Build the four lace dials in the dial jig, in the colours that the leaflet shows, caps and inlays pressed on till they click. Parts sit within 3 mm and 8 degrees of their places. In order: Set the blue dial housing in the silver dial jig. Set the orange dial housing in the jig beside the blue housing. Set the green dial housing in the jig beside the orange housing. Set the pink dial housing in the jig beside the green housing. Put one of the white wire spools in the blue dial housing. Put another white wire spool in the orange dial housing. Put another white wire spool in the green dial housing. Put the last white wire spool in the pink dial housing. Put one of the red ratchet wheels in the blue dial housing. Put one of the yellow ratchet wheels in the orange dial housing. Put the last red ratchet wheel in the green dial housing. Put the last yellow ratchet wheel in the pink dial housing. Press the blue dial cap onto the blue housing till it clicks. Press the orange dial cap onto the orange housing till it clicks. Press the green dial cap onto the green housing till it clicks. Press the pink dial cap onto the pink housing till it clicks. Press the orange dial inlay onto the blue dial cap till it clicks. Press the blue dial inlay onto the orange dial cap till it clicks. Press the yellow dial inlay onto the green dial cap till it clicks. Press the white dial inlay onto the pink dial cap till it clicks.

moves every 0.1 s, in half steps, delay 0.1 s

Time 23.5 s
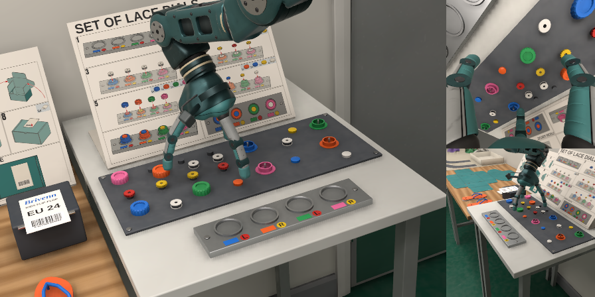C530 R482649510500600500436500577148t500416653i573542653m427542653e512566479

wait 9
R500500500500498500500
R501496506500492500500t500506500i495497500m505497500
R501494513503484500500t500512500i490494500m510494500
R501490518503474500500i490494500m510494500
R502486521501466498500t500509500i491495500m509495500
R503484522500462500500t500506500i491495500m509495500
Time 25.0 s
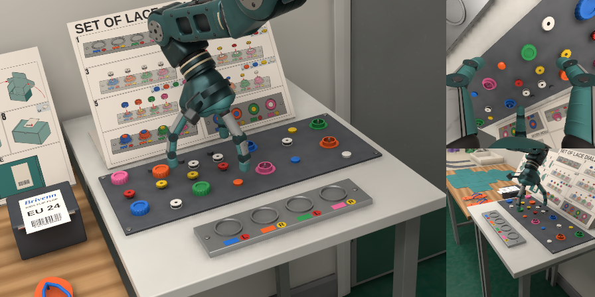C530 R482648513500600501428499569131t500426653i564537653m436537653e511563480

R505484521500462500500t500505500i491495500m509495500
R506486519498462499500t500505500i491495500m509495500
R506486519498462499500t500507500i491495500m509495500
R506486522497462500500t500508500i491495500m509495500
R507488520497464500500t500508500i490494500m510494500
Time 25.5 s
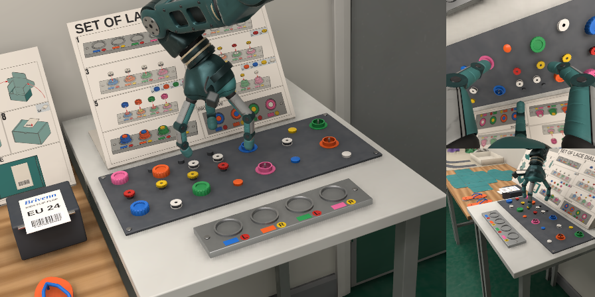C530 R483643518500600500408500539106t500435653i551530653m449530653e509559481

R506486519500464500500t500508500i490494500m510494500
R507488518500462500500t500508500i490494496m510494496
R507490518499462502500t500508500i490494491m510494491
R507490520499464502500t500508500i490494487m510494487
R507492518500464500500t500511495i490494487m510494487
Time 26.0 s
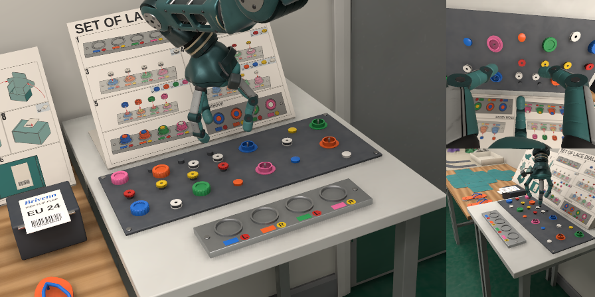C530 R485640523500600498400500505073t500448653i536521649m464521649e511565479

R508492516500462500500t500512491i491495492m509495492
R508492516502462501500t500512488i497498496m503498496
R508492516503462500500t500512488i498499499m502499499
R509492514503464500500t500510492i498499500m502499500
R509490511503464500500t500510498i489494494m511494494
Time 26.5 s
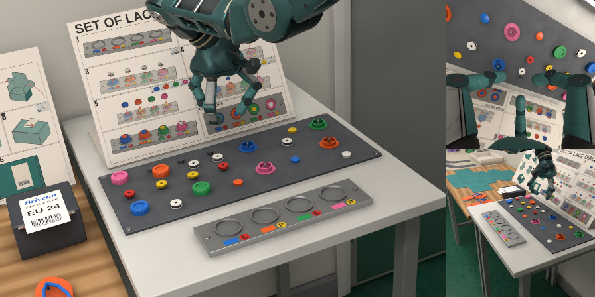C530 R487638528500600498404499471045t500466641i525515637m475515637e515572476

R511490513504462501500t500494505i499499500m501499500
R511490513504462501500t500497500
R512488511503464500500t500499497
R513488509501464498500
R513488509501462498500t500503498
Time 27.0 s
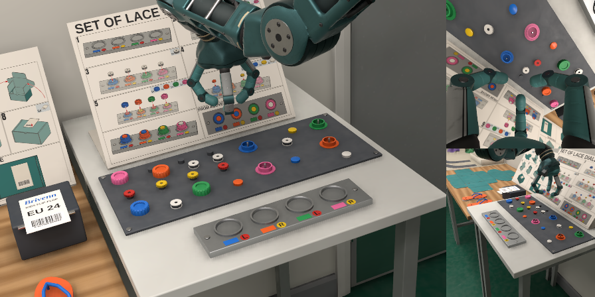C530 R490635532500600501420501440040t500469638i523513636m477513636e520579471

R514488508503462500500
R514486508503464500500t500502500
R514486508501464498500
R513484509500462497500
R513484509498462499500
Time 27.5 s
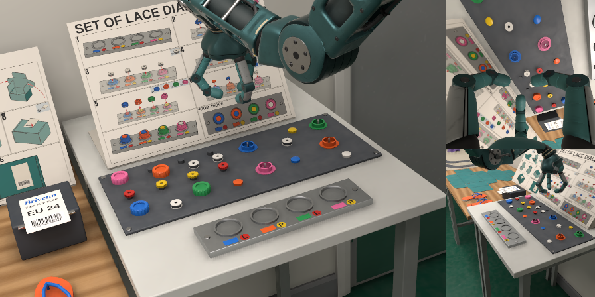C530 R494631534501600502445502416038t500472636i524514637m476514637e526585468

R513486509498464499500
R515486511497464500500
R512486511499466502500
R510490510499470502500
R505492506497478500500
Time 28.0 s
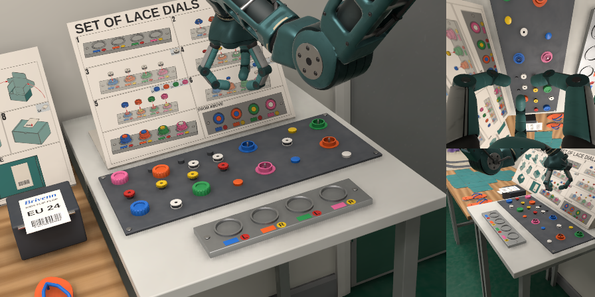C530 R497627537501600501476501403038t500473636i524514637m476514637e530587467

R504494505497488500500
R502496504500494500500
hold
hold
R498500499
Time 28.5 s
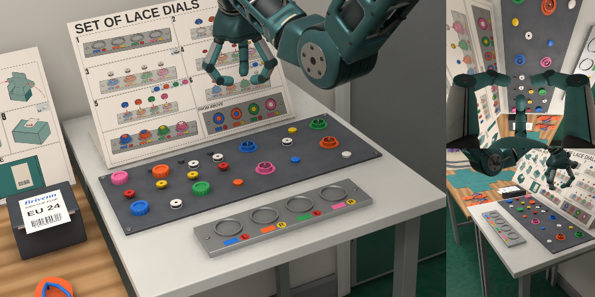C530 R498626538500600500488500401038t500473636i524514637m476514637e532587468

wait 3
R500504500
R500516500e500516500
R500532500e500532500
R500544500e500542500
R500552500e501544498
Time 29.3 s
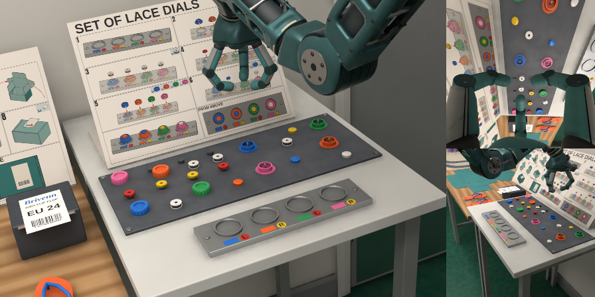C530 R498630538500600500488500401038t500473636i524514637m476514637e532591468

R500550500e501544498
R500544500e501542498
R500538500e500540500
R500538500e500540500
R500538500e500542500
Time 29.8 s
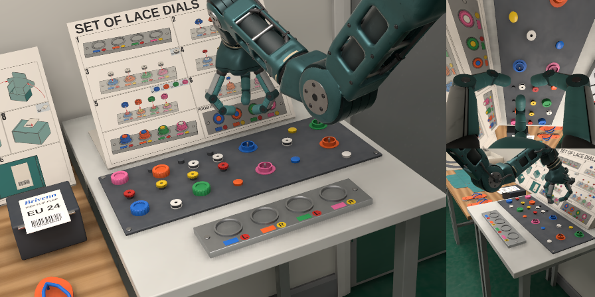C530 R498643538500600500488500401038t500473636i524514637m476514637e532602468

R500538500e500542500
R500532500e499540502
R500518500e499528502
hold
hold
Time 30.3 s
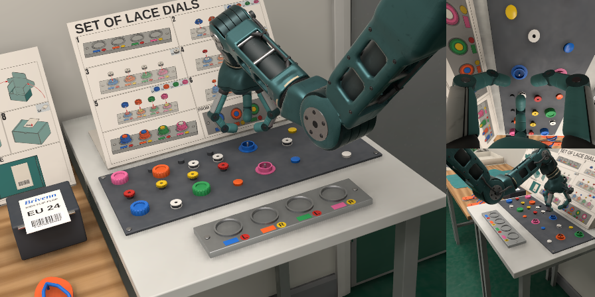C530 R498651538500600500488500401038t500473636i524514637m476514637e532612468

hold
hold
R500506500
R500524503
R499540504499500502500
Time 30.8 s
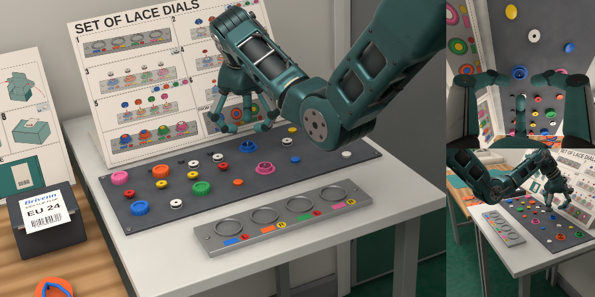C530 R498652538500600500488500401038t500473636i524514637m476514637e532612468

R499544504
R500540503
R500530500
R501520498
R500514500
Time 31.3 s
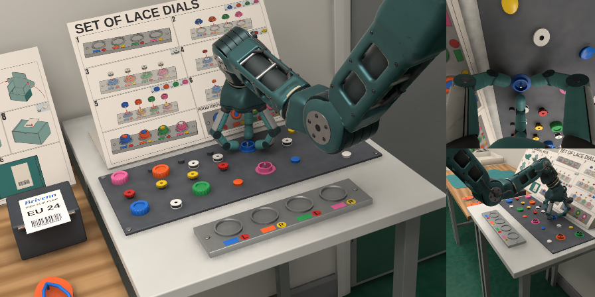C530 R498662539500600500488499401038t500473636i524514637m476514637e533613467

R501512498
R500506500
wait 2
R500506500
R500508500
hold
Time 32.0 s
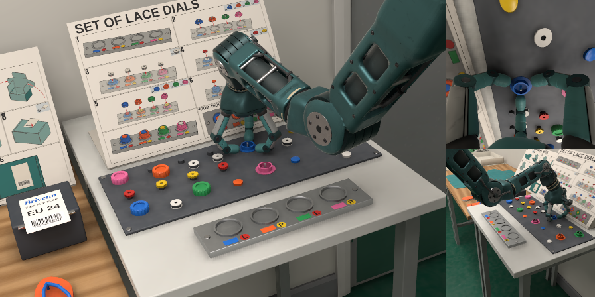C530 R498663539500600500488500401038t500473636i524514636m476514636e533613467

R500508500
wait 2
R500500500t500499501
R500494500t500502501i498499501m502499501
R500492500t500504500i496498500m504498500
Rt500505500i495497500m505497500
Rt500504500i495497500m505497500
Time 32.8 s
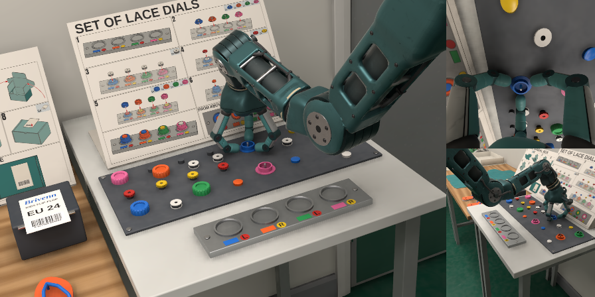C530 R498663539500600500488500401035t500475637i522513637m478513637e533614467

Rt500503500i496497500m505497500
Rt500503500i495497500m505497500
Rt500503500i495497500m505497500
Rt500500499i498499499m502499499
Rt500502497i495497496m505497496
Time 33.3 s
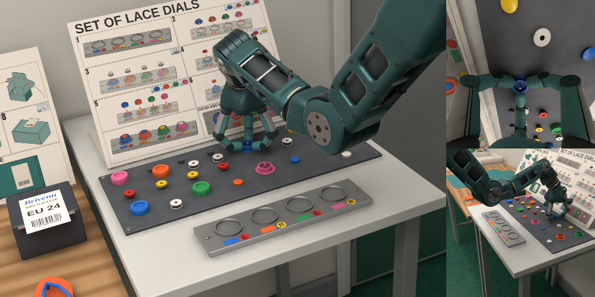C530 R498662539500600500488500401023t500479637i517510637m483510638e533613467

Rt500505496i492496494m508495494
R500502500t500506496i492495494m508495494
hold
hold
R500494500
R500484500
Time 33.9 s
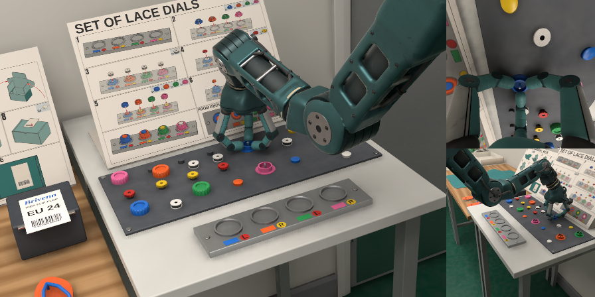C530 R498662538500600500488500401021t500479636i516509636m484509636e533613467

R498468493500498500500
R496458482500494500500
R493460462500488500500
R491468444500484500500
R488480425500482500500
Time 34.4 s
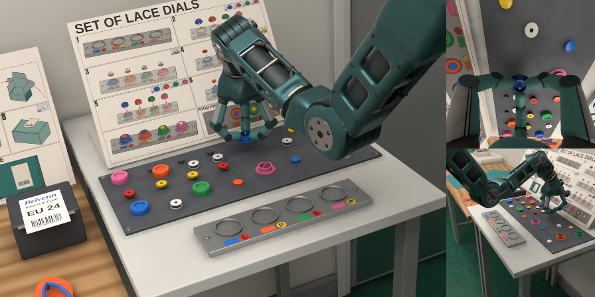C530 R497654533499600500494500400021t500479636i516509636m484509636e533615465

R483492411500480500500
R482498403498480499500
R482500403498480499500
R482500403498482499500
R482500403498482499500
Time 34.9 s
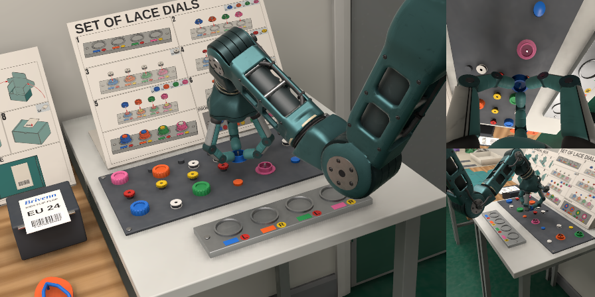C530 R493652508500600501512501401021t500479636i516509636m484509636e537622450

R482496405499482502500
R482490405499480502500
R482484403497480500500
R482482405498482499500
R485484422498482499500
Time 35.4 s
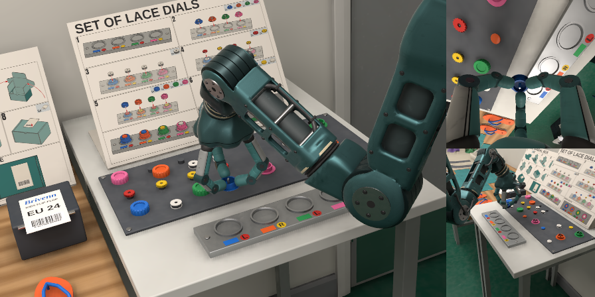C530 R488649482500600500529500404021t500479636i516509636m485509636e542626438

R488488442498484499500t500504498i492494494m507495495
R494494464497488500500
R496498482i492494494m507495495
Ri493495495m507495495
R498498499t500505497i494495495m507495495
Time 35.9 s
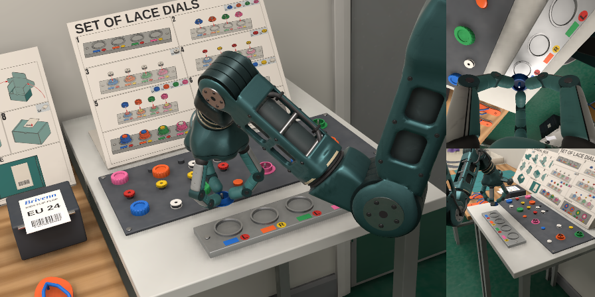C530 R486647471500600500539500408021t500479636i515509636m485509636e543627434

Rt500503498i496496497m504496497
R500500500500498500500i496496497m504496497
Ri497496497m504496497
R502500501500500500500i497496497m504496497
Ri497496497m504496497
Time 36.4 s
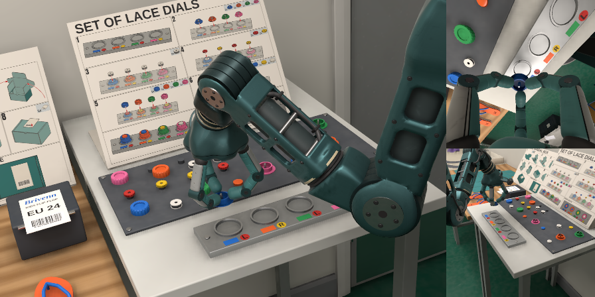C530 R486647471500600500540500408021t500479636i515509636m485509636e543627434

Rt500504498i497496498m504496497
R501504498i497496498m504496497
R505520496i497496498m504496497
R511538495i497496497m504496497
R510546497i497496497m504495496
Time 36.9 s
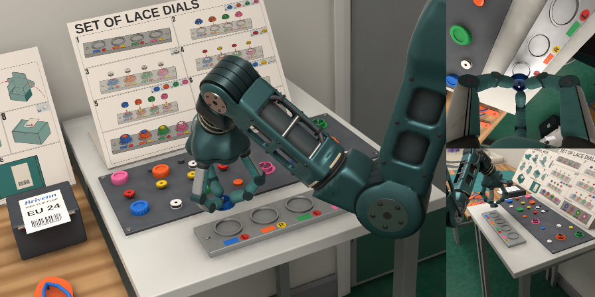C530 R486650470500600500540500408021t500479636i515509636m485509636e544627433

R504544498t500504497i497496497m504495496
R500532500i497496497m504495496
R499520502i497495497m504495496
R499512502i496495497m504495496
R500510500t500505497i496495497m504495496
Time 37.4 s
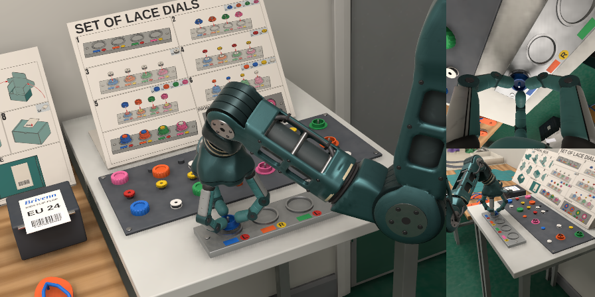C530 R487658470500600500540500408021t500479636i515509636m485509636e550628431

R501508498i496495497m504495496
R501508498i496495497m505494497
Ri496495497m505494497
Ri496495496m505494496
R502502501t500506497i495494496m506493495
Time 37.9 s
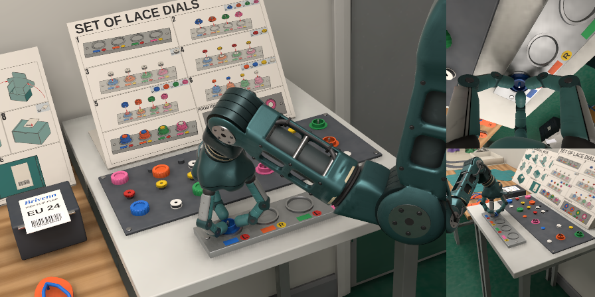C530 R487660470500600500540500408021t500479636i515509636m485509636e550628431

Ri495494496m506493495
Rt500505498i496495497m505495497
Rt500502499i499498499m502498499
Rt500499500i501500500m499500500
Rt500498500i501501500m499501500
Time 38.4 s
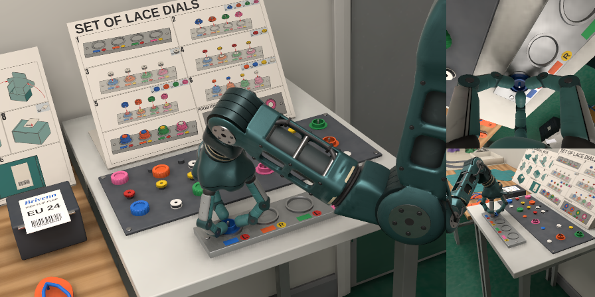C530 R487660470500600500540500408021t500479636i515509636m484509636e550628431

Rt500497500i502501500m498501500
Rt500497500i503502500m497502500
Ri503502500m497502500
Ri503502500m497502500
hold
Ri502501500
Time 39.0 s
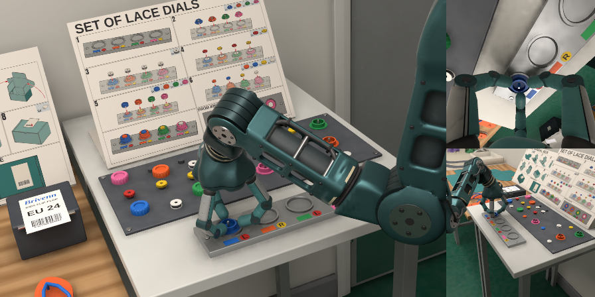C530 R487660470500600500539500408030t500476636i519511636m480511636e551628431

R500498500
R500492500
R500482500
R504470505500504500500
R511462515500508500500m499500500
R524466532500514500500
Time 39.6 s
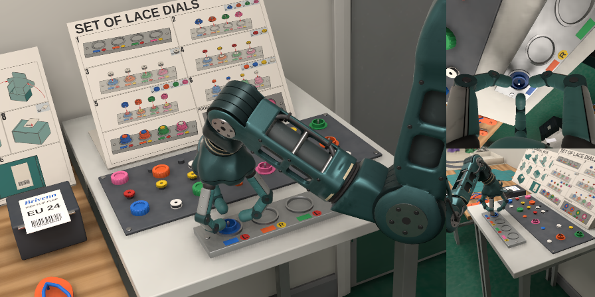C530 R488657470500600500538500408031t500475636i521512636m480512636e549628431

R536478546501520498500
R548492563501524498500
R557498574500524500500
R564500579500524500500
R564500579501524498500
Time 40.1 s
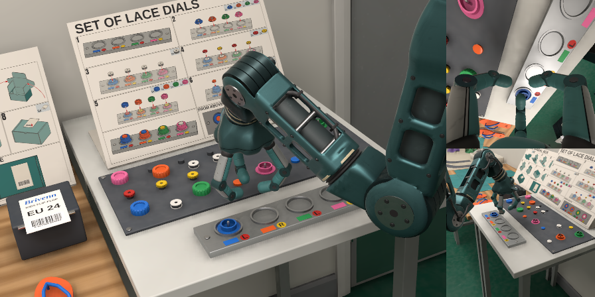C530 R498652484500600500521500402032t500475636i521512636m479512636e549627435

R563500580501524498500
R563500580501524498500
R563500580500524500500
R563500580503524500500
R563500580503526500500
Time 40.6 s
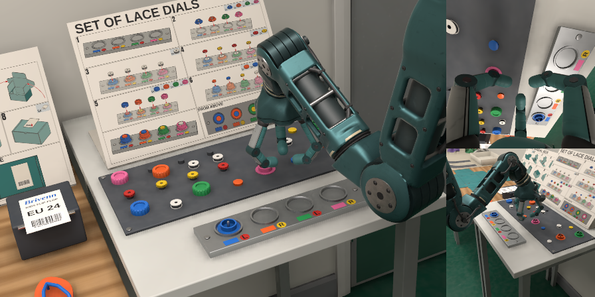C530 R515652506500600499499499400032t500475636i521512636m479512636e549626442

R561500579501526498500
R561500579501524498500
R560500577501524498500
R550500564501522498500
R539498548503520500500
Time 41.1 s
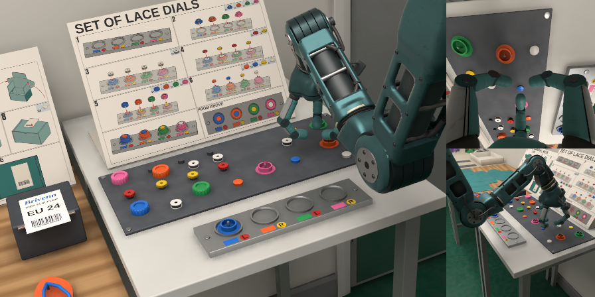C530 R532652527500600499476499403032t500475636i521512636m479512636e549623455

R523498529502514501500
R511498515500508500500
R504498505
hold
hold
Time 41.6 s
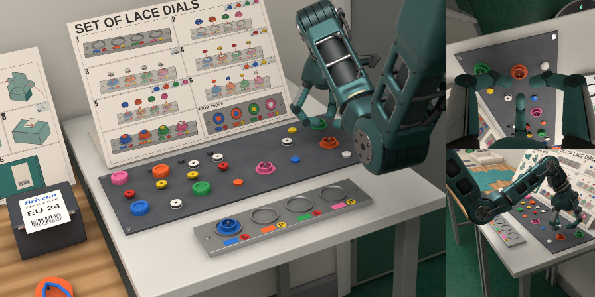C530 R538651535500600499465499406032t500475636i521512636m479512636e550621461

hold
hold
R500522503
R501544506
R502548504
R502540501
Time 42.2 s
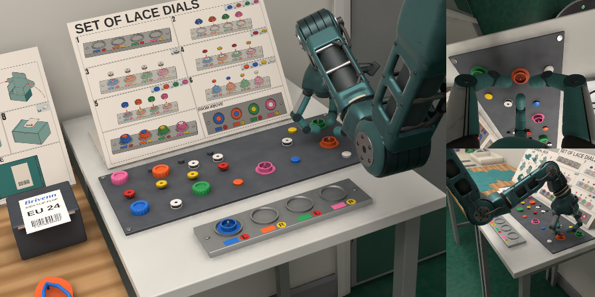C530 R538657535500600499465499406032t500475636i521512636m479512636e550621460

R500526500
R498516499
hold
hold
hold
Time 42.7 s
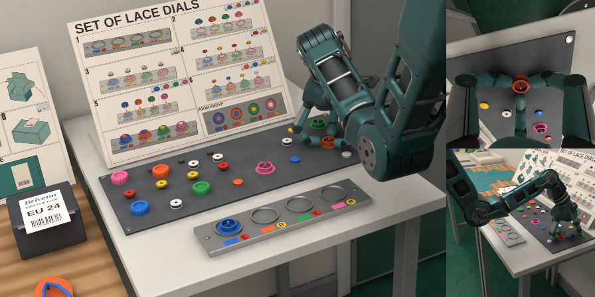C530 R538662535500600500465500406032t500475636i521512636m479512636e551622458

Rt500505500i496498500m504498500
hold
Rm504498500
Rt500503500i496498500m504498500
Rt500498500i499500500m501500500
Rt500501499i497498498m503498498
Rt500503497i494496495m506496495
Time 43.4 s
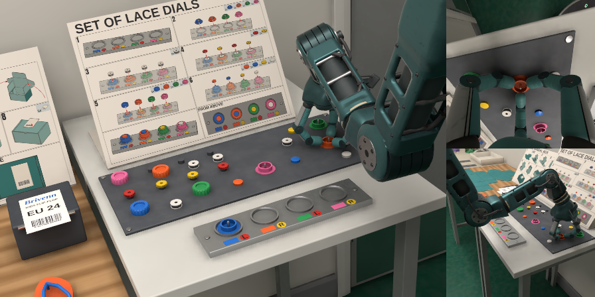C530 R538662535500600500465500406024t500479636i517510637m483510637e551622458

Rt500506497i492495495m508495494
Rt500504498i495497497m506497496
Rm506496496
Rt500505498i494496497m507496496
Rt500505497i494496496
hold
R500498500
R500490500
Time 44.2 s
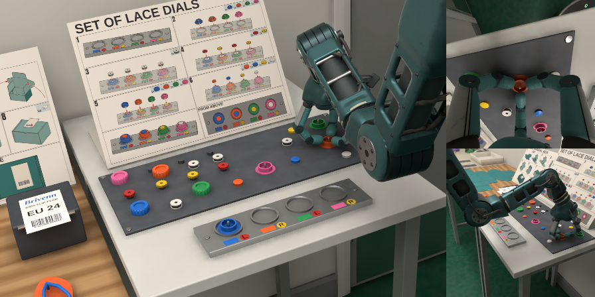C530 R538662535500600500465500406021t500480635i516509635m484509636e550622458

R500478497
R494464491503496500500
R485458477500488500500
R475462459500480500500
R465472442500476500500
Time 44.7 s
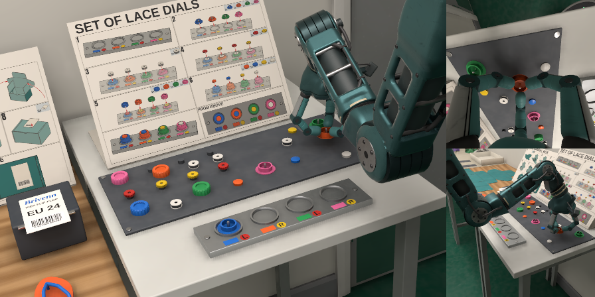C530 R536654532500600500471500404021t500480635i516509635m484509636e550622458

R456486428500474500500
R450496419498474499500
R448500415497474500500
R448500415499474502500
R448502415499474502500
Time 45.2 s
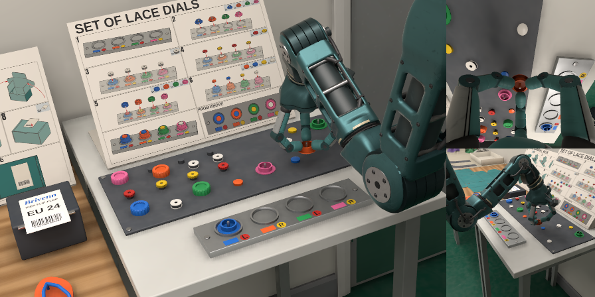C530 R524651512500600500494500400021t500480635i516509635m484509636e550626445

R450498416500474500500
R450492416498474499500
R450486416497474500500
R449484418499472502500
R453484426499474502500
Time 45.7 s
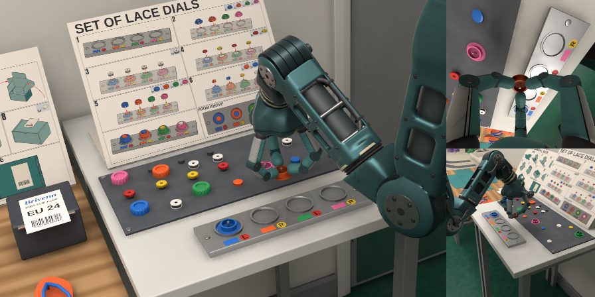C530 R510649489500600501519501402021t500480635i516509635m484509636e553628434

R462486440497476500500
R474490458497482500500
R485494477499488502500
R494498491
R500500497
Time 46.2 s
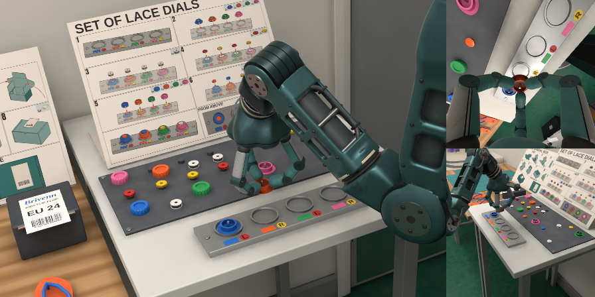C530 R502647477500600501536501407021t500480635i516509635m484509636e553628431

hold
hold
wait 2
R500520500
R500542497498498499500
R500550497
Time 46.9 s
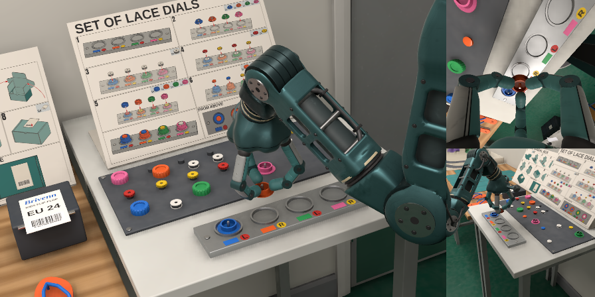C530 R502650476500600500536500407021t500480635i516509635m484509636e554628430

R500546500500500500500
R500534500
R500522500
R500512500
R500510500
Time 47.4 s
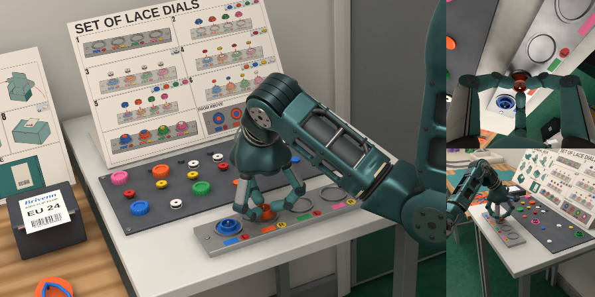C530 R502659476500600500536500407021t500480635i516509635m484509636e559629427

R500510500
R500508500
R500504500
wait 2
Rt500503498i497498498m503498498
Rt500500501i499500500m501500500
Rt500499500i501500500m499500500
Rt500498500i502501500m498501500
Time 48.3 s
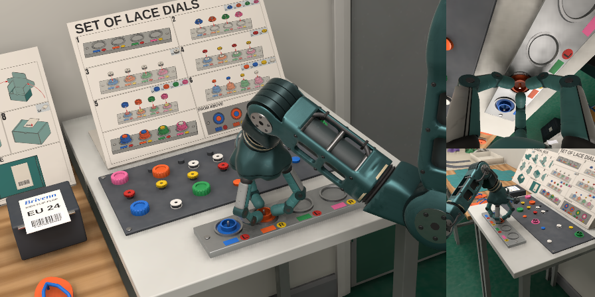C530 R502660476500600500536500407022t500480636i516509635m484510636e559629427

Rt500497500i503502500m497502500
Rt500497500
Ri503501500m498501500
Rt500499500m498501500
R500496500t500499501i502501501m498501501
R500488500
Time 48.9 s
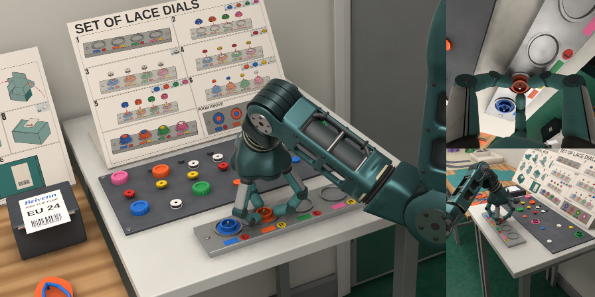C530 R502661476500600500536500407030t500476636i519511635m480512636e560629427

R502476504500502500500
R506464512500504500500
R512460528500510500500
R519468546500518500500
R528480567500522500500
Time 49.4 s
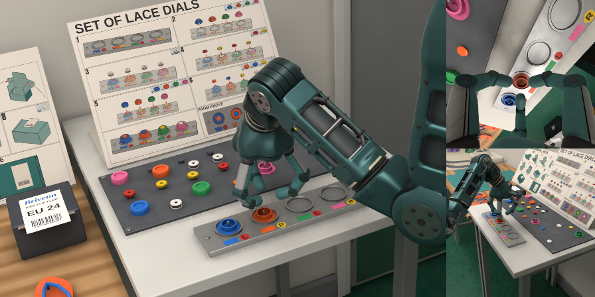C530 R504653480500600500531500405032t500475637i520512636m479512636e556628429

R536494586501522498500
R539500596501524498500
R541500600501524498500
R542500598500524500500
R542500598500524500500
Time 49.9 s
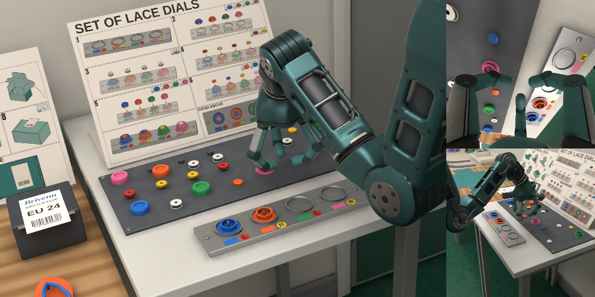C530 R514652504500600499509499400032t500475637i520512636m479512636e550627439

R541500597503524500500
R541500597503524500500
R540500598503524500500
R541498600501524498500
R542498598501524498500
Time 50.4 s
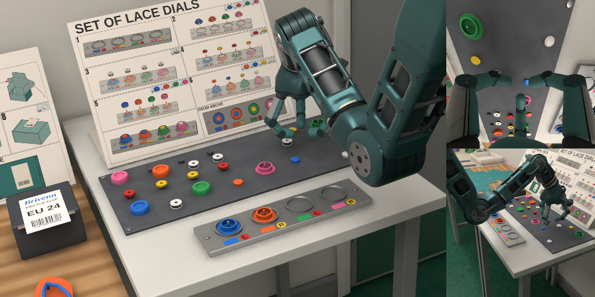C530 R525652530500600499487499401032t500475637i520512636m479512636e547622456

R541500597503522500500
R536500586503522500500
R528498570502522501500
R519498549500518500500
R510498527501510498500
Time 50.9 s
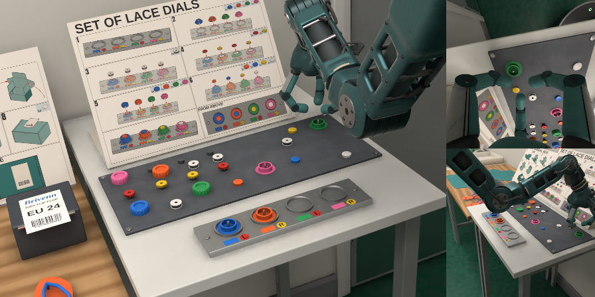C530 R535651553500600499467499406032t500475637i520512636m479512636e546613474

R505498511
R502498504503502500500
R500500500
hold
hold
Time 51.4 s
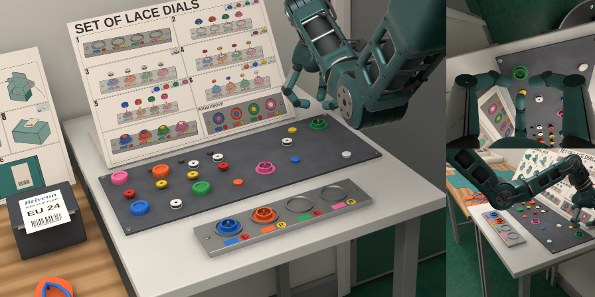C530 R536651555500600500463500407032t500475637i520512636m479512636e546611477

hold
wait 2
R500522500
R500544503
R500548503
R500538503
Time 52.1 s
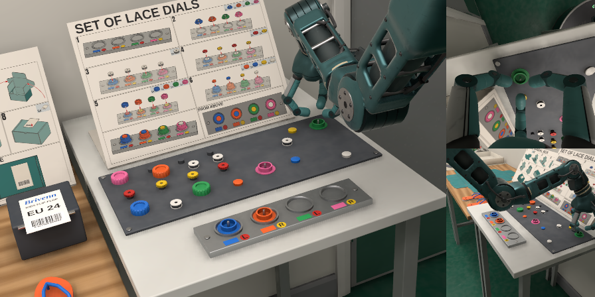C530 R536657556500600500464500407032t500475637i520512636m479512636e546611477

R500526500
R501516498
R500506500
hold
hold
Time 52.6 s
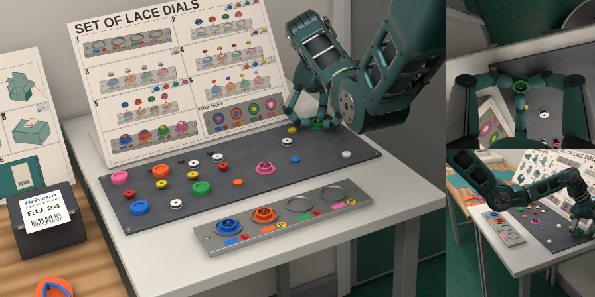C530 R536662556500600500464500407032t500475637i520512636m479512636e547612476

Rt500504500i498499500m502499500
Rt500506500i496498500m504497500
hold
Rt500504500i496498500m504497500
Rt500499500i500500501m501500500
Rt500501498i497498498m503498497
Rt500503496i494496495m507496495
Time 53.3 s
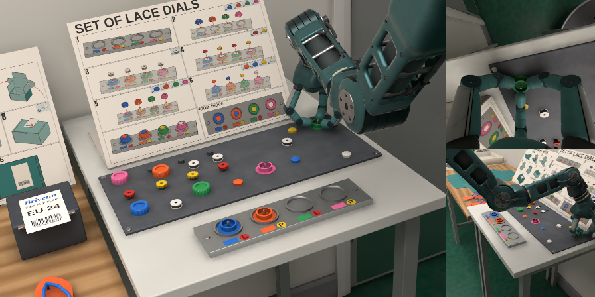C530 R536662556500600500464500407023t500480637i518510637m482510637e547612476

Rt500506496i491495494m509495494
Rt500503499i495497497m505497498
Ri494496497m506497497
Rt500504498i493496496m506496496
Rt500505497
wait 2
R500496500
R500486497
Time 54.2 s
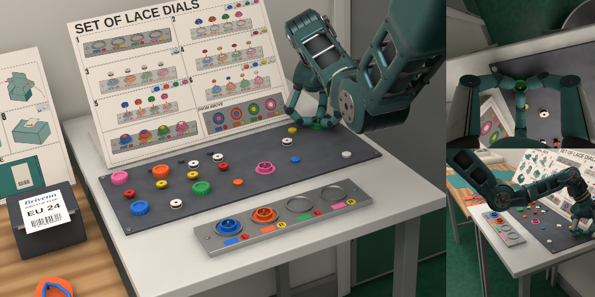C530 R536662556500600500464500407021t500481635i516509636m484509636e547612476

R498470493500496500500
R494458481500492500500
R490458460500484500500
R485466439500476500500
R479480417499474502500i493495495m507495496
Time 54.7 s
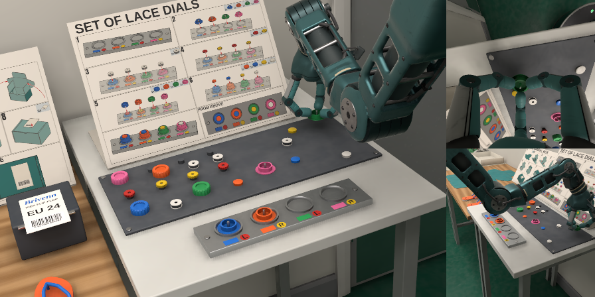C530 R534653550500600501472501404021t500481635i516509636m484509636e547614473

R475492402497474500500
R475498395498472499500
R474500394498472499500
R474502394497474500500
R472500396499474502500
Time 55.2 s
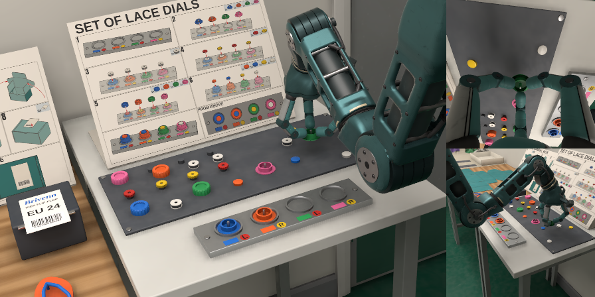C530 R528651523500600501497501400021t500481636i516509636m484509636e549624453

R474496397499472502500
R474490397498472499500
R472486396498472499500t500505498i493494495m507495495
R474484399497474500500i493494495m507495495
R478484415497476500500i493494495m507495495
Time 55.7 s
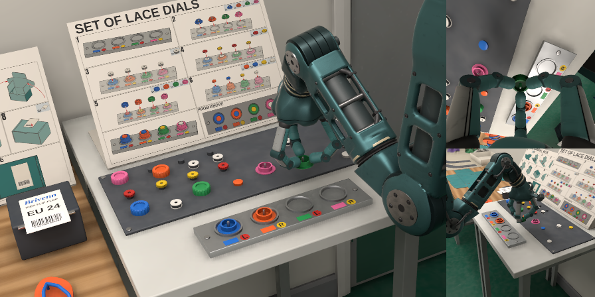C530 R521649495501600501522501402021t500481636i516509636m484509636e555628434

R483488435499478502500i493494495m507495495
R490494460499484502500i493494495m507495495
R494498481497490500500i493494495m507495495
R496500492i493494495m506495495
R498500499i493494495m506495495
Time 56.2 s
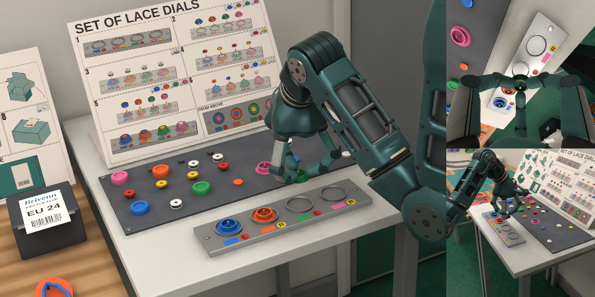C530 R517647482500600500537500407021t500481636i516509636m484509636e560629427

Ri493494495m506495495
Ri493494495m506495495
Ri493494495m506495496
Ri493494495m506495496
Ri493494495m506495496
Ri493494495m506495496
Ri493494495m506495496
Rt500505497i493494495m506495496
R500502500i494494495m506495496
R500520500i494494495m506495496
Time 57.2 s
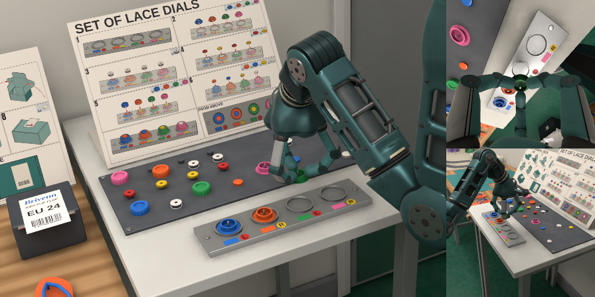C530 R517647482500600500536500407021t500481636i516509636m484509636e559629427

R500540500i494494495m506495496
R500548500i494494495m506494496
R500546500i494494495m506494496
R500534500i494493495m506494496
R500522500i494493495m506494495
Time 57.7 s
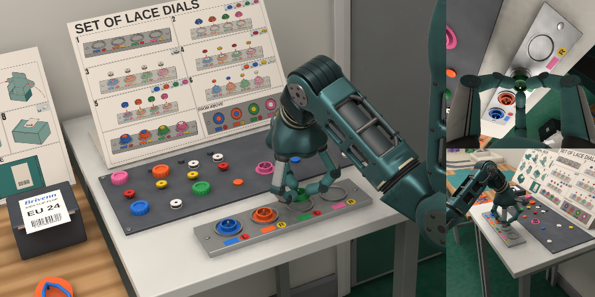C530 R517657482500600499536499407021t500481636i516509636m484509636e563628423

R500514500i494493495m506494495
R500510500i494493495m506494495
R500508500i494493495m506494495
R500508500i494493495m506494495
Ri494493495m506494495
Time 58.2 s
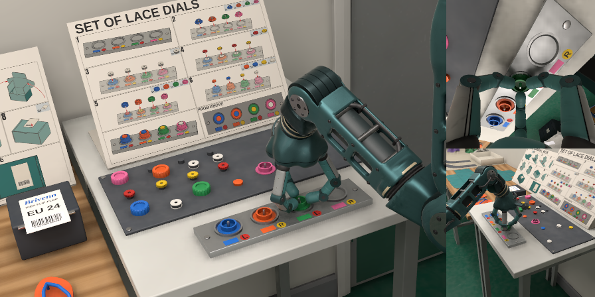C530 R517660482500600500536500407021t500481636i516509636m484509636e565628421

Rt500505497i494493495m506494496
Ri494493495m506494496
Ri494493495m506494496
Rt500504497i495495496m504496496
Rt500501499i498498499m502498499
Rt500499500i501500500m499500500
Rt500498500i501501500m499501500
Rt500497500i502501500m498501500
Rt500497500i503502500m497502500
Rt500497500i503502500m497502500
hold
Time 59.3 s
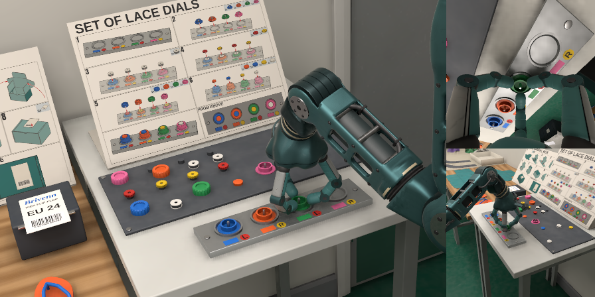C530 R517661482500600500536500407027t500478636i519511635m481511636e565628421

Ri502501501
Rt500499501m499501501
R500498500
R500492500
R499482502
R497470508500502500500
R495462516500508500500
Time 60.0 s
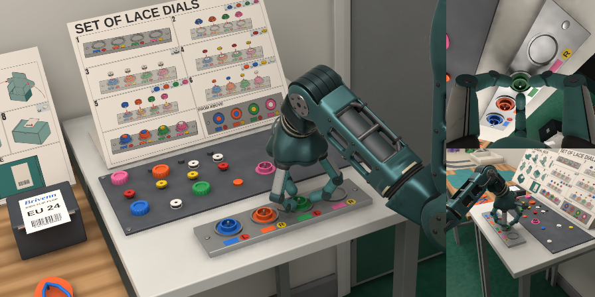C530 R517659483500600500536500407031t500476637i521512636m479512637e564628422

R488464533500514500500
R479474552500520500500
R474488570500522500500
R469498584500524500500
R467500590500524500500
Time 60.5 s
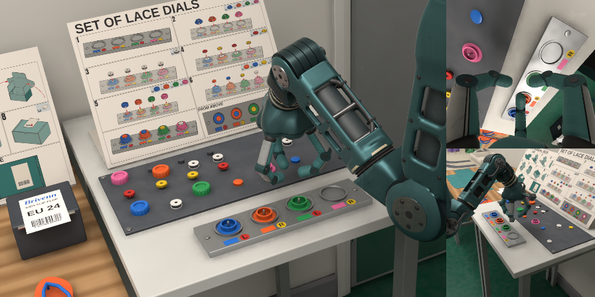C530 R513651493500600500523500403032t500476637i521512636m479512637e554628433

R468500588501524498500
R474500573503522500500
R481498553502520501500
R488498533502514501500
R494498518
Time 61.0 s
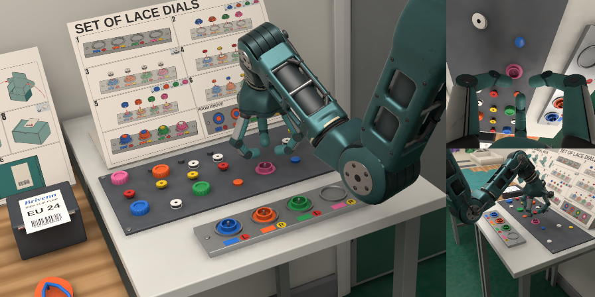C530 R506652514500600500502500400032t500476637i521512636m479512637e542624450

R498498506500502500500
hold
hold
hold
hold
R500524500
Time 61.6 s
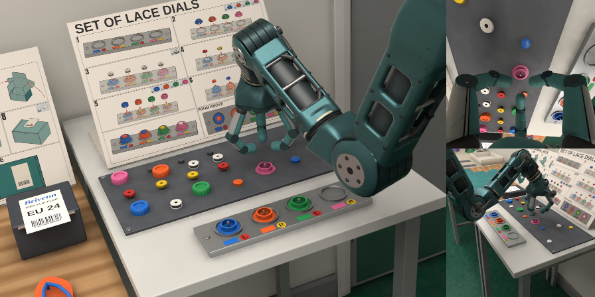C530 R505651516500600500499500400032t500476637i521512636m479512637e541623452

R498544499
R498548499
R500538500
R500528500
R500516500
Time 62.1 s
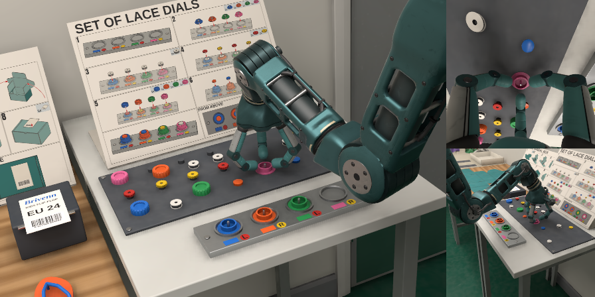C530 R505661516500600499499499400032t500476637i521512636m479512637e543624449

R500506500
hold
hold
Rt500506500i496498500m505497500
hold
Ri496498500
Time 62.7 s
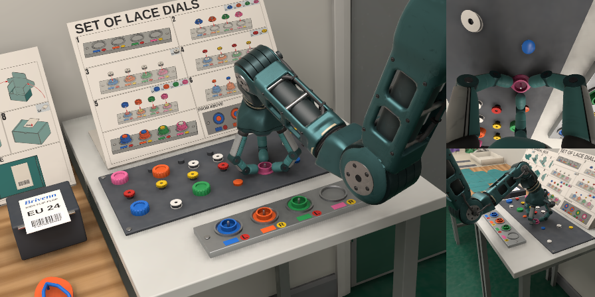C530 R505662516500600500499500400027t500478637i520511636m481511637e543624449

Rt500501500i496498500m505497500
Rt500501498i497498498m503498497
Rt500503497i494497496m506496495
Rt500506496i492495494m508495493
Rt500504497i494497496m506497496
hold
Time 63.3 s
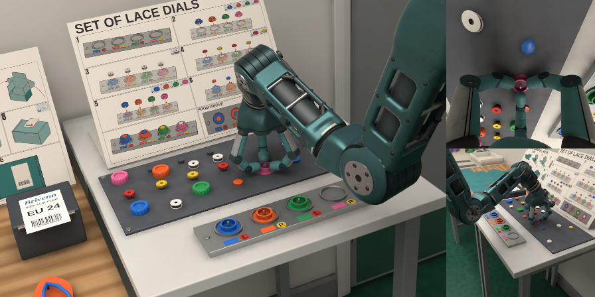C530 R505662516500600500499500400021t500481636i517510636m484509636e543624449

Rt500505497i493496496m507496496
Ri493495495
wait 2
R500494500
R501486498
R505470496500504500500
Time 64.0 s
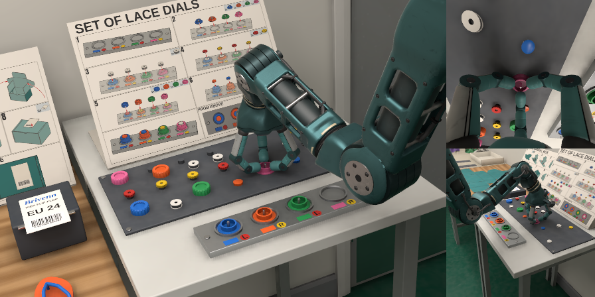C530 R505662516500600500499500400021t500481636i517510636m484509636e543624449

R512458487500510500500
R527458473500520500500
R544466457501528498500
R557480443501534498500
R568492431500534500500
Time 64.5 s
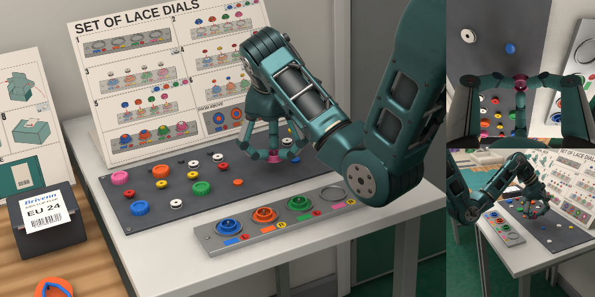C530 R511652511500600500486500401021t500481636i517510636m484509636e544625447

R573490427498534499500
R572484429498534499500
R561480440498532499500
R546482454498530499500i493494495m506495496
R528486471498520499500i493494495m506495496
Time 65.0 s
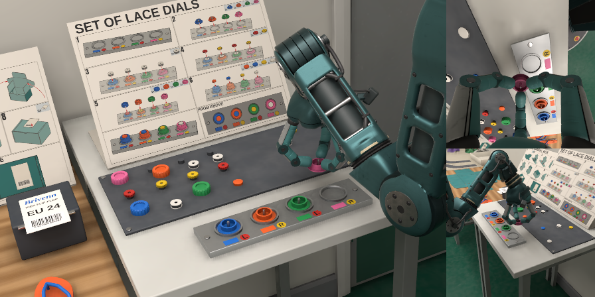C530 R529648493500600501456500410021t500481636i517510636m484509636e555628434

R515492486498510499500i493494495m506495496
Ri493494495m506495496
Ri493494495m506495496
Ri493494495m506495496
Ri493494495m506495496
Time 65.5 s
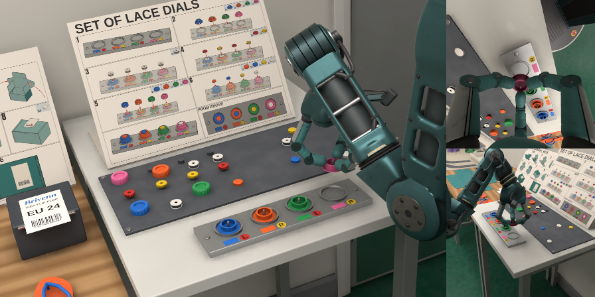C530 R533646489500600500447500415021t500481636i517510636m484509636e556628432

Ri493494495m506495496
Ri493494495m506495496
Ri493494495m506495496
Ri493494495m506495496
R500504500i493494495m506495496
R500522500i493494495m506495496
R500540500i493494495m506495496
R501546498i493494495m506495496
R501544498i493493495m506495496
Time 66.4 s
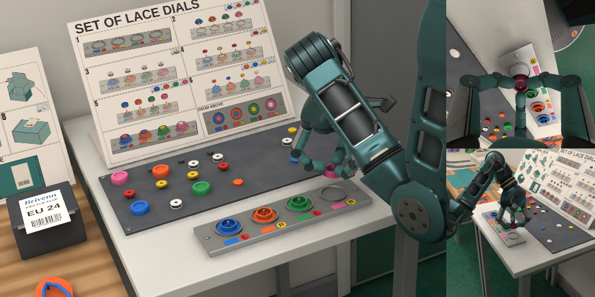C530 R533651489500600500447500415021t500481636i517510636m484509636e557629430

R500534500i493493495m506495496
R500522500i493493494m506495496
R500512500i493493494m506495496
R500510500i493493494m506495496
R500508500i493493494m506494496
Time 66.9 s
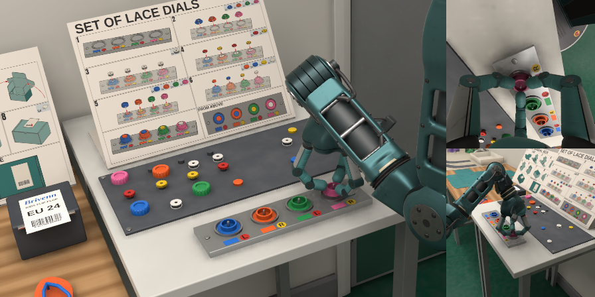C530 R533659489500600500447500415021t500481636i517510636m484509636e560629426

R500508500i493493494m506494496
Ri493493494m506494496
Ri494493495m506494496
Ri494493495m506494496
Ri494493495m506494496
Rt500504498i495495497m504496497
Rt500501499i498498499m502498499
Rt500499500i501500500m499500500
Rt500498500i501501500m499501500
Rt500497500i502501500m498501500
Rt500497500i503502500m497502500
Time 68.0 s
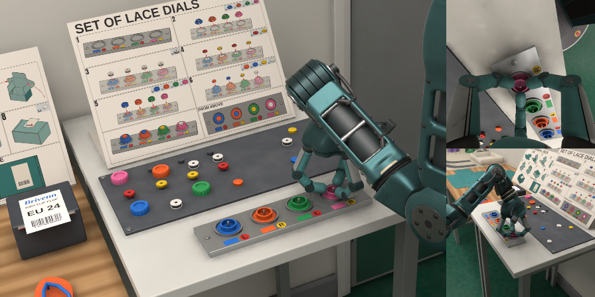C530 R533660489500600500447500415022t500480636i517510635m484509636e561629426

Rt500497500m497502500
Rm497502500
Ri501501501
Ri501501501
R500498500
R500492500
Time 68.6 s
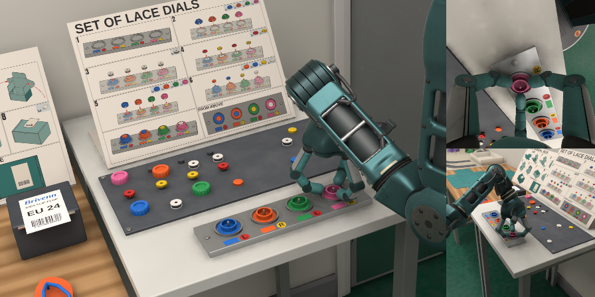C530 R533660489500600500447500415030t500476636i520512636m480512636e561629426

R499484502
R497470508
R493460520500496500500t500503500i498499500m502499500
R489466539500492500500t500501500i499499499
R482476561500488500500t500503499i496497498m504498498
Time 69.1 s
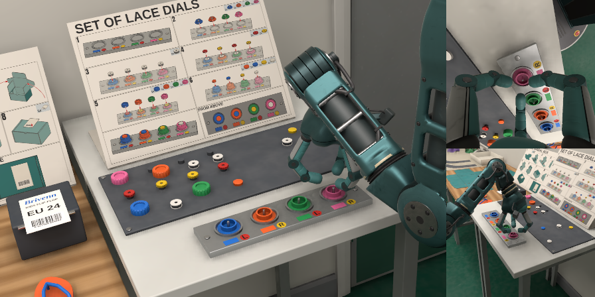C530 R532655490500600500448500415030t500476636i520512636m480512636e558629429

R476488584500486500500t500500501i499500500m500500501
R472498599500486500500t500502500i497498499m502499499
R470502605500486500500t500501501i500500501m501500501
R469500606500486500500t500501500i499499500m502499500
R468500605503484500500t500503498i496498498m505497498
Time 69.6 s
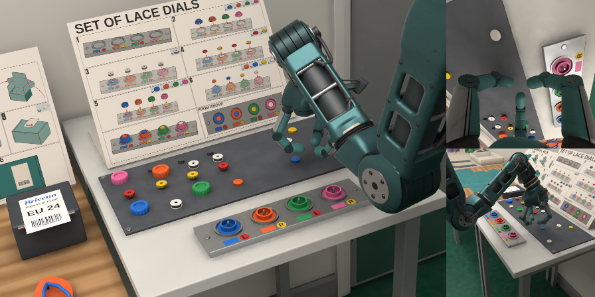C530 R526652513500600499459499409024t500479636i517510635m482510636e548625447

R470500602503486500500t500501500i499500500m501500500
R475500586502486501500t500503499i497498499m503498498
R480498565502488501500t500500501i502501502m498501501
R488498541502492501500
R495498521502496501500t500499501
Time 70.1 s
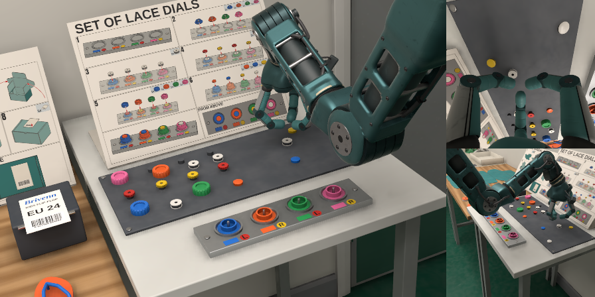C530 R519651537500600499471499404019t500481635i515509635m485508635e541617465

R498500506
R499500502
hold
hold
hold
R500520500
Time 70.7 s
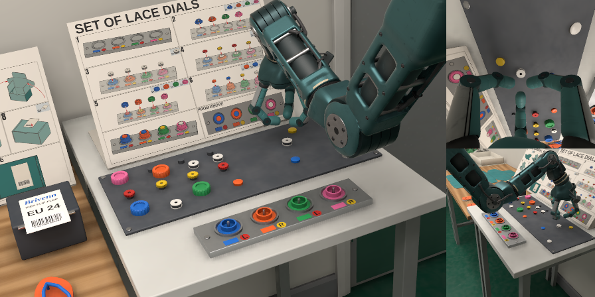C530 R518651540500600500473500404022t500481636i517510636m484509636e540616467

R500540500
R501546498
R500540500
R500528500
R500516500
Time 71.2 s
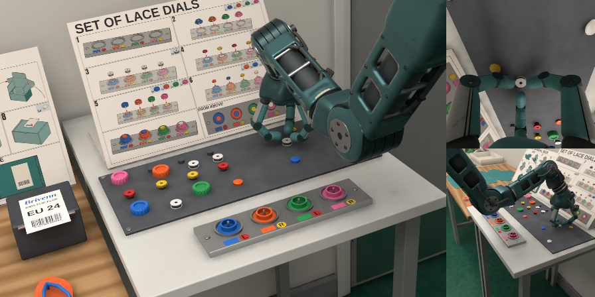C530 R518661540500600499473499404022t500481636i517510636m484509636e541617465

hold
hold
Rt500503500i498499500m502499501
Rt500505500i496498500m504498501
Rt500505500
Rt500504500i496498500m505497500
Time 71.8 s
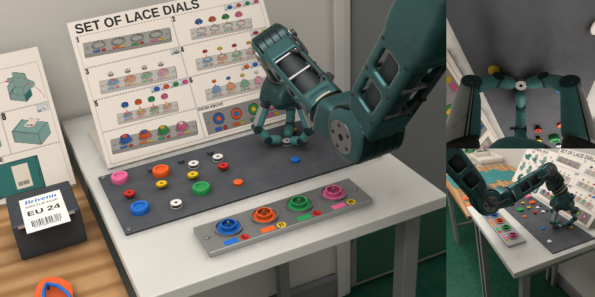C530 R518662540500600500473500404019t500483636i516509636m485509637e541617465

Rt500504500i496498500m505497500
Rt500500499i498499498m502499498
Rt500503497i495497496m505497496
Rt500503496i494497495m506497494
Rm505497496
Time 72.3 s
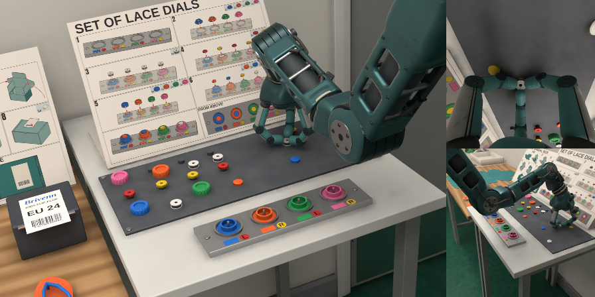C530 R518662540500600500473500404014t500485637i514508637m487507637e541617465

hold
hold
R500492500
R498484499500498500500
R496470492500496500500
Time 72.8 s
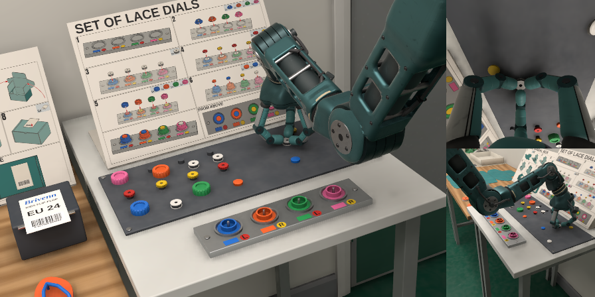C530 R518661540500600500473500404014t500485636i514508637m487507637e541617465

R491460481500492500500
R483460463500486500500
R474466444500480500500
R465480422500476500500
R460494406500476500500
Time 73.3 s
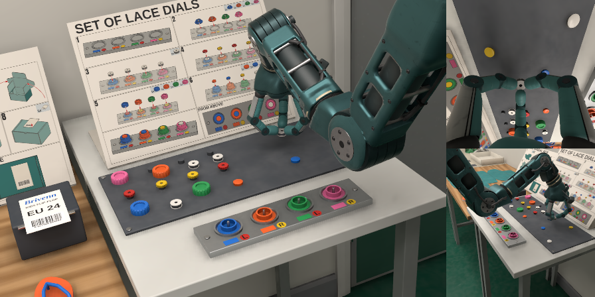C530 R514652532500600500483500401014t500485636i514508637m487507637e541619461

R457500399498476499500
R456502401498476499500
R455502403499476502500
R456500401499476502500
R456500401497474500500
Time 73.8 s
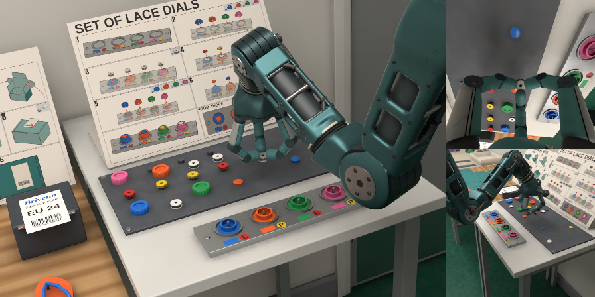C530 R503652506500600501505501400014t500485636i514508637m487507637e543625445

R456500401497474500500
R455494403497476500500
R457488406500476500500
R463486421500478500500
R473490438497480500500
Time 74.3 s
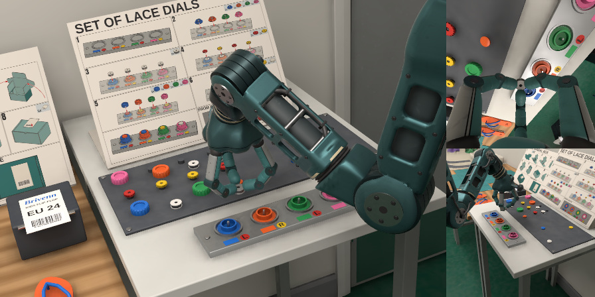C530 R491650480500600501528501404014t500485636i514508637m487507637e545627435

R483494463497486500500
R491498481497492500500
hold
hold
R500500500500500500500
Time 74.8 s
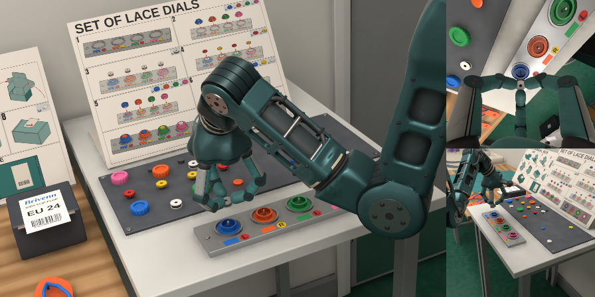C530 R487649470500600500539500408014t500485636i514508637m487507637e545627433

hold
hold
hold
R500512500t500503498i495496495
R500526500i495495495
R501532498i495495495
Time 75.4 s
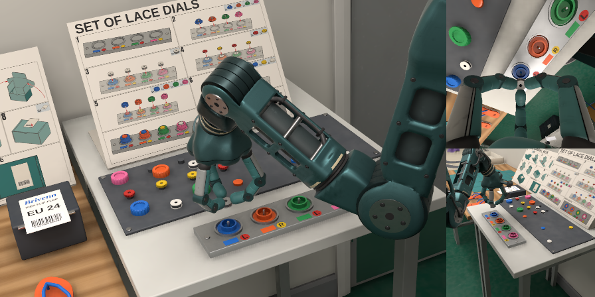C530 R487649471500600500539500408014t500485636i514508637m487507637e545627433

R498528499i495495496
R498520499i495495496
R500514500i495495496m505496496
R500510500i495495496m505496496
R500510500i495495496m505496496
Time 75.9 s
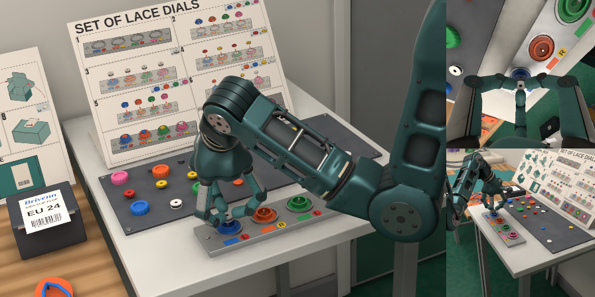C530 R487656470500600500539500408014t500485636i514508636m487507637e548628431

R500510500i495495496m505496496
R500510500i495495496m505496496
R500510500i495495496m505496496
R502510501i495495496m505496496
R502506501i495495496m505496496
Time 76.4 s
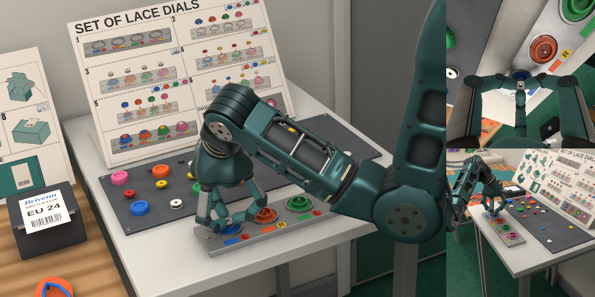C530 R487659470500600500539500408014t500485636i514508636m487507637e549628431

R500502500i495495496m505496496
Ri495495496m505496496
Ri495495496m505496496
Ri495495496
Ri495495496m505496497
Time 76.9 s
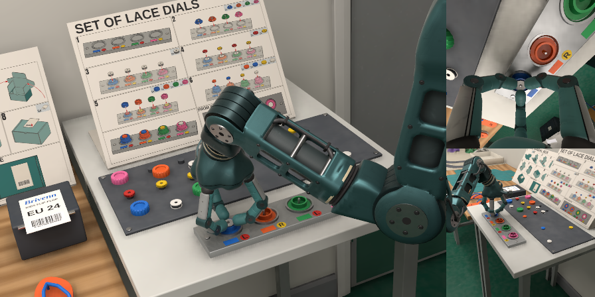C530 R487659470500600500539500408014t500485636i514508636m487507636e550628431

Rt500502499i497497498m503498498
Rt500501500i499499500m501499500
Rt500499500i501500500m499500500
Rt500498500i502501500m498501500
Rt500497500
Rt500496500i503502500m497502500
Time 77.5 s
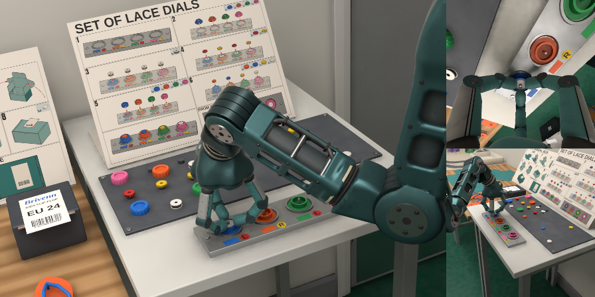C530 R487660470500600500539500408016t500484636i515508636m486508636e550628431

Rm497502500
Rt500497500
R500498500
R500492500
R499480502t500501500
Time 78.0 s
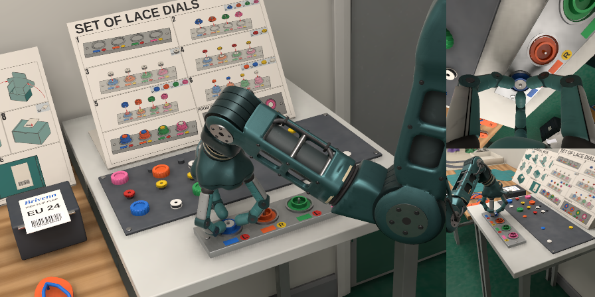C530 R487659470500600500539500408023t500480636i517510636m483510636e550628431

R494466505
R488462513
R474470526
R463484537
R450494548
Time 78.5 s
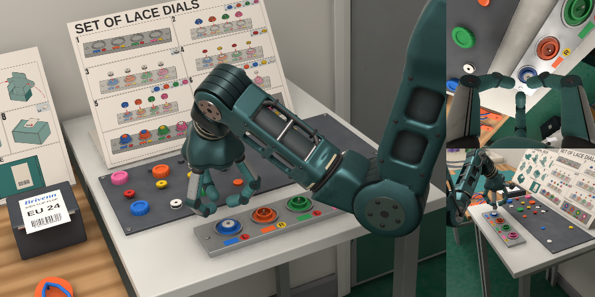C530 R483652474500600500539500408022t500481636i517510636m483510636e543627434

R441500556
R439502560502498501500
R443500557
R454498546
R466498532
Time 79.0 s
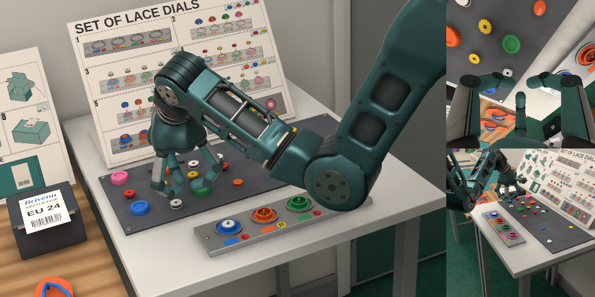C530 R468651489500600500540500408022t500481636i517510636m483510636e529621443

R479498519
R489498509
hold
hold
hold
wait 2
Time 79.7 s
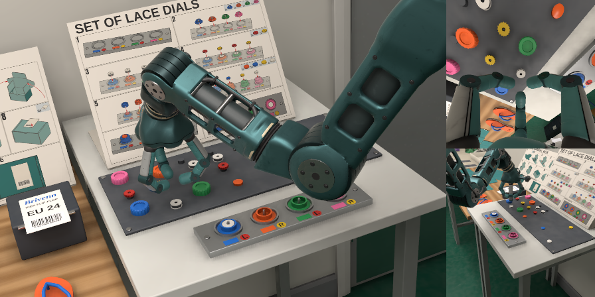C530 R464651493500600500540500408022t500481636i517510636m483510636e524618446

R500520500
R501542498
R501546498
R500538500
R500526500
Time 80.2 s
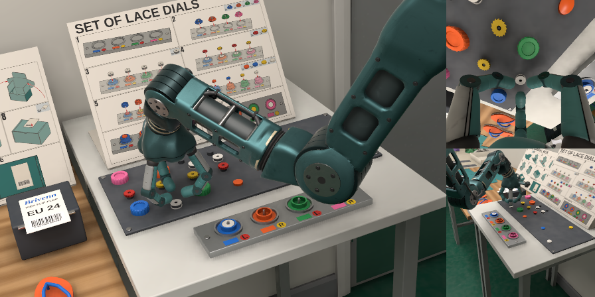C530 R464659492500600500540500408022t500481636i517510636m483510636e526619445

R500516500
R500506500500500500500
hold
Rt500502500i498499500m502499500
R500500500t500504500i496498500m504498500
hold
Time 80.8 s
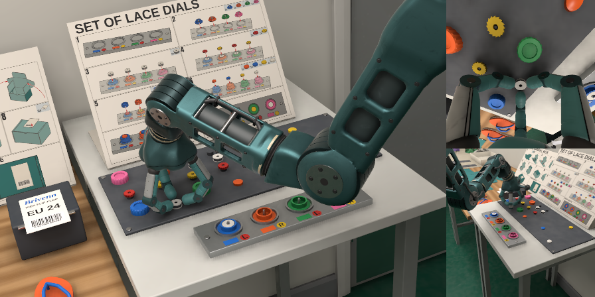C530 R464662492500600500540500408022t500481636i517510636m483510636e527620445

Rt500504500i496498500m504498500
Rt500504500i496498500m504498500
Rt500499500i499500500m501500500
Rt500500499i497498498m503498498
Rt500503497i494497495m506497495
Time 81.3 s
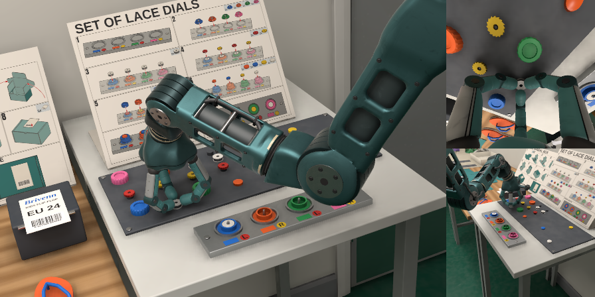C530 R464662492500600500540500408014t500485637i514508637m487508637e527620445

Ri495497496
Rm505497496
hold
hold
R500492500
R501484498
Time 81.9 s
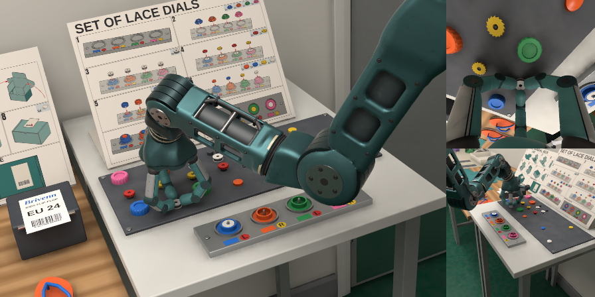C530 R464662492500600500540500408014t500484636i513508637m487508637e527620445

R507470498
R518460493500502500500
R539458484500504500500
R559466477500506500500
R581482467498506499500
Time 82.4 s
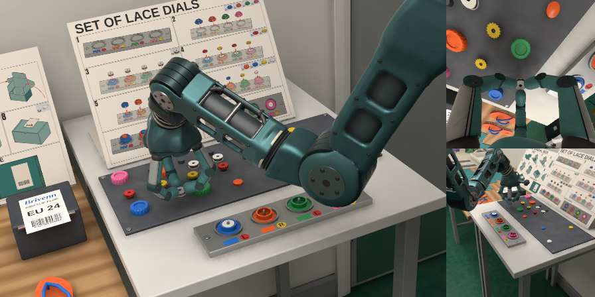C530 R468654491500600500538501408014t500484636i513508637m487508637e529621444

R596494461498506499500
R601496457500506500500
R597494459501508498500
R582490466500508497500
R563488474
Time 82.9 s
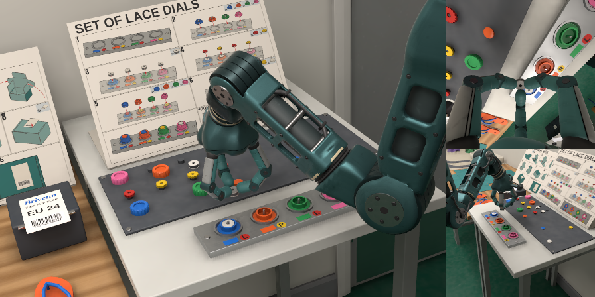C530 R492651480499600501533501405014t500484636i513508637m487508637e547627434

R538490486498504499500
R519494494
R507498498
hold
hold
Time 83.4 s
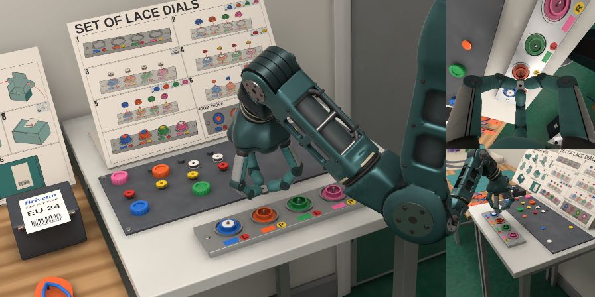C530 R502648477500600500529500404014t500484636i513508637m487508637e553628431

hold
hold
R500514500
R498528499
R500532497
R501528498
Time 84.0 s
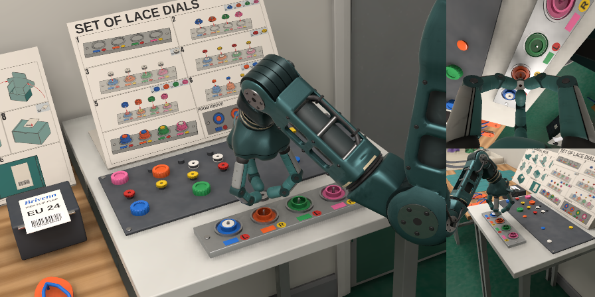C530 R502652476500600500529500404014t500484636i513508637m487508637e555628430

R500520500
R499514502
R500512500
R500510500
R500510500i496496496m504496496
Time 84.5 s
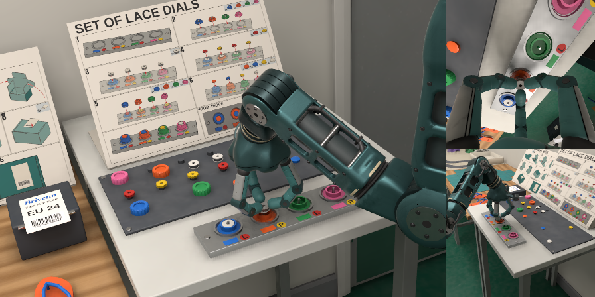C530 R502657476500600500529500404014t500484636i513508637m487508637e557629428

R500510500i496496496m504496496
R500510500i496496497m504496497
R500510500i496496497m504496497
Ri496496497m504496497
Ri496496497m504496497
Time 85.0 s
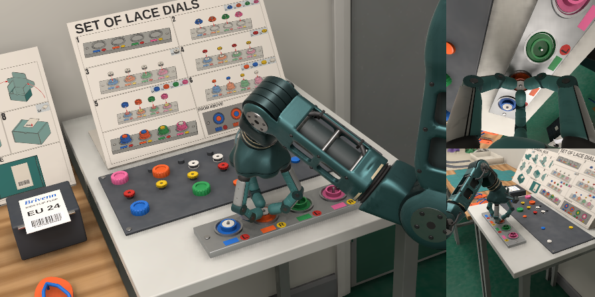C530 R502659476500600500529500404014t500484636i513508636m487508636e558629428

Ri496496497m504496497
Ri496496497m504496497
Rt500503498i497497497m503497497
Rt500501499i499499499m501499499
Rt500499500i501500500m499500500
Rt500498500i501501500m499501500
Rt500497500i502501500m498501500
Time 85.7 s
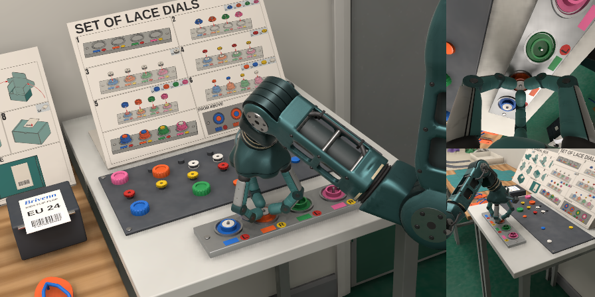C530 R502660476500600500529500404015t500484636i514508636m487508636e558629428

Rt500497500i503502500m497502500
Rt500497500
hold
hold
R500492500
R499484502
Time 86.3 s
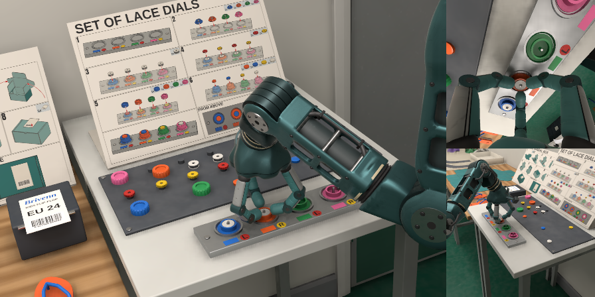C530 R502660476500600500529500404022t500480636i516509636m484509636e558629428

R497470508500502500500
R495462516500504500500
R488468533500508500500
R481480553500512500500m499500500
R474492573500516500500t500500501
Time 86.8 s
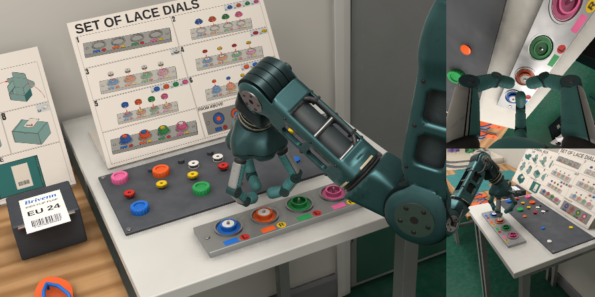C530 R501652480500600500526500404022t500480636i517510636m484509636e553628431

R470500585500516500500
R467502590500514500500
R465500591501514498500
R467498592503516500500
R468498591502516501500
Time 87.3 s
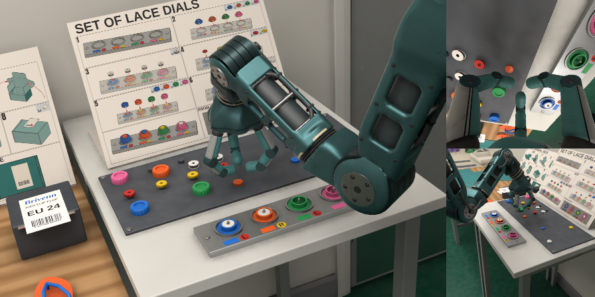C530 R493652502500600499513499401023t500480637i517510636m483510636e539624446

R469500589502514501500
R469500586502514501500
R474500573502514501500
R480498557502514501500
R488498533
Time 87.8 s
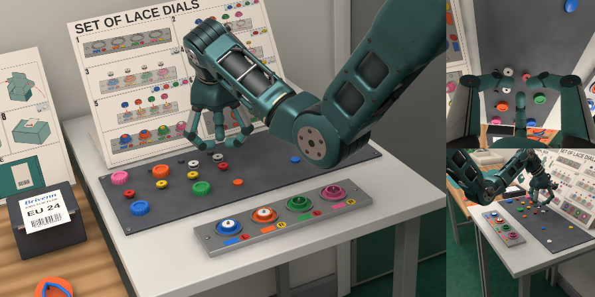C530 R485652525500600499499499400023t500480637i517510636m483510636e527614462

R494498515503504500500
R498498506
R499498502
R500500500500500500500
hold
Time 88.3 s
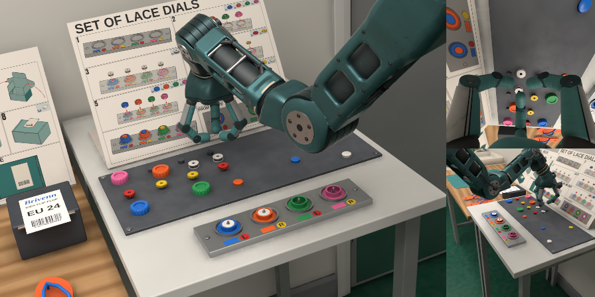C530 R483651530500600500495500400023t500480637i517510636m483510636e525611465

hold
R501520498
R501540498
R501546498
R500538500
R500528500
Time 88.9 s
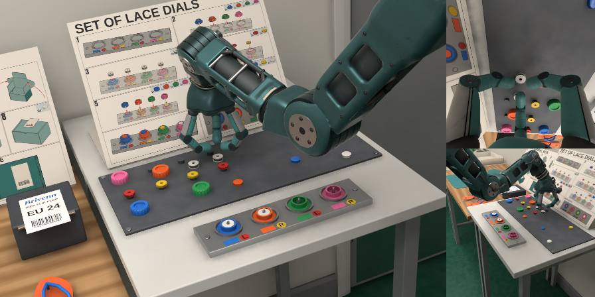C530 R483658530500600500494500400023t500480637i517510636m483510636e526612464

R500518500
hold
hold
Rt500503500i498499501m502499501
Rt500505500i496498501m504498501
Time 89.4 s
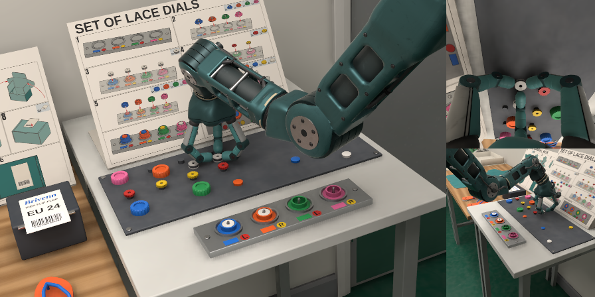C530 R483662530500600500494500400023t500480637i517510636m483510636e526612464

Rt500505499i496498500m504498500
Rt500505500i495497500m505497500
Rt500504500i495497500m505497500
Rt500500499i499499499m501499499
Rt500502497i496498496m504498496
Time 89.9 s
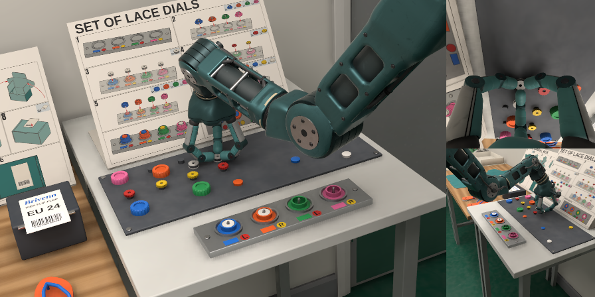C530 R483662530500600500494500400014t500485638i513508638m487508638e526612464

Rt500503496i494497494m506497494
hold
hold
R500492500t500503498i495497496
R501482498
R505468494
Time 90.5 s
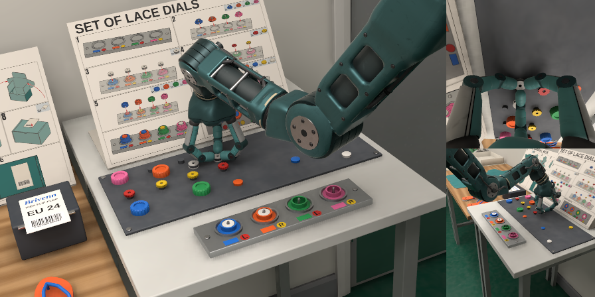C530 R483661530500600500494500400014t500484636i513508637m487508637e526612464

R511460485500496500500
R521460471500490500500
R534468453498488499500
R547482435498486499500
R554494426500484500500
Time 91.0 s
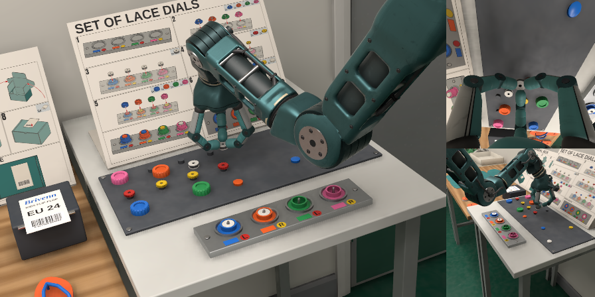C530 R487652524500600500500500400014t500484636i513508636m487508637e530616460

R558500421500484500500
R559500419498484499500
R557500418497486500500
R558500421498486499500
R558496421498484499500
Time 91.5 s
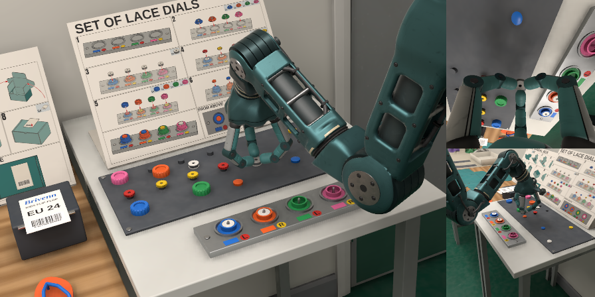C530 R503651503500600501514501401014t500484636i513508636m487508637e545626443

R556490424498484499500
R547488435498486499500
R535488452498488499500
R522494469498492499500
R511498485498496499500
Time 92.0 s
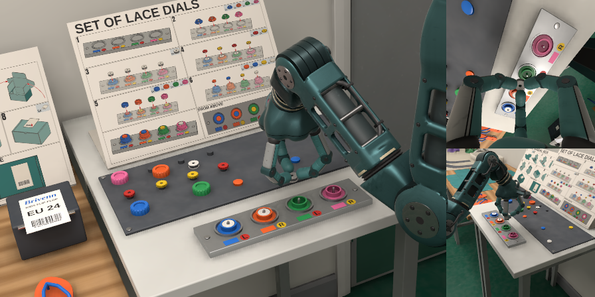C530 R516649485500600501528501404014t500484636i513508636m487508637e558629428

R504500495500498500500
hold
hold
hold
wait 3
R500512500
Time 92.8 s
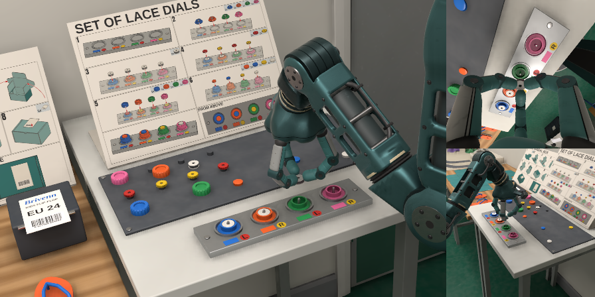C530 R517649483500600500530500405014t500484636i513508636m487508637e560629426

R500526500
R500532500
R500528500
R500522500
R500514500
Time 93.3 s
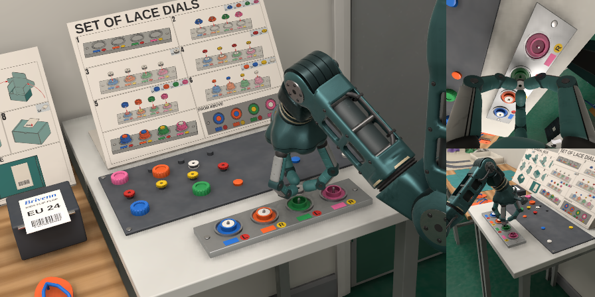C530 R517654483500600500530500404014t500484636i513508636m487508637e563629424

R500510500
R500510500
R501510498
R500510500
R500510500
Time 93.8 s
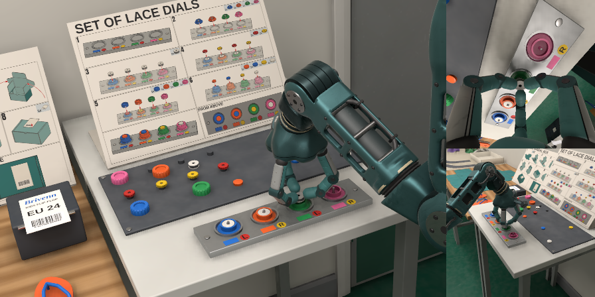C530 R517658482500600500530500404014t500484636i513508636m487508637e564628423

R500510500
R500506500
hold
hold
Rt500502499i497498498m503498498
Rt500501500i499500500m501500500
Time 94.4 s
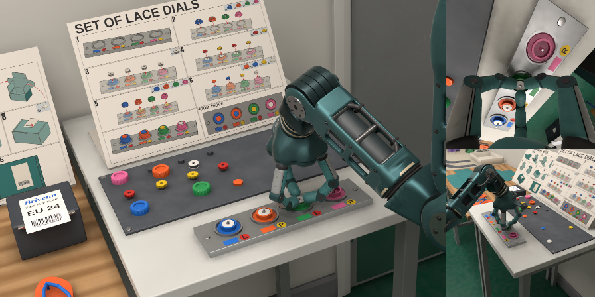C530 R517659482500600500530500404014t500484636i513508636m487508636e564628422

Rt500499500i501501500m499500500
Rt500498500i502501500m498501500
Rt500497500i503502500m497502500
Rt500496500i503502500
Rm497502500
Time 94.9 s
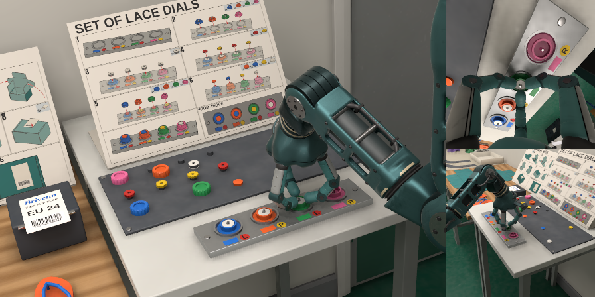C530 R517659482500600500530500404018t500482636i515509636m485509636e564628422

hold
R500496500
R500490500
R496476505
R491464509
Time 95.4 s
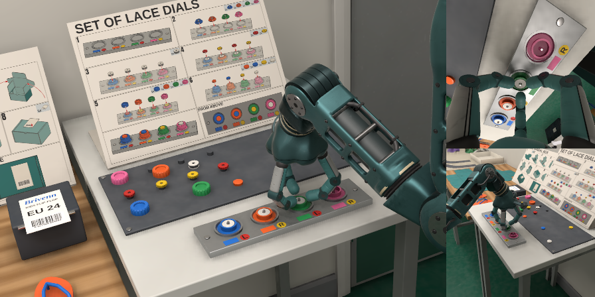C530 R517658482500600500530500404023t500480636i517510636m483510636e564628422

R479464519498502499500
R462474534498504499500
R445488551500506500500
R431496564500506500500
R422500569500504500500
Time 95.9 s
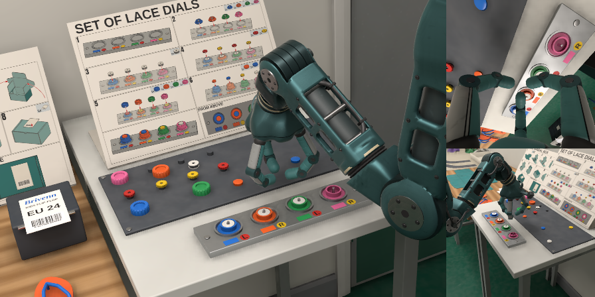C530 R508651491500600500526500404023t500480636i517510636m482510636e554628433

R420500573500504500500
R421500574502506501500
R422500572500506503500
R421500571502506501500
R422498572502506501500
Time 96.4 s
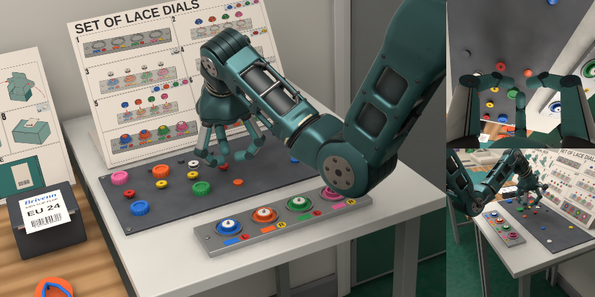C530 R487652511500600499522499402023t500480636i517510636m482510636e535621451

R430498565
R444500553502504501500
R461500536502504501500
R479498519
R490498507
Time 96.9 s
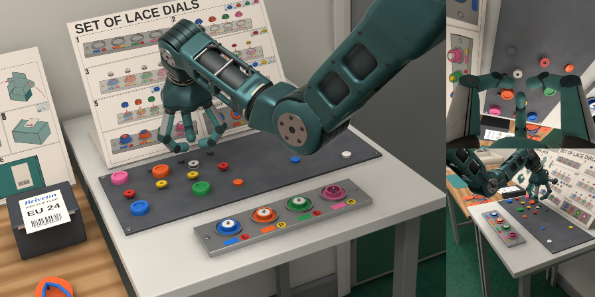C530 R472651525501600499518499402023t500480636i517510636m482510636e521610463

hold
hold
hold
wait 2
R502522501500502500500
R502542501
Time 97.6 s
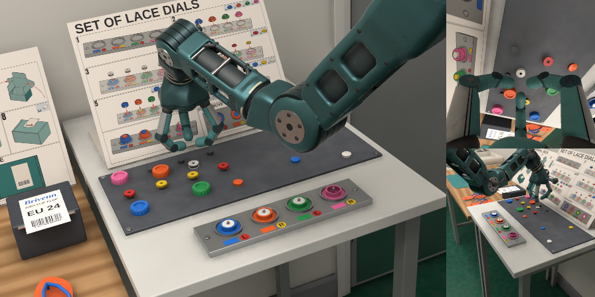C530 R471651525500600500518500402023t500480636i517510636m482510636e520609464

R502546501
R500538500
R500526500
R501516498
hold
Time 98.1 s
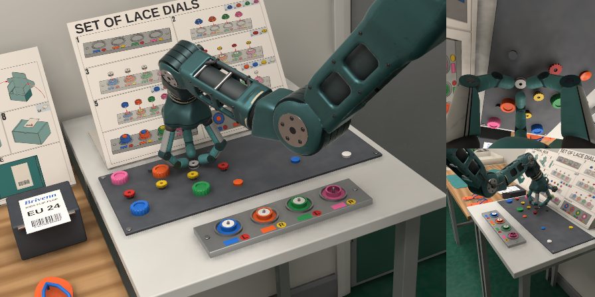C530 R471661526500600500517500401023t500480636i517510636m482510636e521610463

R500502500
hold
Rt500505500i496498500m504498500
hold
Rt500505500i496498500m504498500
Rt500504500i496498500m504498500
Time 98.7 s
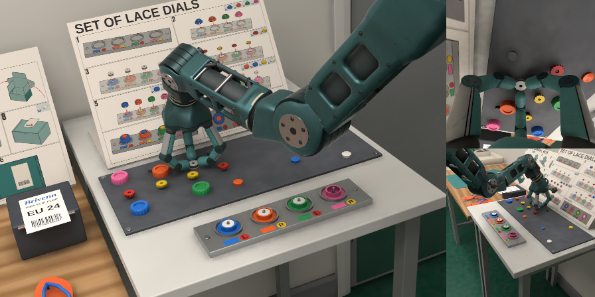C530 R471662526500600500517500401017t500483636i514508636m485509636e522610463

Rt500504500i496498500m504498500
Rt500500499i498499498m502499498
Rt500502497i495497496m505497496
Ri494497495m506497495
Ri495497496m505497496
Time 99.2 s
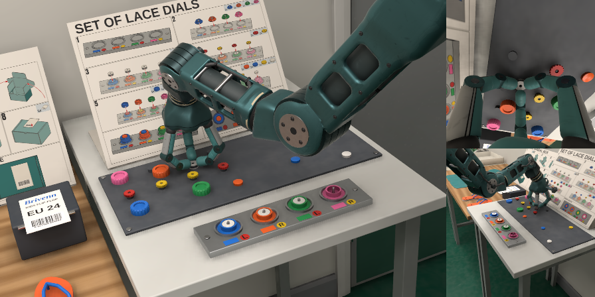C530 R471662526500600500517500401014t500485636i513508637m486508637e522610463

hold
hold
R500492500
R501482498
R506470495500502500500
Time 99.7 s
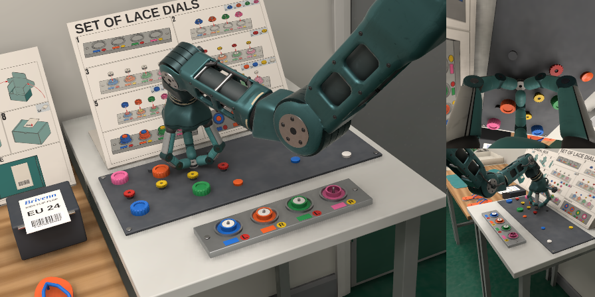C530 R471661526500600500517500401014t500485636i513508637m486508636e522610463

R515460489500508500500
R534460480500516500500
R551466471500522500500
R570482459500526500500
R583494451498528499500
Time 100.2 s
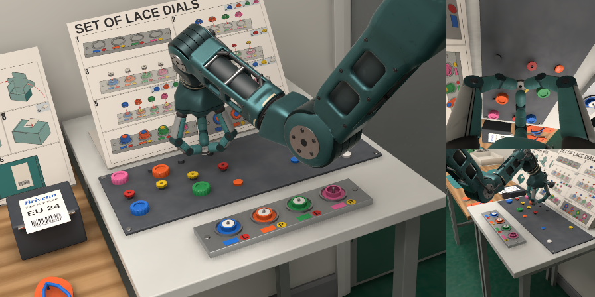C530 R479652520500600500504501400014t500485636i513508637m486508636e525614460

R588500448498528499500
R591500447498526499500
R591502447498526499500
R589502446498528499500
R589502449498528499500
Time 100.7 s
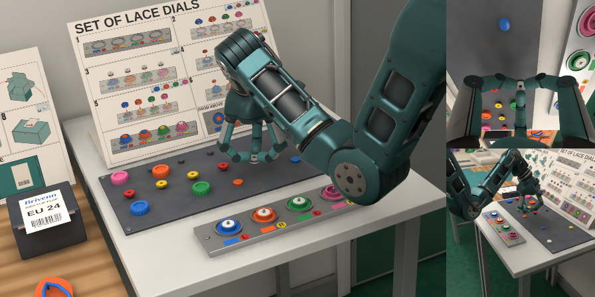C530 R503651506499600500479500402014t500485636i513508637m486508636e539623448

R589500449498528499500
R588494448500526497500
R587488449500526497500
R572488456498526499500
R554490467498524499500
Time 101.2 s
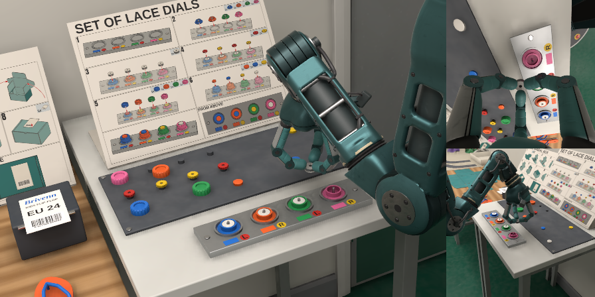C530 R526650492499600500456500410014t500485636i513508637m486508636e553628435

R533494482498516499500
R519498491500508497500
hold
hold
R500500500500500500500
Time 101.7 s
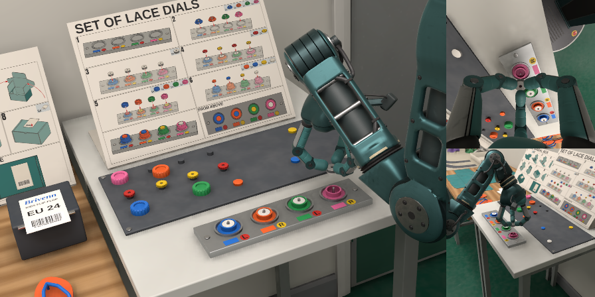C530 R533648489500600500447500415014t500485636i513508637m486508636e557628431

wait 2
R500514500
R502526501
R503530500
R501528498
R500522500
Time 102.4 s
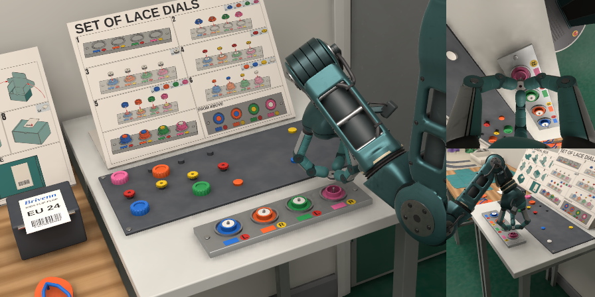C530 R533653489500600500447500415014t500485636i513508637m486508636e558629429

R499514502
R500510500
R500510500
R500510500
R500510500
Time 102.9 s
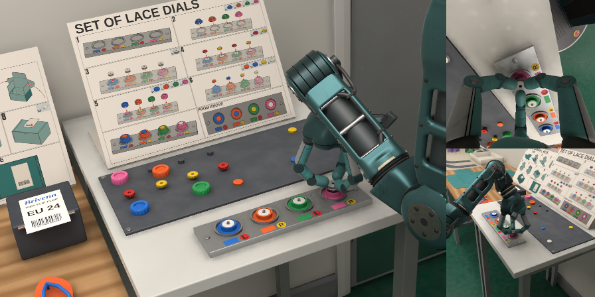C530 R533657489500600500447500415014t500485636i513508637m486508636e560629427

R500510500
R500510500
R500506500
R500502500
hold
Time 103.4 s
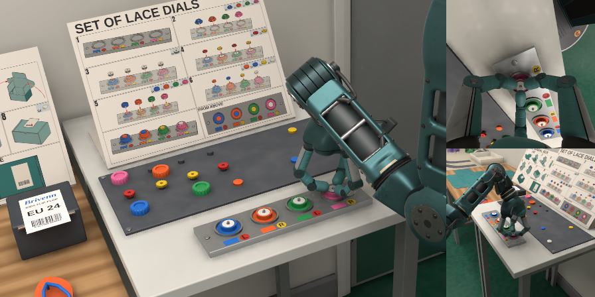C530 R533659489500600500447500415014t500485636i513508636m486508636e560629426

hold
Rt500501499i497498498m503498498
Rt500500501i499500500m501500500
Rt500499500i501501500m499501500
Rt500498500i502501500m498501500
Rt500497500i503502500m497502500
Rt500497500i503502500
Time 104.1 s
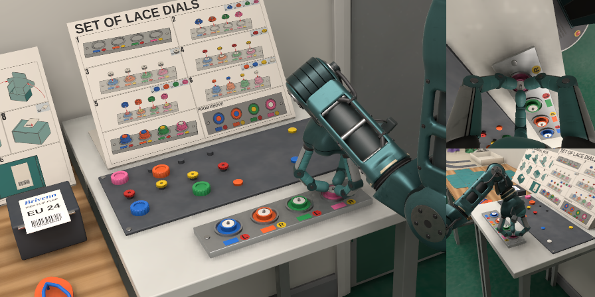C530 R533659489500600500447500415015t500484636i514508636m486508636e561629426

Rt500497500i503502500
hold
R500496500m499501500
R500488500
R496476502500498500500
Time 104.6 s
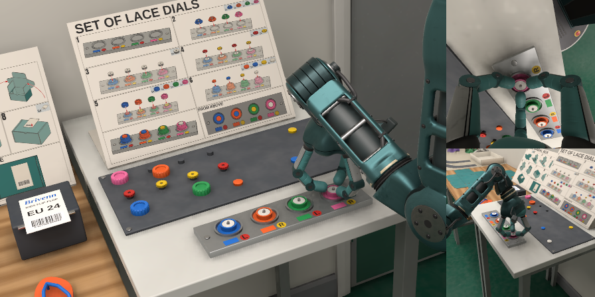C530 R533659488500600500447500415022t500480636i517510636m483510636e560629426

R490464507500496500500
R478464513500490500500
R462474524500482500500
R446488537500476500500
R429498547500474500500
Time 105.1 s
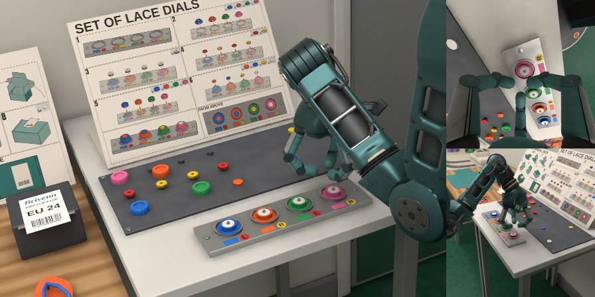C530 R528652491500600500453500412023t500480636i517510636m483510636e556628432

R421502551500474500500
R419500553500474500500
R419500553499474502500
R419500553500474503500
R421500551502474501500
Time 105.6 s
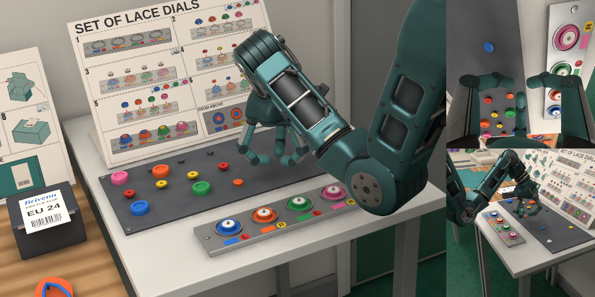C530 R508652505501600499476499403023t500480636i517510636m483510636e543625445

R421498551502474501500
R427498546502476501500
R443500537502478501500
R461500526500482503500
R478498516500488503500
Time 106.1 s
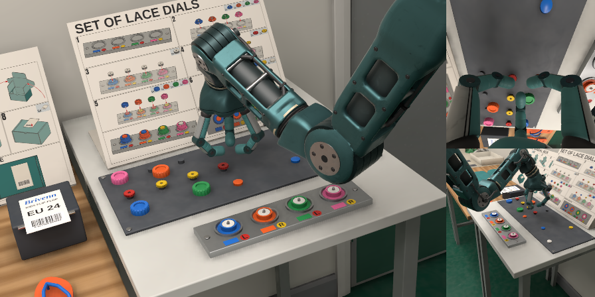C530 R488652518501600500499500400023t500480636i517510636m483510636e531618456

R491498506
R497498500500498500500
R500500500
hold
hold
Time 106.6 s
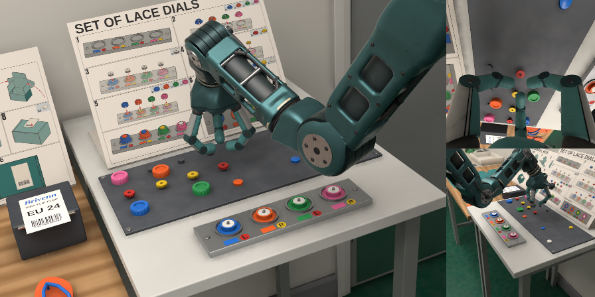C530 R485651520500600500505500400023t500480636i517510636m483510636e529616458

hold
R500518500
R500536500
R500542500
R500536500
R500526500502500501500
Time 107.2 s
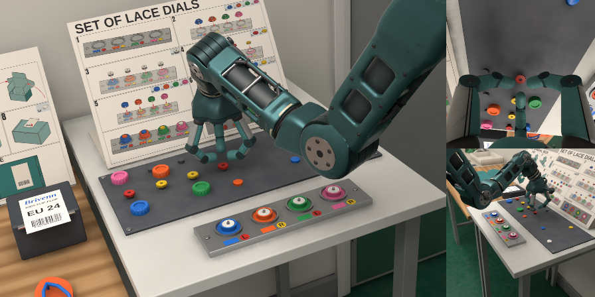C530 R485657520500600499505499400023t500480636i517510636m483510636e530617457

R500516500
R500508500
hold
hold
Rt500503500i498499500m502499500
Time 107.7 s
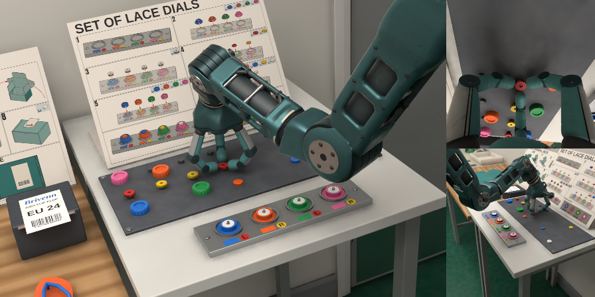C530 R485661520500600500505500400023t500480636i517510636m483510636e531618456

Rt500505500i496498500m504498500
hold
Rt500504500i496498500m504498500
Rt500503500i496498500m504498500
Rt500500499i499499499m501499499
Rt500502498i496498497m504498497
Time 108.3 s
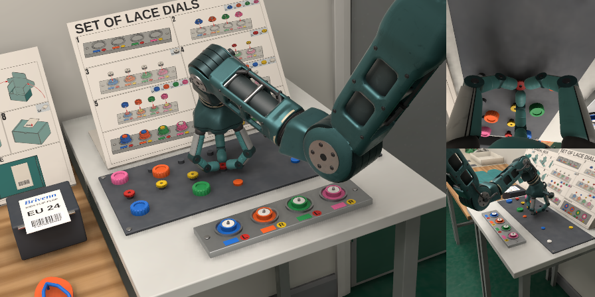C530 R485661520500600500505500400015t500485637i514508637m486508637e531618456

Rm504497496
hold
hold
R500492500
R501484498
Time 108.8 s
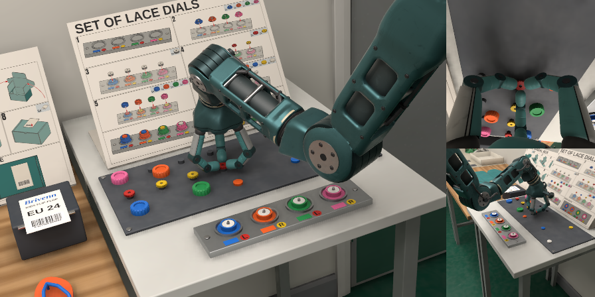C530 R485661520500600500505500400015t500485636i514508636m486508636e531618456

R500470493500498500500
R500460483500496500500
R501458461500490500500
R502466440500484500500
R502484420498482499500
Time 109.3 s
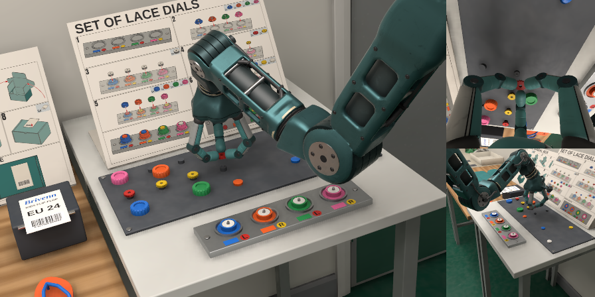C530 R486653516500600500508500400015t500484636i514508636m486508636e531619455

R502498405498482499500
R503504398500482500500
R503502398500482500500
R504496399498482499500
R504490404498482499500
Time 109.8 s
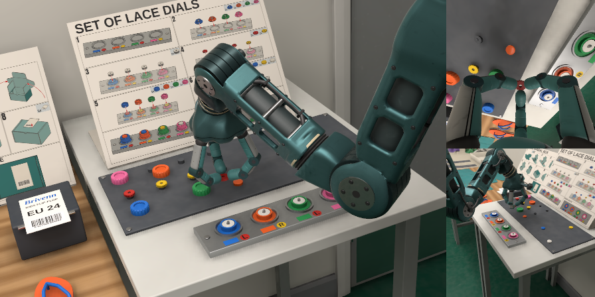C530 R486651491500600501525501403015t500484636i514508636m486508636e539625441

R502488420498484499500
R500488438497486500500
R501492461497490500500
R500496480498494499500
hold
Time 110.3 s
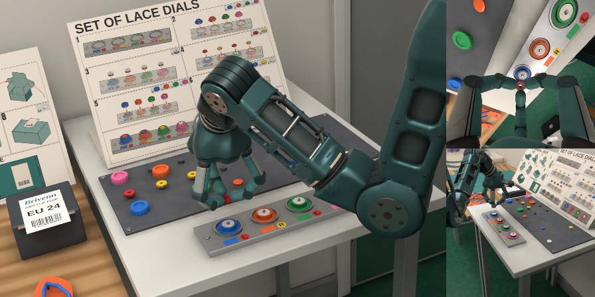C530 R487649471500600500538501407015t500484636i514508636m486508636e545627433

hold
hold
R500500500
hold
hold
R500514500
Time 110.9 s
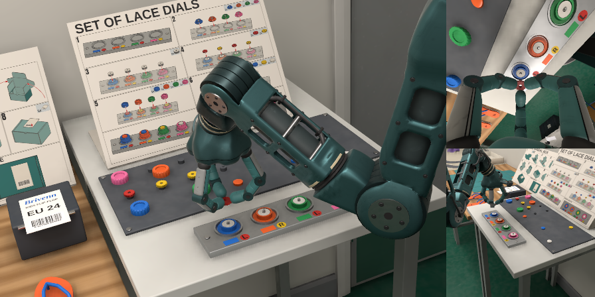C530 R487648470500600500539500408015t500484636i514508636m486508636e544627433

R502530501
R503536500
R501532498
R500524500
R500516500
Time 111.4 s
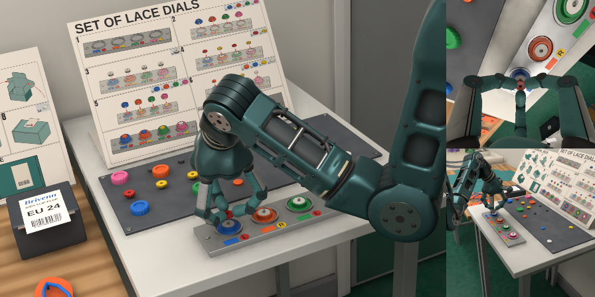C530 R487656470501600500539500408015t500484636i514508636m486508636e548628432

R500512500
R500510500
R500508500
R500508500
hold
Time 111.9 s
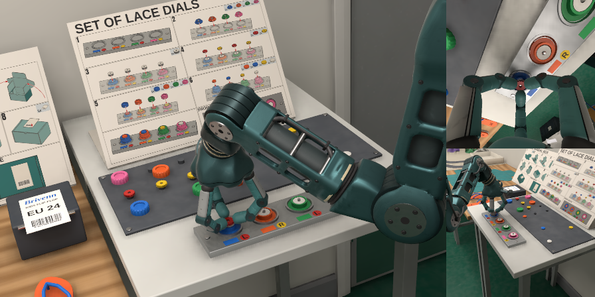C530 R487659470500600500539500408015t500484636i514508636m486508636e549628431

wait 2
Rt500501499i498499499m502498499
Rt500500501i499500500m501500500
Rt500499500i501501500m499501500
Rt500498500i502501500m498501500
Rt500497500i503502500m497502500
Rt500496500i503502500
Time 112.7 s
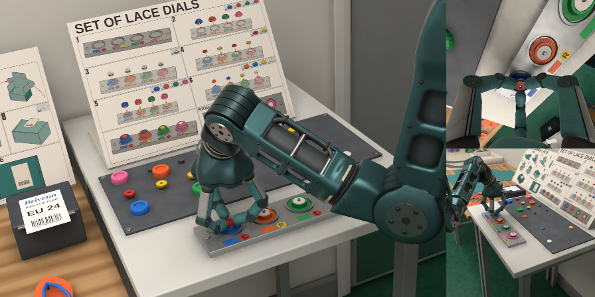C530 R487659470500600500539500408017t500484636i514508636m485508636e549628431

Rm498501500
hold
R500496500
R500488500
R499476504
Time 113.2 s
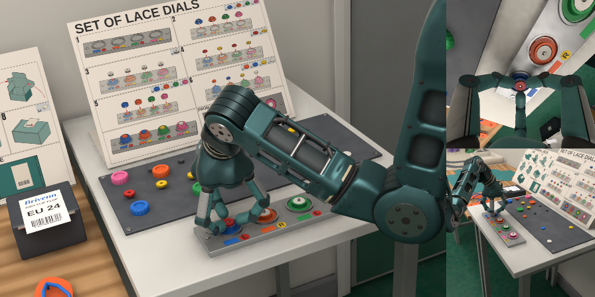C530 R487659470500600500539500408023t500480636i517510636m483510636e549628431

R497464510
R489464525500504500500
R484476543500506500500
R477490562500508500500
R469498579500508500500
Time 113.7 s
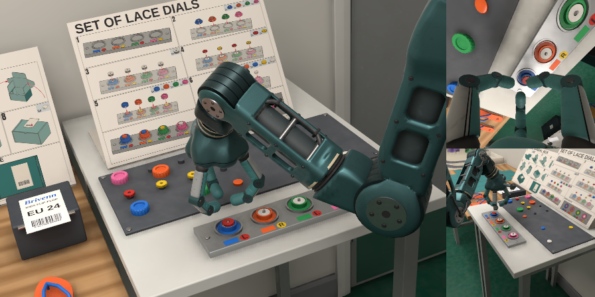C530 R485652476500600500537500407024t500480636i517510636m483510636e543627435

R466502587500508500500
R467500590502508501500
R467500590502508501500
R467500590502508501500
R471498580502508501500
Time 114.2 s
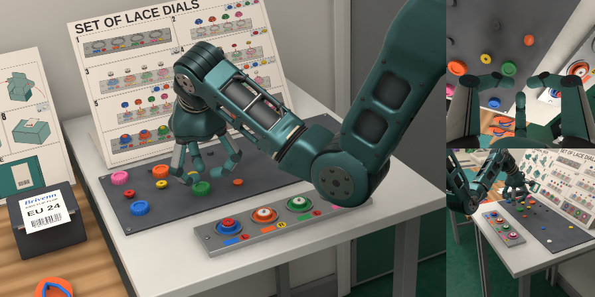C530 R477652498500600499530499404024t500480636i517510636m483510636e531621447

R476498564502508501500
R484498543502506501500
R492498524502504501500
R497498510
hold
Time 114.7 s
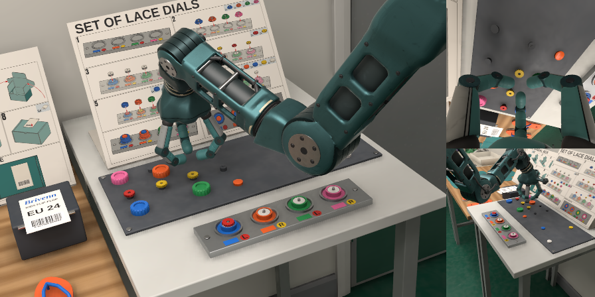C530 R471651514500600500524500403024t500480636i517510636m483510636e524614457

hold
hold
hold
hold
R500518500
R500538500
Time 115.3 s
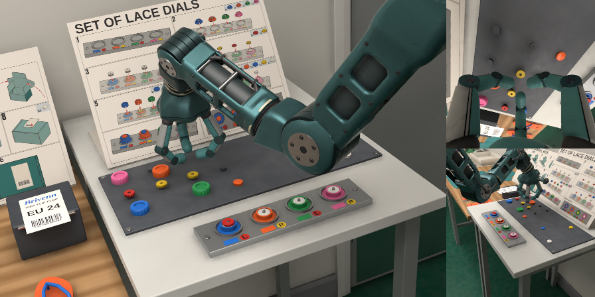C530 R471651514499600500524500403024t500480636i517510636m483510636e524614457

R500544500
R500538500
R500526500
R500516500
hold
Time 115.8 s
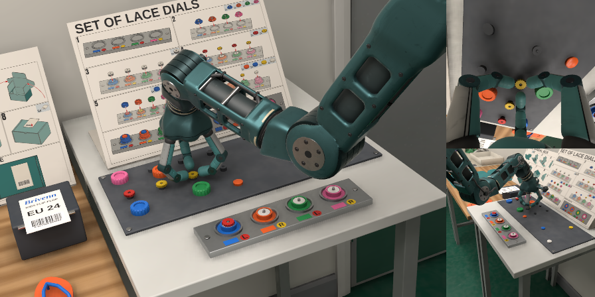C530 R471661514500600500524500403024t500480636i517510636m483510636e525616456

hold
hold
Rt500506500i496498500m504498500
hold
Ri496498500m504497500
Rt500504500i496497500m504497500
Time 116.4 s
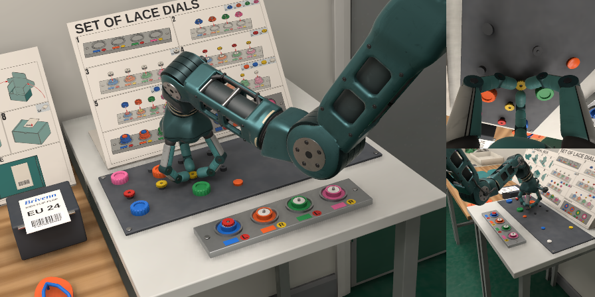C530 R471661514500600500524500403016t500485636i515508637m485508637e525616455

Rt500499500i499499500m501500500
Rt500501498i496498497m503498497
Rt500502497i495497496m504497496
hold
Ri496498497
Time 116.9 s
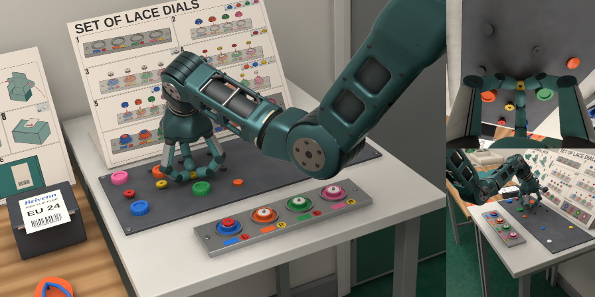C530 R471661514500600500524500403015t500484636i514508636m486508636e525616455

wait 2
R500492500
R501484498
R505470494
R511460485
R524458471500498500500
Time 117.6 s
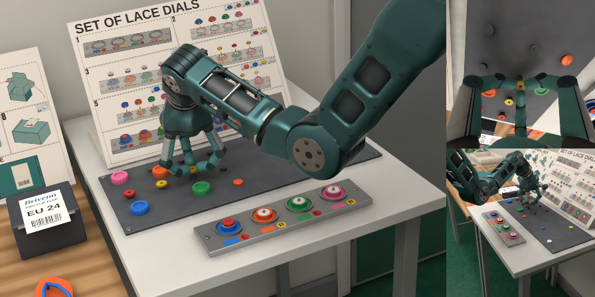C530 R472657513499600500524500403015t500484636i514508636m486508636e525616455

R537466456
R551484441498498499500
R560498428498496499500
R564504423
R565502421500496497500m503497498
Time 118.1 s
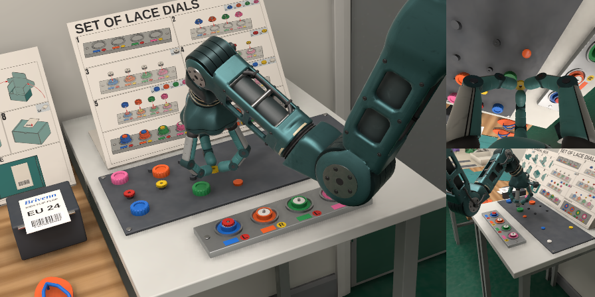C530 R484651498499600500526500403015t500484636i514508636m486508636e534622447

R566496424
R562492426498496499500
R552488439
R540488452498498499500i497497498m503497498
R524492471i497497498m503497498
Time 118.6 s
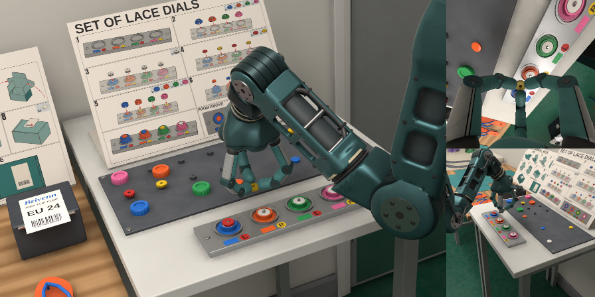C530 R500649479500600500529500404015t500484636i514508636m486508636e550628433

R511498485500498500500i497497498m503497498
R504500495i497497498m503497498
Ri497497498m503497498
R500500500498500499500i497497498m503497498
Ri497497498m503497498
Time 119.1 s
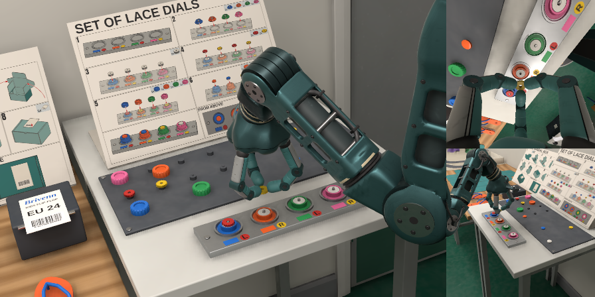C530 R502648476500600500530500405015t500484636i514508636m486508636e554628430

Ri497497498m503497498
Ri497497498m503497498
Ri497497498m503497498
Ri497497498m503496498
R500502500i497497498m503496498
R500514500t500504498i497497498m503496498
R500528500i497497498m502496498
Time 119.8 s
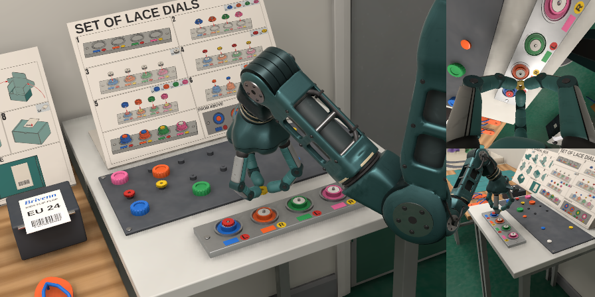C530 R502649476500600500530500405015t500484636i514508636m486508637e553628431

R500534500i497497497m502496497
R500532500i498497497m502496497
R500524500i498497497m502496497
R500516500i497496498m502496498
R500512500i497496498m503496498
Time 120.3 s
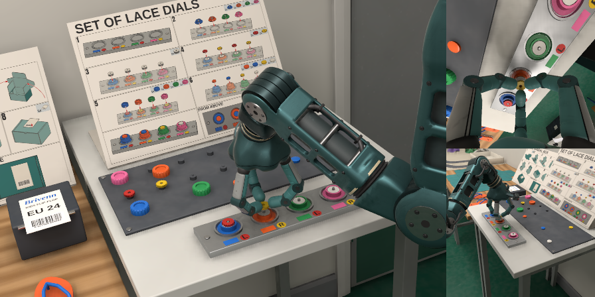C530 R502657476500600500530500405015t500485636i514508636m486508636e557629429

R500510500i497496498m502496498
R500508500i497496498m502496498
R500508500i497496498m502496498
Ri497496498m502496498
Ri498496498m502496498
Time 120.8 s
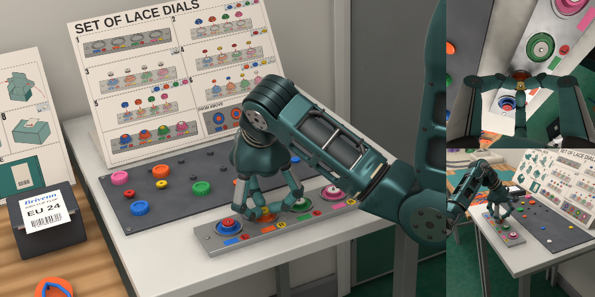C530 R502659476500600500530500405015t500485636i514508637m486508636e558629428

Ri497496498m503496498
Ri497496498m502496498
Ri497496498m502496498
Ri497496497m502496497
Rt500502498i498497498m502497498
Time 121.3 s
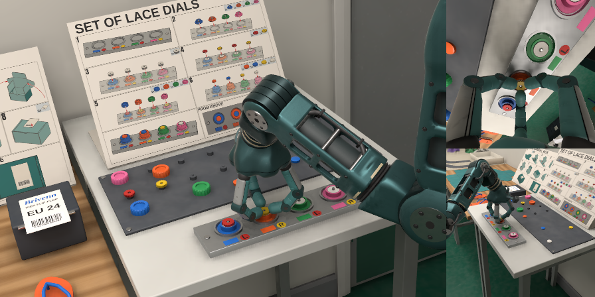C530 R502659476500600500530500405015t500485636i514508637m486508637e558629428

Rt500501499i499499499m501499499
Rt500499500i501500500m499500500
Rt500498500i501501500m499501500
Rt500497500i502501500m498501500
Rt500496500i504502500m497502500
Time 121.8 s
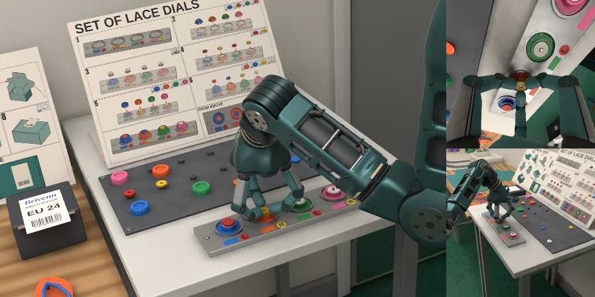C530 R502659476500600500530500405017t500484636i515508637m485508636e558629428

hold
Ri502501500
hold
R500492500
R499482502
R492470504
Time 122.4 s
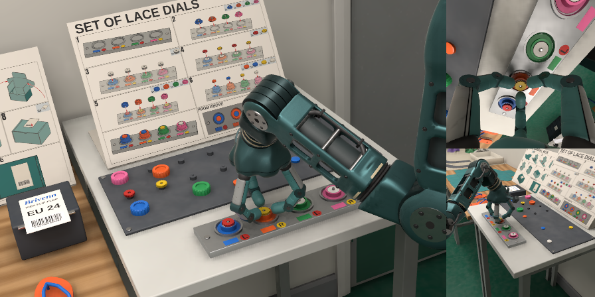C530 R502659476500600500530500405023t500480636i518510637m483510636e558629428

R482462507
R463470517500498500500
R441484526
R420496535500498500500
R405500542500496500500
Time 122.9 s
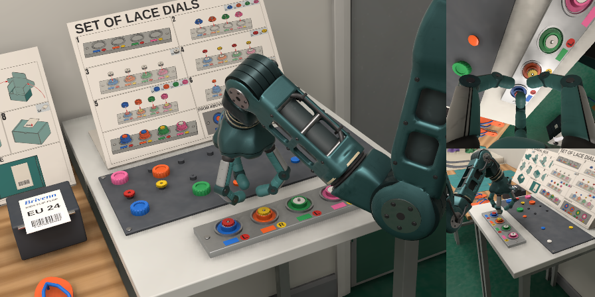C530 R494651480500600500531500405023t500480636i518510637m483510636e548627434

R398502544
R398500544502498501500
R398498544502498501500
R398498544500496503500
R398500544
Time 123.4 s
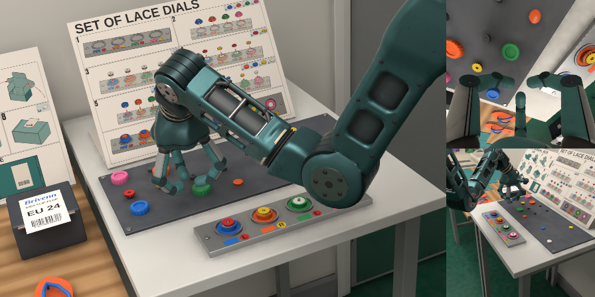C530 R468652492501600500533500406023t500480636i518510637m483510636e526619445

R402500542502498501500
R418500537502498501500
R438500527
R463498517500498503500
R481496509
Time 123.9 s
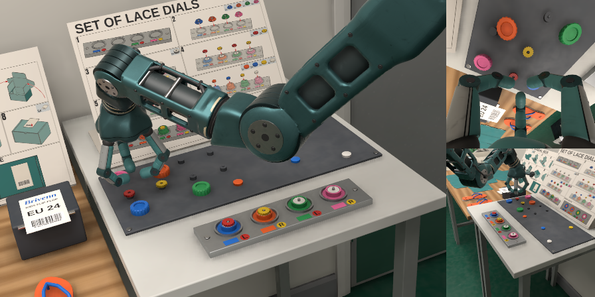C530 R445652502501600500535499406023t500480636i518510637m483510636e508605455

R492498504
hold
R500502500
hold
hold
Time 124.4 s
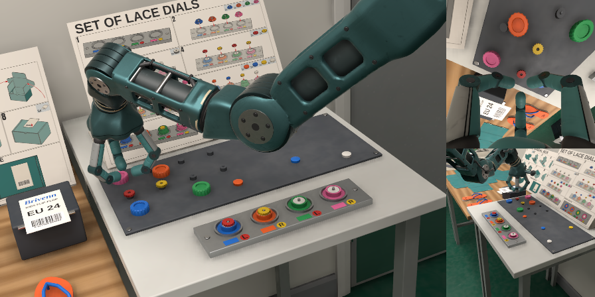C530 R442651503500600500536500407023t500480636i518510637m483510636e506603456

hold
R501518498
R501536498
R501542498
R500538500
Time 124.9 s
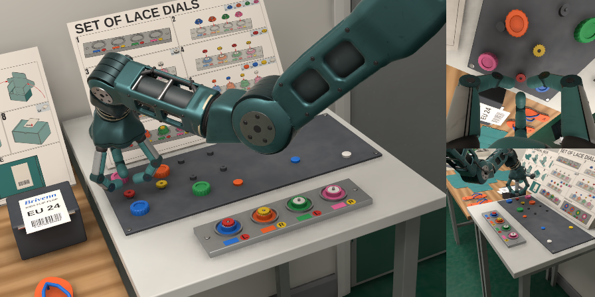C530 R442656503500600500536500407023t500480636i518510637m483510636e506603455

R500528500
R500516500
hold
hold
Rt500503500i497499500m502499500
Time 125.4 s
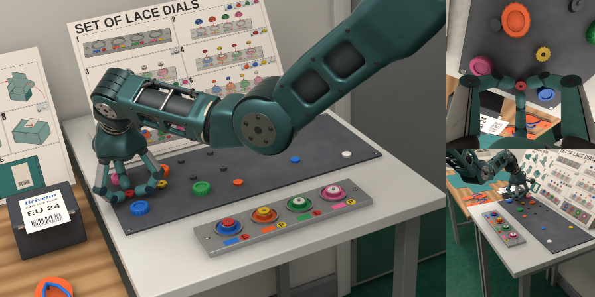C530 R442661503500600500536500407023t500480636i518510637m483510636e507604455

Rt500505500i496497500m504498500
hold
Rt500504500i495497500m504498500
Rt500504500i495497500m504498500
Rt500499500i498499499m501499499
Rt500501498i496498496m504498497
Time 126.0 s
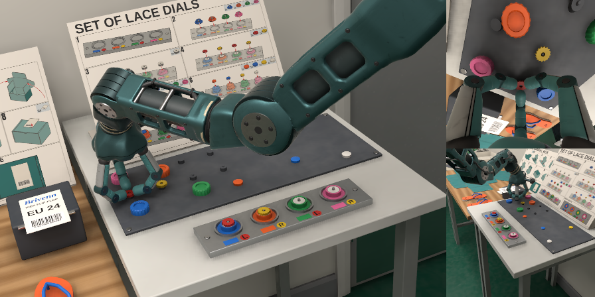C530 R442661503500600500536500407015t500485637i514508638m486508637e507604455

hold
hold
Rt500503498
Ri497498498
hold
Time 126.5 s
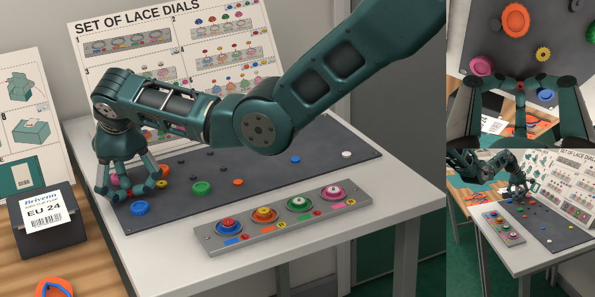C530 R442661503500600500536500407015t500484636i513508636m486508636e507604455

hold
R500492500
R503484500m504497497
R510470497m504497497
R521460495m504497497
R540458490
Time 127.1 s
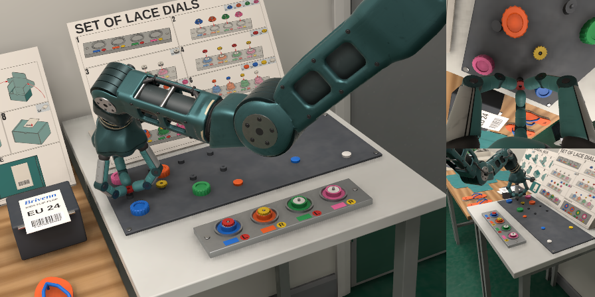C530 R443658502500600500536500407015t500484636i513508636m486508636e507604455

R562468483501502498500
R584484477
R601498474498502499500
R609504473498504499500
R610502472
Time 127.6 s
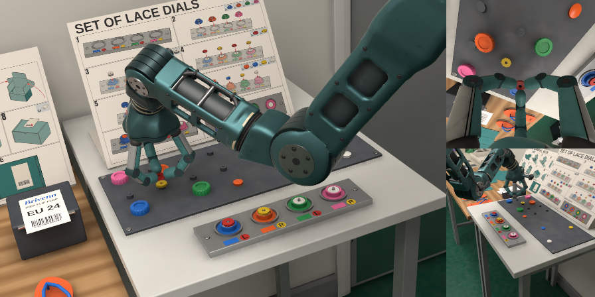C530 R461651498499600500535501406015t500484636i513508636m486508636e521616449

R608502470498502499500
R608502470498502499500
R607500472
R609498473500502497500i497497498m503497497
R607494472500504497500i497497498m503497497
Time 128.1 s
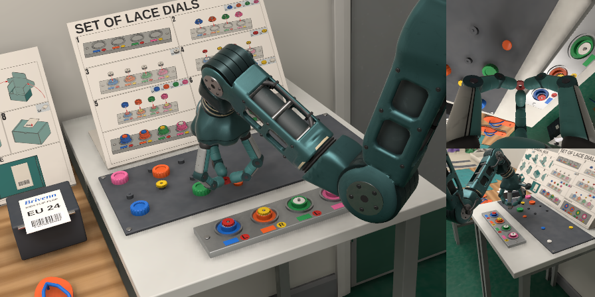C530 R490651490499600500532500405015t500484636i513508636m486508636e543626439

R603490474i497497498m503496497
R587488477500502500500i497497498m503496497
R566490481500502500500i497497498m503496497
R540494490i497497498m503496497
R521498495i497497498m503496497
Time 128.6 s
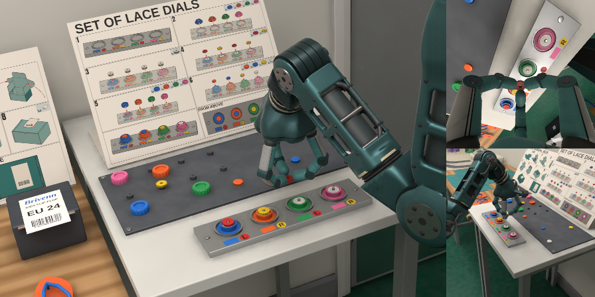C530 R515649483499600501530501405015t500484636i513508636m486508636e559629428

Rt500504497i497497498m503496497
Ri498497498m503496497
Ri498497498m503496497
R500500500t500503498i497497498m503496498
Ri497497498m503496498
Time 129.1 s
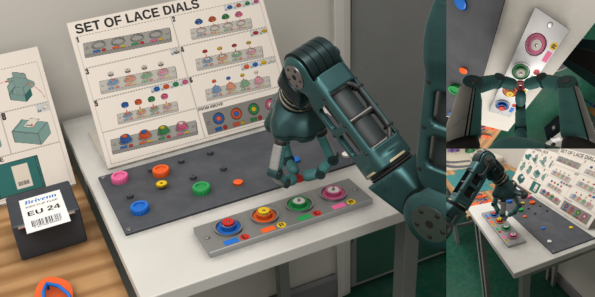C530 R517648482500600500530500405015t500484636i514508637m486508636e560629426

Ri497497498m503496498
Ri497497498m503496498
Ri497497498m503496498
R500502500i497497498m503496497
R502516501i497497498m503496497
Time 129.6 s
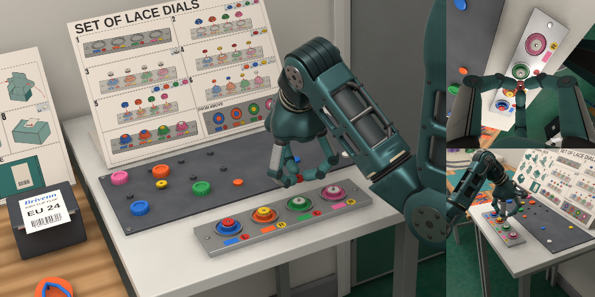C530 R517648482500600500530500405015t500484636i514508637m486508636e560629426

R502530501i497497498m503496497
R500534500i497497498m503496498
R500532500i497497498m503496498
R500524500i497497498m503496498
R500516500i497497498m503496497
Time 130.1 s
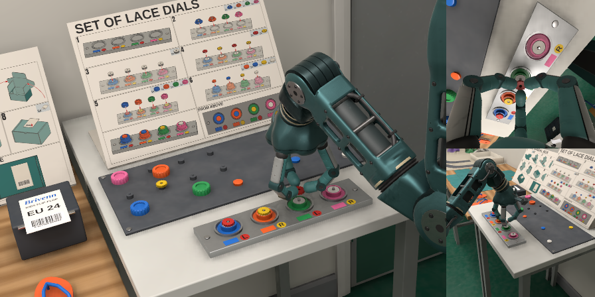C530 R517655483500600500530500405015t500484636i514508637m486508637e563629423

R500510500i497497498m503496497
R500508500i497497498m503496497
R500510500i497496498m503496497
R500510500i497496498m503496497
Ri497496498m503496497
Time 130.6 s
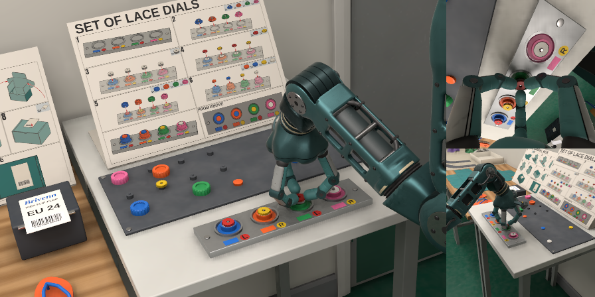C530 R517659483500600500530500405015t500484636i514508637m486508637e564628422

Rt500504498i497496498m503496498
Ri498496498m503496498
Ri498496498m503496498
Rt500503498i497496498m503496497
Ri497496498m503496497
Rt500502498i498498498m502497498
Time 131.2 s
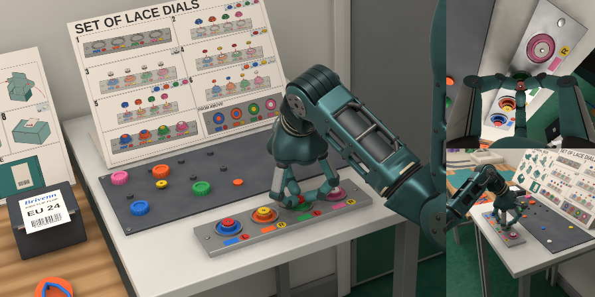C530 R517659483500600500530500405015t500485636i514508637m486508637e564628422

Rt500501500i500499500m501499500
Rt500499500i501500500m499500500
Rt500498500i501501500m498501500
Rt500497500i502501500
Rt500497500i503502500m497502500
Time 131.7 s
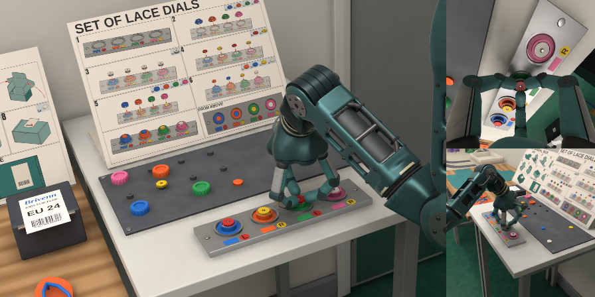C530 R517659483500600500530500405017t500483636i515508637m485509636e564628422

Rt500497500i503502500
hold
R500498500
R500490500
R497480500
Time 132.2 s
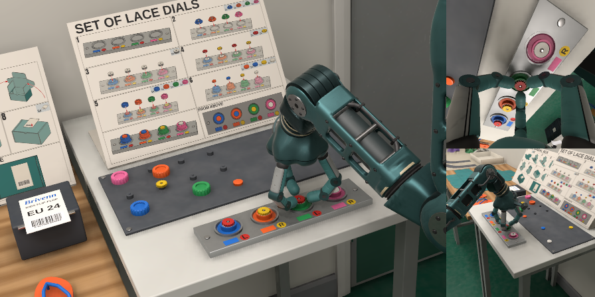C530 R518659483500600500530500405024t500480636i518510637m483510636e564628422

R489468505
R477462511498496499500
R457472518498494499500
R436488527500490500500
R415496535500490500500
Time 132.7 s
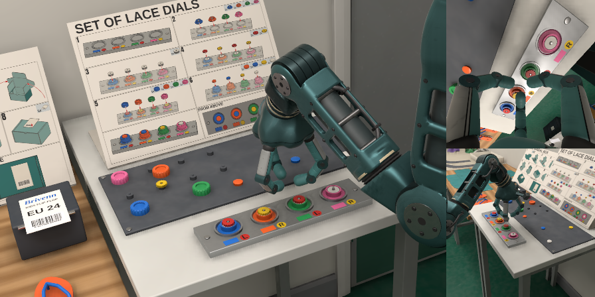C530 R511652485500600500533500406024t500480636i518510637m483510636e558629429

R403500541500490500500
R396500543500490500500
R396500543502490501500
R396500543500490503500
R398500542500488503500
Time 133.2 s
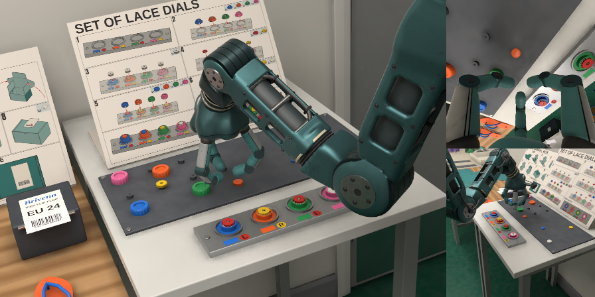C530 R484652497501600500542500409024t500480636i518510637m483510636e540625443

R398498542502488501500
R403500541502490501500
R421500534500490503500
R442500525500492503500
R467498515502494501500
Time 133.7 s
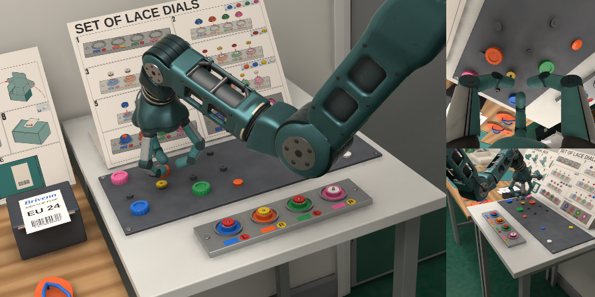C530 R460651507500600500551499414024t500480636i518510637m483510636e521614454

R484498508
hold
hold
R500500500
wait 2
R500518500
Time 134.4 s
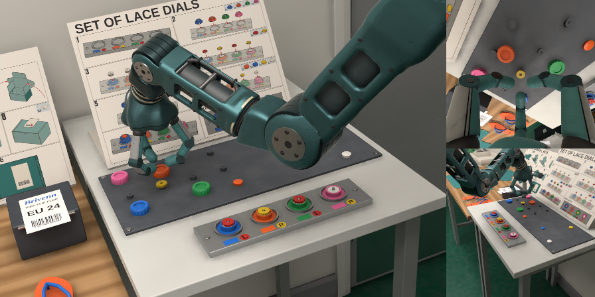C530 R456651508500600500552500415024t500480636i518510637m483510636e518611456

R500536500
R500542500
R500538500
R500528500
R500516500
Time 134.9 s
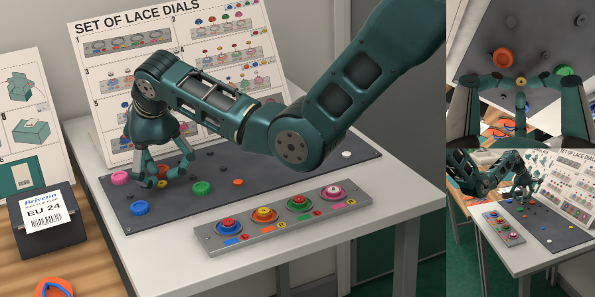C530 R456659508500600500552500415024t500480636i518510637m483510636e519612456

R500506500
hold
hold
Rt500503500i497498499m502499500
Rt500505500i495497499m504498500
Ri495497500
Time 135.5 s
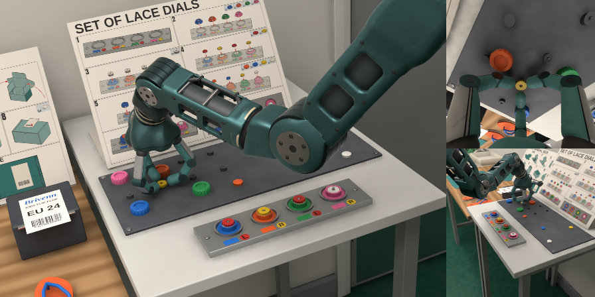C530 R456661508500600500552500415022t500481636i517510637m483510636e519612455

Rt500504500i496498500m504497500
Rt500504500i496498500m504497500
Rt500500499i498499498m502499498
Rt500501498i496498497m504498497
hold
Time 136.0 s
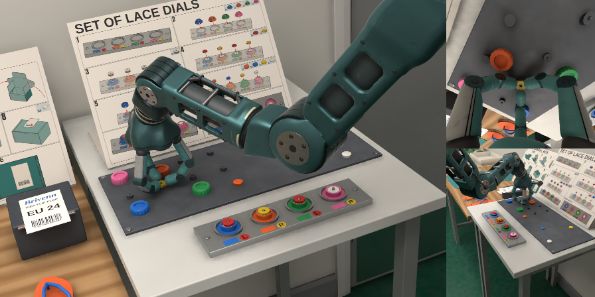C530 R456661508500600500552500415015t500484637i513508637m486508637e519612455

Ri497498498m503499498
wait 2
R500492500
R502484501
R507470498499504502500
R518460496500510500500
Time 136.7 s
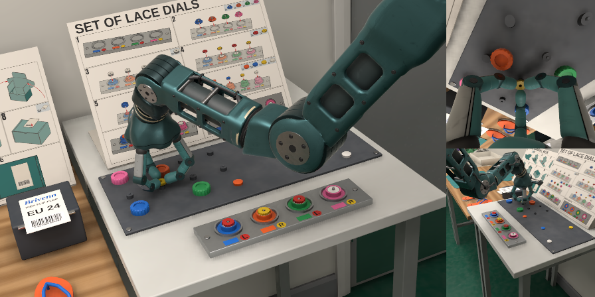C530 R456660508500600500552500415015t500484636i513508637m486508636e519612456

R536458492500520500500
R555466486498530499500
R574484480498536499500
R588498478500536500500m503498498
R595504475500536500500t500503498i497497497m503498498
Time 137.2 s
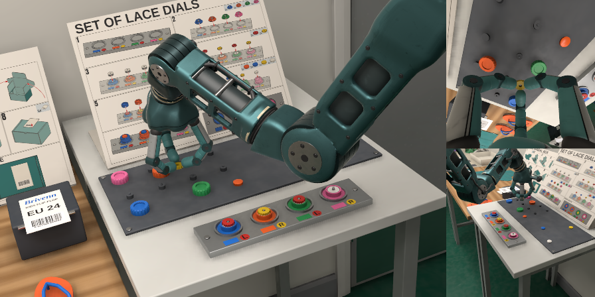C530 R468651505499600500533500406015t500484636i513508637m486508636e524616452

R595502475500536497500i496497497m503497497
R595502478500536497500i496497497
R597502476498536499500i496497497
R595502475498536499500
R595500475500536497500
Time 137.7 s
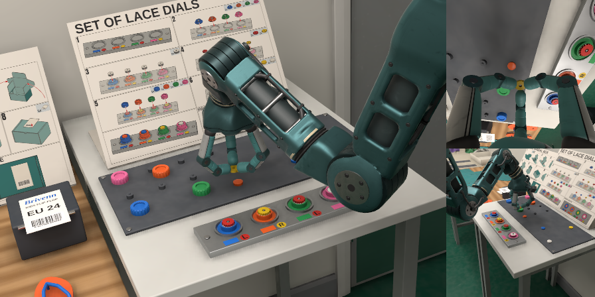C530 R493651499499600500501500400015t500484636i513508636m486508636e539624444

R595498475500536497500
R594496477498536499500
R594492477498536499500
R591490477500534497500i497497497m503497498
R576490481500532497500i497497497m503497498
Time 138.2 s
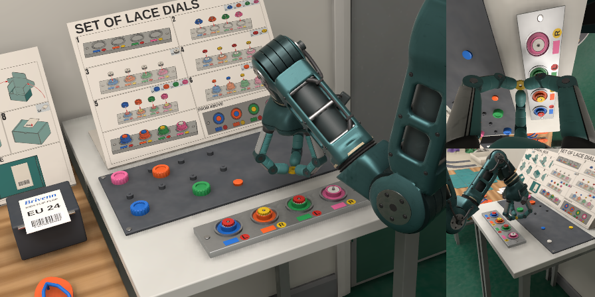C530 R519650492499600500467500406015t500484636i513508636m486508636e552628435

R558492485501530498500i497497497m503497498
R536494492500522500500i497496498m503497498
R518498496498512499500i497496498m503497498
R506500499i497496498m503497498
Ri497496497m503497498
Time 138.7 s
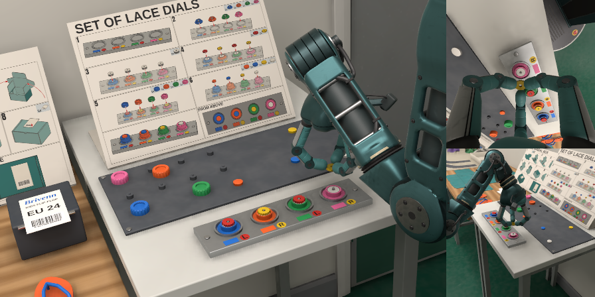C530 R533648489499600500447500415015t500484636i513508636m486508636e557628431

Ri497496497m503497498
Ri497496497m503497498
Ri497496497m503497498
Ri497496498m503497498
Ri497496497m503497498
Ri497496497m502497498
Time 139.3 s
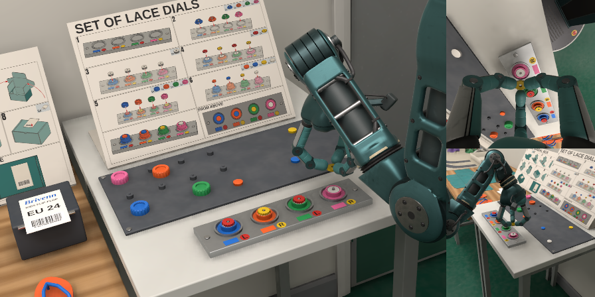C530 R533648489500600500447500415015t500484636i513508636m486508636e557628431

R500502500i497496497m502497498
R500514500i497496497m502497498
R500530500i497496497m502497498
R502536501i497496497m502497498
R500532500i497496497m502497498
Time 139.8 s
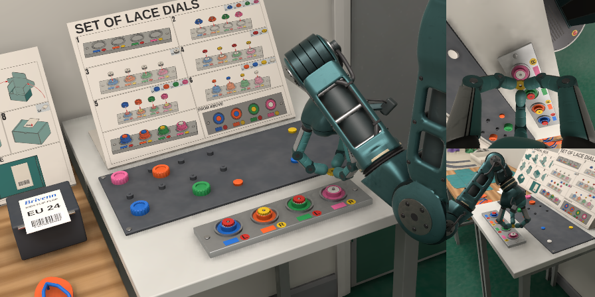C530 R533652489500600500447500415015t500484636i513508636m486508636e558629429

R501522498t500504497i497496497m502497498
R500514500i497496497m502497498
R500510500i497496497m502497498
R500510500t500503498i497496498m502497498
R500510500i497496498m502497498
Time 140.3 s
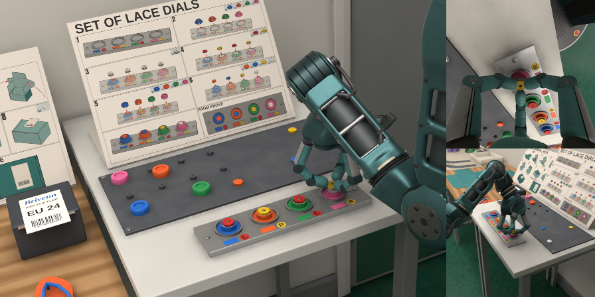C530 R533657489500600500447500415015t500484636i513508636m486508636e560629427

R500508500i497496498m502497498
R500504500i497496497m502497498
R500502500i497496497m502497498
Ri498497498m502497499
Ri498497498m502497499
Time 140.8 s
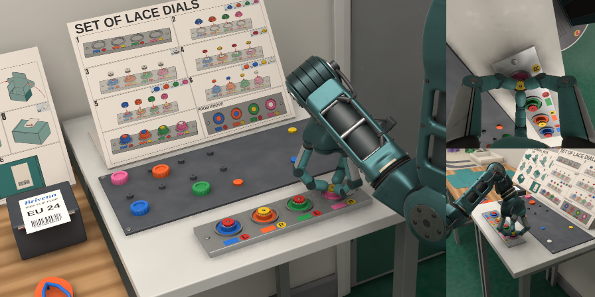C530 R533659489500600500447500415015t500484636i513508636m486508636e560629426

Ri499497499m502497499
Rt500502499i499497499m502497499
Rt500501499i499498499m501498499
Rt500501500i500499500m500499500
Rt500499500i501500500m499500500
Rt500498500i501501500m498501500
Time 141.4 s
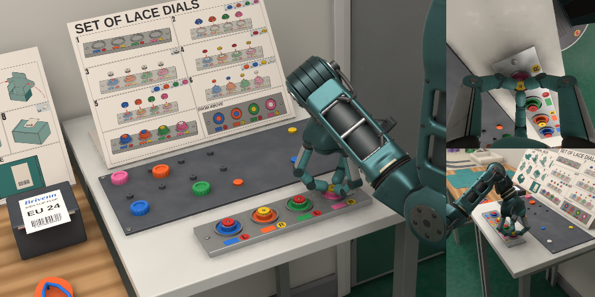C530 R533659489500600500447500415015t500484636i513508636m486508637e560629426

Rt500497500i502501500m497501500
Rt500497500i503502500m497502500
Ri503502500
Rt500498500
R500498500
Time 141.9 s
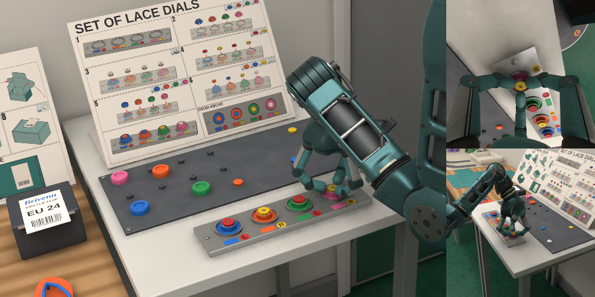C530 R533659489500600500447500415022t500481636i516509636m483510637e560629426

R500490500t500499501
R497480500
R490468500500496500500
R477462501500490500500t500497500i503502500m497502500
R457472501500480500500t500495500i505503500m495503500
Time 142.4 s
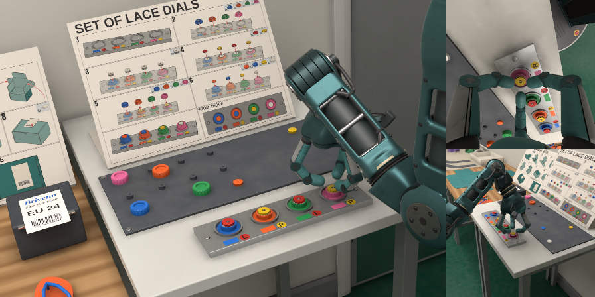C530 R532655489500600500447500415024t500479637i517510637m482510637e559629428

R436488503500472500500
R413498503500468500500
R400500504500468500500
R394500502500468500500
R394500502499468502500
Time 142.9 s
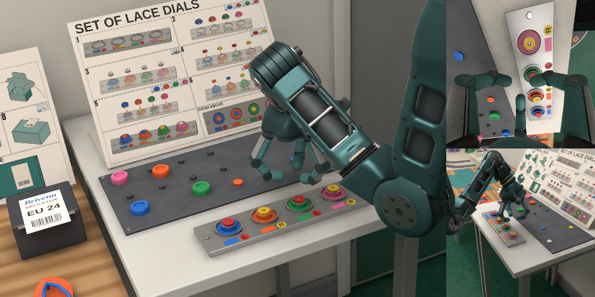C530 R513651489500600500470500405035t500475637i522513637m478513637e550628435

R394500502499468502500
R396500503499470502500
R396500503500470503500
R396500503502470501500
R396500503502468501500
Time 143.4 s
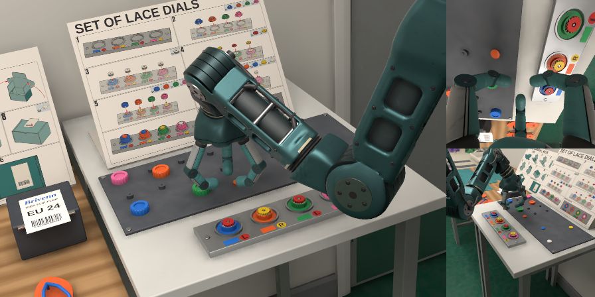C530 R485652490500600500498500400035t500474637i522513637m477513637e535623442

R396498503499468502500
R396498503499468502500
R402500505500470503500
R419500503500472503500
R442498502500474503500
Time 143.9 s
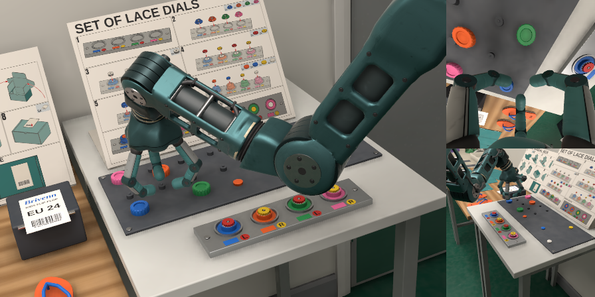C530 R457652491501600500527499404035t500474637i522513637m477513637e518615447

R466498502502482501500
R484498501502492501500
R494498501
hold
hold
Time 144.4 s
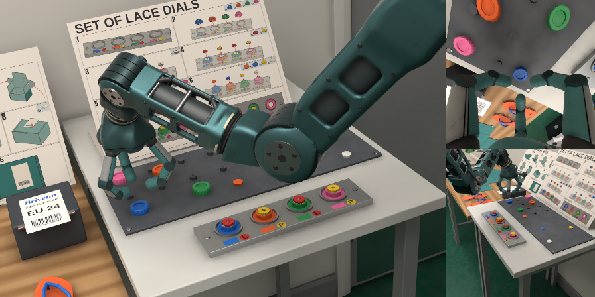C530 R448651491500600500540500408035t500474637i522513637m477513637e513611448

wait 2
R500520500
R498538499
R498544499
R498538499
R500528500
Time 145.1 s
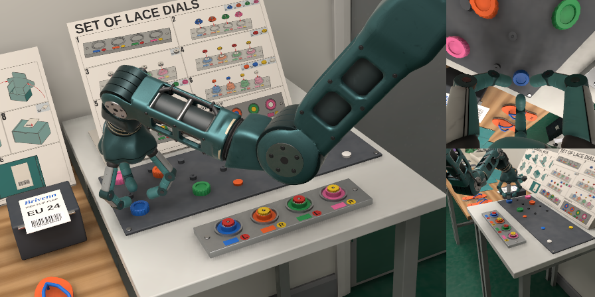C530 R448657491500600500540500408035t500474637i522513637m477513637e514612448

R500516500
hold
hold
Rt500504500i497499500m503498500
Rt500506500i496497500m505497500
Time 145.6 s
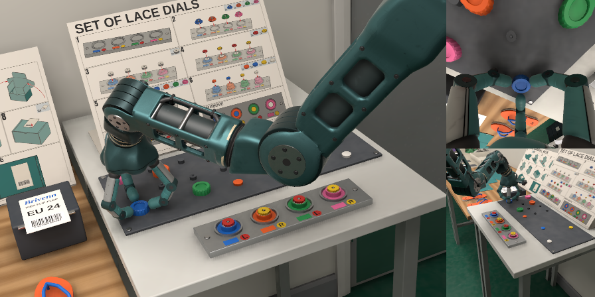C530 R448661491500600500540500408035t500475637i522513637m477513637e514612448

Rt500506500
Rt500504500i495497500m505497500
Rt500499499i499499499m501499499
Rt500505496i491495494m509495494
Rt500511491i483490487m516491487
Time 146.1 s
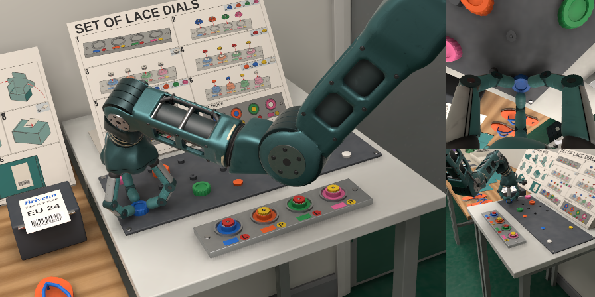C530 R448661491500600500540500408027t500479637i519511637m481511637e514612448

Rt500515489i479488482m521488483
hold
hold
R500492500
R503484500t500513491i480488485m519489485
R507470498t500510493i484491488m515491489
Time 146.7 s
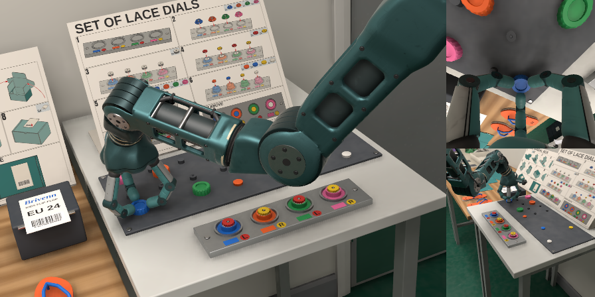C530 R448660491500600500540500408027t500479636i519511637m481511637e514612448

R515460493
R529458484
R546466474
R565484466498500499500t500511492i483490487m516491488
R576498461t500513491i481489485m518490486
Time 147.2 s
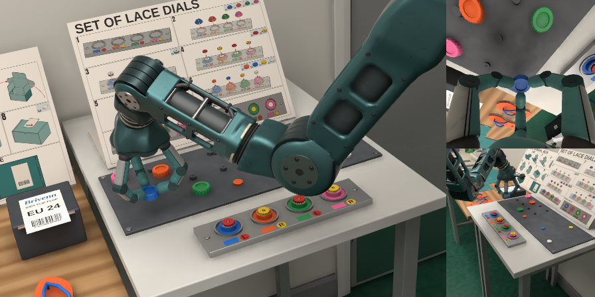C530 R456651487499600501540501408027t500479636i519511637m481511637e518615446

R581498457t500514490i480488483m520489484
R581490457i479487482m521488483
R581480457
R577474460498502499500
R565476466
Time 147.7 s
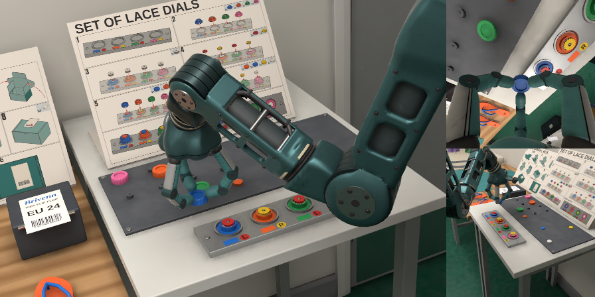C530 R477648476499600500540500408027t500479636i519511637m481511637e535624438

R549482474
R529488484
R516494492
hold
hold
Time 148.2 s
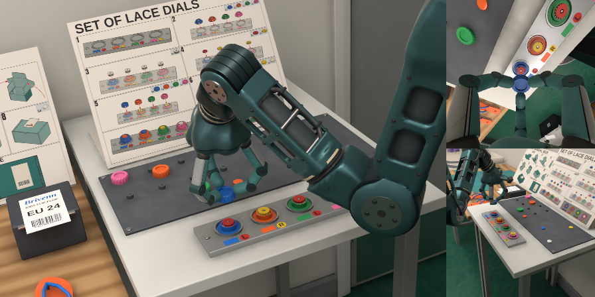C530 R487644470500600500539500408027t500479636i519511637m481511637e542626434

hold
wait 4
R498520499
R498540499
R500546500
R499540502
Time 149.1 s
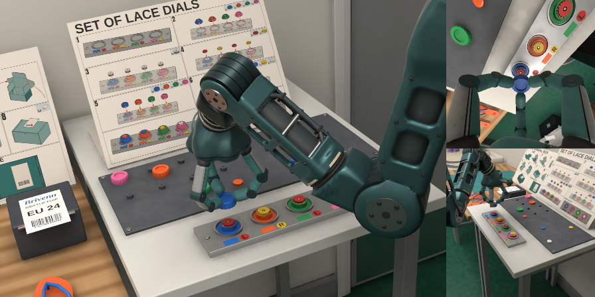C530 R487649470500600499539499408027t500479636i519511637m481511637e544627433

R499530502
R500520500
R500514500
R500512500
R500510500
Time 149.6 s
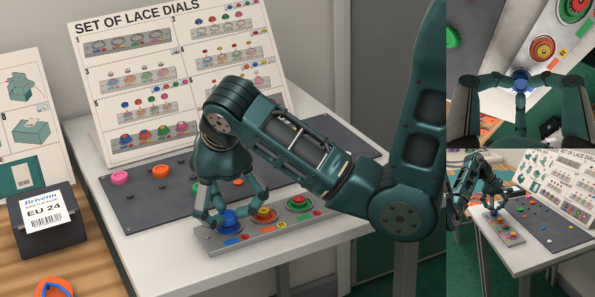C530 R486656470500600499539499408027t500479636i519511637m481511637e548628432

R500508500
hold
hold
R500506500
R500512500
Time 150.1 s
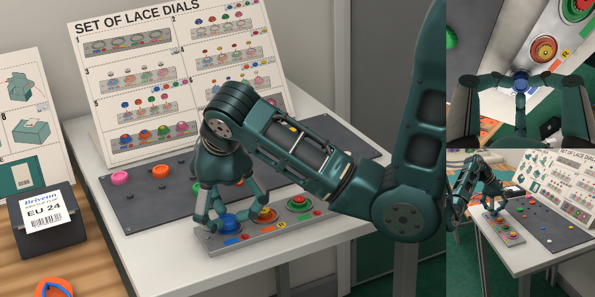C530 R486658470500600500539500408027t500479636i519511637m481511637e549628431

R500518500
R503522500
R502526501
R502530501
R502530501t500515491i479488485
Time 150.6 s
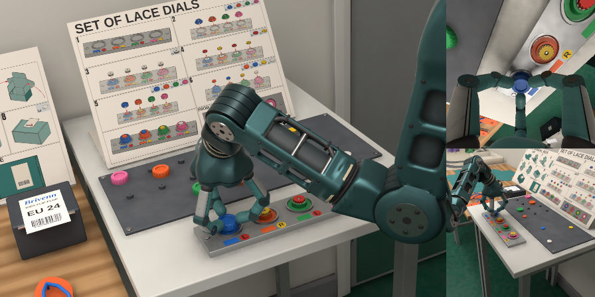C530 R486659470499600500539501408027t500479635i520511635m481511636e549628431

hold
R502518501
R503508500
R503498500
R503490500
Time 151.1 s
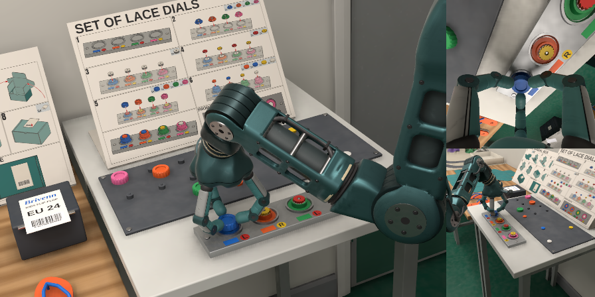C530 R486658471499600500539500408027t500479635i520511636m481511636e549628431

R501488498
R500488500t500512492i483490488m517490488
Rt500510493i484491489m515491489
hold
hold
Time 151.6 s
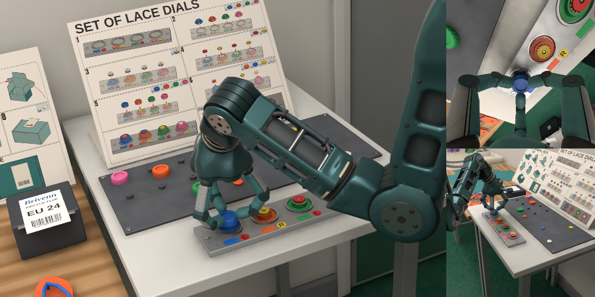C530 R487656470500600500539500408027t500479636i520511636m481511636e548628432

hold
hold
R501506498
R500510500
R500510500
R500506500t500508495i488493492m512493492
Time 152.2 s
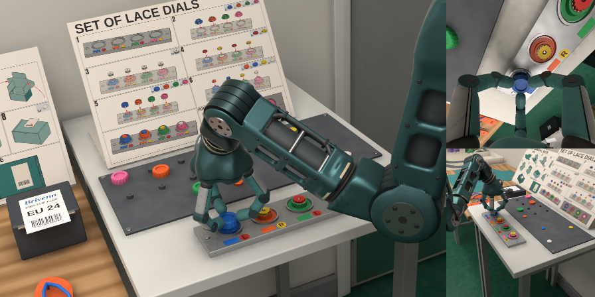C530 R487657470500600499539500408027t500479636i520511636m481511636e549628431

R500504500t500503499i496497498m504498498
Rt500499500i501500500m499500500
Rt500498500i501501500
Rt500497500i502501500m498501500
Rt500497500i503502500m497502500
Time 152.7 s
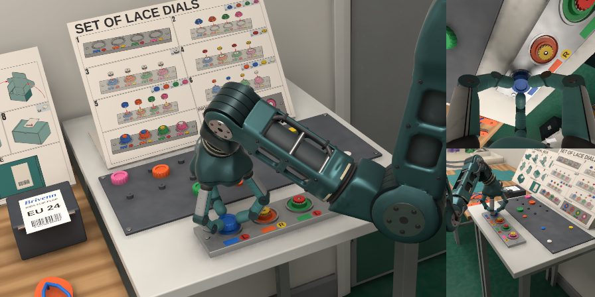C530 R487658470500600500539500408028t500478636i520511637m481511636e549628431

Rt500497500
Ri501501500
hold
R500492500
R500482500
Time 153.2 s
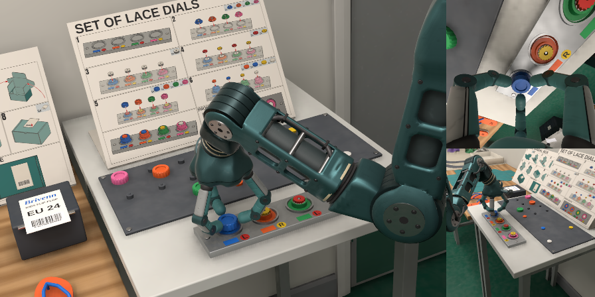C530 R487658470500600499539499408035t500475636i523513637m478513636e549628431

R495470506
R491462516502502501500
R481472533500504500500
R469490549500506500500
R458500568500506500500
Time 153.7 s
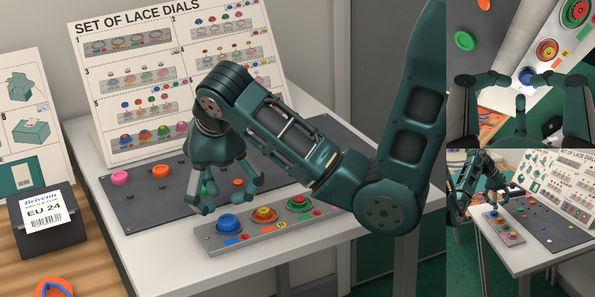C530 R484651475500600500537500407035t500474636i522513637m478513636e543627434

R449502579500504500500
R446500587500504500500
R446500587502506501500
R447500585502506501500
R446500584502506501500
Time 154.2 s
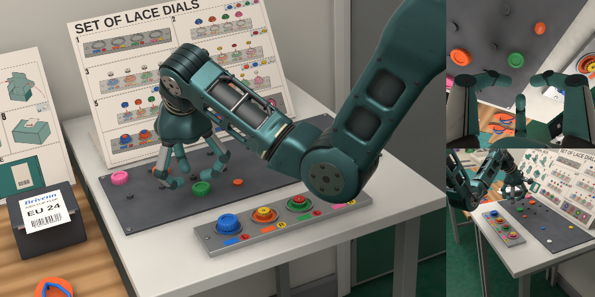C530 R470652497500600499533499406035t500474636i522513637m478513636e529620446

R446500584
R448500581502504501500
R459498569502506501500
R468498554502506501500
R479498532
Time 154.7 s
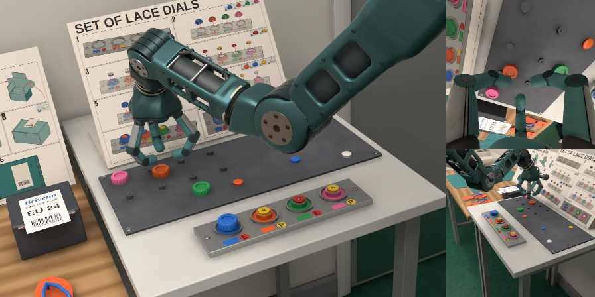C530 R458651518500600499528499404035t500474636i522513637m478513636e515607461

R488498516
hold
R499500502
hold
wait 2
R500520500
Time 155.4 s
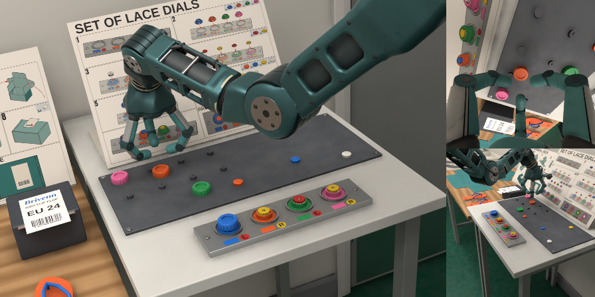C530 R455651521500600500527500404035t500474636i522513637m478513636e512603464

R500538500
R500542500
R500536500
R500528500
R500516500
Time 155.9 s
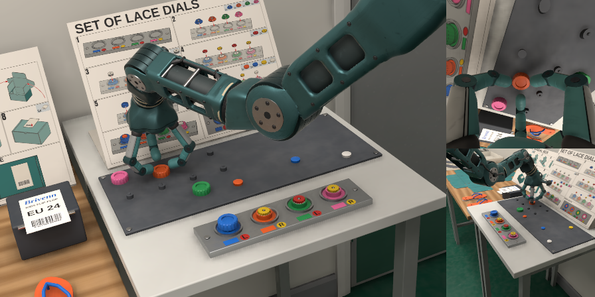C530 R455660521500600500528500404035t500474636i522513637m478513636e512603464

R500506500
hold
hold
Rt500503500i497499500m502499500
Rt500506500i496497500m504498500
hold
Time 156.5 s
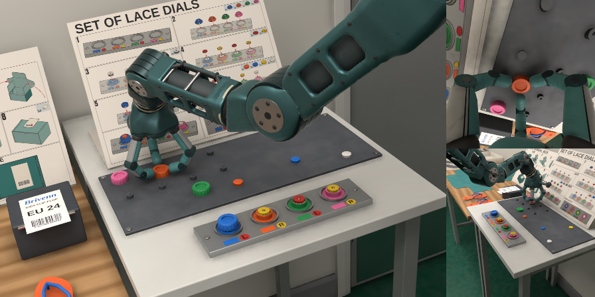C530 R455661521500600500527500404032t500476636i521512637m479512636e512603464

Rt500504500i495497500m504498500
Rt500498500i499500500m504497500
Rt500501498i495497497m505497497
Rt500502498i495497496
Ri494497496m505497496
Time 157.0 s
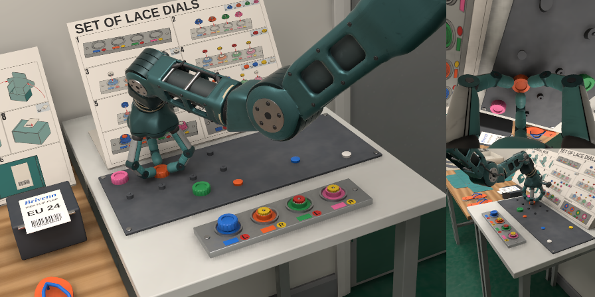C530 R455661521500600500527500404027t500478636i519511637m482511637e512603464

Rt500503498i493496496
Rt500504498m506496496
Ri492495495m507496495
R500500500t500505497i491495494
R500492500i490494494m508495494
R501484498
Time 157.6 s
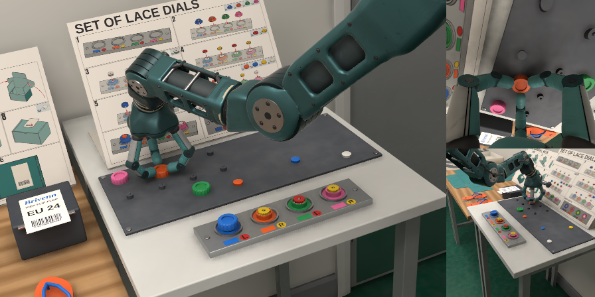C530 R455661521500600500527500404027t500478636i519511637m482511637e512603464

R506470495t500507497i489494493m510494494
R515460486
R528458471500498500500t500508496i488493492m511494493
R545466456500496500500t500508495i487492491m512493492
R561484440500496500500t500509494m512493491
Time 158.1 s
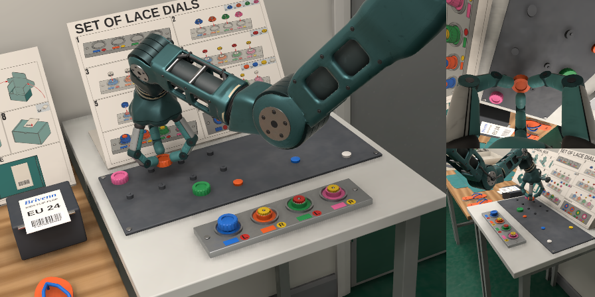C530 R459653518500600500528500404027t500479636i519511637m482511637e515607461

R575498428498496499500i486492490m513493491
R581504423498496499500i485491489m514492490
R581500423498496499500t500510494
R580492425500496497500t500511493i484491488m515492489
R580484425500496497500i483490488m515491489
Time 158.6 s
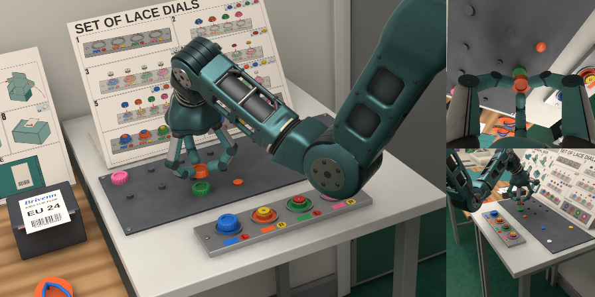C530 R478651500499600500532501405027t500479636i519511637m482511637e532621447

R580478425498496499500t500512492i482490487m516491488
R576478427498496499500
R565480438498496499500t500513491i481489486m517490487
R549486454
R530492472498498499500t500514491i480489485m518490486
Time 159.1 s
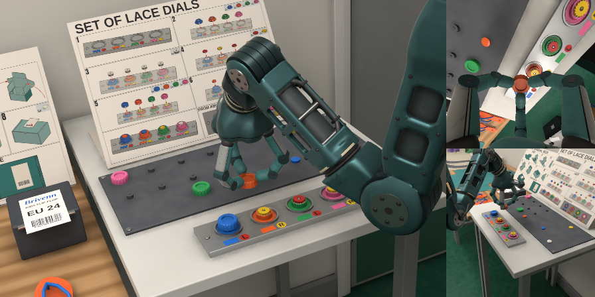C530 R498646481499600501535501406027t500479636i519511637m482511637e548627434

R515496486t500514490i480488484m519489485
R506500495
R501500498t500515489i479488483m520489484
hold
hold
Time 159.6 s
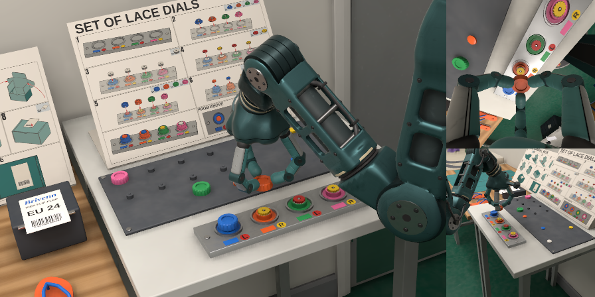C530 R502644476500600500536500407027t500479636i519511637m482511637e552628432

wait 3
R499520502
R497540500
R498546499
R501542498
R501532498
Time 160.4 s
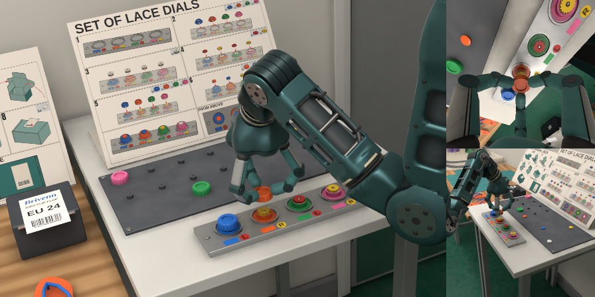C530 R502651476500600500536500407027t500479636i519511637m482511637e555628430

R500520500
R499512502
R500510500
R500510500
R500510500
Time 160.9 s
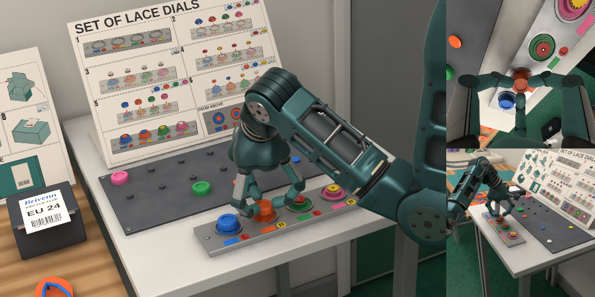C530 R502657476500600500536500407027t500479636i519511637m482511637e558629428

hold
hold
R500506500
R500512500
R500516500
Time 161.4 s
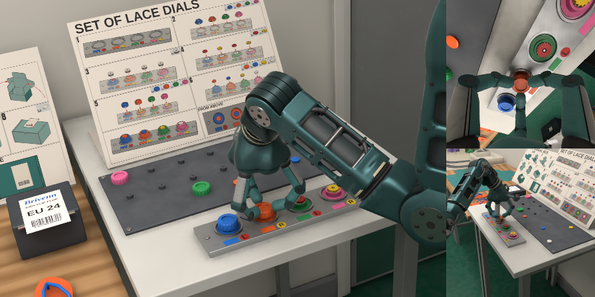C530 R502658476500600500536500407027t500479636i519511637m482511636e558629428

R500522500
R500526500
R500530500
R500530500
R500526500
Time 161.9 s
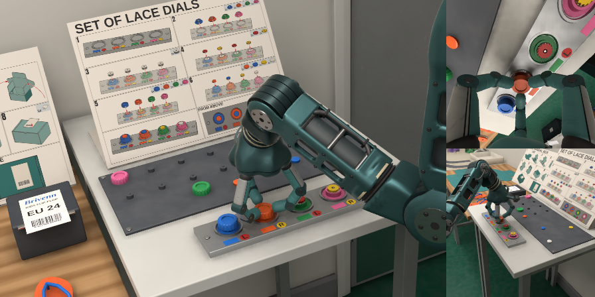C530 R502659476499600501536502407027t500478635i520511635m481511635e559628427

R500518500t500515492
R500508500
R500498500
R501490498
R501486498
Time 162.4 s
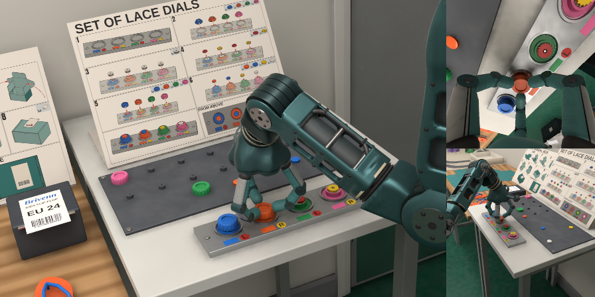C530 R502658477500600500536500407027t500478635i520511636m482511636e559629427

R500488500
hold
hold
hold
hold
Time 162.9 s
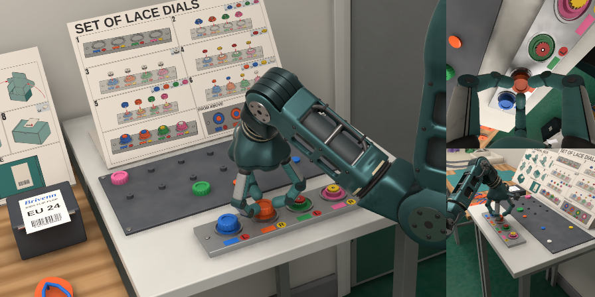C530 R502656476500600500536500407027t500479636i519511636m482511636e558629428

hold
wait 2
R500506500
R500510500
R500510500
R500506500t500512493i483490488m516491489
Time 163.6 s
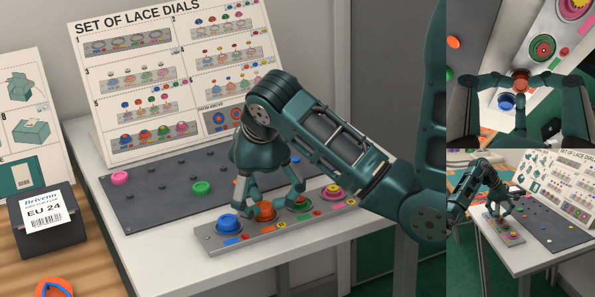C530 R502657476500600500536500407027t500479636i519511636m482511636e558629428

Rt500504498i494496497m506497497
Rt500499500i501500500m499500500
Rt500498500
R500502500t500497500i502501500m498501500
Rt500497500i503502500m497502500
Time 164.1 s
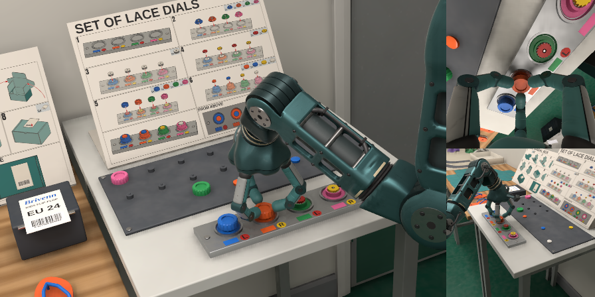C530 R502658476500600500536500407027t500478636i520511637m481511636e558629428

Rt500497500
hold
R500498500m499501500
R500492500t500500501
R499484502
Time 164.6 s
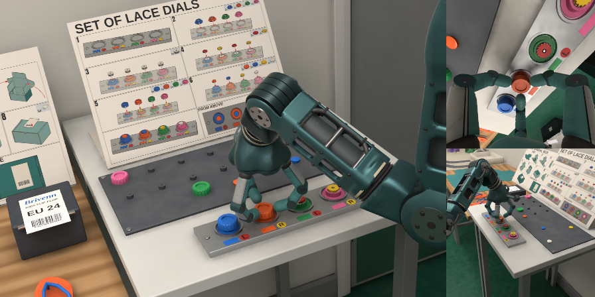C530 R502658476500600500536500407035t500474636i523513637m478513636e559629427

R494470505
R486462512500502500500
R474474526498506499500
R459490539498508499500
R445500554500510500500
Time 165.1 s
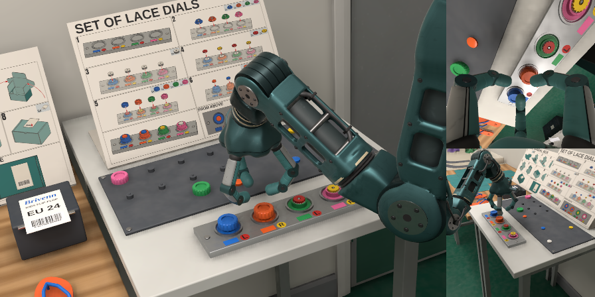C530 R498651480500600500534500406035t500474637i523513637m478513636e552628432

R433502565500510500500
R429500570500510500500
R432498566502510501500
R443498555502510501500
R456498543502508501500
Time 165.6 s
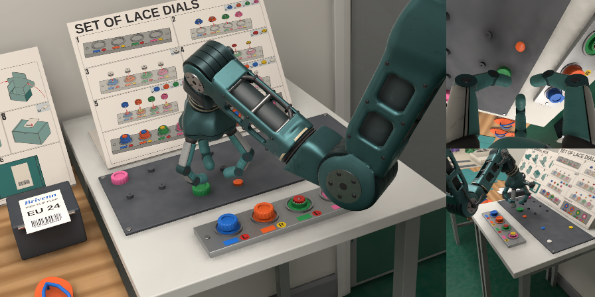C530 R480651497500600499525499403035t500474637i523513637m478513636e535623445

R474498526502506501500
R486498512
hold
R499500502
hold
hold
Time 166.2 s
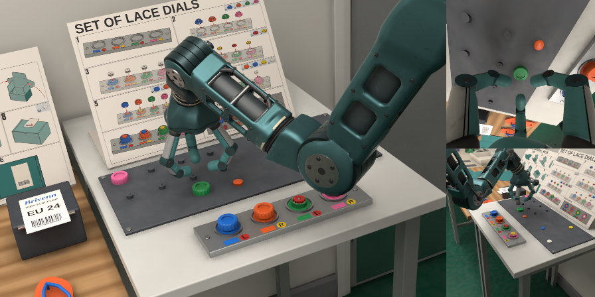C530 R475651503500600500521500402035t500474637i523513637m478513636e528619450

hold
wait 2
R500518500
R500538500
R501544498
R500536500
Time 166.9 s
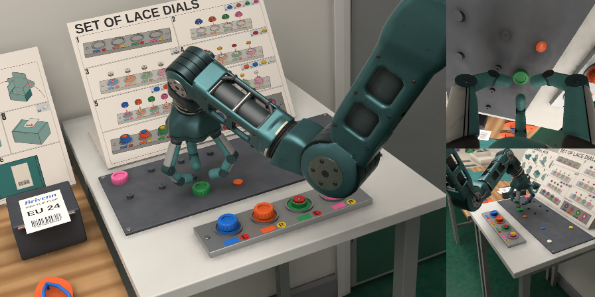C530 R475656503500600500521500402035t500474637i523513637m478513636e529620449

R500526500
R500516500
R500508500
hold
hold
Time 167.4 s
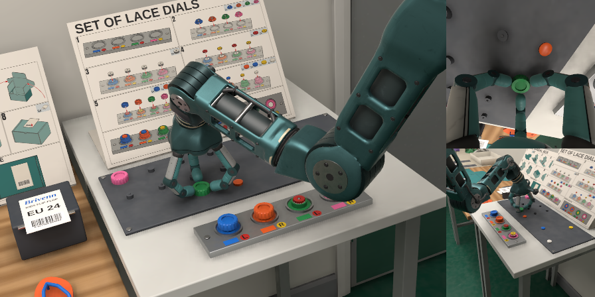C530 R475662502500600500521500402035t500474637i523513637m478513636e531621448

Rt500503500i497498500m502499500
Rt500505500i495497500m504498500
Rt500505500
Rt500504500i495497500m504498500
Rt500499500i499499500m501500500
Rt500502498i495497497m505497497
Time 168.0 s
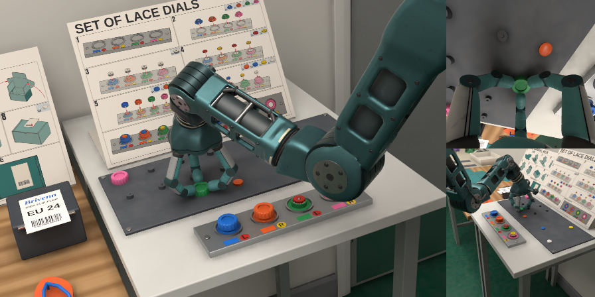C530 R475661503500600500521500402027t500479637i519511637m481511637e531621448

hold
Rt500504498i494497496m506496496
Ri493496496m507496496
Rt500504498m508495495
Ri492495495
R500498500t500505497i491495494m509495494
R500492500i490495494m510494494
R502484501
R507470498t500506497i489494493m512493493
R516460492500498500500t500507496i488493492m512493492
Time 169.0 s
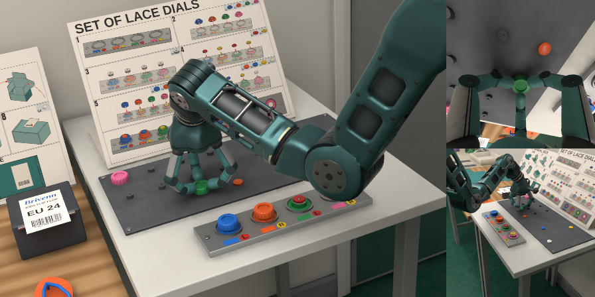C530 R475660503500600500521500402027t500479636i519511637m481511637e530620448

R532460484500494500500
R552466476501492498500t500508496i487493491m514492491
R571482468501492498500t500508495i486492490m514492490
R582496463498494499500t500509495i485492490m515491489
R587498459498492499500
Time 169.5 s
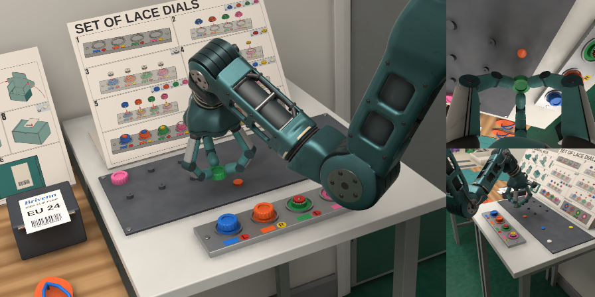C530 R486651497500600501526501403027t500479636i519511637m481511637e537624444

R587490459498492499500t500510494i484491489m516491488
R587480459498492499500
R584474460498492499500t500511494i483491488m518490487
R571476468500492500500t500511493i482490487m518489486
R553482475500494500500
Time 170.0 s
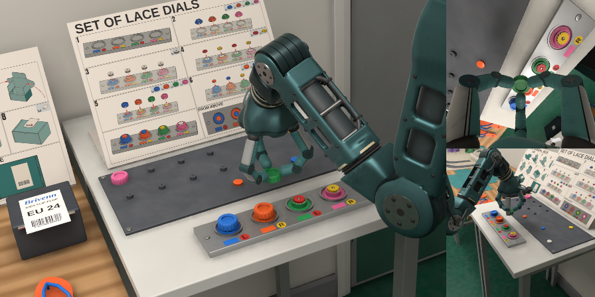C530 R509647486500600500533500406026t500479636i519511637m481511637e554628433

R533490485498496499500t500512492i481490485m519489485
R516496492t500513492i480489485m520488484
R504498498
Rt500514491i479489484m521488483
Ri479488483m522487482
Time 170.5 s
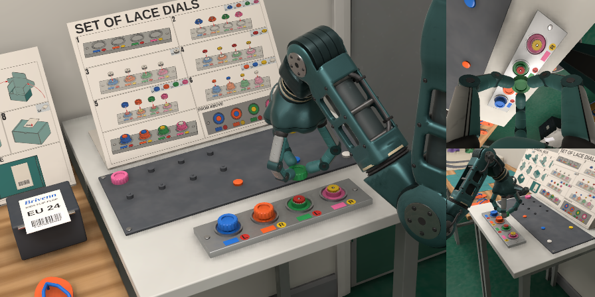C530 R517644482500600500536500407026t500479637i519511637m481511637e558629428

hold
Rt500515490i478488482m522487481
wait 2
R502520501
R502540501
R500546500
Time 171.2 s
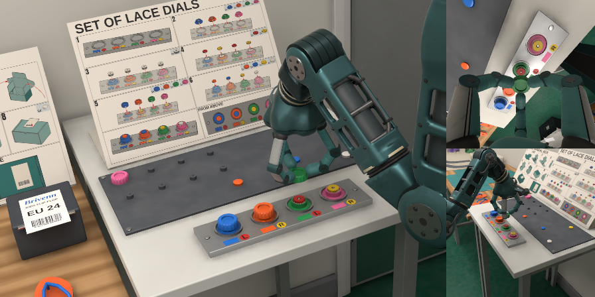C530 R517647483500600500536500407026t500479637i519511637m481511637e559629428

R500542500
R500532500
R500522500
R500512500
R500510500
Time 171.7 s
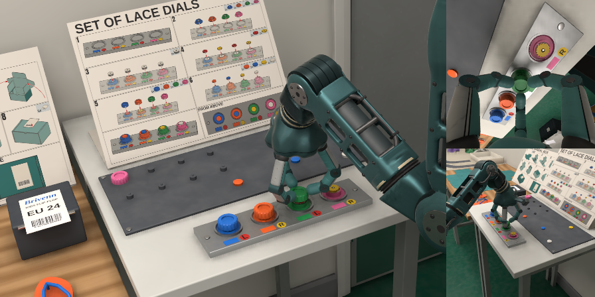C530 R517656483500600500536500407026t500479637i519511637m481511637e563628423

R500510500
R500510500
hold
hold
R500506500
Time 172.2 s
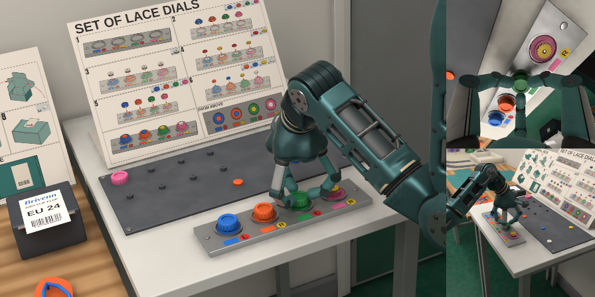C530 R517658483500600500536500407026t500479637i519511637m481511637e564628422

R500512500
R500516500
R500522500
R500528500
R500530500m522487483
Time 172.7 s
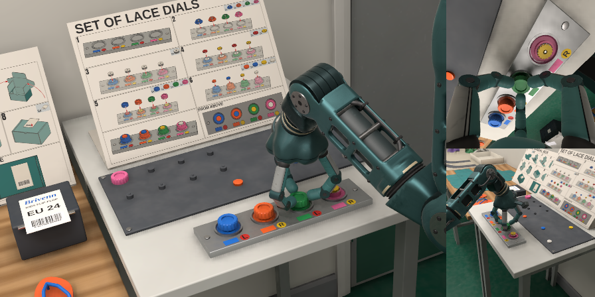C530 R517659483499600501536501407027t500479636i519511636m480511636e564628422

R500530500
R500528500
R500518500
R500508500
R500498500
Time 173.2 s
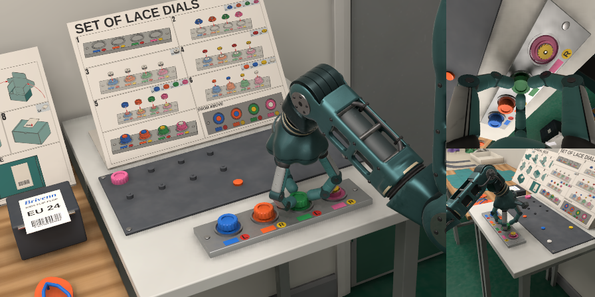C530 R517659483499600501536501407027t500479635i519511636m480511636e564628422

R500490500
R500488500
R500488500
hold
R500498500
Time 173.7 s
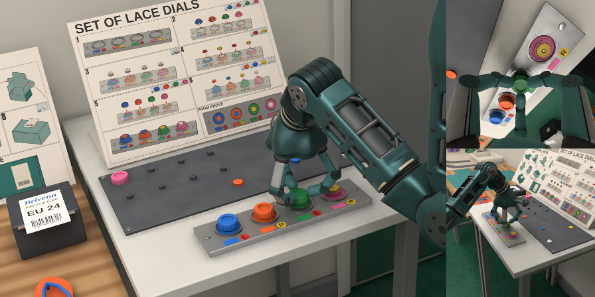C530 R517656483500600500536500407027t500479636i519511636m481511637e563629423

hold
hold
hold
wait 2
R500506500
R500512500
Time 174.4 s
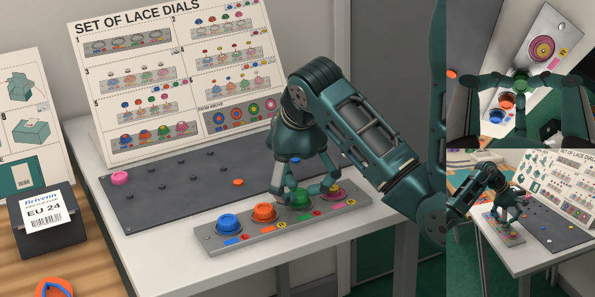C530 R517656483500600500536500407027t500479636i519511636m481511637e563628423

R500512500
Rt500512492i483490488m517490488
R500502500t500504498i494496497m507496497
Rt500499500i501500500m499500500
Rt500498500
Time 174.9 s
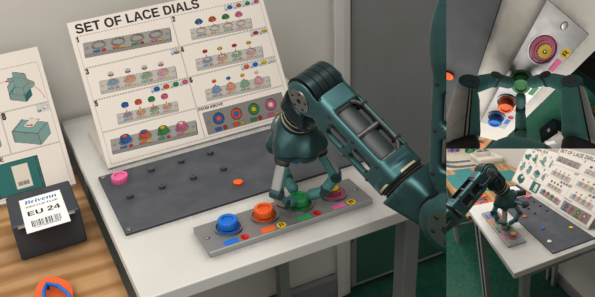C530 R517658483500600500536500407027t500479636i519511637m481511637e564628422

Rt500497500i502501500m498501500
Rt500497500i503502500m497502500
Rt500497500i503502500m497502500
Rm498501500
hold
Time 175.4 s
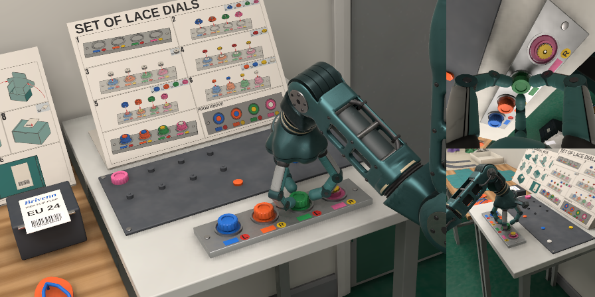C530 R517658483500600500536500407034t500475636i522513637m477513637e564628422

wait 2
R500492500
R499482502
R492470504501498498500
R482462507500496500500
R461474516500494500500
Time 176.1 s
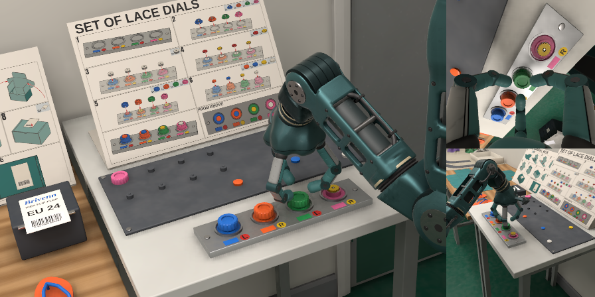C530 R516654483500600500537500407035t500475636i522513637m477513637e562629424

R442490525500492500500
R421500534498492499500
R405502542500492500500
R398500544500490500500
R398500544500490500500
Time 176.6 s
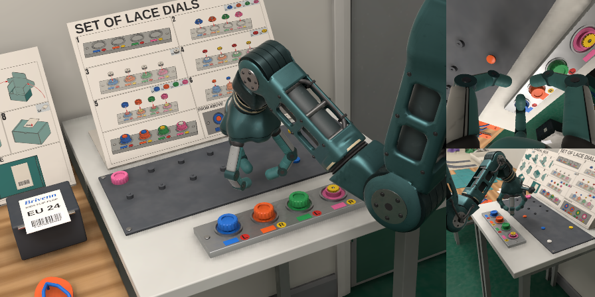C530 R497652492501600500543500410035t500475636i522513637m477513637e549627437

R398500544500492503500
R399500543500492503500
R399500543502490501500
R398500544502490501500
R398500544500492503500
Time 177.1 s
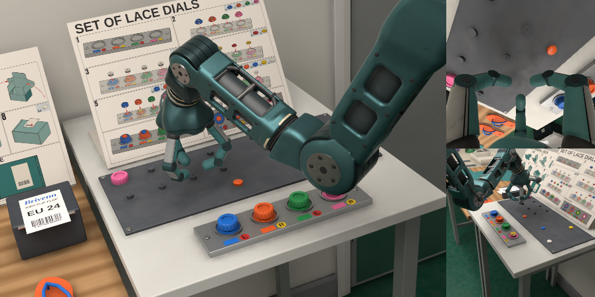C530 R470652504501600500551499414035t500475636i522513637m477513637e529619450

R398500544500492503500
R401500544502490501500
R404498544502490501500
R418498537500492503500
R437498528500492503500
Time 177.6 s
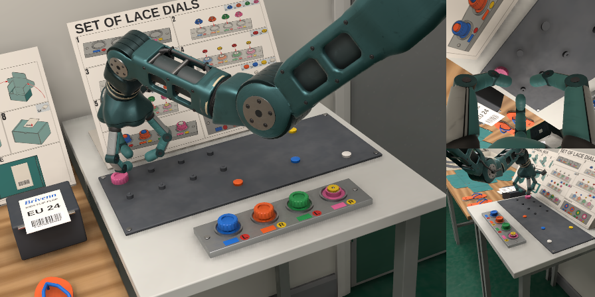C530 R443651515501600500558499419035t500475636i522513637m477513637e509601463

R463500517
R480500510
hold
hold
R500500500
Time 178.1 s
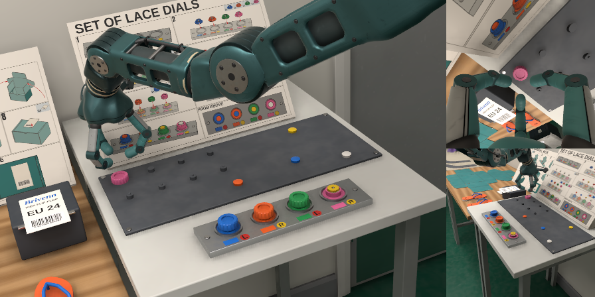C530 R436651519500600500560499420035t500475636i522513637m477513637e500589468

hold
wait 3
R500520500500498500500
R498538499
R500542500
R499536502
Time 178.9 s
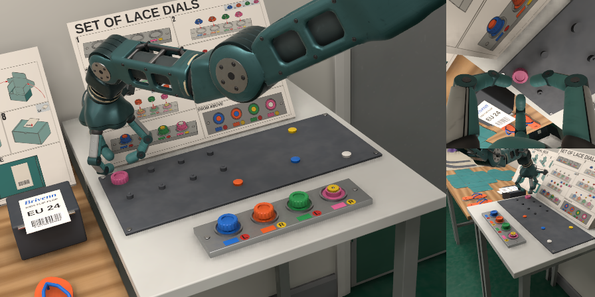C530 R436655518501600500561499421035t500475636i522513637m477513637e500588468

R500528500
R500516500
hold
hold
hold
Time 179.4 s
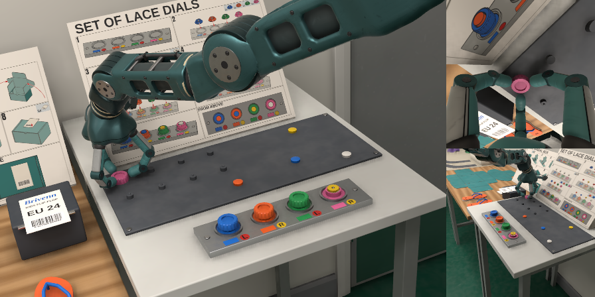C530 R436661519500600500561500421035t500475636i522513637m477513637e498585469

Rt500506500i495497500m505497500
hold
hold
Rt500499500i499500500
Rt500504496i492495494m508495494
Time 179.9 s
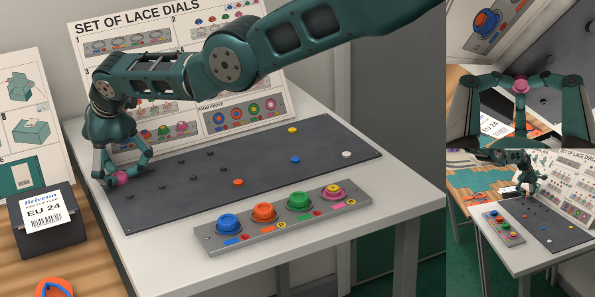C530 R436661519500600500561500421027t500479637i519511637m481511637e498585469

Rt500510492i484491488m515491488
Rt500516489i479488483m520488483
hold
hold
hold
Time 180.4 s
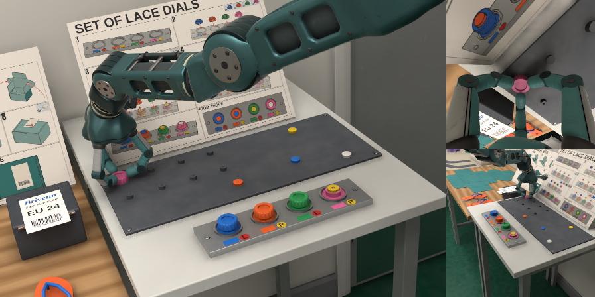C530 R436661519500600500561500421027t500478636i519511637m481511636e498585469

R500496500m520488484e502498497
R500482500e501486498
R500466500e501472498
R500456500e502466497
R501460498e501464498
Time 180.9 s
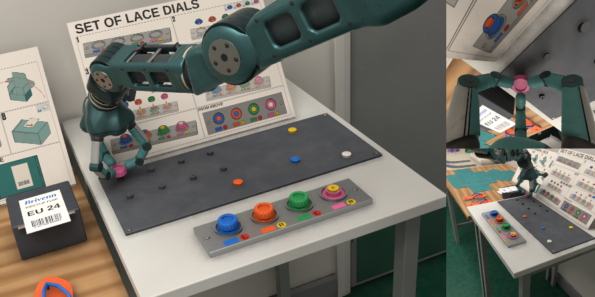C530 R435656519500600500561500421027t500478637i519511637m481511636e499582469

R501472498e500462500
R500488500e500476500
Re500494500
hold
hold
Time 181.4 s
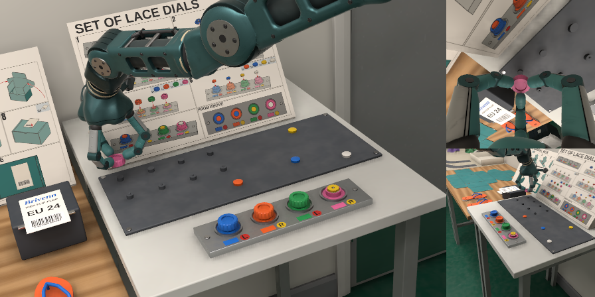C530 R436652518500600500561500421027t500478637i519511637m481511636e499575469

hold
R508498499502504501500
R519498494502512501500
R542500486500522500500
R560496482500532500500
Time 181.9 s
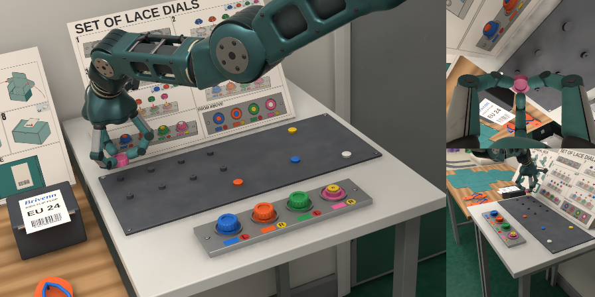C530 R438651518500600501556501417027t500478637i519511637m481511636e501581467

R583494474500536500500
R600492469500538500500
R609492466498538499500i480487484
R610492469498538499500i480487484
R607492469498538499500i480487484
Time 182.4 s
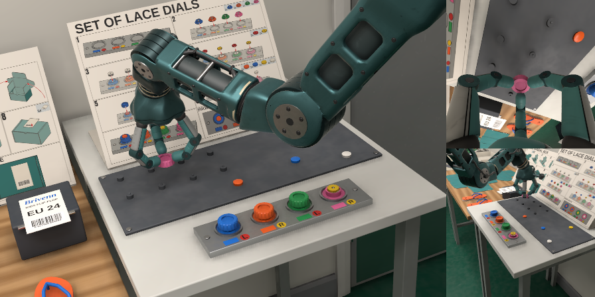C530 R463649510499600501526501403027t500478637i519511637m481511636e519602456

R607494469500536497500i480487484
R607494469500536497500i480487484
R608492468498538499500i480487484
R608492468498538499500i480487484m519488485
R607494469500536497500i480487484m519488485
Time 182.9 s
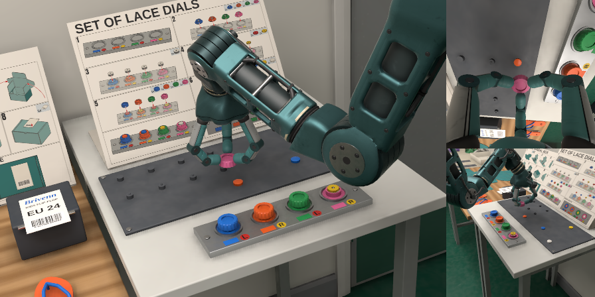C530 R491647501499600501492500400027t500478637i519511637m481511636e536613446

R607494469500536497500i480487484m519487485
R607492469500538497500i480487484m519487485
R607492469498538499500i480487484m519487485
R603494471498536499500i480487484m519487485
R588496475500534497500i480486484m519487485
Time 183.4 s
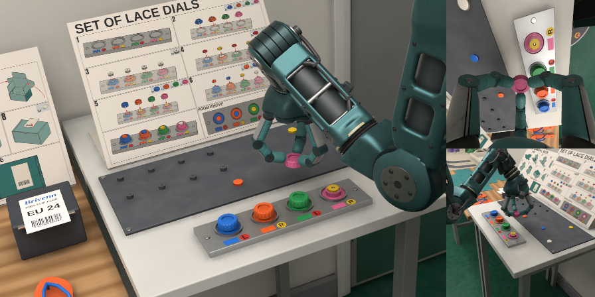C530 R520645493499600501459500409027t500478637i519511637m481511637e552618435

R566496481500532497500i480486484m519487485
R541498488500522497500i480486484m519487485
R519498494498512499500t500516488i480486483m519487484
R507500498i480486483m519487484
R502500501i480486483m519487484
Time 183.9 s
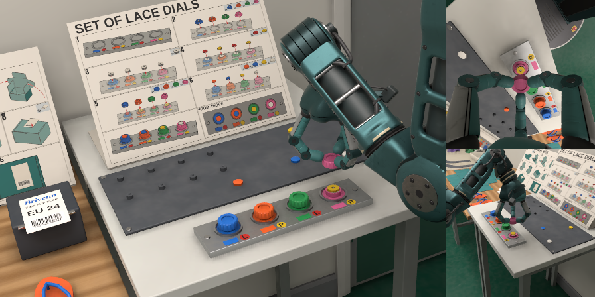C530 R533644489500600500441500419027t500478637i519511637m481511636e558619429

R500500500501500498500i480486483m519487484
R500500500i480486483m519487484
Ri480486483m519487485
Ri481486483m519487485
Ri481486483m519487485
Ri481486483m519487485
Ri481486483m519487485
Ri481486483m519487485
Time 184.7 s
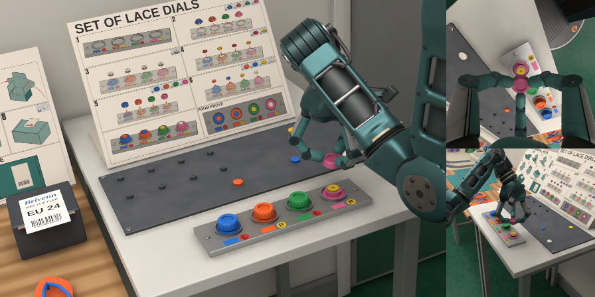C530 R533644489500600501441501420027t500478636i519511637m481511637e558619429

R500502500i481486483m519487485
R500520500i481486483m519487485
R502538501499500502500i481486483m519487485
R502544501i481486483m519487485
R500542500i481486483m519487485
R500532500i481486483m519487485
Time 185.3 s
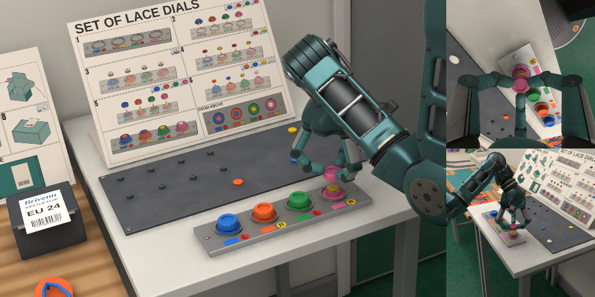C530 R533652489500600500441500420027t500478636i519511637m481511637e560619427

R499520502i481486483m519487485
R499512502i481486483m519487485
R500510500i481485483m519487485
R501510498i481485483m519487485
R501510498i481485483m519487485
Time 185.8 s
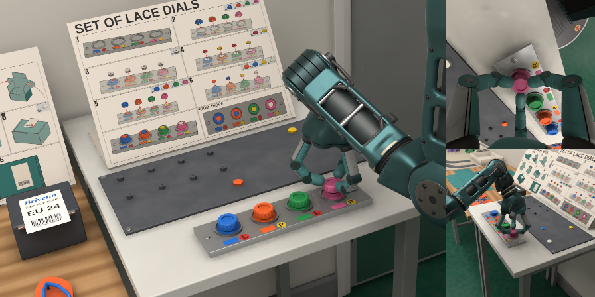C530 R533657489500600500441500419027t500478636i519511637m481511637e561619425

R500506500i481485483m519487485
Ri481485483m519487485
Ri481485483m519487485
Ri481485483m519487485
Ri481485484m518487486
R500506500i481485484m518487486
R500512500i481485483m518487485
R500516500i481485484m518487486
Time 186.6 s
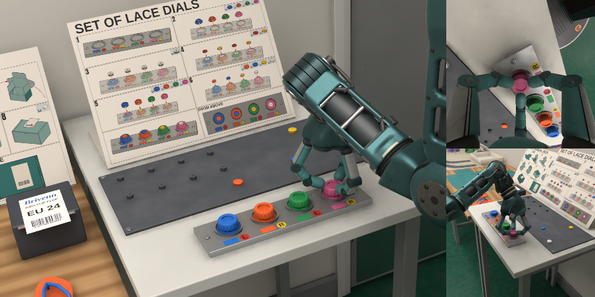C530 R533658489500600500441500420027t500478636i519511637m481511637e562619425

R500520500i481485484m518487486
R500526500t500515490m521488484
R500530500
R500528500
R500526500
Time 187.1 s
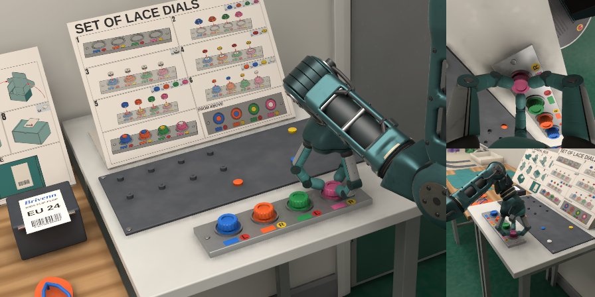C530 R533659489499600502441501420027t500478635i519511635m481511636e562619424

R500518500
R500506500
R500498500
R500490500
R500486500
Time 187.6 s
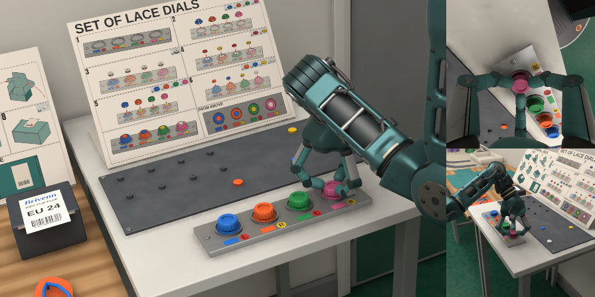C530 R533658489500600500441500420027t500478636i519511636m481511636e562619424

R500488500
hold
hold
hold
hold
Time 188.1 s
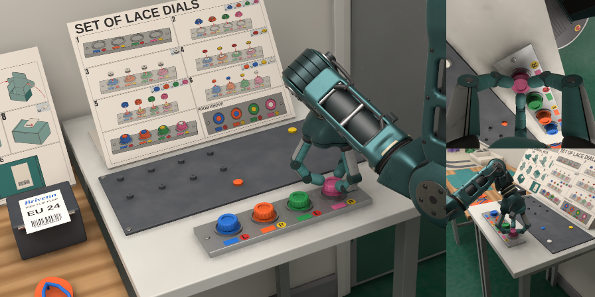C530 R533656489500600500441500419027t500478636i519511636m481511636e561619425

hold
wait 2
R500506500
R500510500
R500510500
R500508500t500512493i483490488m516491489
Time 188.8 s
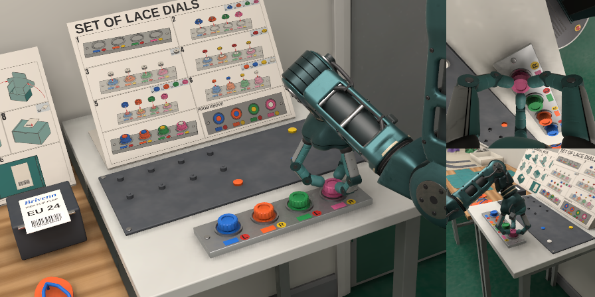C530 R533657489500600500441500420027t500478636i519511636m481511636e561619425

Rt500504498i494496497m506497497
Rt500499500i501500500m499500500
Rt500498500
Rt500497500i502501500m498501500
Rt500497500i503502500m497502500
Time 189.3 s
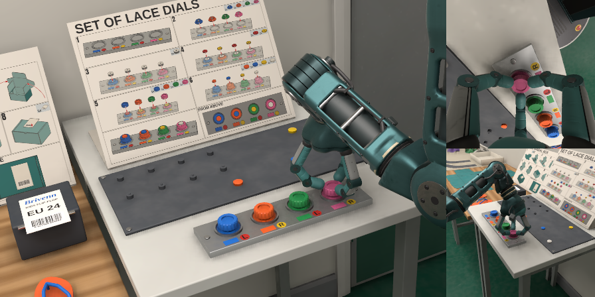C530 R533658489500600500441500419028t500478636i519511636m481511636e562619425

Rt500497500i503502500
hold
R500498500t500499500
R500492500
R500482500
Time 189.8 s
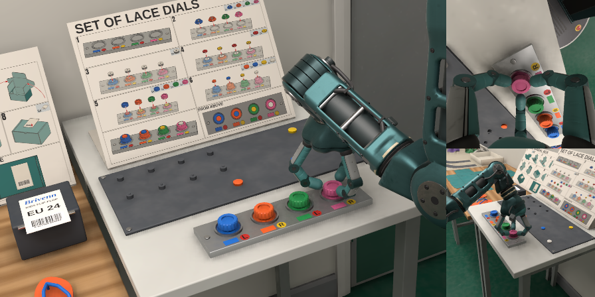C530 R533658489500600500441500420035t500474636i523513636m478513637e562619425

R495470504500496500500
R485460507500490500500t500504500i498499500m503499500
R468460514500478500500t500506500i496497500m504497500
R450468521500470500500
R433492528498466499500t500504500i496497500m504498500
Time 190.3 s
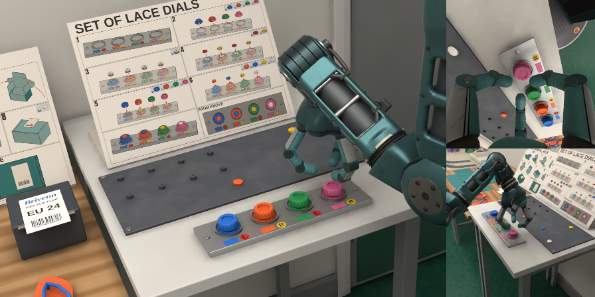C530 R529650490500600500448500415031t500477636i521512637m480512637e559619428

R421510534498464499500t500500499i498499499m502499499
R414500536500464500500t500505497i492495495m509495495
R414480536502464501500t500499500i499500500m501500500
R417470536502464501500t500505498i492496496m507496496
R419470533500464503500t500499502i502501503m497502503
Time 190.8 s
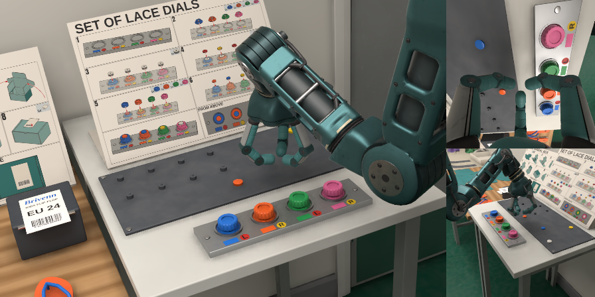C530 R509648499501600500478500402016t500482635i514508634m487508634e547617439

R433474528500466503500i502501502
R447480521500470500500m496502503
R468488514500480500500m498501501
R485494507499490502500
R495496504500496503500
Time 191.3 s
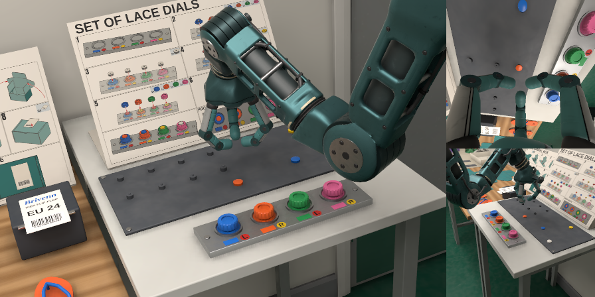C530 R493642506501600500506500400020t500481636i516509636m484509637e537613448

hold
hold
hold
hold
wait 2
R501506498
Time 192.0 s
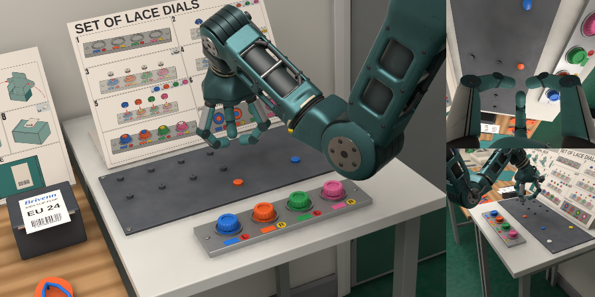C530 R492641506500600500508500400021t500481636i516509636m484509637e537613448

R500520500e500518500
R500534500e499534502
R500540500e499542502
R500538500e499540502
R500526500e499530502
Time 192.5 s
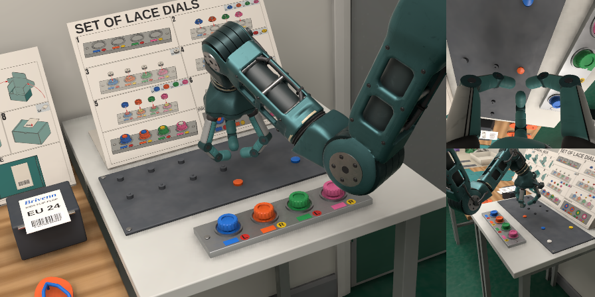C530 R492649506500600500508500400021t500481636i516509636m484509637e537619448

R500510500
hold
hold
hold
R498526499
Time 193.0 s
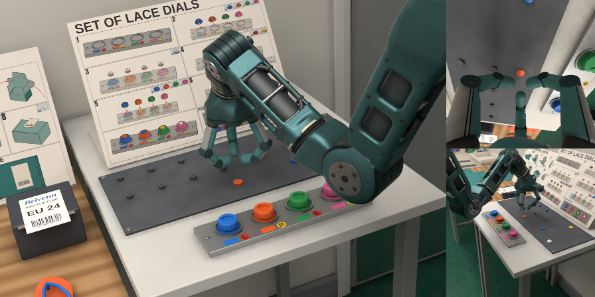C530 R492651506500600500508500400021t500481636i516509636m484509637e537623448

R498548499500498497500
R501552498
R500540500500500500500
R500528500
R500516500
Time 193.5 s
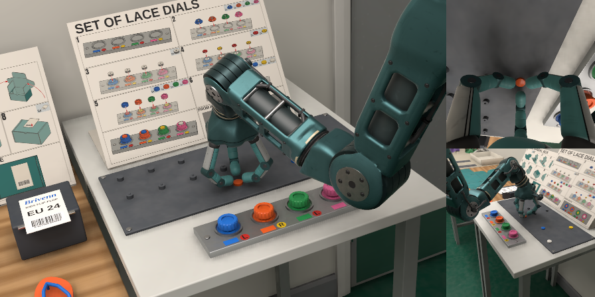C530 R492661506501600500508500400021t500481636i516509636m484509637e539624446

hold
hold
Rt500503500i498499500m503498500
Rt500505500i496498500m505497500
Rt500505500
Rt500505500i496497500m505497500
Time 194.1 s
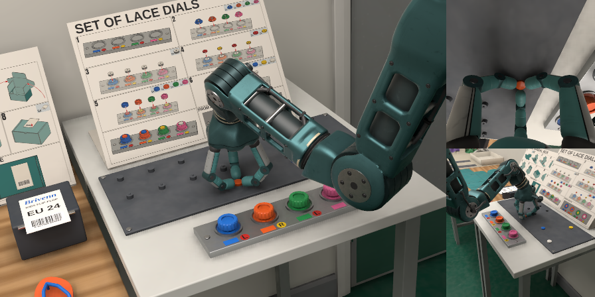C530 R492663506500600500508500400014t500485637i514508637m487508637e539624446

Rt500499500i499500500m501499500
Rt500502497i495497496m505497496
hold
Rt500504498i495497497m505497497
Rt500505498i494497497m506497497
Rt500506497i493496496m506496496
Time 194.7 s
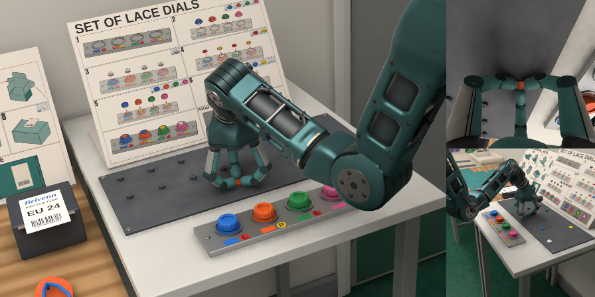C530 R492663506500600500508500400012t500485636i513508636m488507637e539624446

Rm507496495
Rt500507496i492495494m508495494
R500494500
R500484500t500508495i491494493m509494493
R498470493500498500500
R497460483500494500500t500509494i489493492m510494492
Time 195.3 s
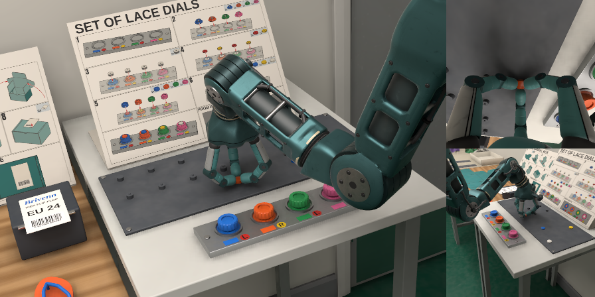C530 R492660506501600500508500400012t500485637i513508637m488507637e539624446

R496460465500488500500m511493492
R493466445500484500500t500510493i488493491m512493491
R488478425500480500500
R488488412500480500500t500511493i487492490m513492490
R487488406498480499500
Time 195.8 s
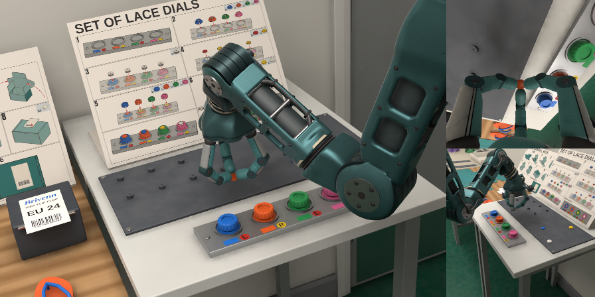C530 R490652492500600501522501402012t500485637i513507637m488507637e540625441

R487482409498480499500
R491480424497482500500
R493480442497484500500
R496486465498488499500
R496492482500494500500
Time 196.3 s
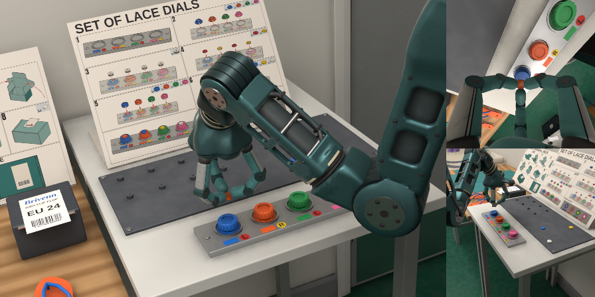C530 R487647472500600500538500407012t500485637i513507637m489507637e544627434

R498498493
hold
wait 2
Rt500511491i487492490
hold
hold
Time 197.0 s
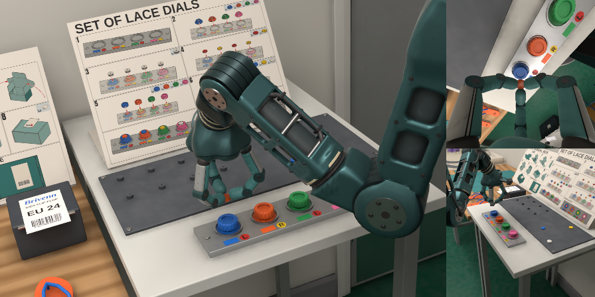C530 R487647470500600500539500408012t500485637i513508637m489507637e543627433

R500516500
R498530499
R498536499
R500534500499498502500
R500526500
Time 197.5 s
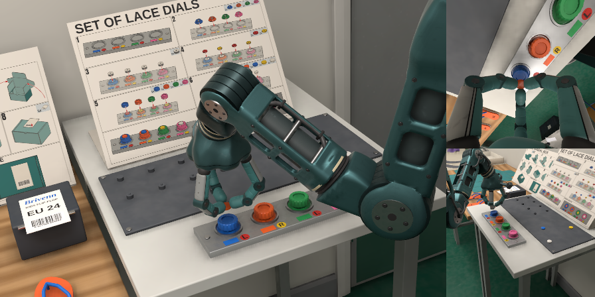C530 R486652470501600500539500408012t500485637i513508637m489507637e546627432

R500516500500500500500
R500512500
R500510500
R500506500
hold
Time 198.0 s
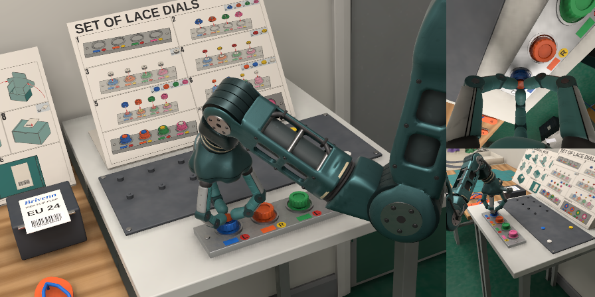C530 R486656470500600500539500408012t500485637i513508637m489507637e548628431

hold
R500506500
R500512500
R500516500
R500520500i487491491m512492491
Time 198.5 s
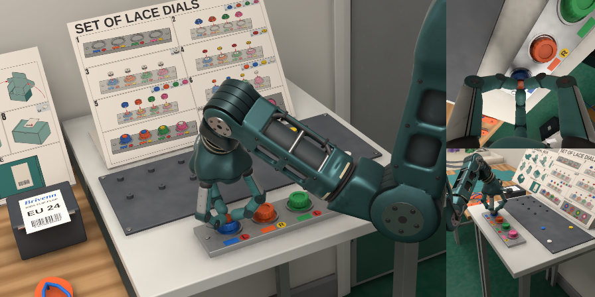C530 R486657470500600500539500408012t500485637i513508637m488507637e548628431

R500526500i487491491m512492491
R500528500t500511493i486492490m514492489
R501528498
hold
R501516498
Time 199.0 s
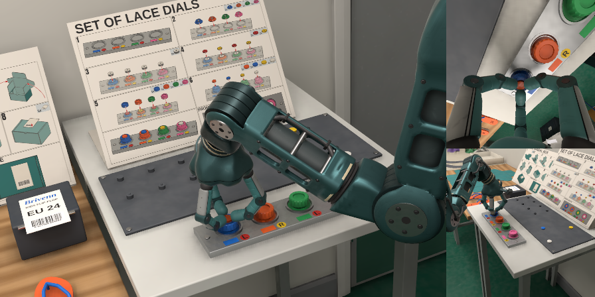C530 R486657470499600501539501408013t500485636i513508636m488507636e549628431

R501508498
R500498500
R501490498
R500488500
R500488500
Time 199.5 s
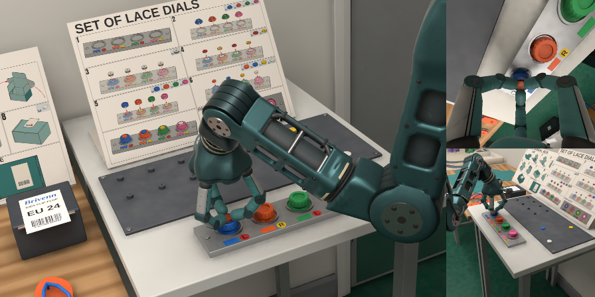C530 R486657470500600500539500408012t500485637i513508637m488507637e548628431

hold
hold
hold
hold
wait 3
R500506500
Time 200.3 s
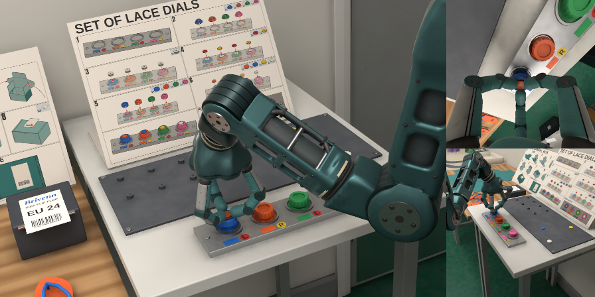C530 R486655470500600500539500408012t500485637i513508637m488507637e548627432

R500512500
R500512500
R500506500t500508494i489494492m511494492
Rt500503499i496498498m504498498
Rt500499500i501500500m499500500
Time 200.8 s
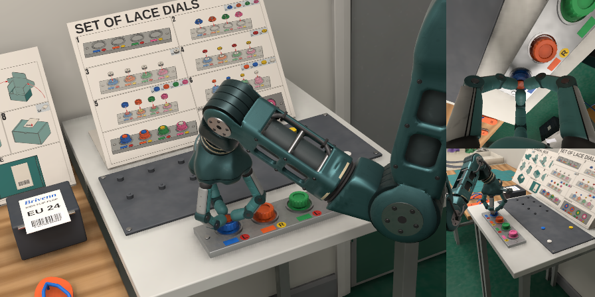C530 R486657470500600500539500408012t500485637i513508637m488507637e548628431

Rt500498500i501501500m499501500
Rt500497500i502501500m498501500
Rt500497500i503502500m497502500
Rt500497500i503502500m497502500
Rm497502500
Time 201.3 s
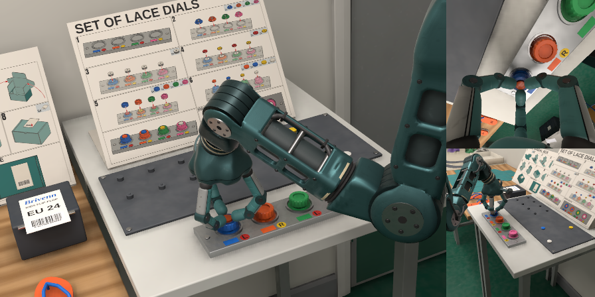C530 R486657470500600500539500408016t500483637i514508637m487507637e548628431

hold
hold
hold
R500492500
R502484501
R504474508500502500500
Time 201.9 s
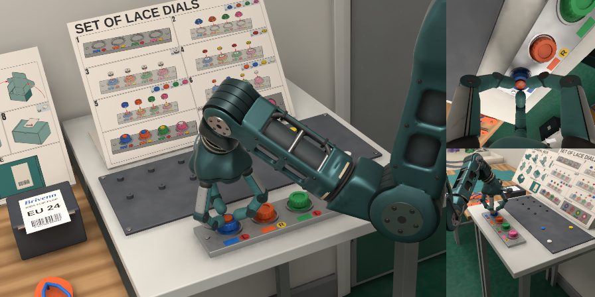C530 R486656470500600500539500408021t500481637i517510637m484509637e548628431

R511470515500508500500
R521480533500514500500
R532492551500520500500
R545500567500524500500
R553502581500524500500
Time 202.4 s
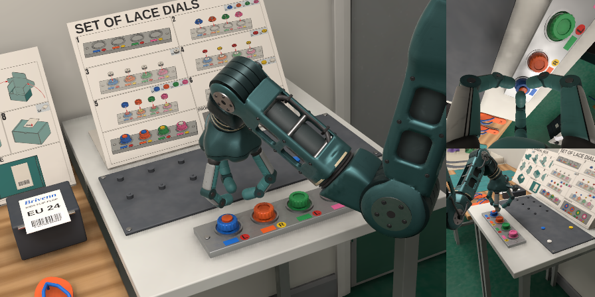C530 R492651479500600500528500404021t500481637i517510637m484509637e546627434

R555502587501524498500
R557500589501524498500
R558500587500524500500
R558500587501522498500
R556500586501522498500
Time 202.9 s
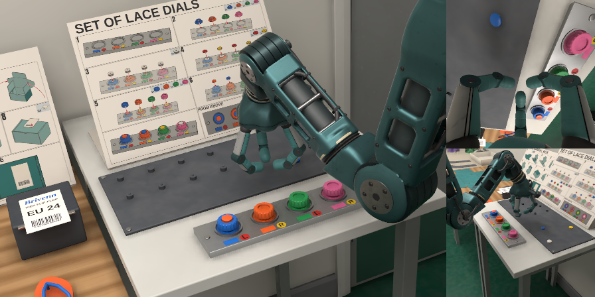C530 R507652502500600499506499400021t500481637i517510637m484509637e547626441

R555500585503524500500
R545498570503524500500
R534498552501520498500
R521498533501514498500
R510498517
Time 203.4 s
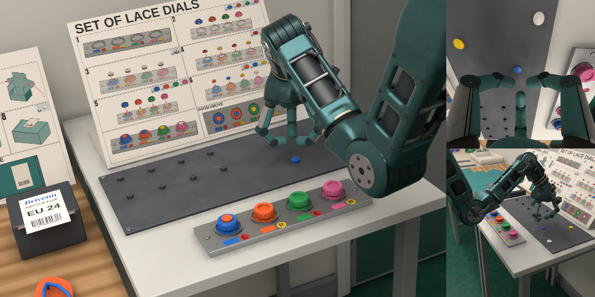C530 R519651520500600499486499401021t500481637i517510637m484509637e546624451

R504500505
R502500501500500500500
hold
hold
R498500499
hold
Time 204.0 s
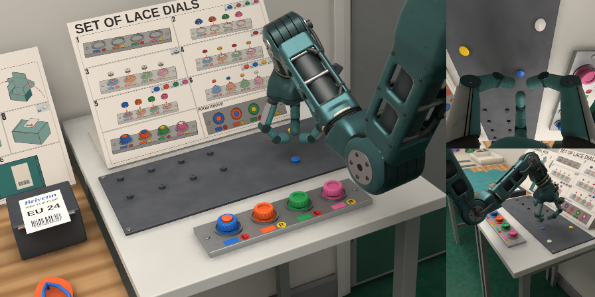C530 R520651522500600500485500401021t500481637i517510637m484509637e546623453

hold
hold
R500524500
R498548499
R498550499
R499538502502502501500
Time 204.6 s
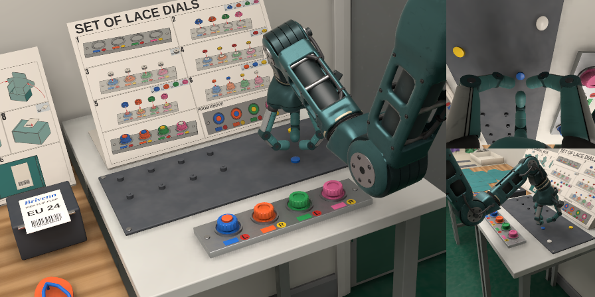C530 R520656522500600499485499401021t500481637i517510637m484509637e547624451

R500526500
R500516500
R500508500
hold
hold
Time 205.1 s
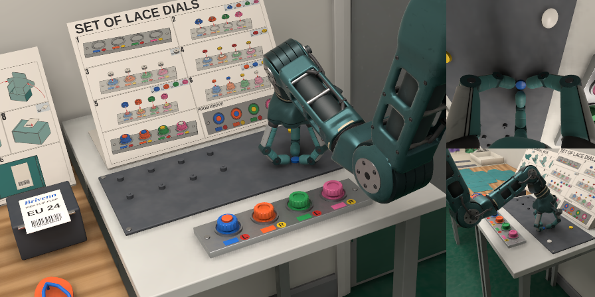C530 R520663522500600500484500401021t500481637i517510637m484509637e548625449

Rt500504500i497498500m503499500
Rt500506500i495497500m504497500
hold
Rt500505500i495497500m505497500
Rt500501499i498499498m502499498
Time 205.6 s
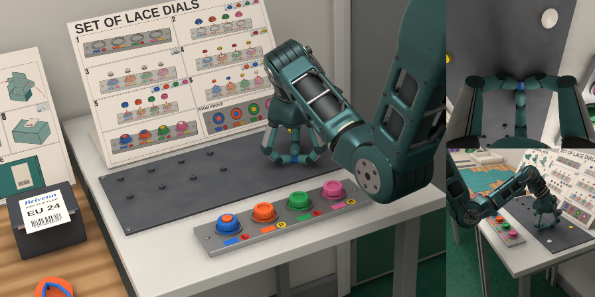C530 R520663522500600500484500401013t500486637i513508637m487507637e548625449

Rt500502497i496497496m505497496
Rt500502497
hold
Rt500503498i495497497m506497496
Rt500504498i494497496
Rt500504497i493496495m507496495
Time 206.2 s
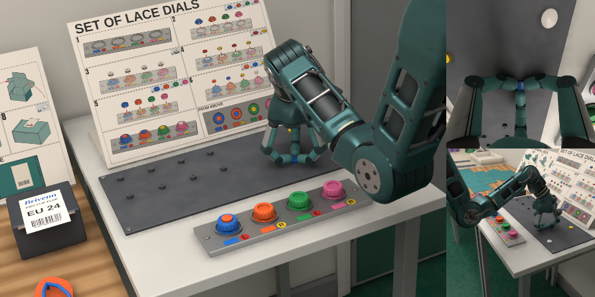C530 R520663522500600500484500401012t500486636i513507636m487507636e548625449

R500500500t500505497m508495495
R500492500i492495495m508495494
R500484500t500506496i491495494m509495493
R498470493500496500500
R493460482500492500500t500507495i490494493m510494492
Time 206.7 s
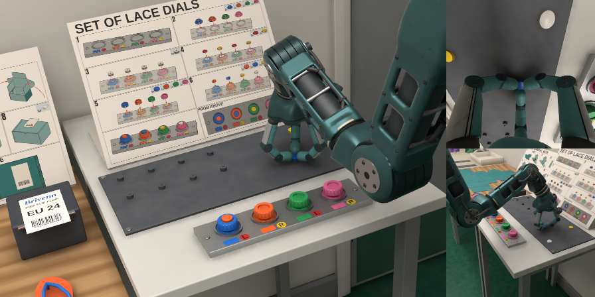C530 R520660521500600500484500401012t500486636i513507636m487507636e547624449

R486458465500486500500i489494492m511493492
R479466447500480500500
R472478427498478499500t500508494i488493491m512493490
R466490411498478499500
R463496406500478500500
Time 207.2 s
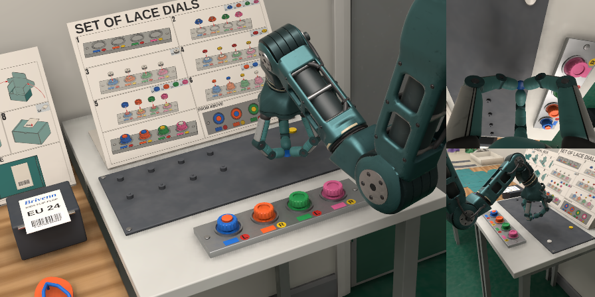C530 R514652508500600500500500400012t500486636i513507636m487507636e548626445

R463496406499476502500
R464490407497476500500
R466482411497478500500
R470478426499478502500
R477482443500480500500
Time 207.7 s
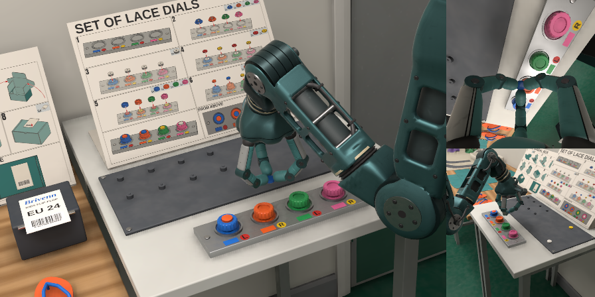C530 R505649483500600500521500402012t500486636i513507636m487507636e552628433

R484490464498486499500
R491496481
R496498495497498500500
R500498500
hold
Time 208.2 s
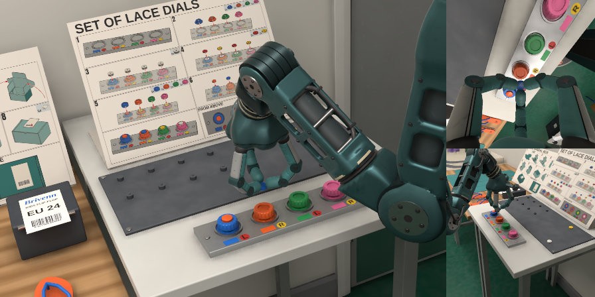C530 R502647476500600500530500405012t500486636i513507636m487507636e552628431

hold
hold
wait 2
R500516500
R499532502m513492490
R500538500
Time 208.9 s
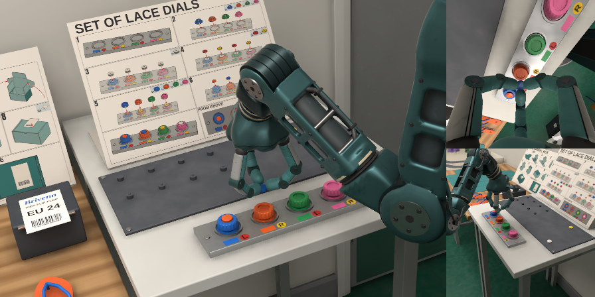C530 R502649476500600500530499404012t500486636i513507636m487507636e553628431

R500534500502500501500
R500526500
R500516500
R500512500
R500510500
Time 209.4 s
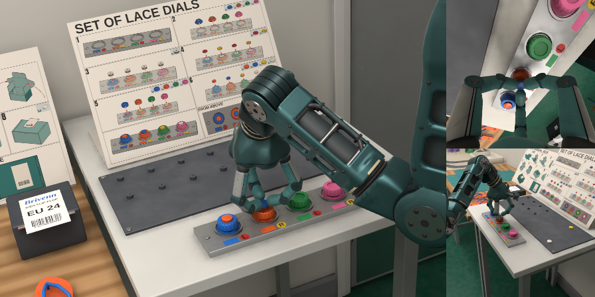C530 R502656477500600500530500405012t500486636i513507636m487507636e557628429

R500506500
hold
hold
R500506500
R500510500
R501514498
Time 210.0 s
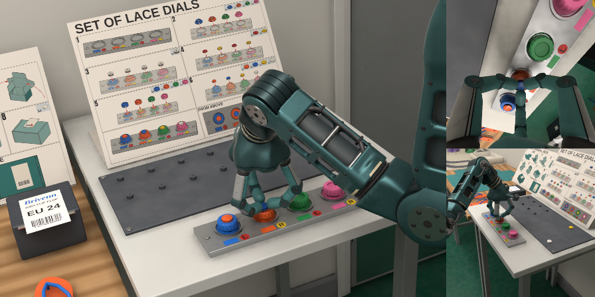C530 R502657477500600500530501405012t500486636i513507636m487507636e557628428

R500520500
R500524500
R500528500
R500526500
hold
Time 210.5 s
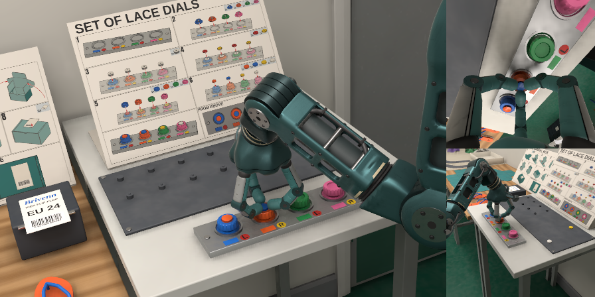C530 R502658477499600501530502405013t500486635i513508635m487507635e558628428

R500516500
R500506500
R500498500
R500490500
R500488500
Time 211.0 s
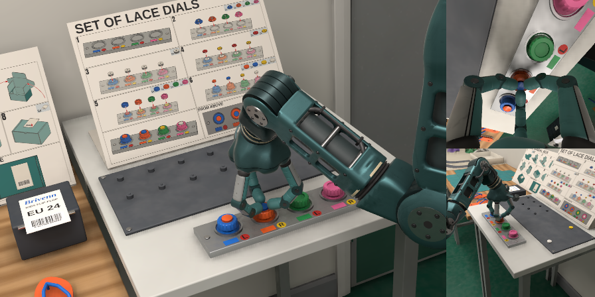C530 R502657477500600500530500405012t500486635i513507636m487507636e558629428

R500488500
Rt500509494i487493490
hold
hold
hold
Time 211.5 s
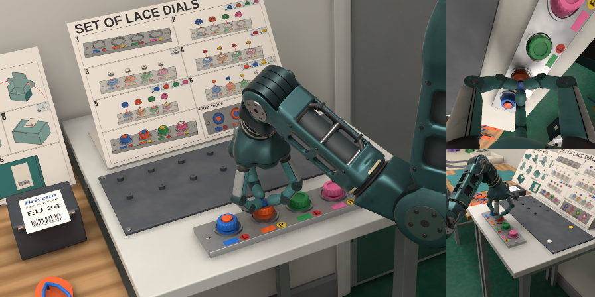C530 R502655477500600500530500405012t500486636i513507636m487507636e557628429

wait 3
R500506500
R500512500
R500510500
R500506500t500507496i490494493m510494493
Rt500502499i496498498m504498498
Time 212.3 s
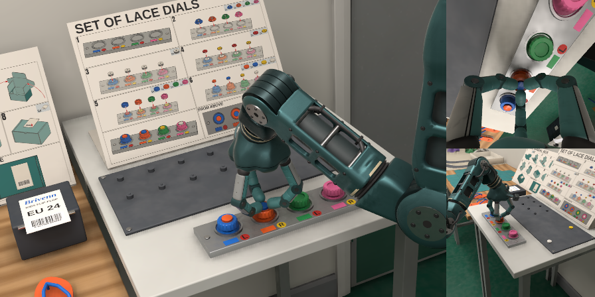C530 R502657477500600500530500405012t500486636i513507636m487507636e557628428

Rt500499500i501500500m499500500
Rt500498500i501501500m499501500
Rt500497500i502501500m498501500
Rt500497500i503502500m497502500
hold
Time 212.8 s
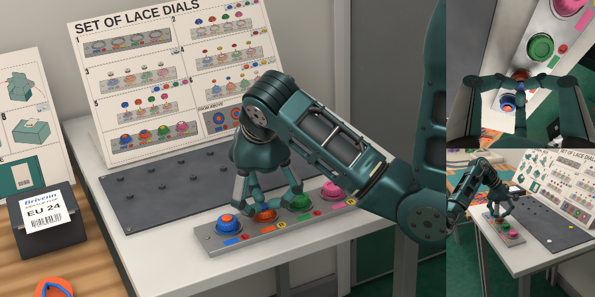C530 R502657477500600500530500405015t500484636i514508636m487508636e557628428

hold
hold
R500492500
R500484500
R501474508500502500500t500499500
R506468519500506500500
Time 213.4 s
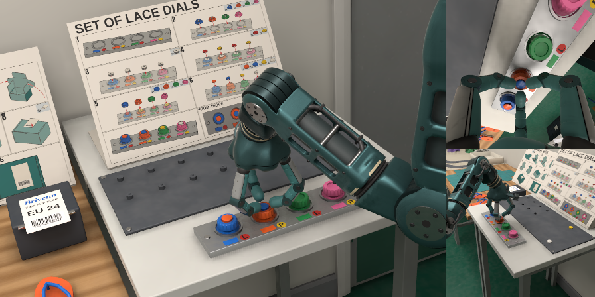C530 R502656477500600500530500405020t500482636i516509636m484509636e557628429

R510478540500512500500
R517492562500518500500
R522500585500520500500
R526502601500520500500
R528502607500520500500
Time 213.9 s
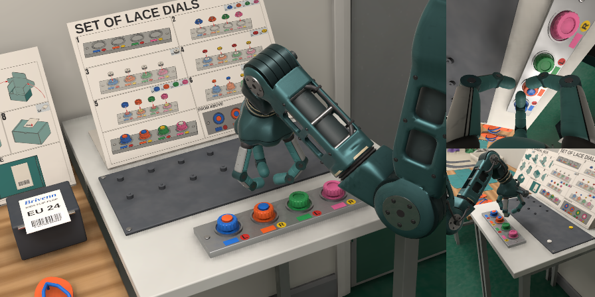C530 R505651490499600500518500402020t500481636i516509636m484509636e551628435

R528500610501520498500
R528500607501520498500
R528498607503520500500
R528500607503522500500
R527500609503522500500
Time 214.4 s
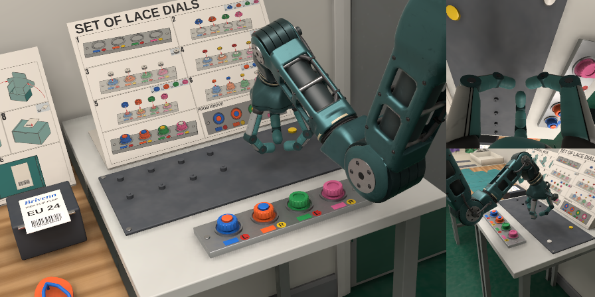C530 R513652519500600499499499400020t500481636i516509636m484509636e544623451

R527500609500520500500
R528498604500520500500
R523498587503520500500
R516498566503518500500
R508498540503512500500
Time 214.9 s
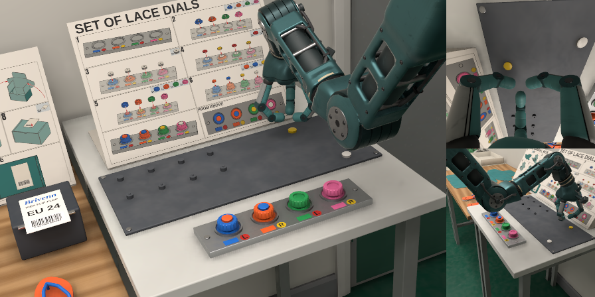C530 R520651546500600499480499402020t500481636i516509636m484509636e541614471

R503498520503506500500
R501500506
hold
R500500500
hold
hold
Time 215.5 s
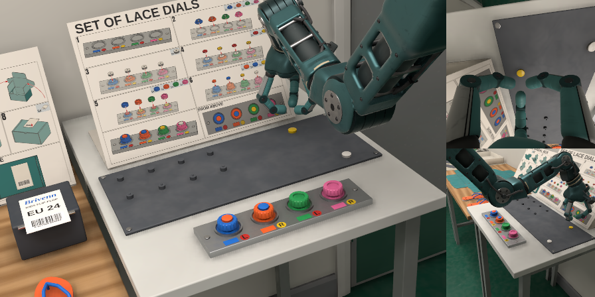C530 R522651552500600500474500403020t500481636i516509636m484509636e541611475

R500524500
R500548500
R501552498
R500538500
R500526500
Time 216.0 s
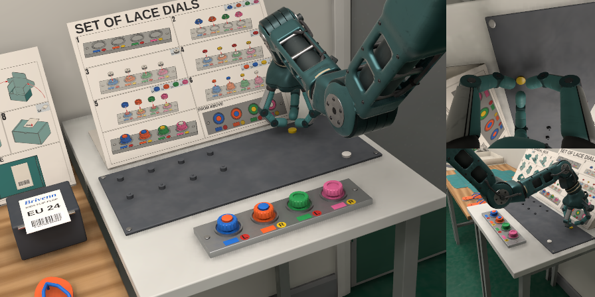C530 R522660552500600500474500403020t500481636i516509636m484509636e541612474

R500516500
R500508500
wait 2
Rt500502500i498499500m502499500
Rt500505500i496498500m504498500
hold
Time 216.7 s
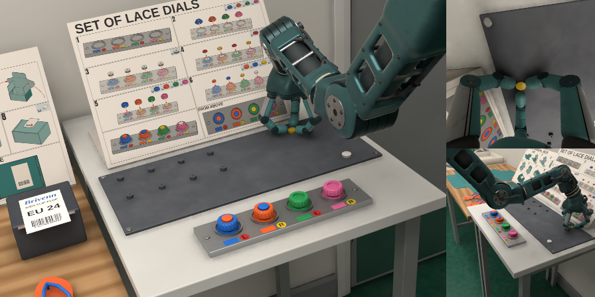C530 R522663552500600500474500403020t500482636i516509636m484509636e541612474

Rt500504500i496498500m504498500
Rt500504501i496498500m504498500
Rt500501499i497498498m503498498
Rt500502497i496498496m504497496
Ri495497496
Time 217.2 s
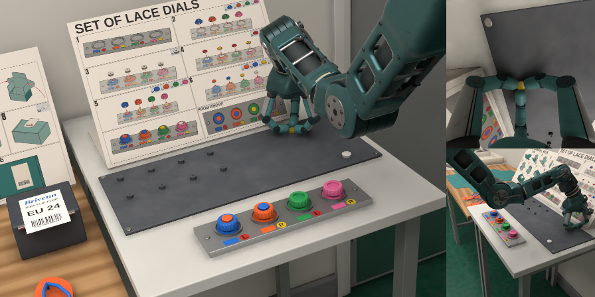C530 R522662552500600500474500403012t500486637i513507637m488507637e541612474

Ri495497496m505497496
Rt500503498i494497496m506497496
Ri493496496m507496496
R500498500t500504498i493496495m507496495
R500492500t500505497i492495494m508495494
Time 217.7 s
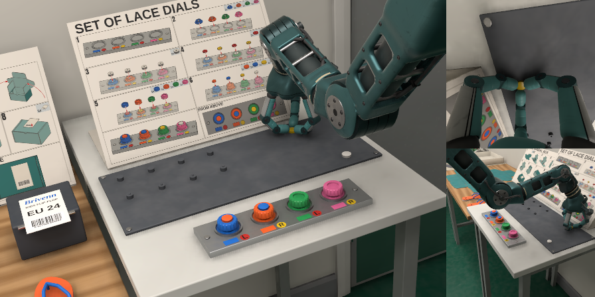C530 R522663552500600500474500403012t500486635i513508636m487507636e541612474

R498484499i491495494m509495494
R499470492500498500500i491495493m509495493
R499458482500494500500t500506496i490494493m510494493
R498460462500488500500i489494492m511494492
R497466443500482500500t500507495
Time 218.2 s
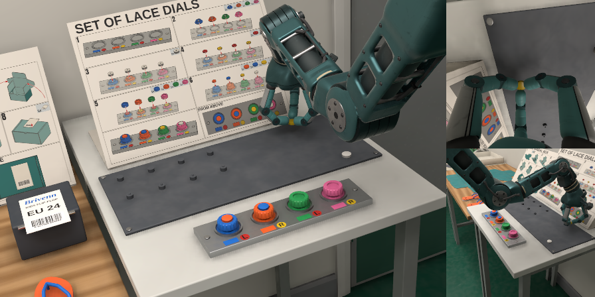C530 R522656549500600501477500403012t500486636i513507636m487507636e542613473

R495478422498480499500i488493491m512493491
R495488409498480499500
R493496401499480502500
R493500401499480502500
R493502401498480499500
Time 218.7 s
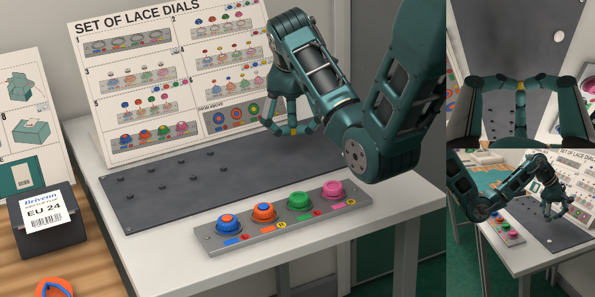C530 R520651526500600501496501400012t500486636i513507636m487507636e545622457

R493500401498480499500
R493496401497480500500
R495490402497478500500
R495486402498478499500
R495482405500480500500
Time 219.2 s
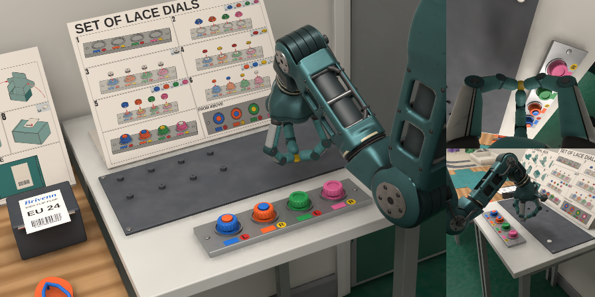C530 R518650500500600501515501401012t500486636i513507636m487507636e552627438

R495484419499482502500
R495488439497484500500
R496494465497488500500
R497498483498494499500t500508495i487493490
R499498494
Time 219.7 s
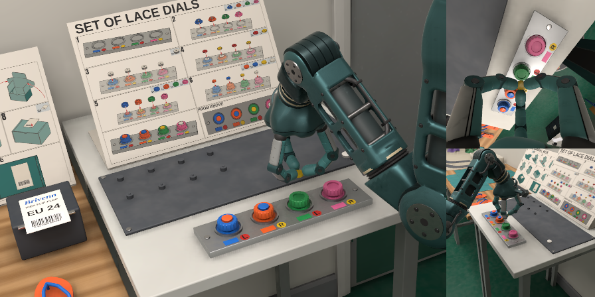C530 R517647483500600501529501404012t500486636i513507636m487507636e559629428

hold
R500500500499500502500
hold
hold
R499516502
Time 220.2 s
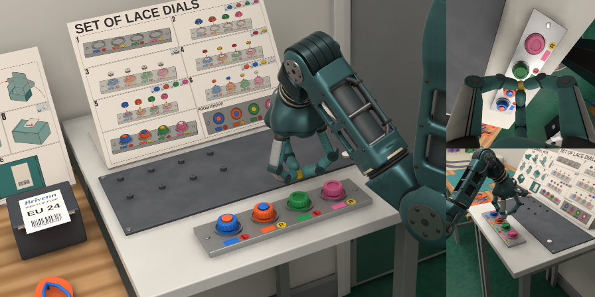C530 R517646483500600500530500404012t500486636i513507636m487507636e559629428

R497532500
R498538499
R500534500
R500524500
R500516500
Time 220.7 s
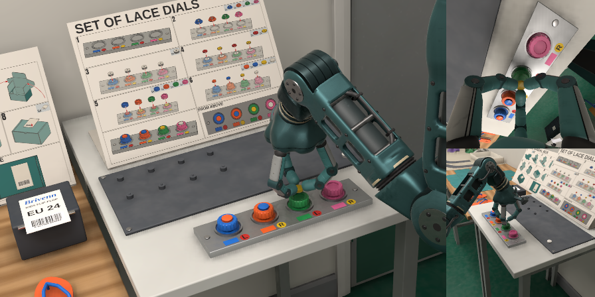C530 R517654483500600500530500404012t500486636i513507636m487507636e562628425

R500512500
R500512500
hold
hold
hold
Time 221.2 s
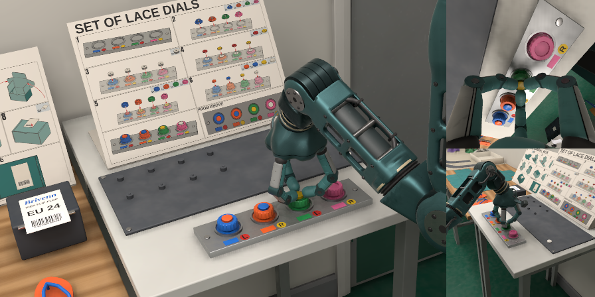C530 R517657483500600500530500404012t500486636i513507636m487507636e563628423

R500506500
R500510500
R500514500
R500520500
R500524500
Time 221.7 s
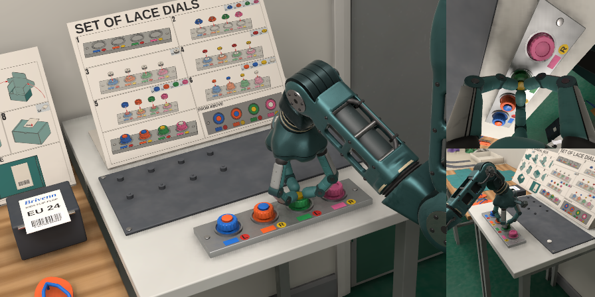C530 R517657483499600501530501404012t500486636i513508636m487507636e564628423

R498526499
R498526499
hold
R498516499
R498506499
R498498499
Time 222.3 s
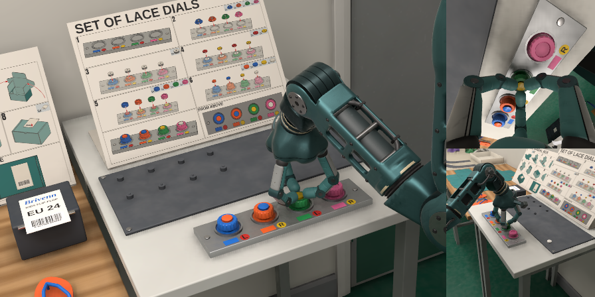C530 R517658483499600501530501404013t500486635i513508635m487507635e564628423

R500490500
R500488500
R500488500
hold
hold
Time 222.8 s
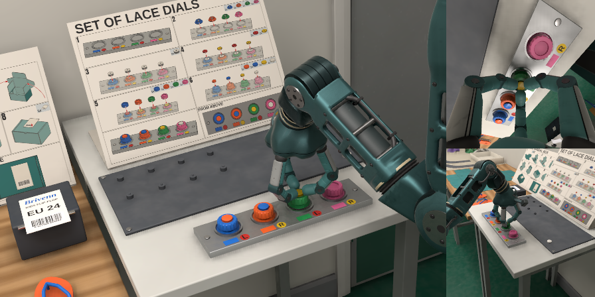C530 R517656483500600500530500404012t500486636i513508636m487507636e563629424

hold
hold
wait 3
R500506500
R500512500
R500510500
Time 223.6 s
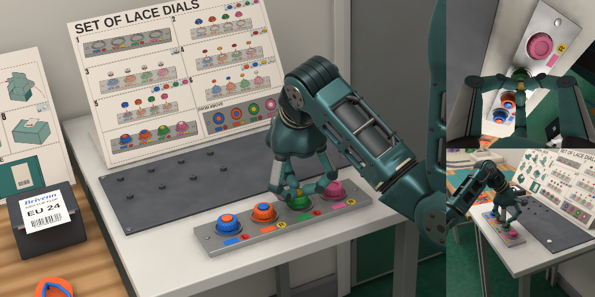C530 R517656483500600500530500404012t500486636i513508636m487507636e563628424

R501506498t500506496i490494493m510494493
Rt500502499i496498498m504498498
Rt500499500i501500500m499500500
Rt500498500i501501500m499501500
Rt500497500i502501500m498501500
Rt500497500i503502500m497502500
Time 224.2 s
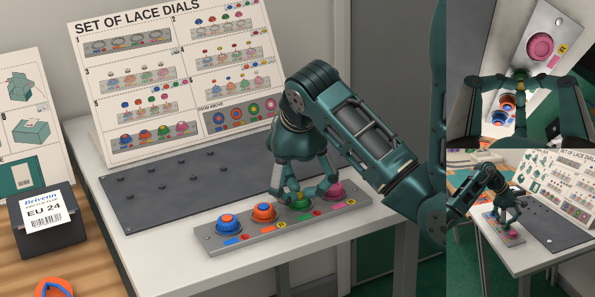C530 R517657482500600500530500404014t500485636i514508636m487508636e564628423

hold
hold
Rt500499500
R500494500
R499484502
R502472507500504500500
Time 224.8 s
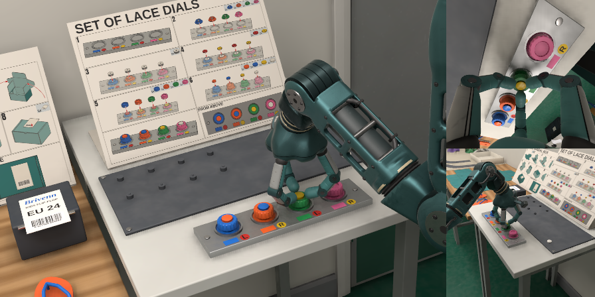C530 R517657482500600500530500404020t500482636i516509636m484509636e563628423

R511468515500510500500
R522478531500520500500
R533492546500530500500
R544500565500534497500
R552502578500534497500
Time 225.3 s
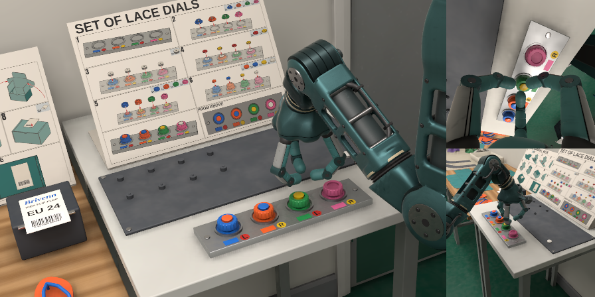C530 R521651489499600500516500401020t500482636i516509636m484509636e559629427

R556502583500536500500
R557500584502536501500
R557500581501534498500
R554500579501534498500
R546498566501534498500
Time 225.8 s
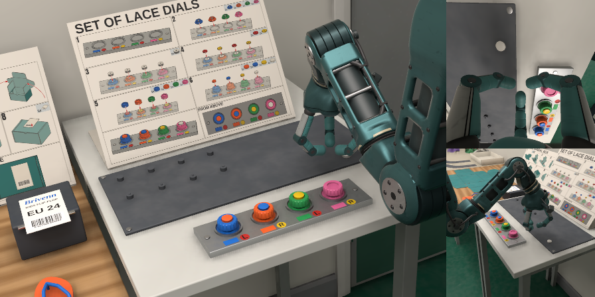C530 R536652510499600499483499401020t500482636i516509636m484509636e555627440

R535498550501530498500
R521498533501520498500
R511498515501510498500
R504498505501504498500
R500500500
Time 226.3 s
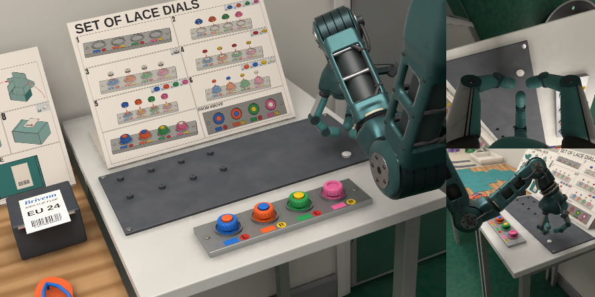C530 R545651522500600499462500408020t500482636i516509636m484509636e553625450

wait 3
R500500500
hold
hold
R500524500
R500548500
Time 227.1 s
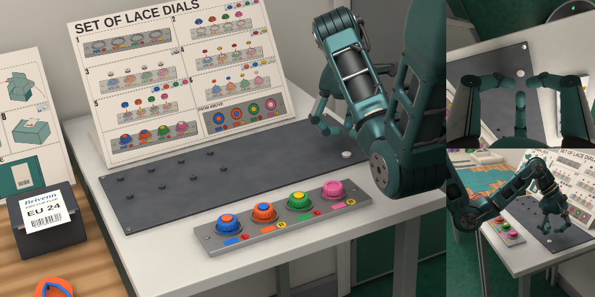C530 R545651522500600500461500408020t500482636i516509636m484509636e553625450

R500550500
R500538500502500501500
R500528500
R500516500
R500506500
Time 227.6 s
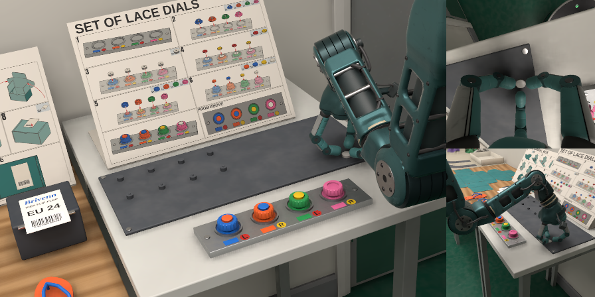C530 R545662522500600500462500408020t500482636i516509636m484509636e555626446

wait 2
Rt500502500i498499500m502499500
Rt500505500i496498500m504498500
hold
Rt500504500i496498500m504498500
Rt500504500i496498500m504498500
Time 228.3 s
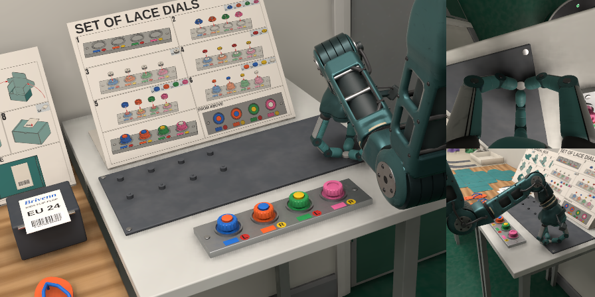C530 R545663523500600500461500408013t500486636i514508636m487508636e555626446

Rt500500499i498499498m502499498
Rt500504496i493496494m507496494
Rt500508493i488493490m512493490
Ri487493490m513493490
hold
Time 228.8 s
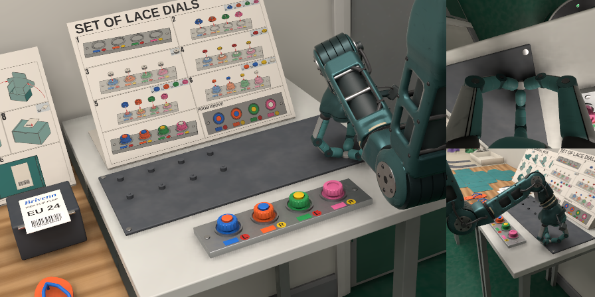C530 R545663523500600500461500408012t500486636i513508636m487507636e555626446

hold
R500492500
R498484499
R498470493500502500500
R495460484500504500500
R488458466500506500500
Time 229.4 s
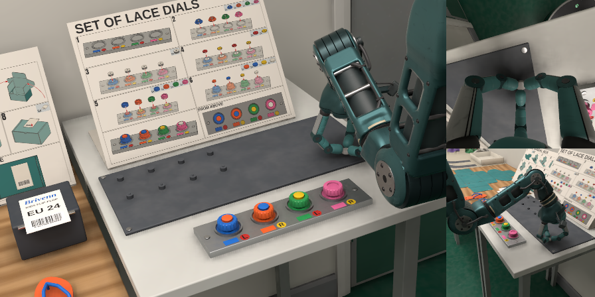C530 R544659522500600500461500408012t500486636i513508636m487507636e554626446

R482466447500508500500
R475478429498510499500
R471488417497510500500
R471488412499510502500
R471484412500510500500
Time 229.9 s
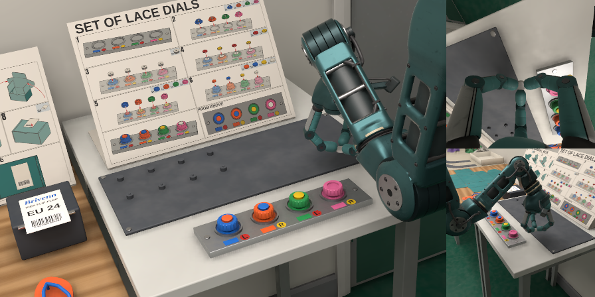C530 R539651507500600501454501411012t500486636i513508636m487507636e554627439

R474480427498510499500
R480480446497508500500
R488486466497506500500
R493494482
hold
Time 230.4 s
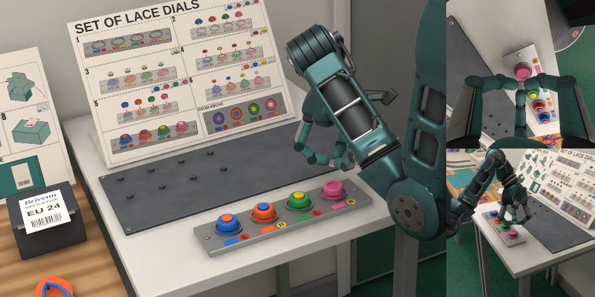C530 R533647489500600501447501415012t500486636i513508636m487507636e556628432

hold
R500500500
hold
hold
R500514500
R500530503
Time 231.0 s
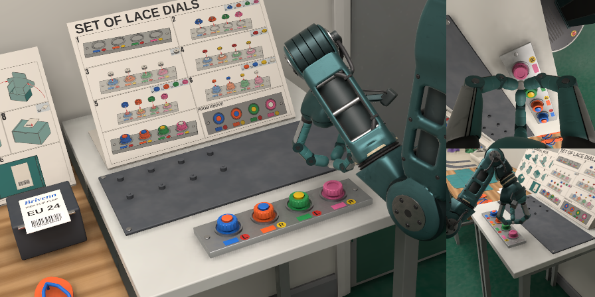C530 R533647489500600500447500415012t500486636i513508636m487507636e556628432

R502538501
R500534500
R500526500
R500516500
R500512500
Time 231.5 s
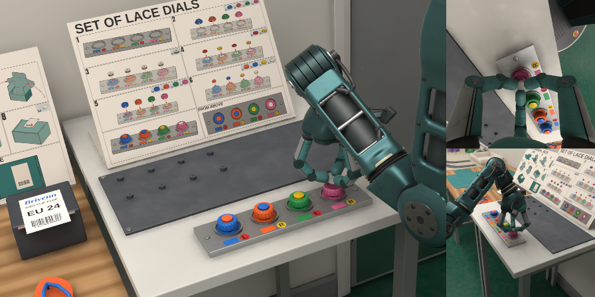C530 R533655489500600500447500415012t500486636i513508636m487507636e559629428

R500510500
R500506500
hold
hold
R500506500
R500510500
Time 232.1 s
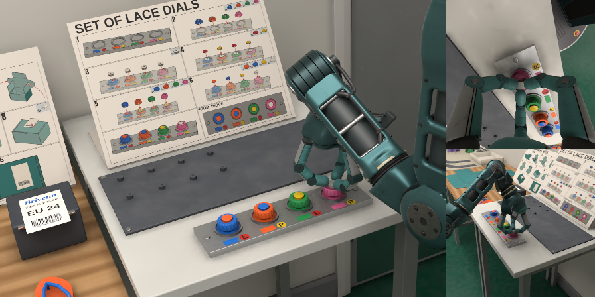C530 R533657489500600500447500415012t500486636i513508636m487507636e559629427

R500514500
R500520500
R500524500
R500528500
hold
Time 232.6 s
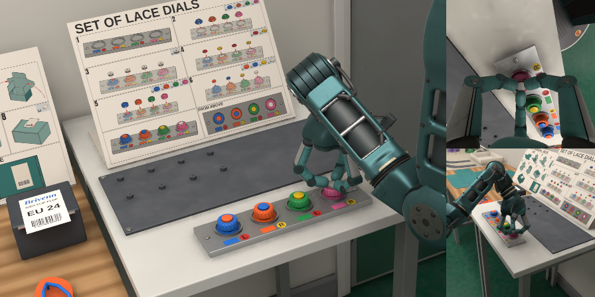C530 R533658489500600501447501415013t500486635i513508635m487507635e560628427

hold
R500514500
R500506500
R500496500
R500490500
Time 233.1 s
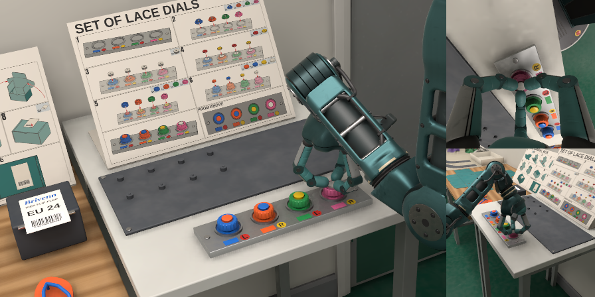C530 R533658489500600500447500415013t500486635i513508635m487507635e560629427

R500488500
R500488500
hold
hold
R500500500
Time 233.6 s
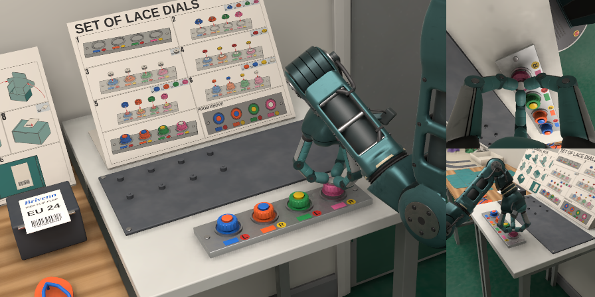C530 R533655489500600500447500415012t500486635i513508636m487507636e559629428

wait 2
R500506500
R500512500
R500510500
R500506500t500506496i490494493m510494493
Rt500502499i496498498m504498498
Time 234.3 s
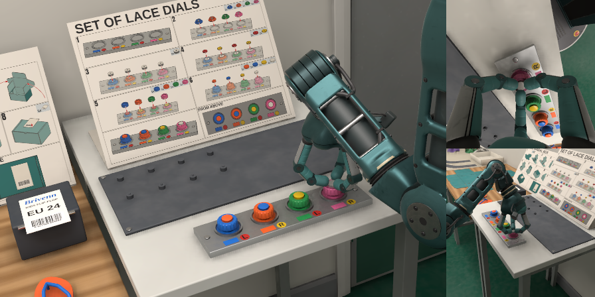C530 R533657489500600500447500415012t500486635i513508636m487507636e559629427

Rt500499500i501500500m499500500
Rt500498500i501501500m499501500
Rt500497500i502501500m498501500
Rt500497500i503502500m497502500
Rt500497500i502501500
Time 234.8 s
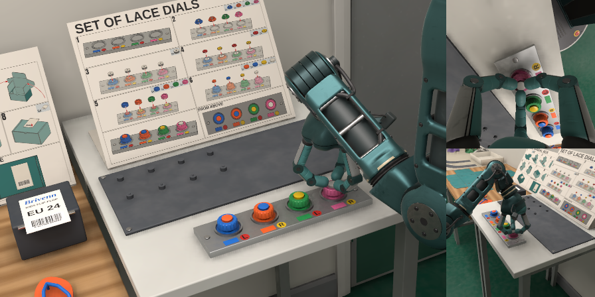C530 R533657489500600500447500415015t500484636i514508636m487508636e560629427

hold
hold
R500492500
R500484500
R499470504500496500500t500500501
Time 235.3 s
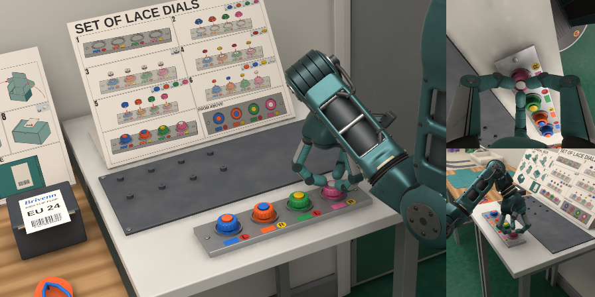C530 R533656489500600500447500415020t500482636i516509636m484509636e559629427

R497460510500490500500t500497500i503502500m497502500
R492460521500480500500t500492500i508504500m492504500
R488460531500470500500t500488500i510506500m490506500
R485444541500466500500
R481426546500466500500
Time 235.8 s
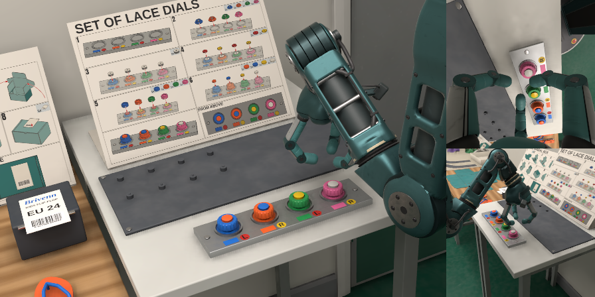C530 R531646494500600500462500407037t500472636i523513636m477513636e555628433

R484428543500466500500
R488442533500470500500
R493464520500480500500
R496482509500488500500
hold
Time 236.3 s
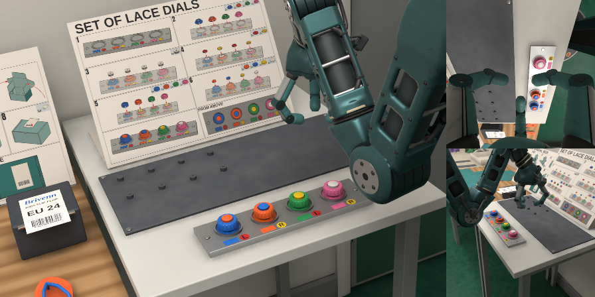C530 R528631503500600500487500401044t500469636i526515636m474515636e547624449

R500498500
hold
hold
hold
hold
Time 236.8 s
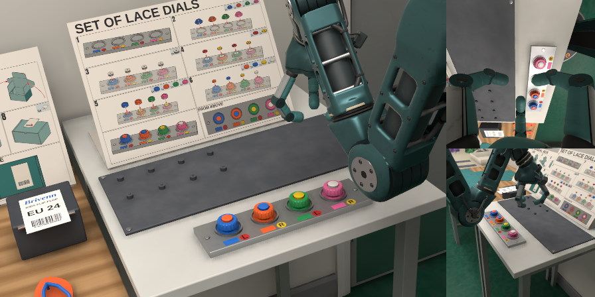C530 R528630503500600500488500401044t500469636i526515636m474515636e546624450

hold
hold
hold
hold
hold
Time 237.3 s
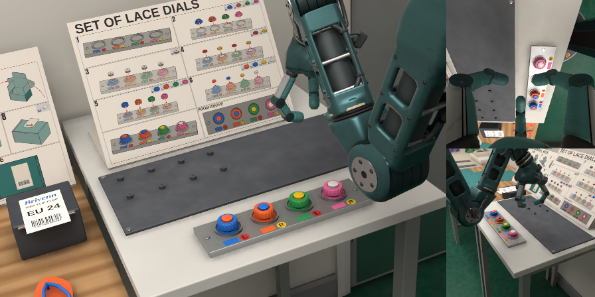C530 R528630503500600500488500401044t500469636i526515636m474515636e546624450

done
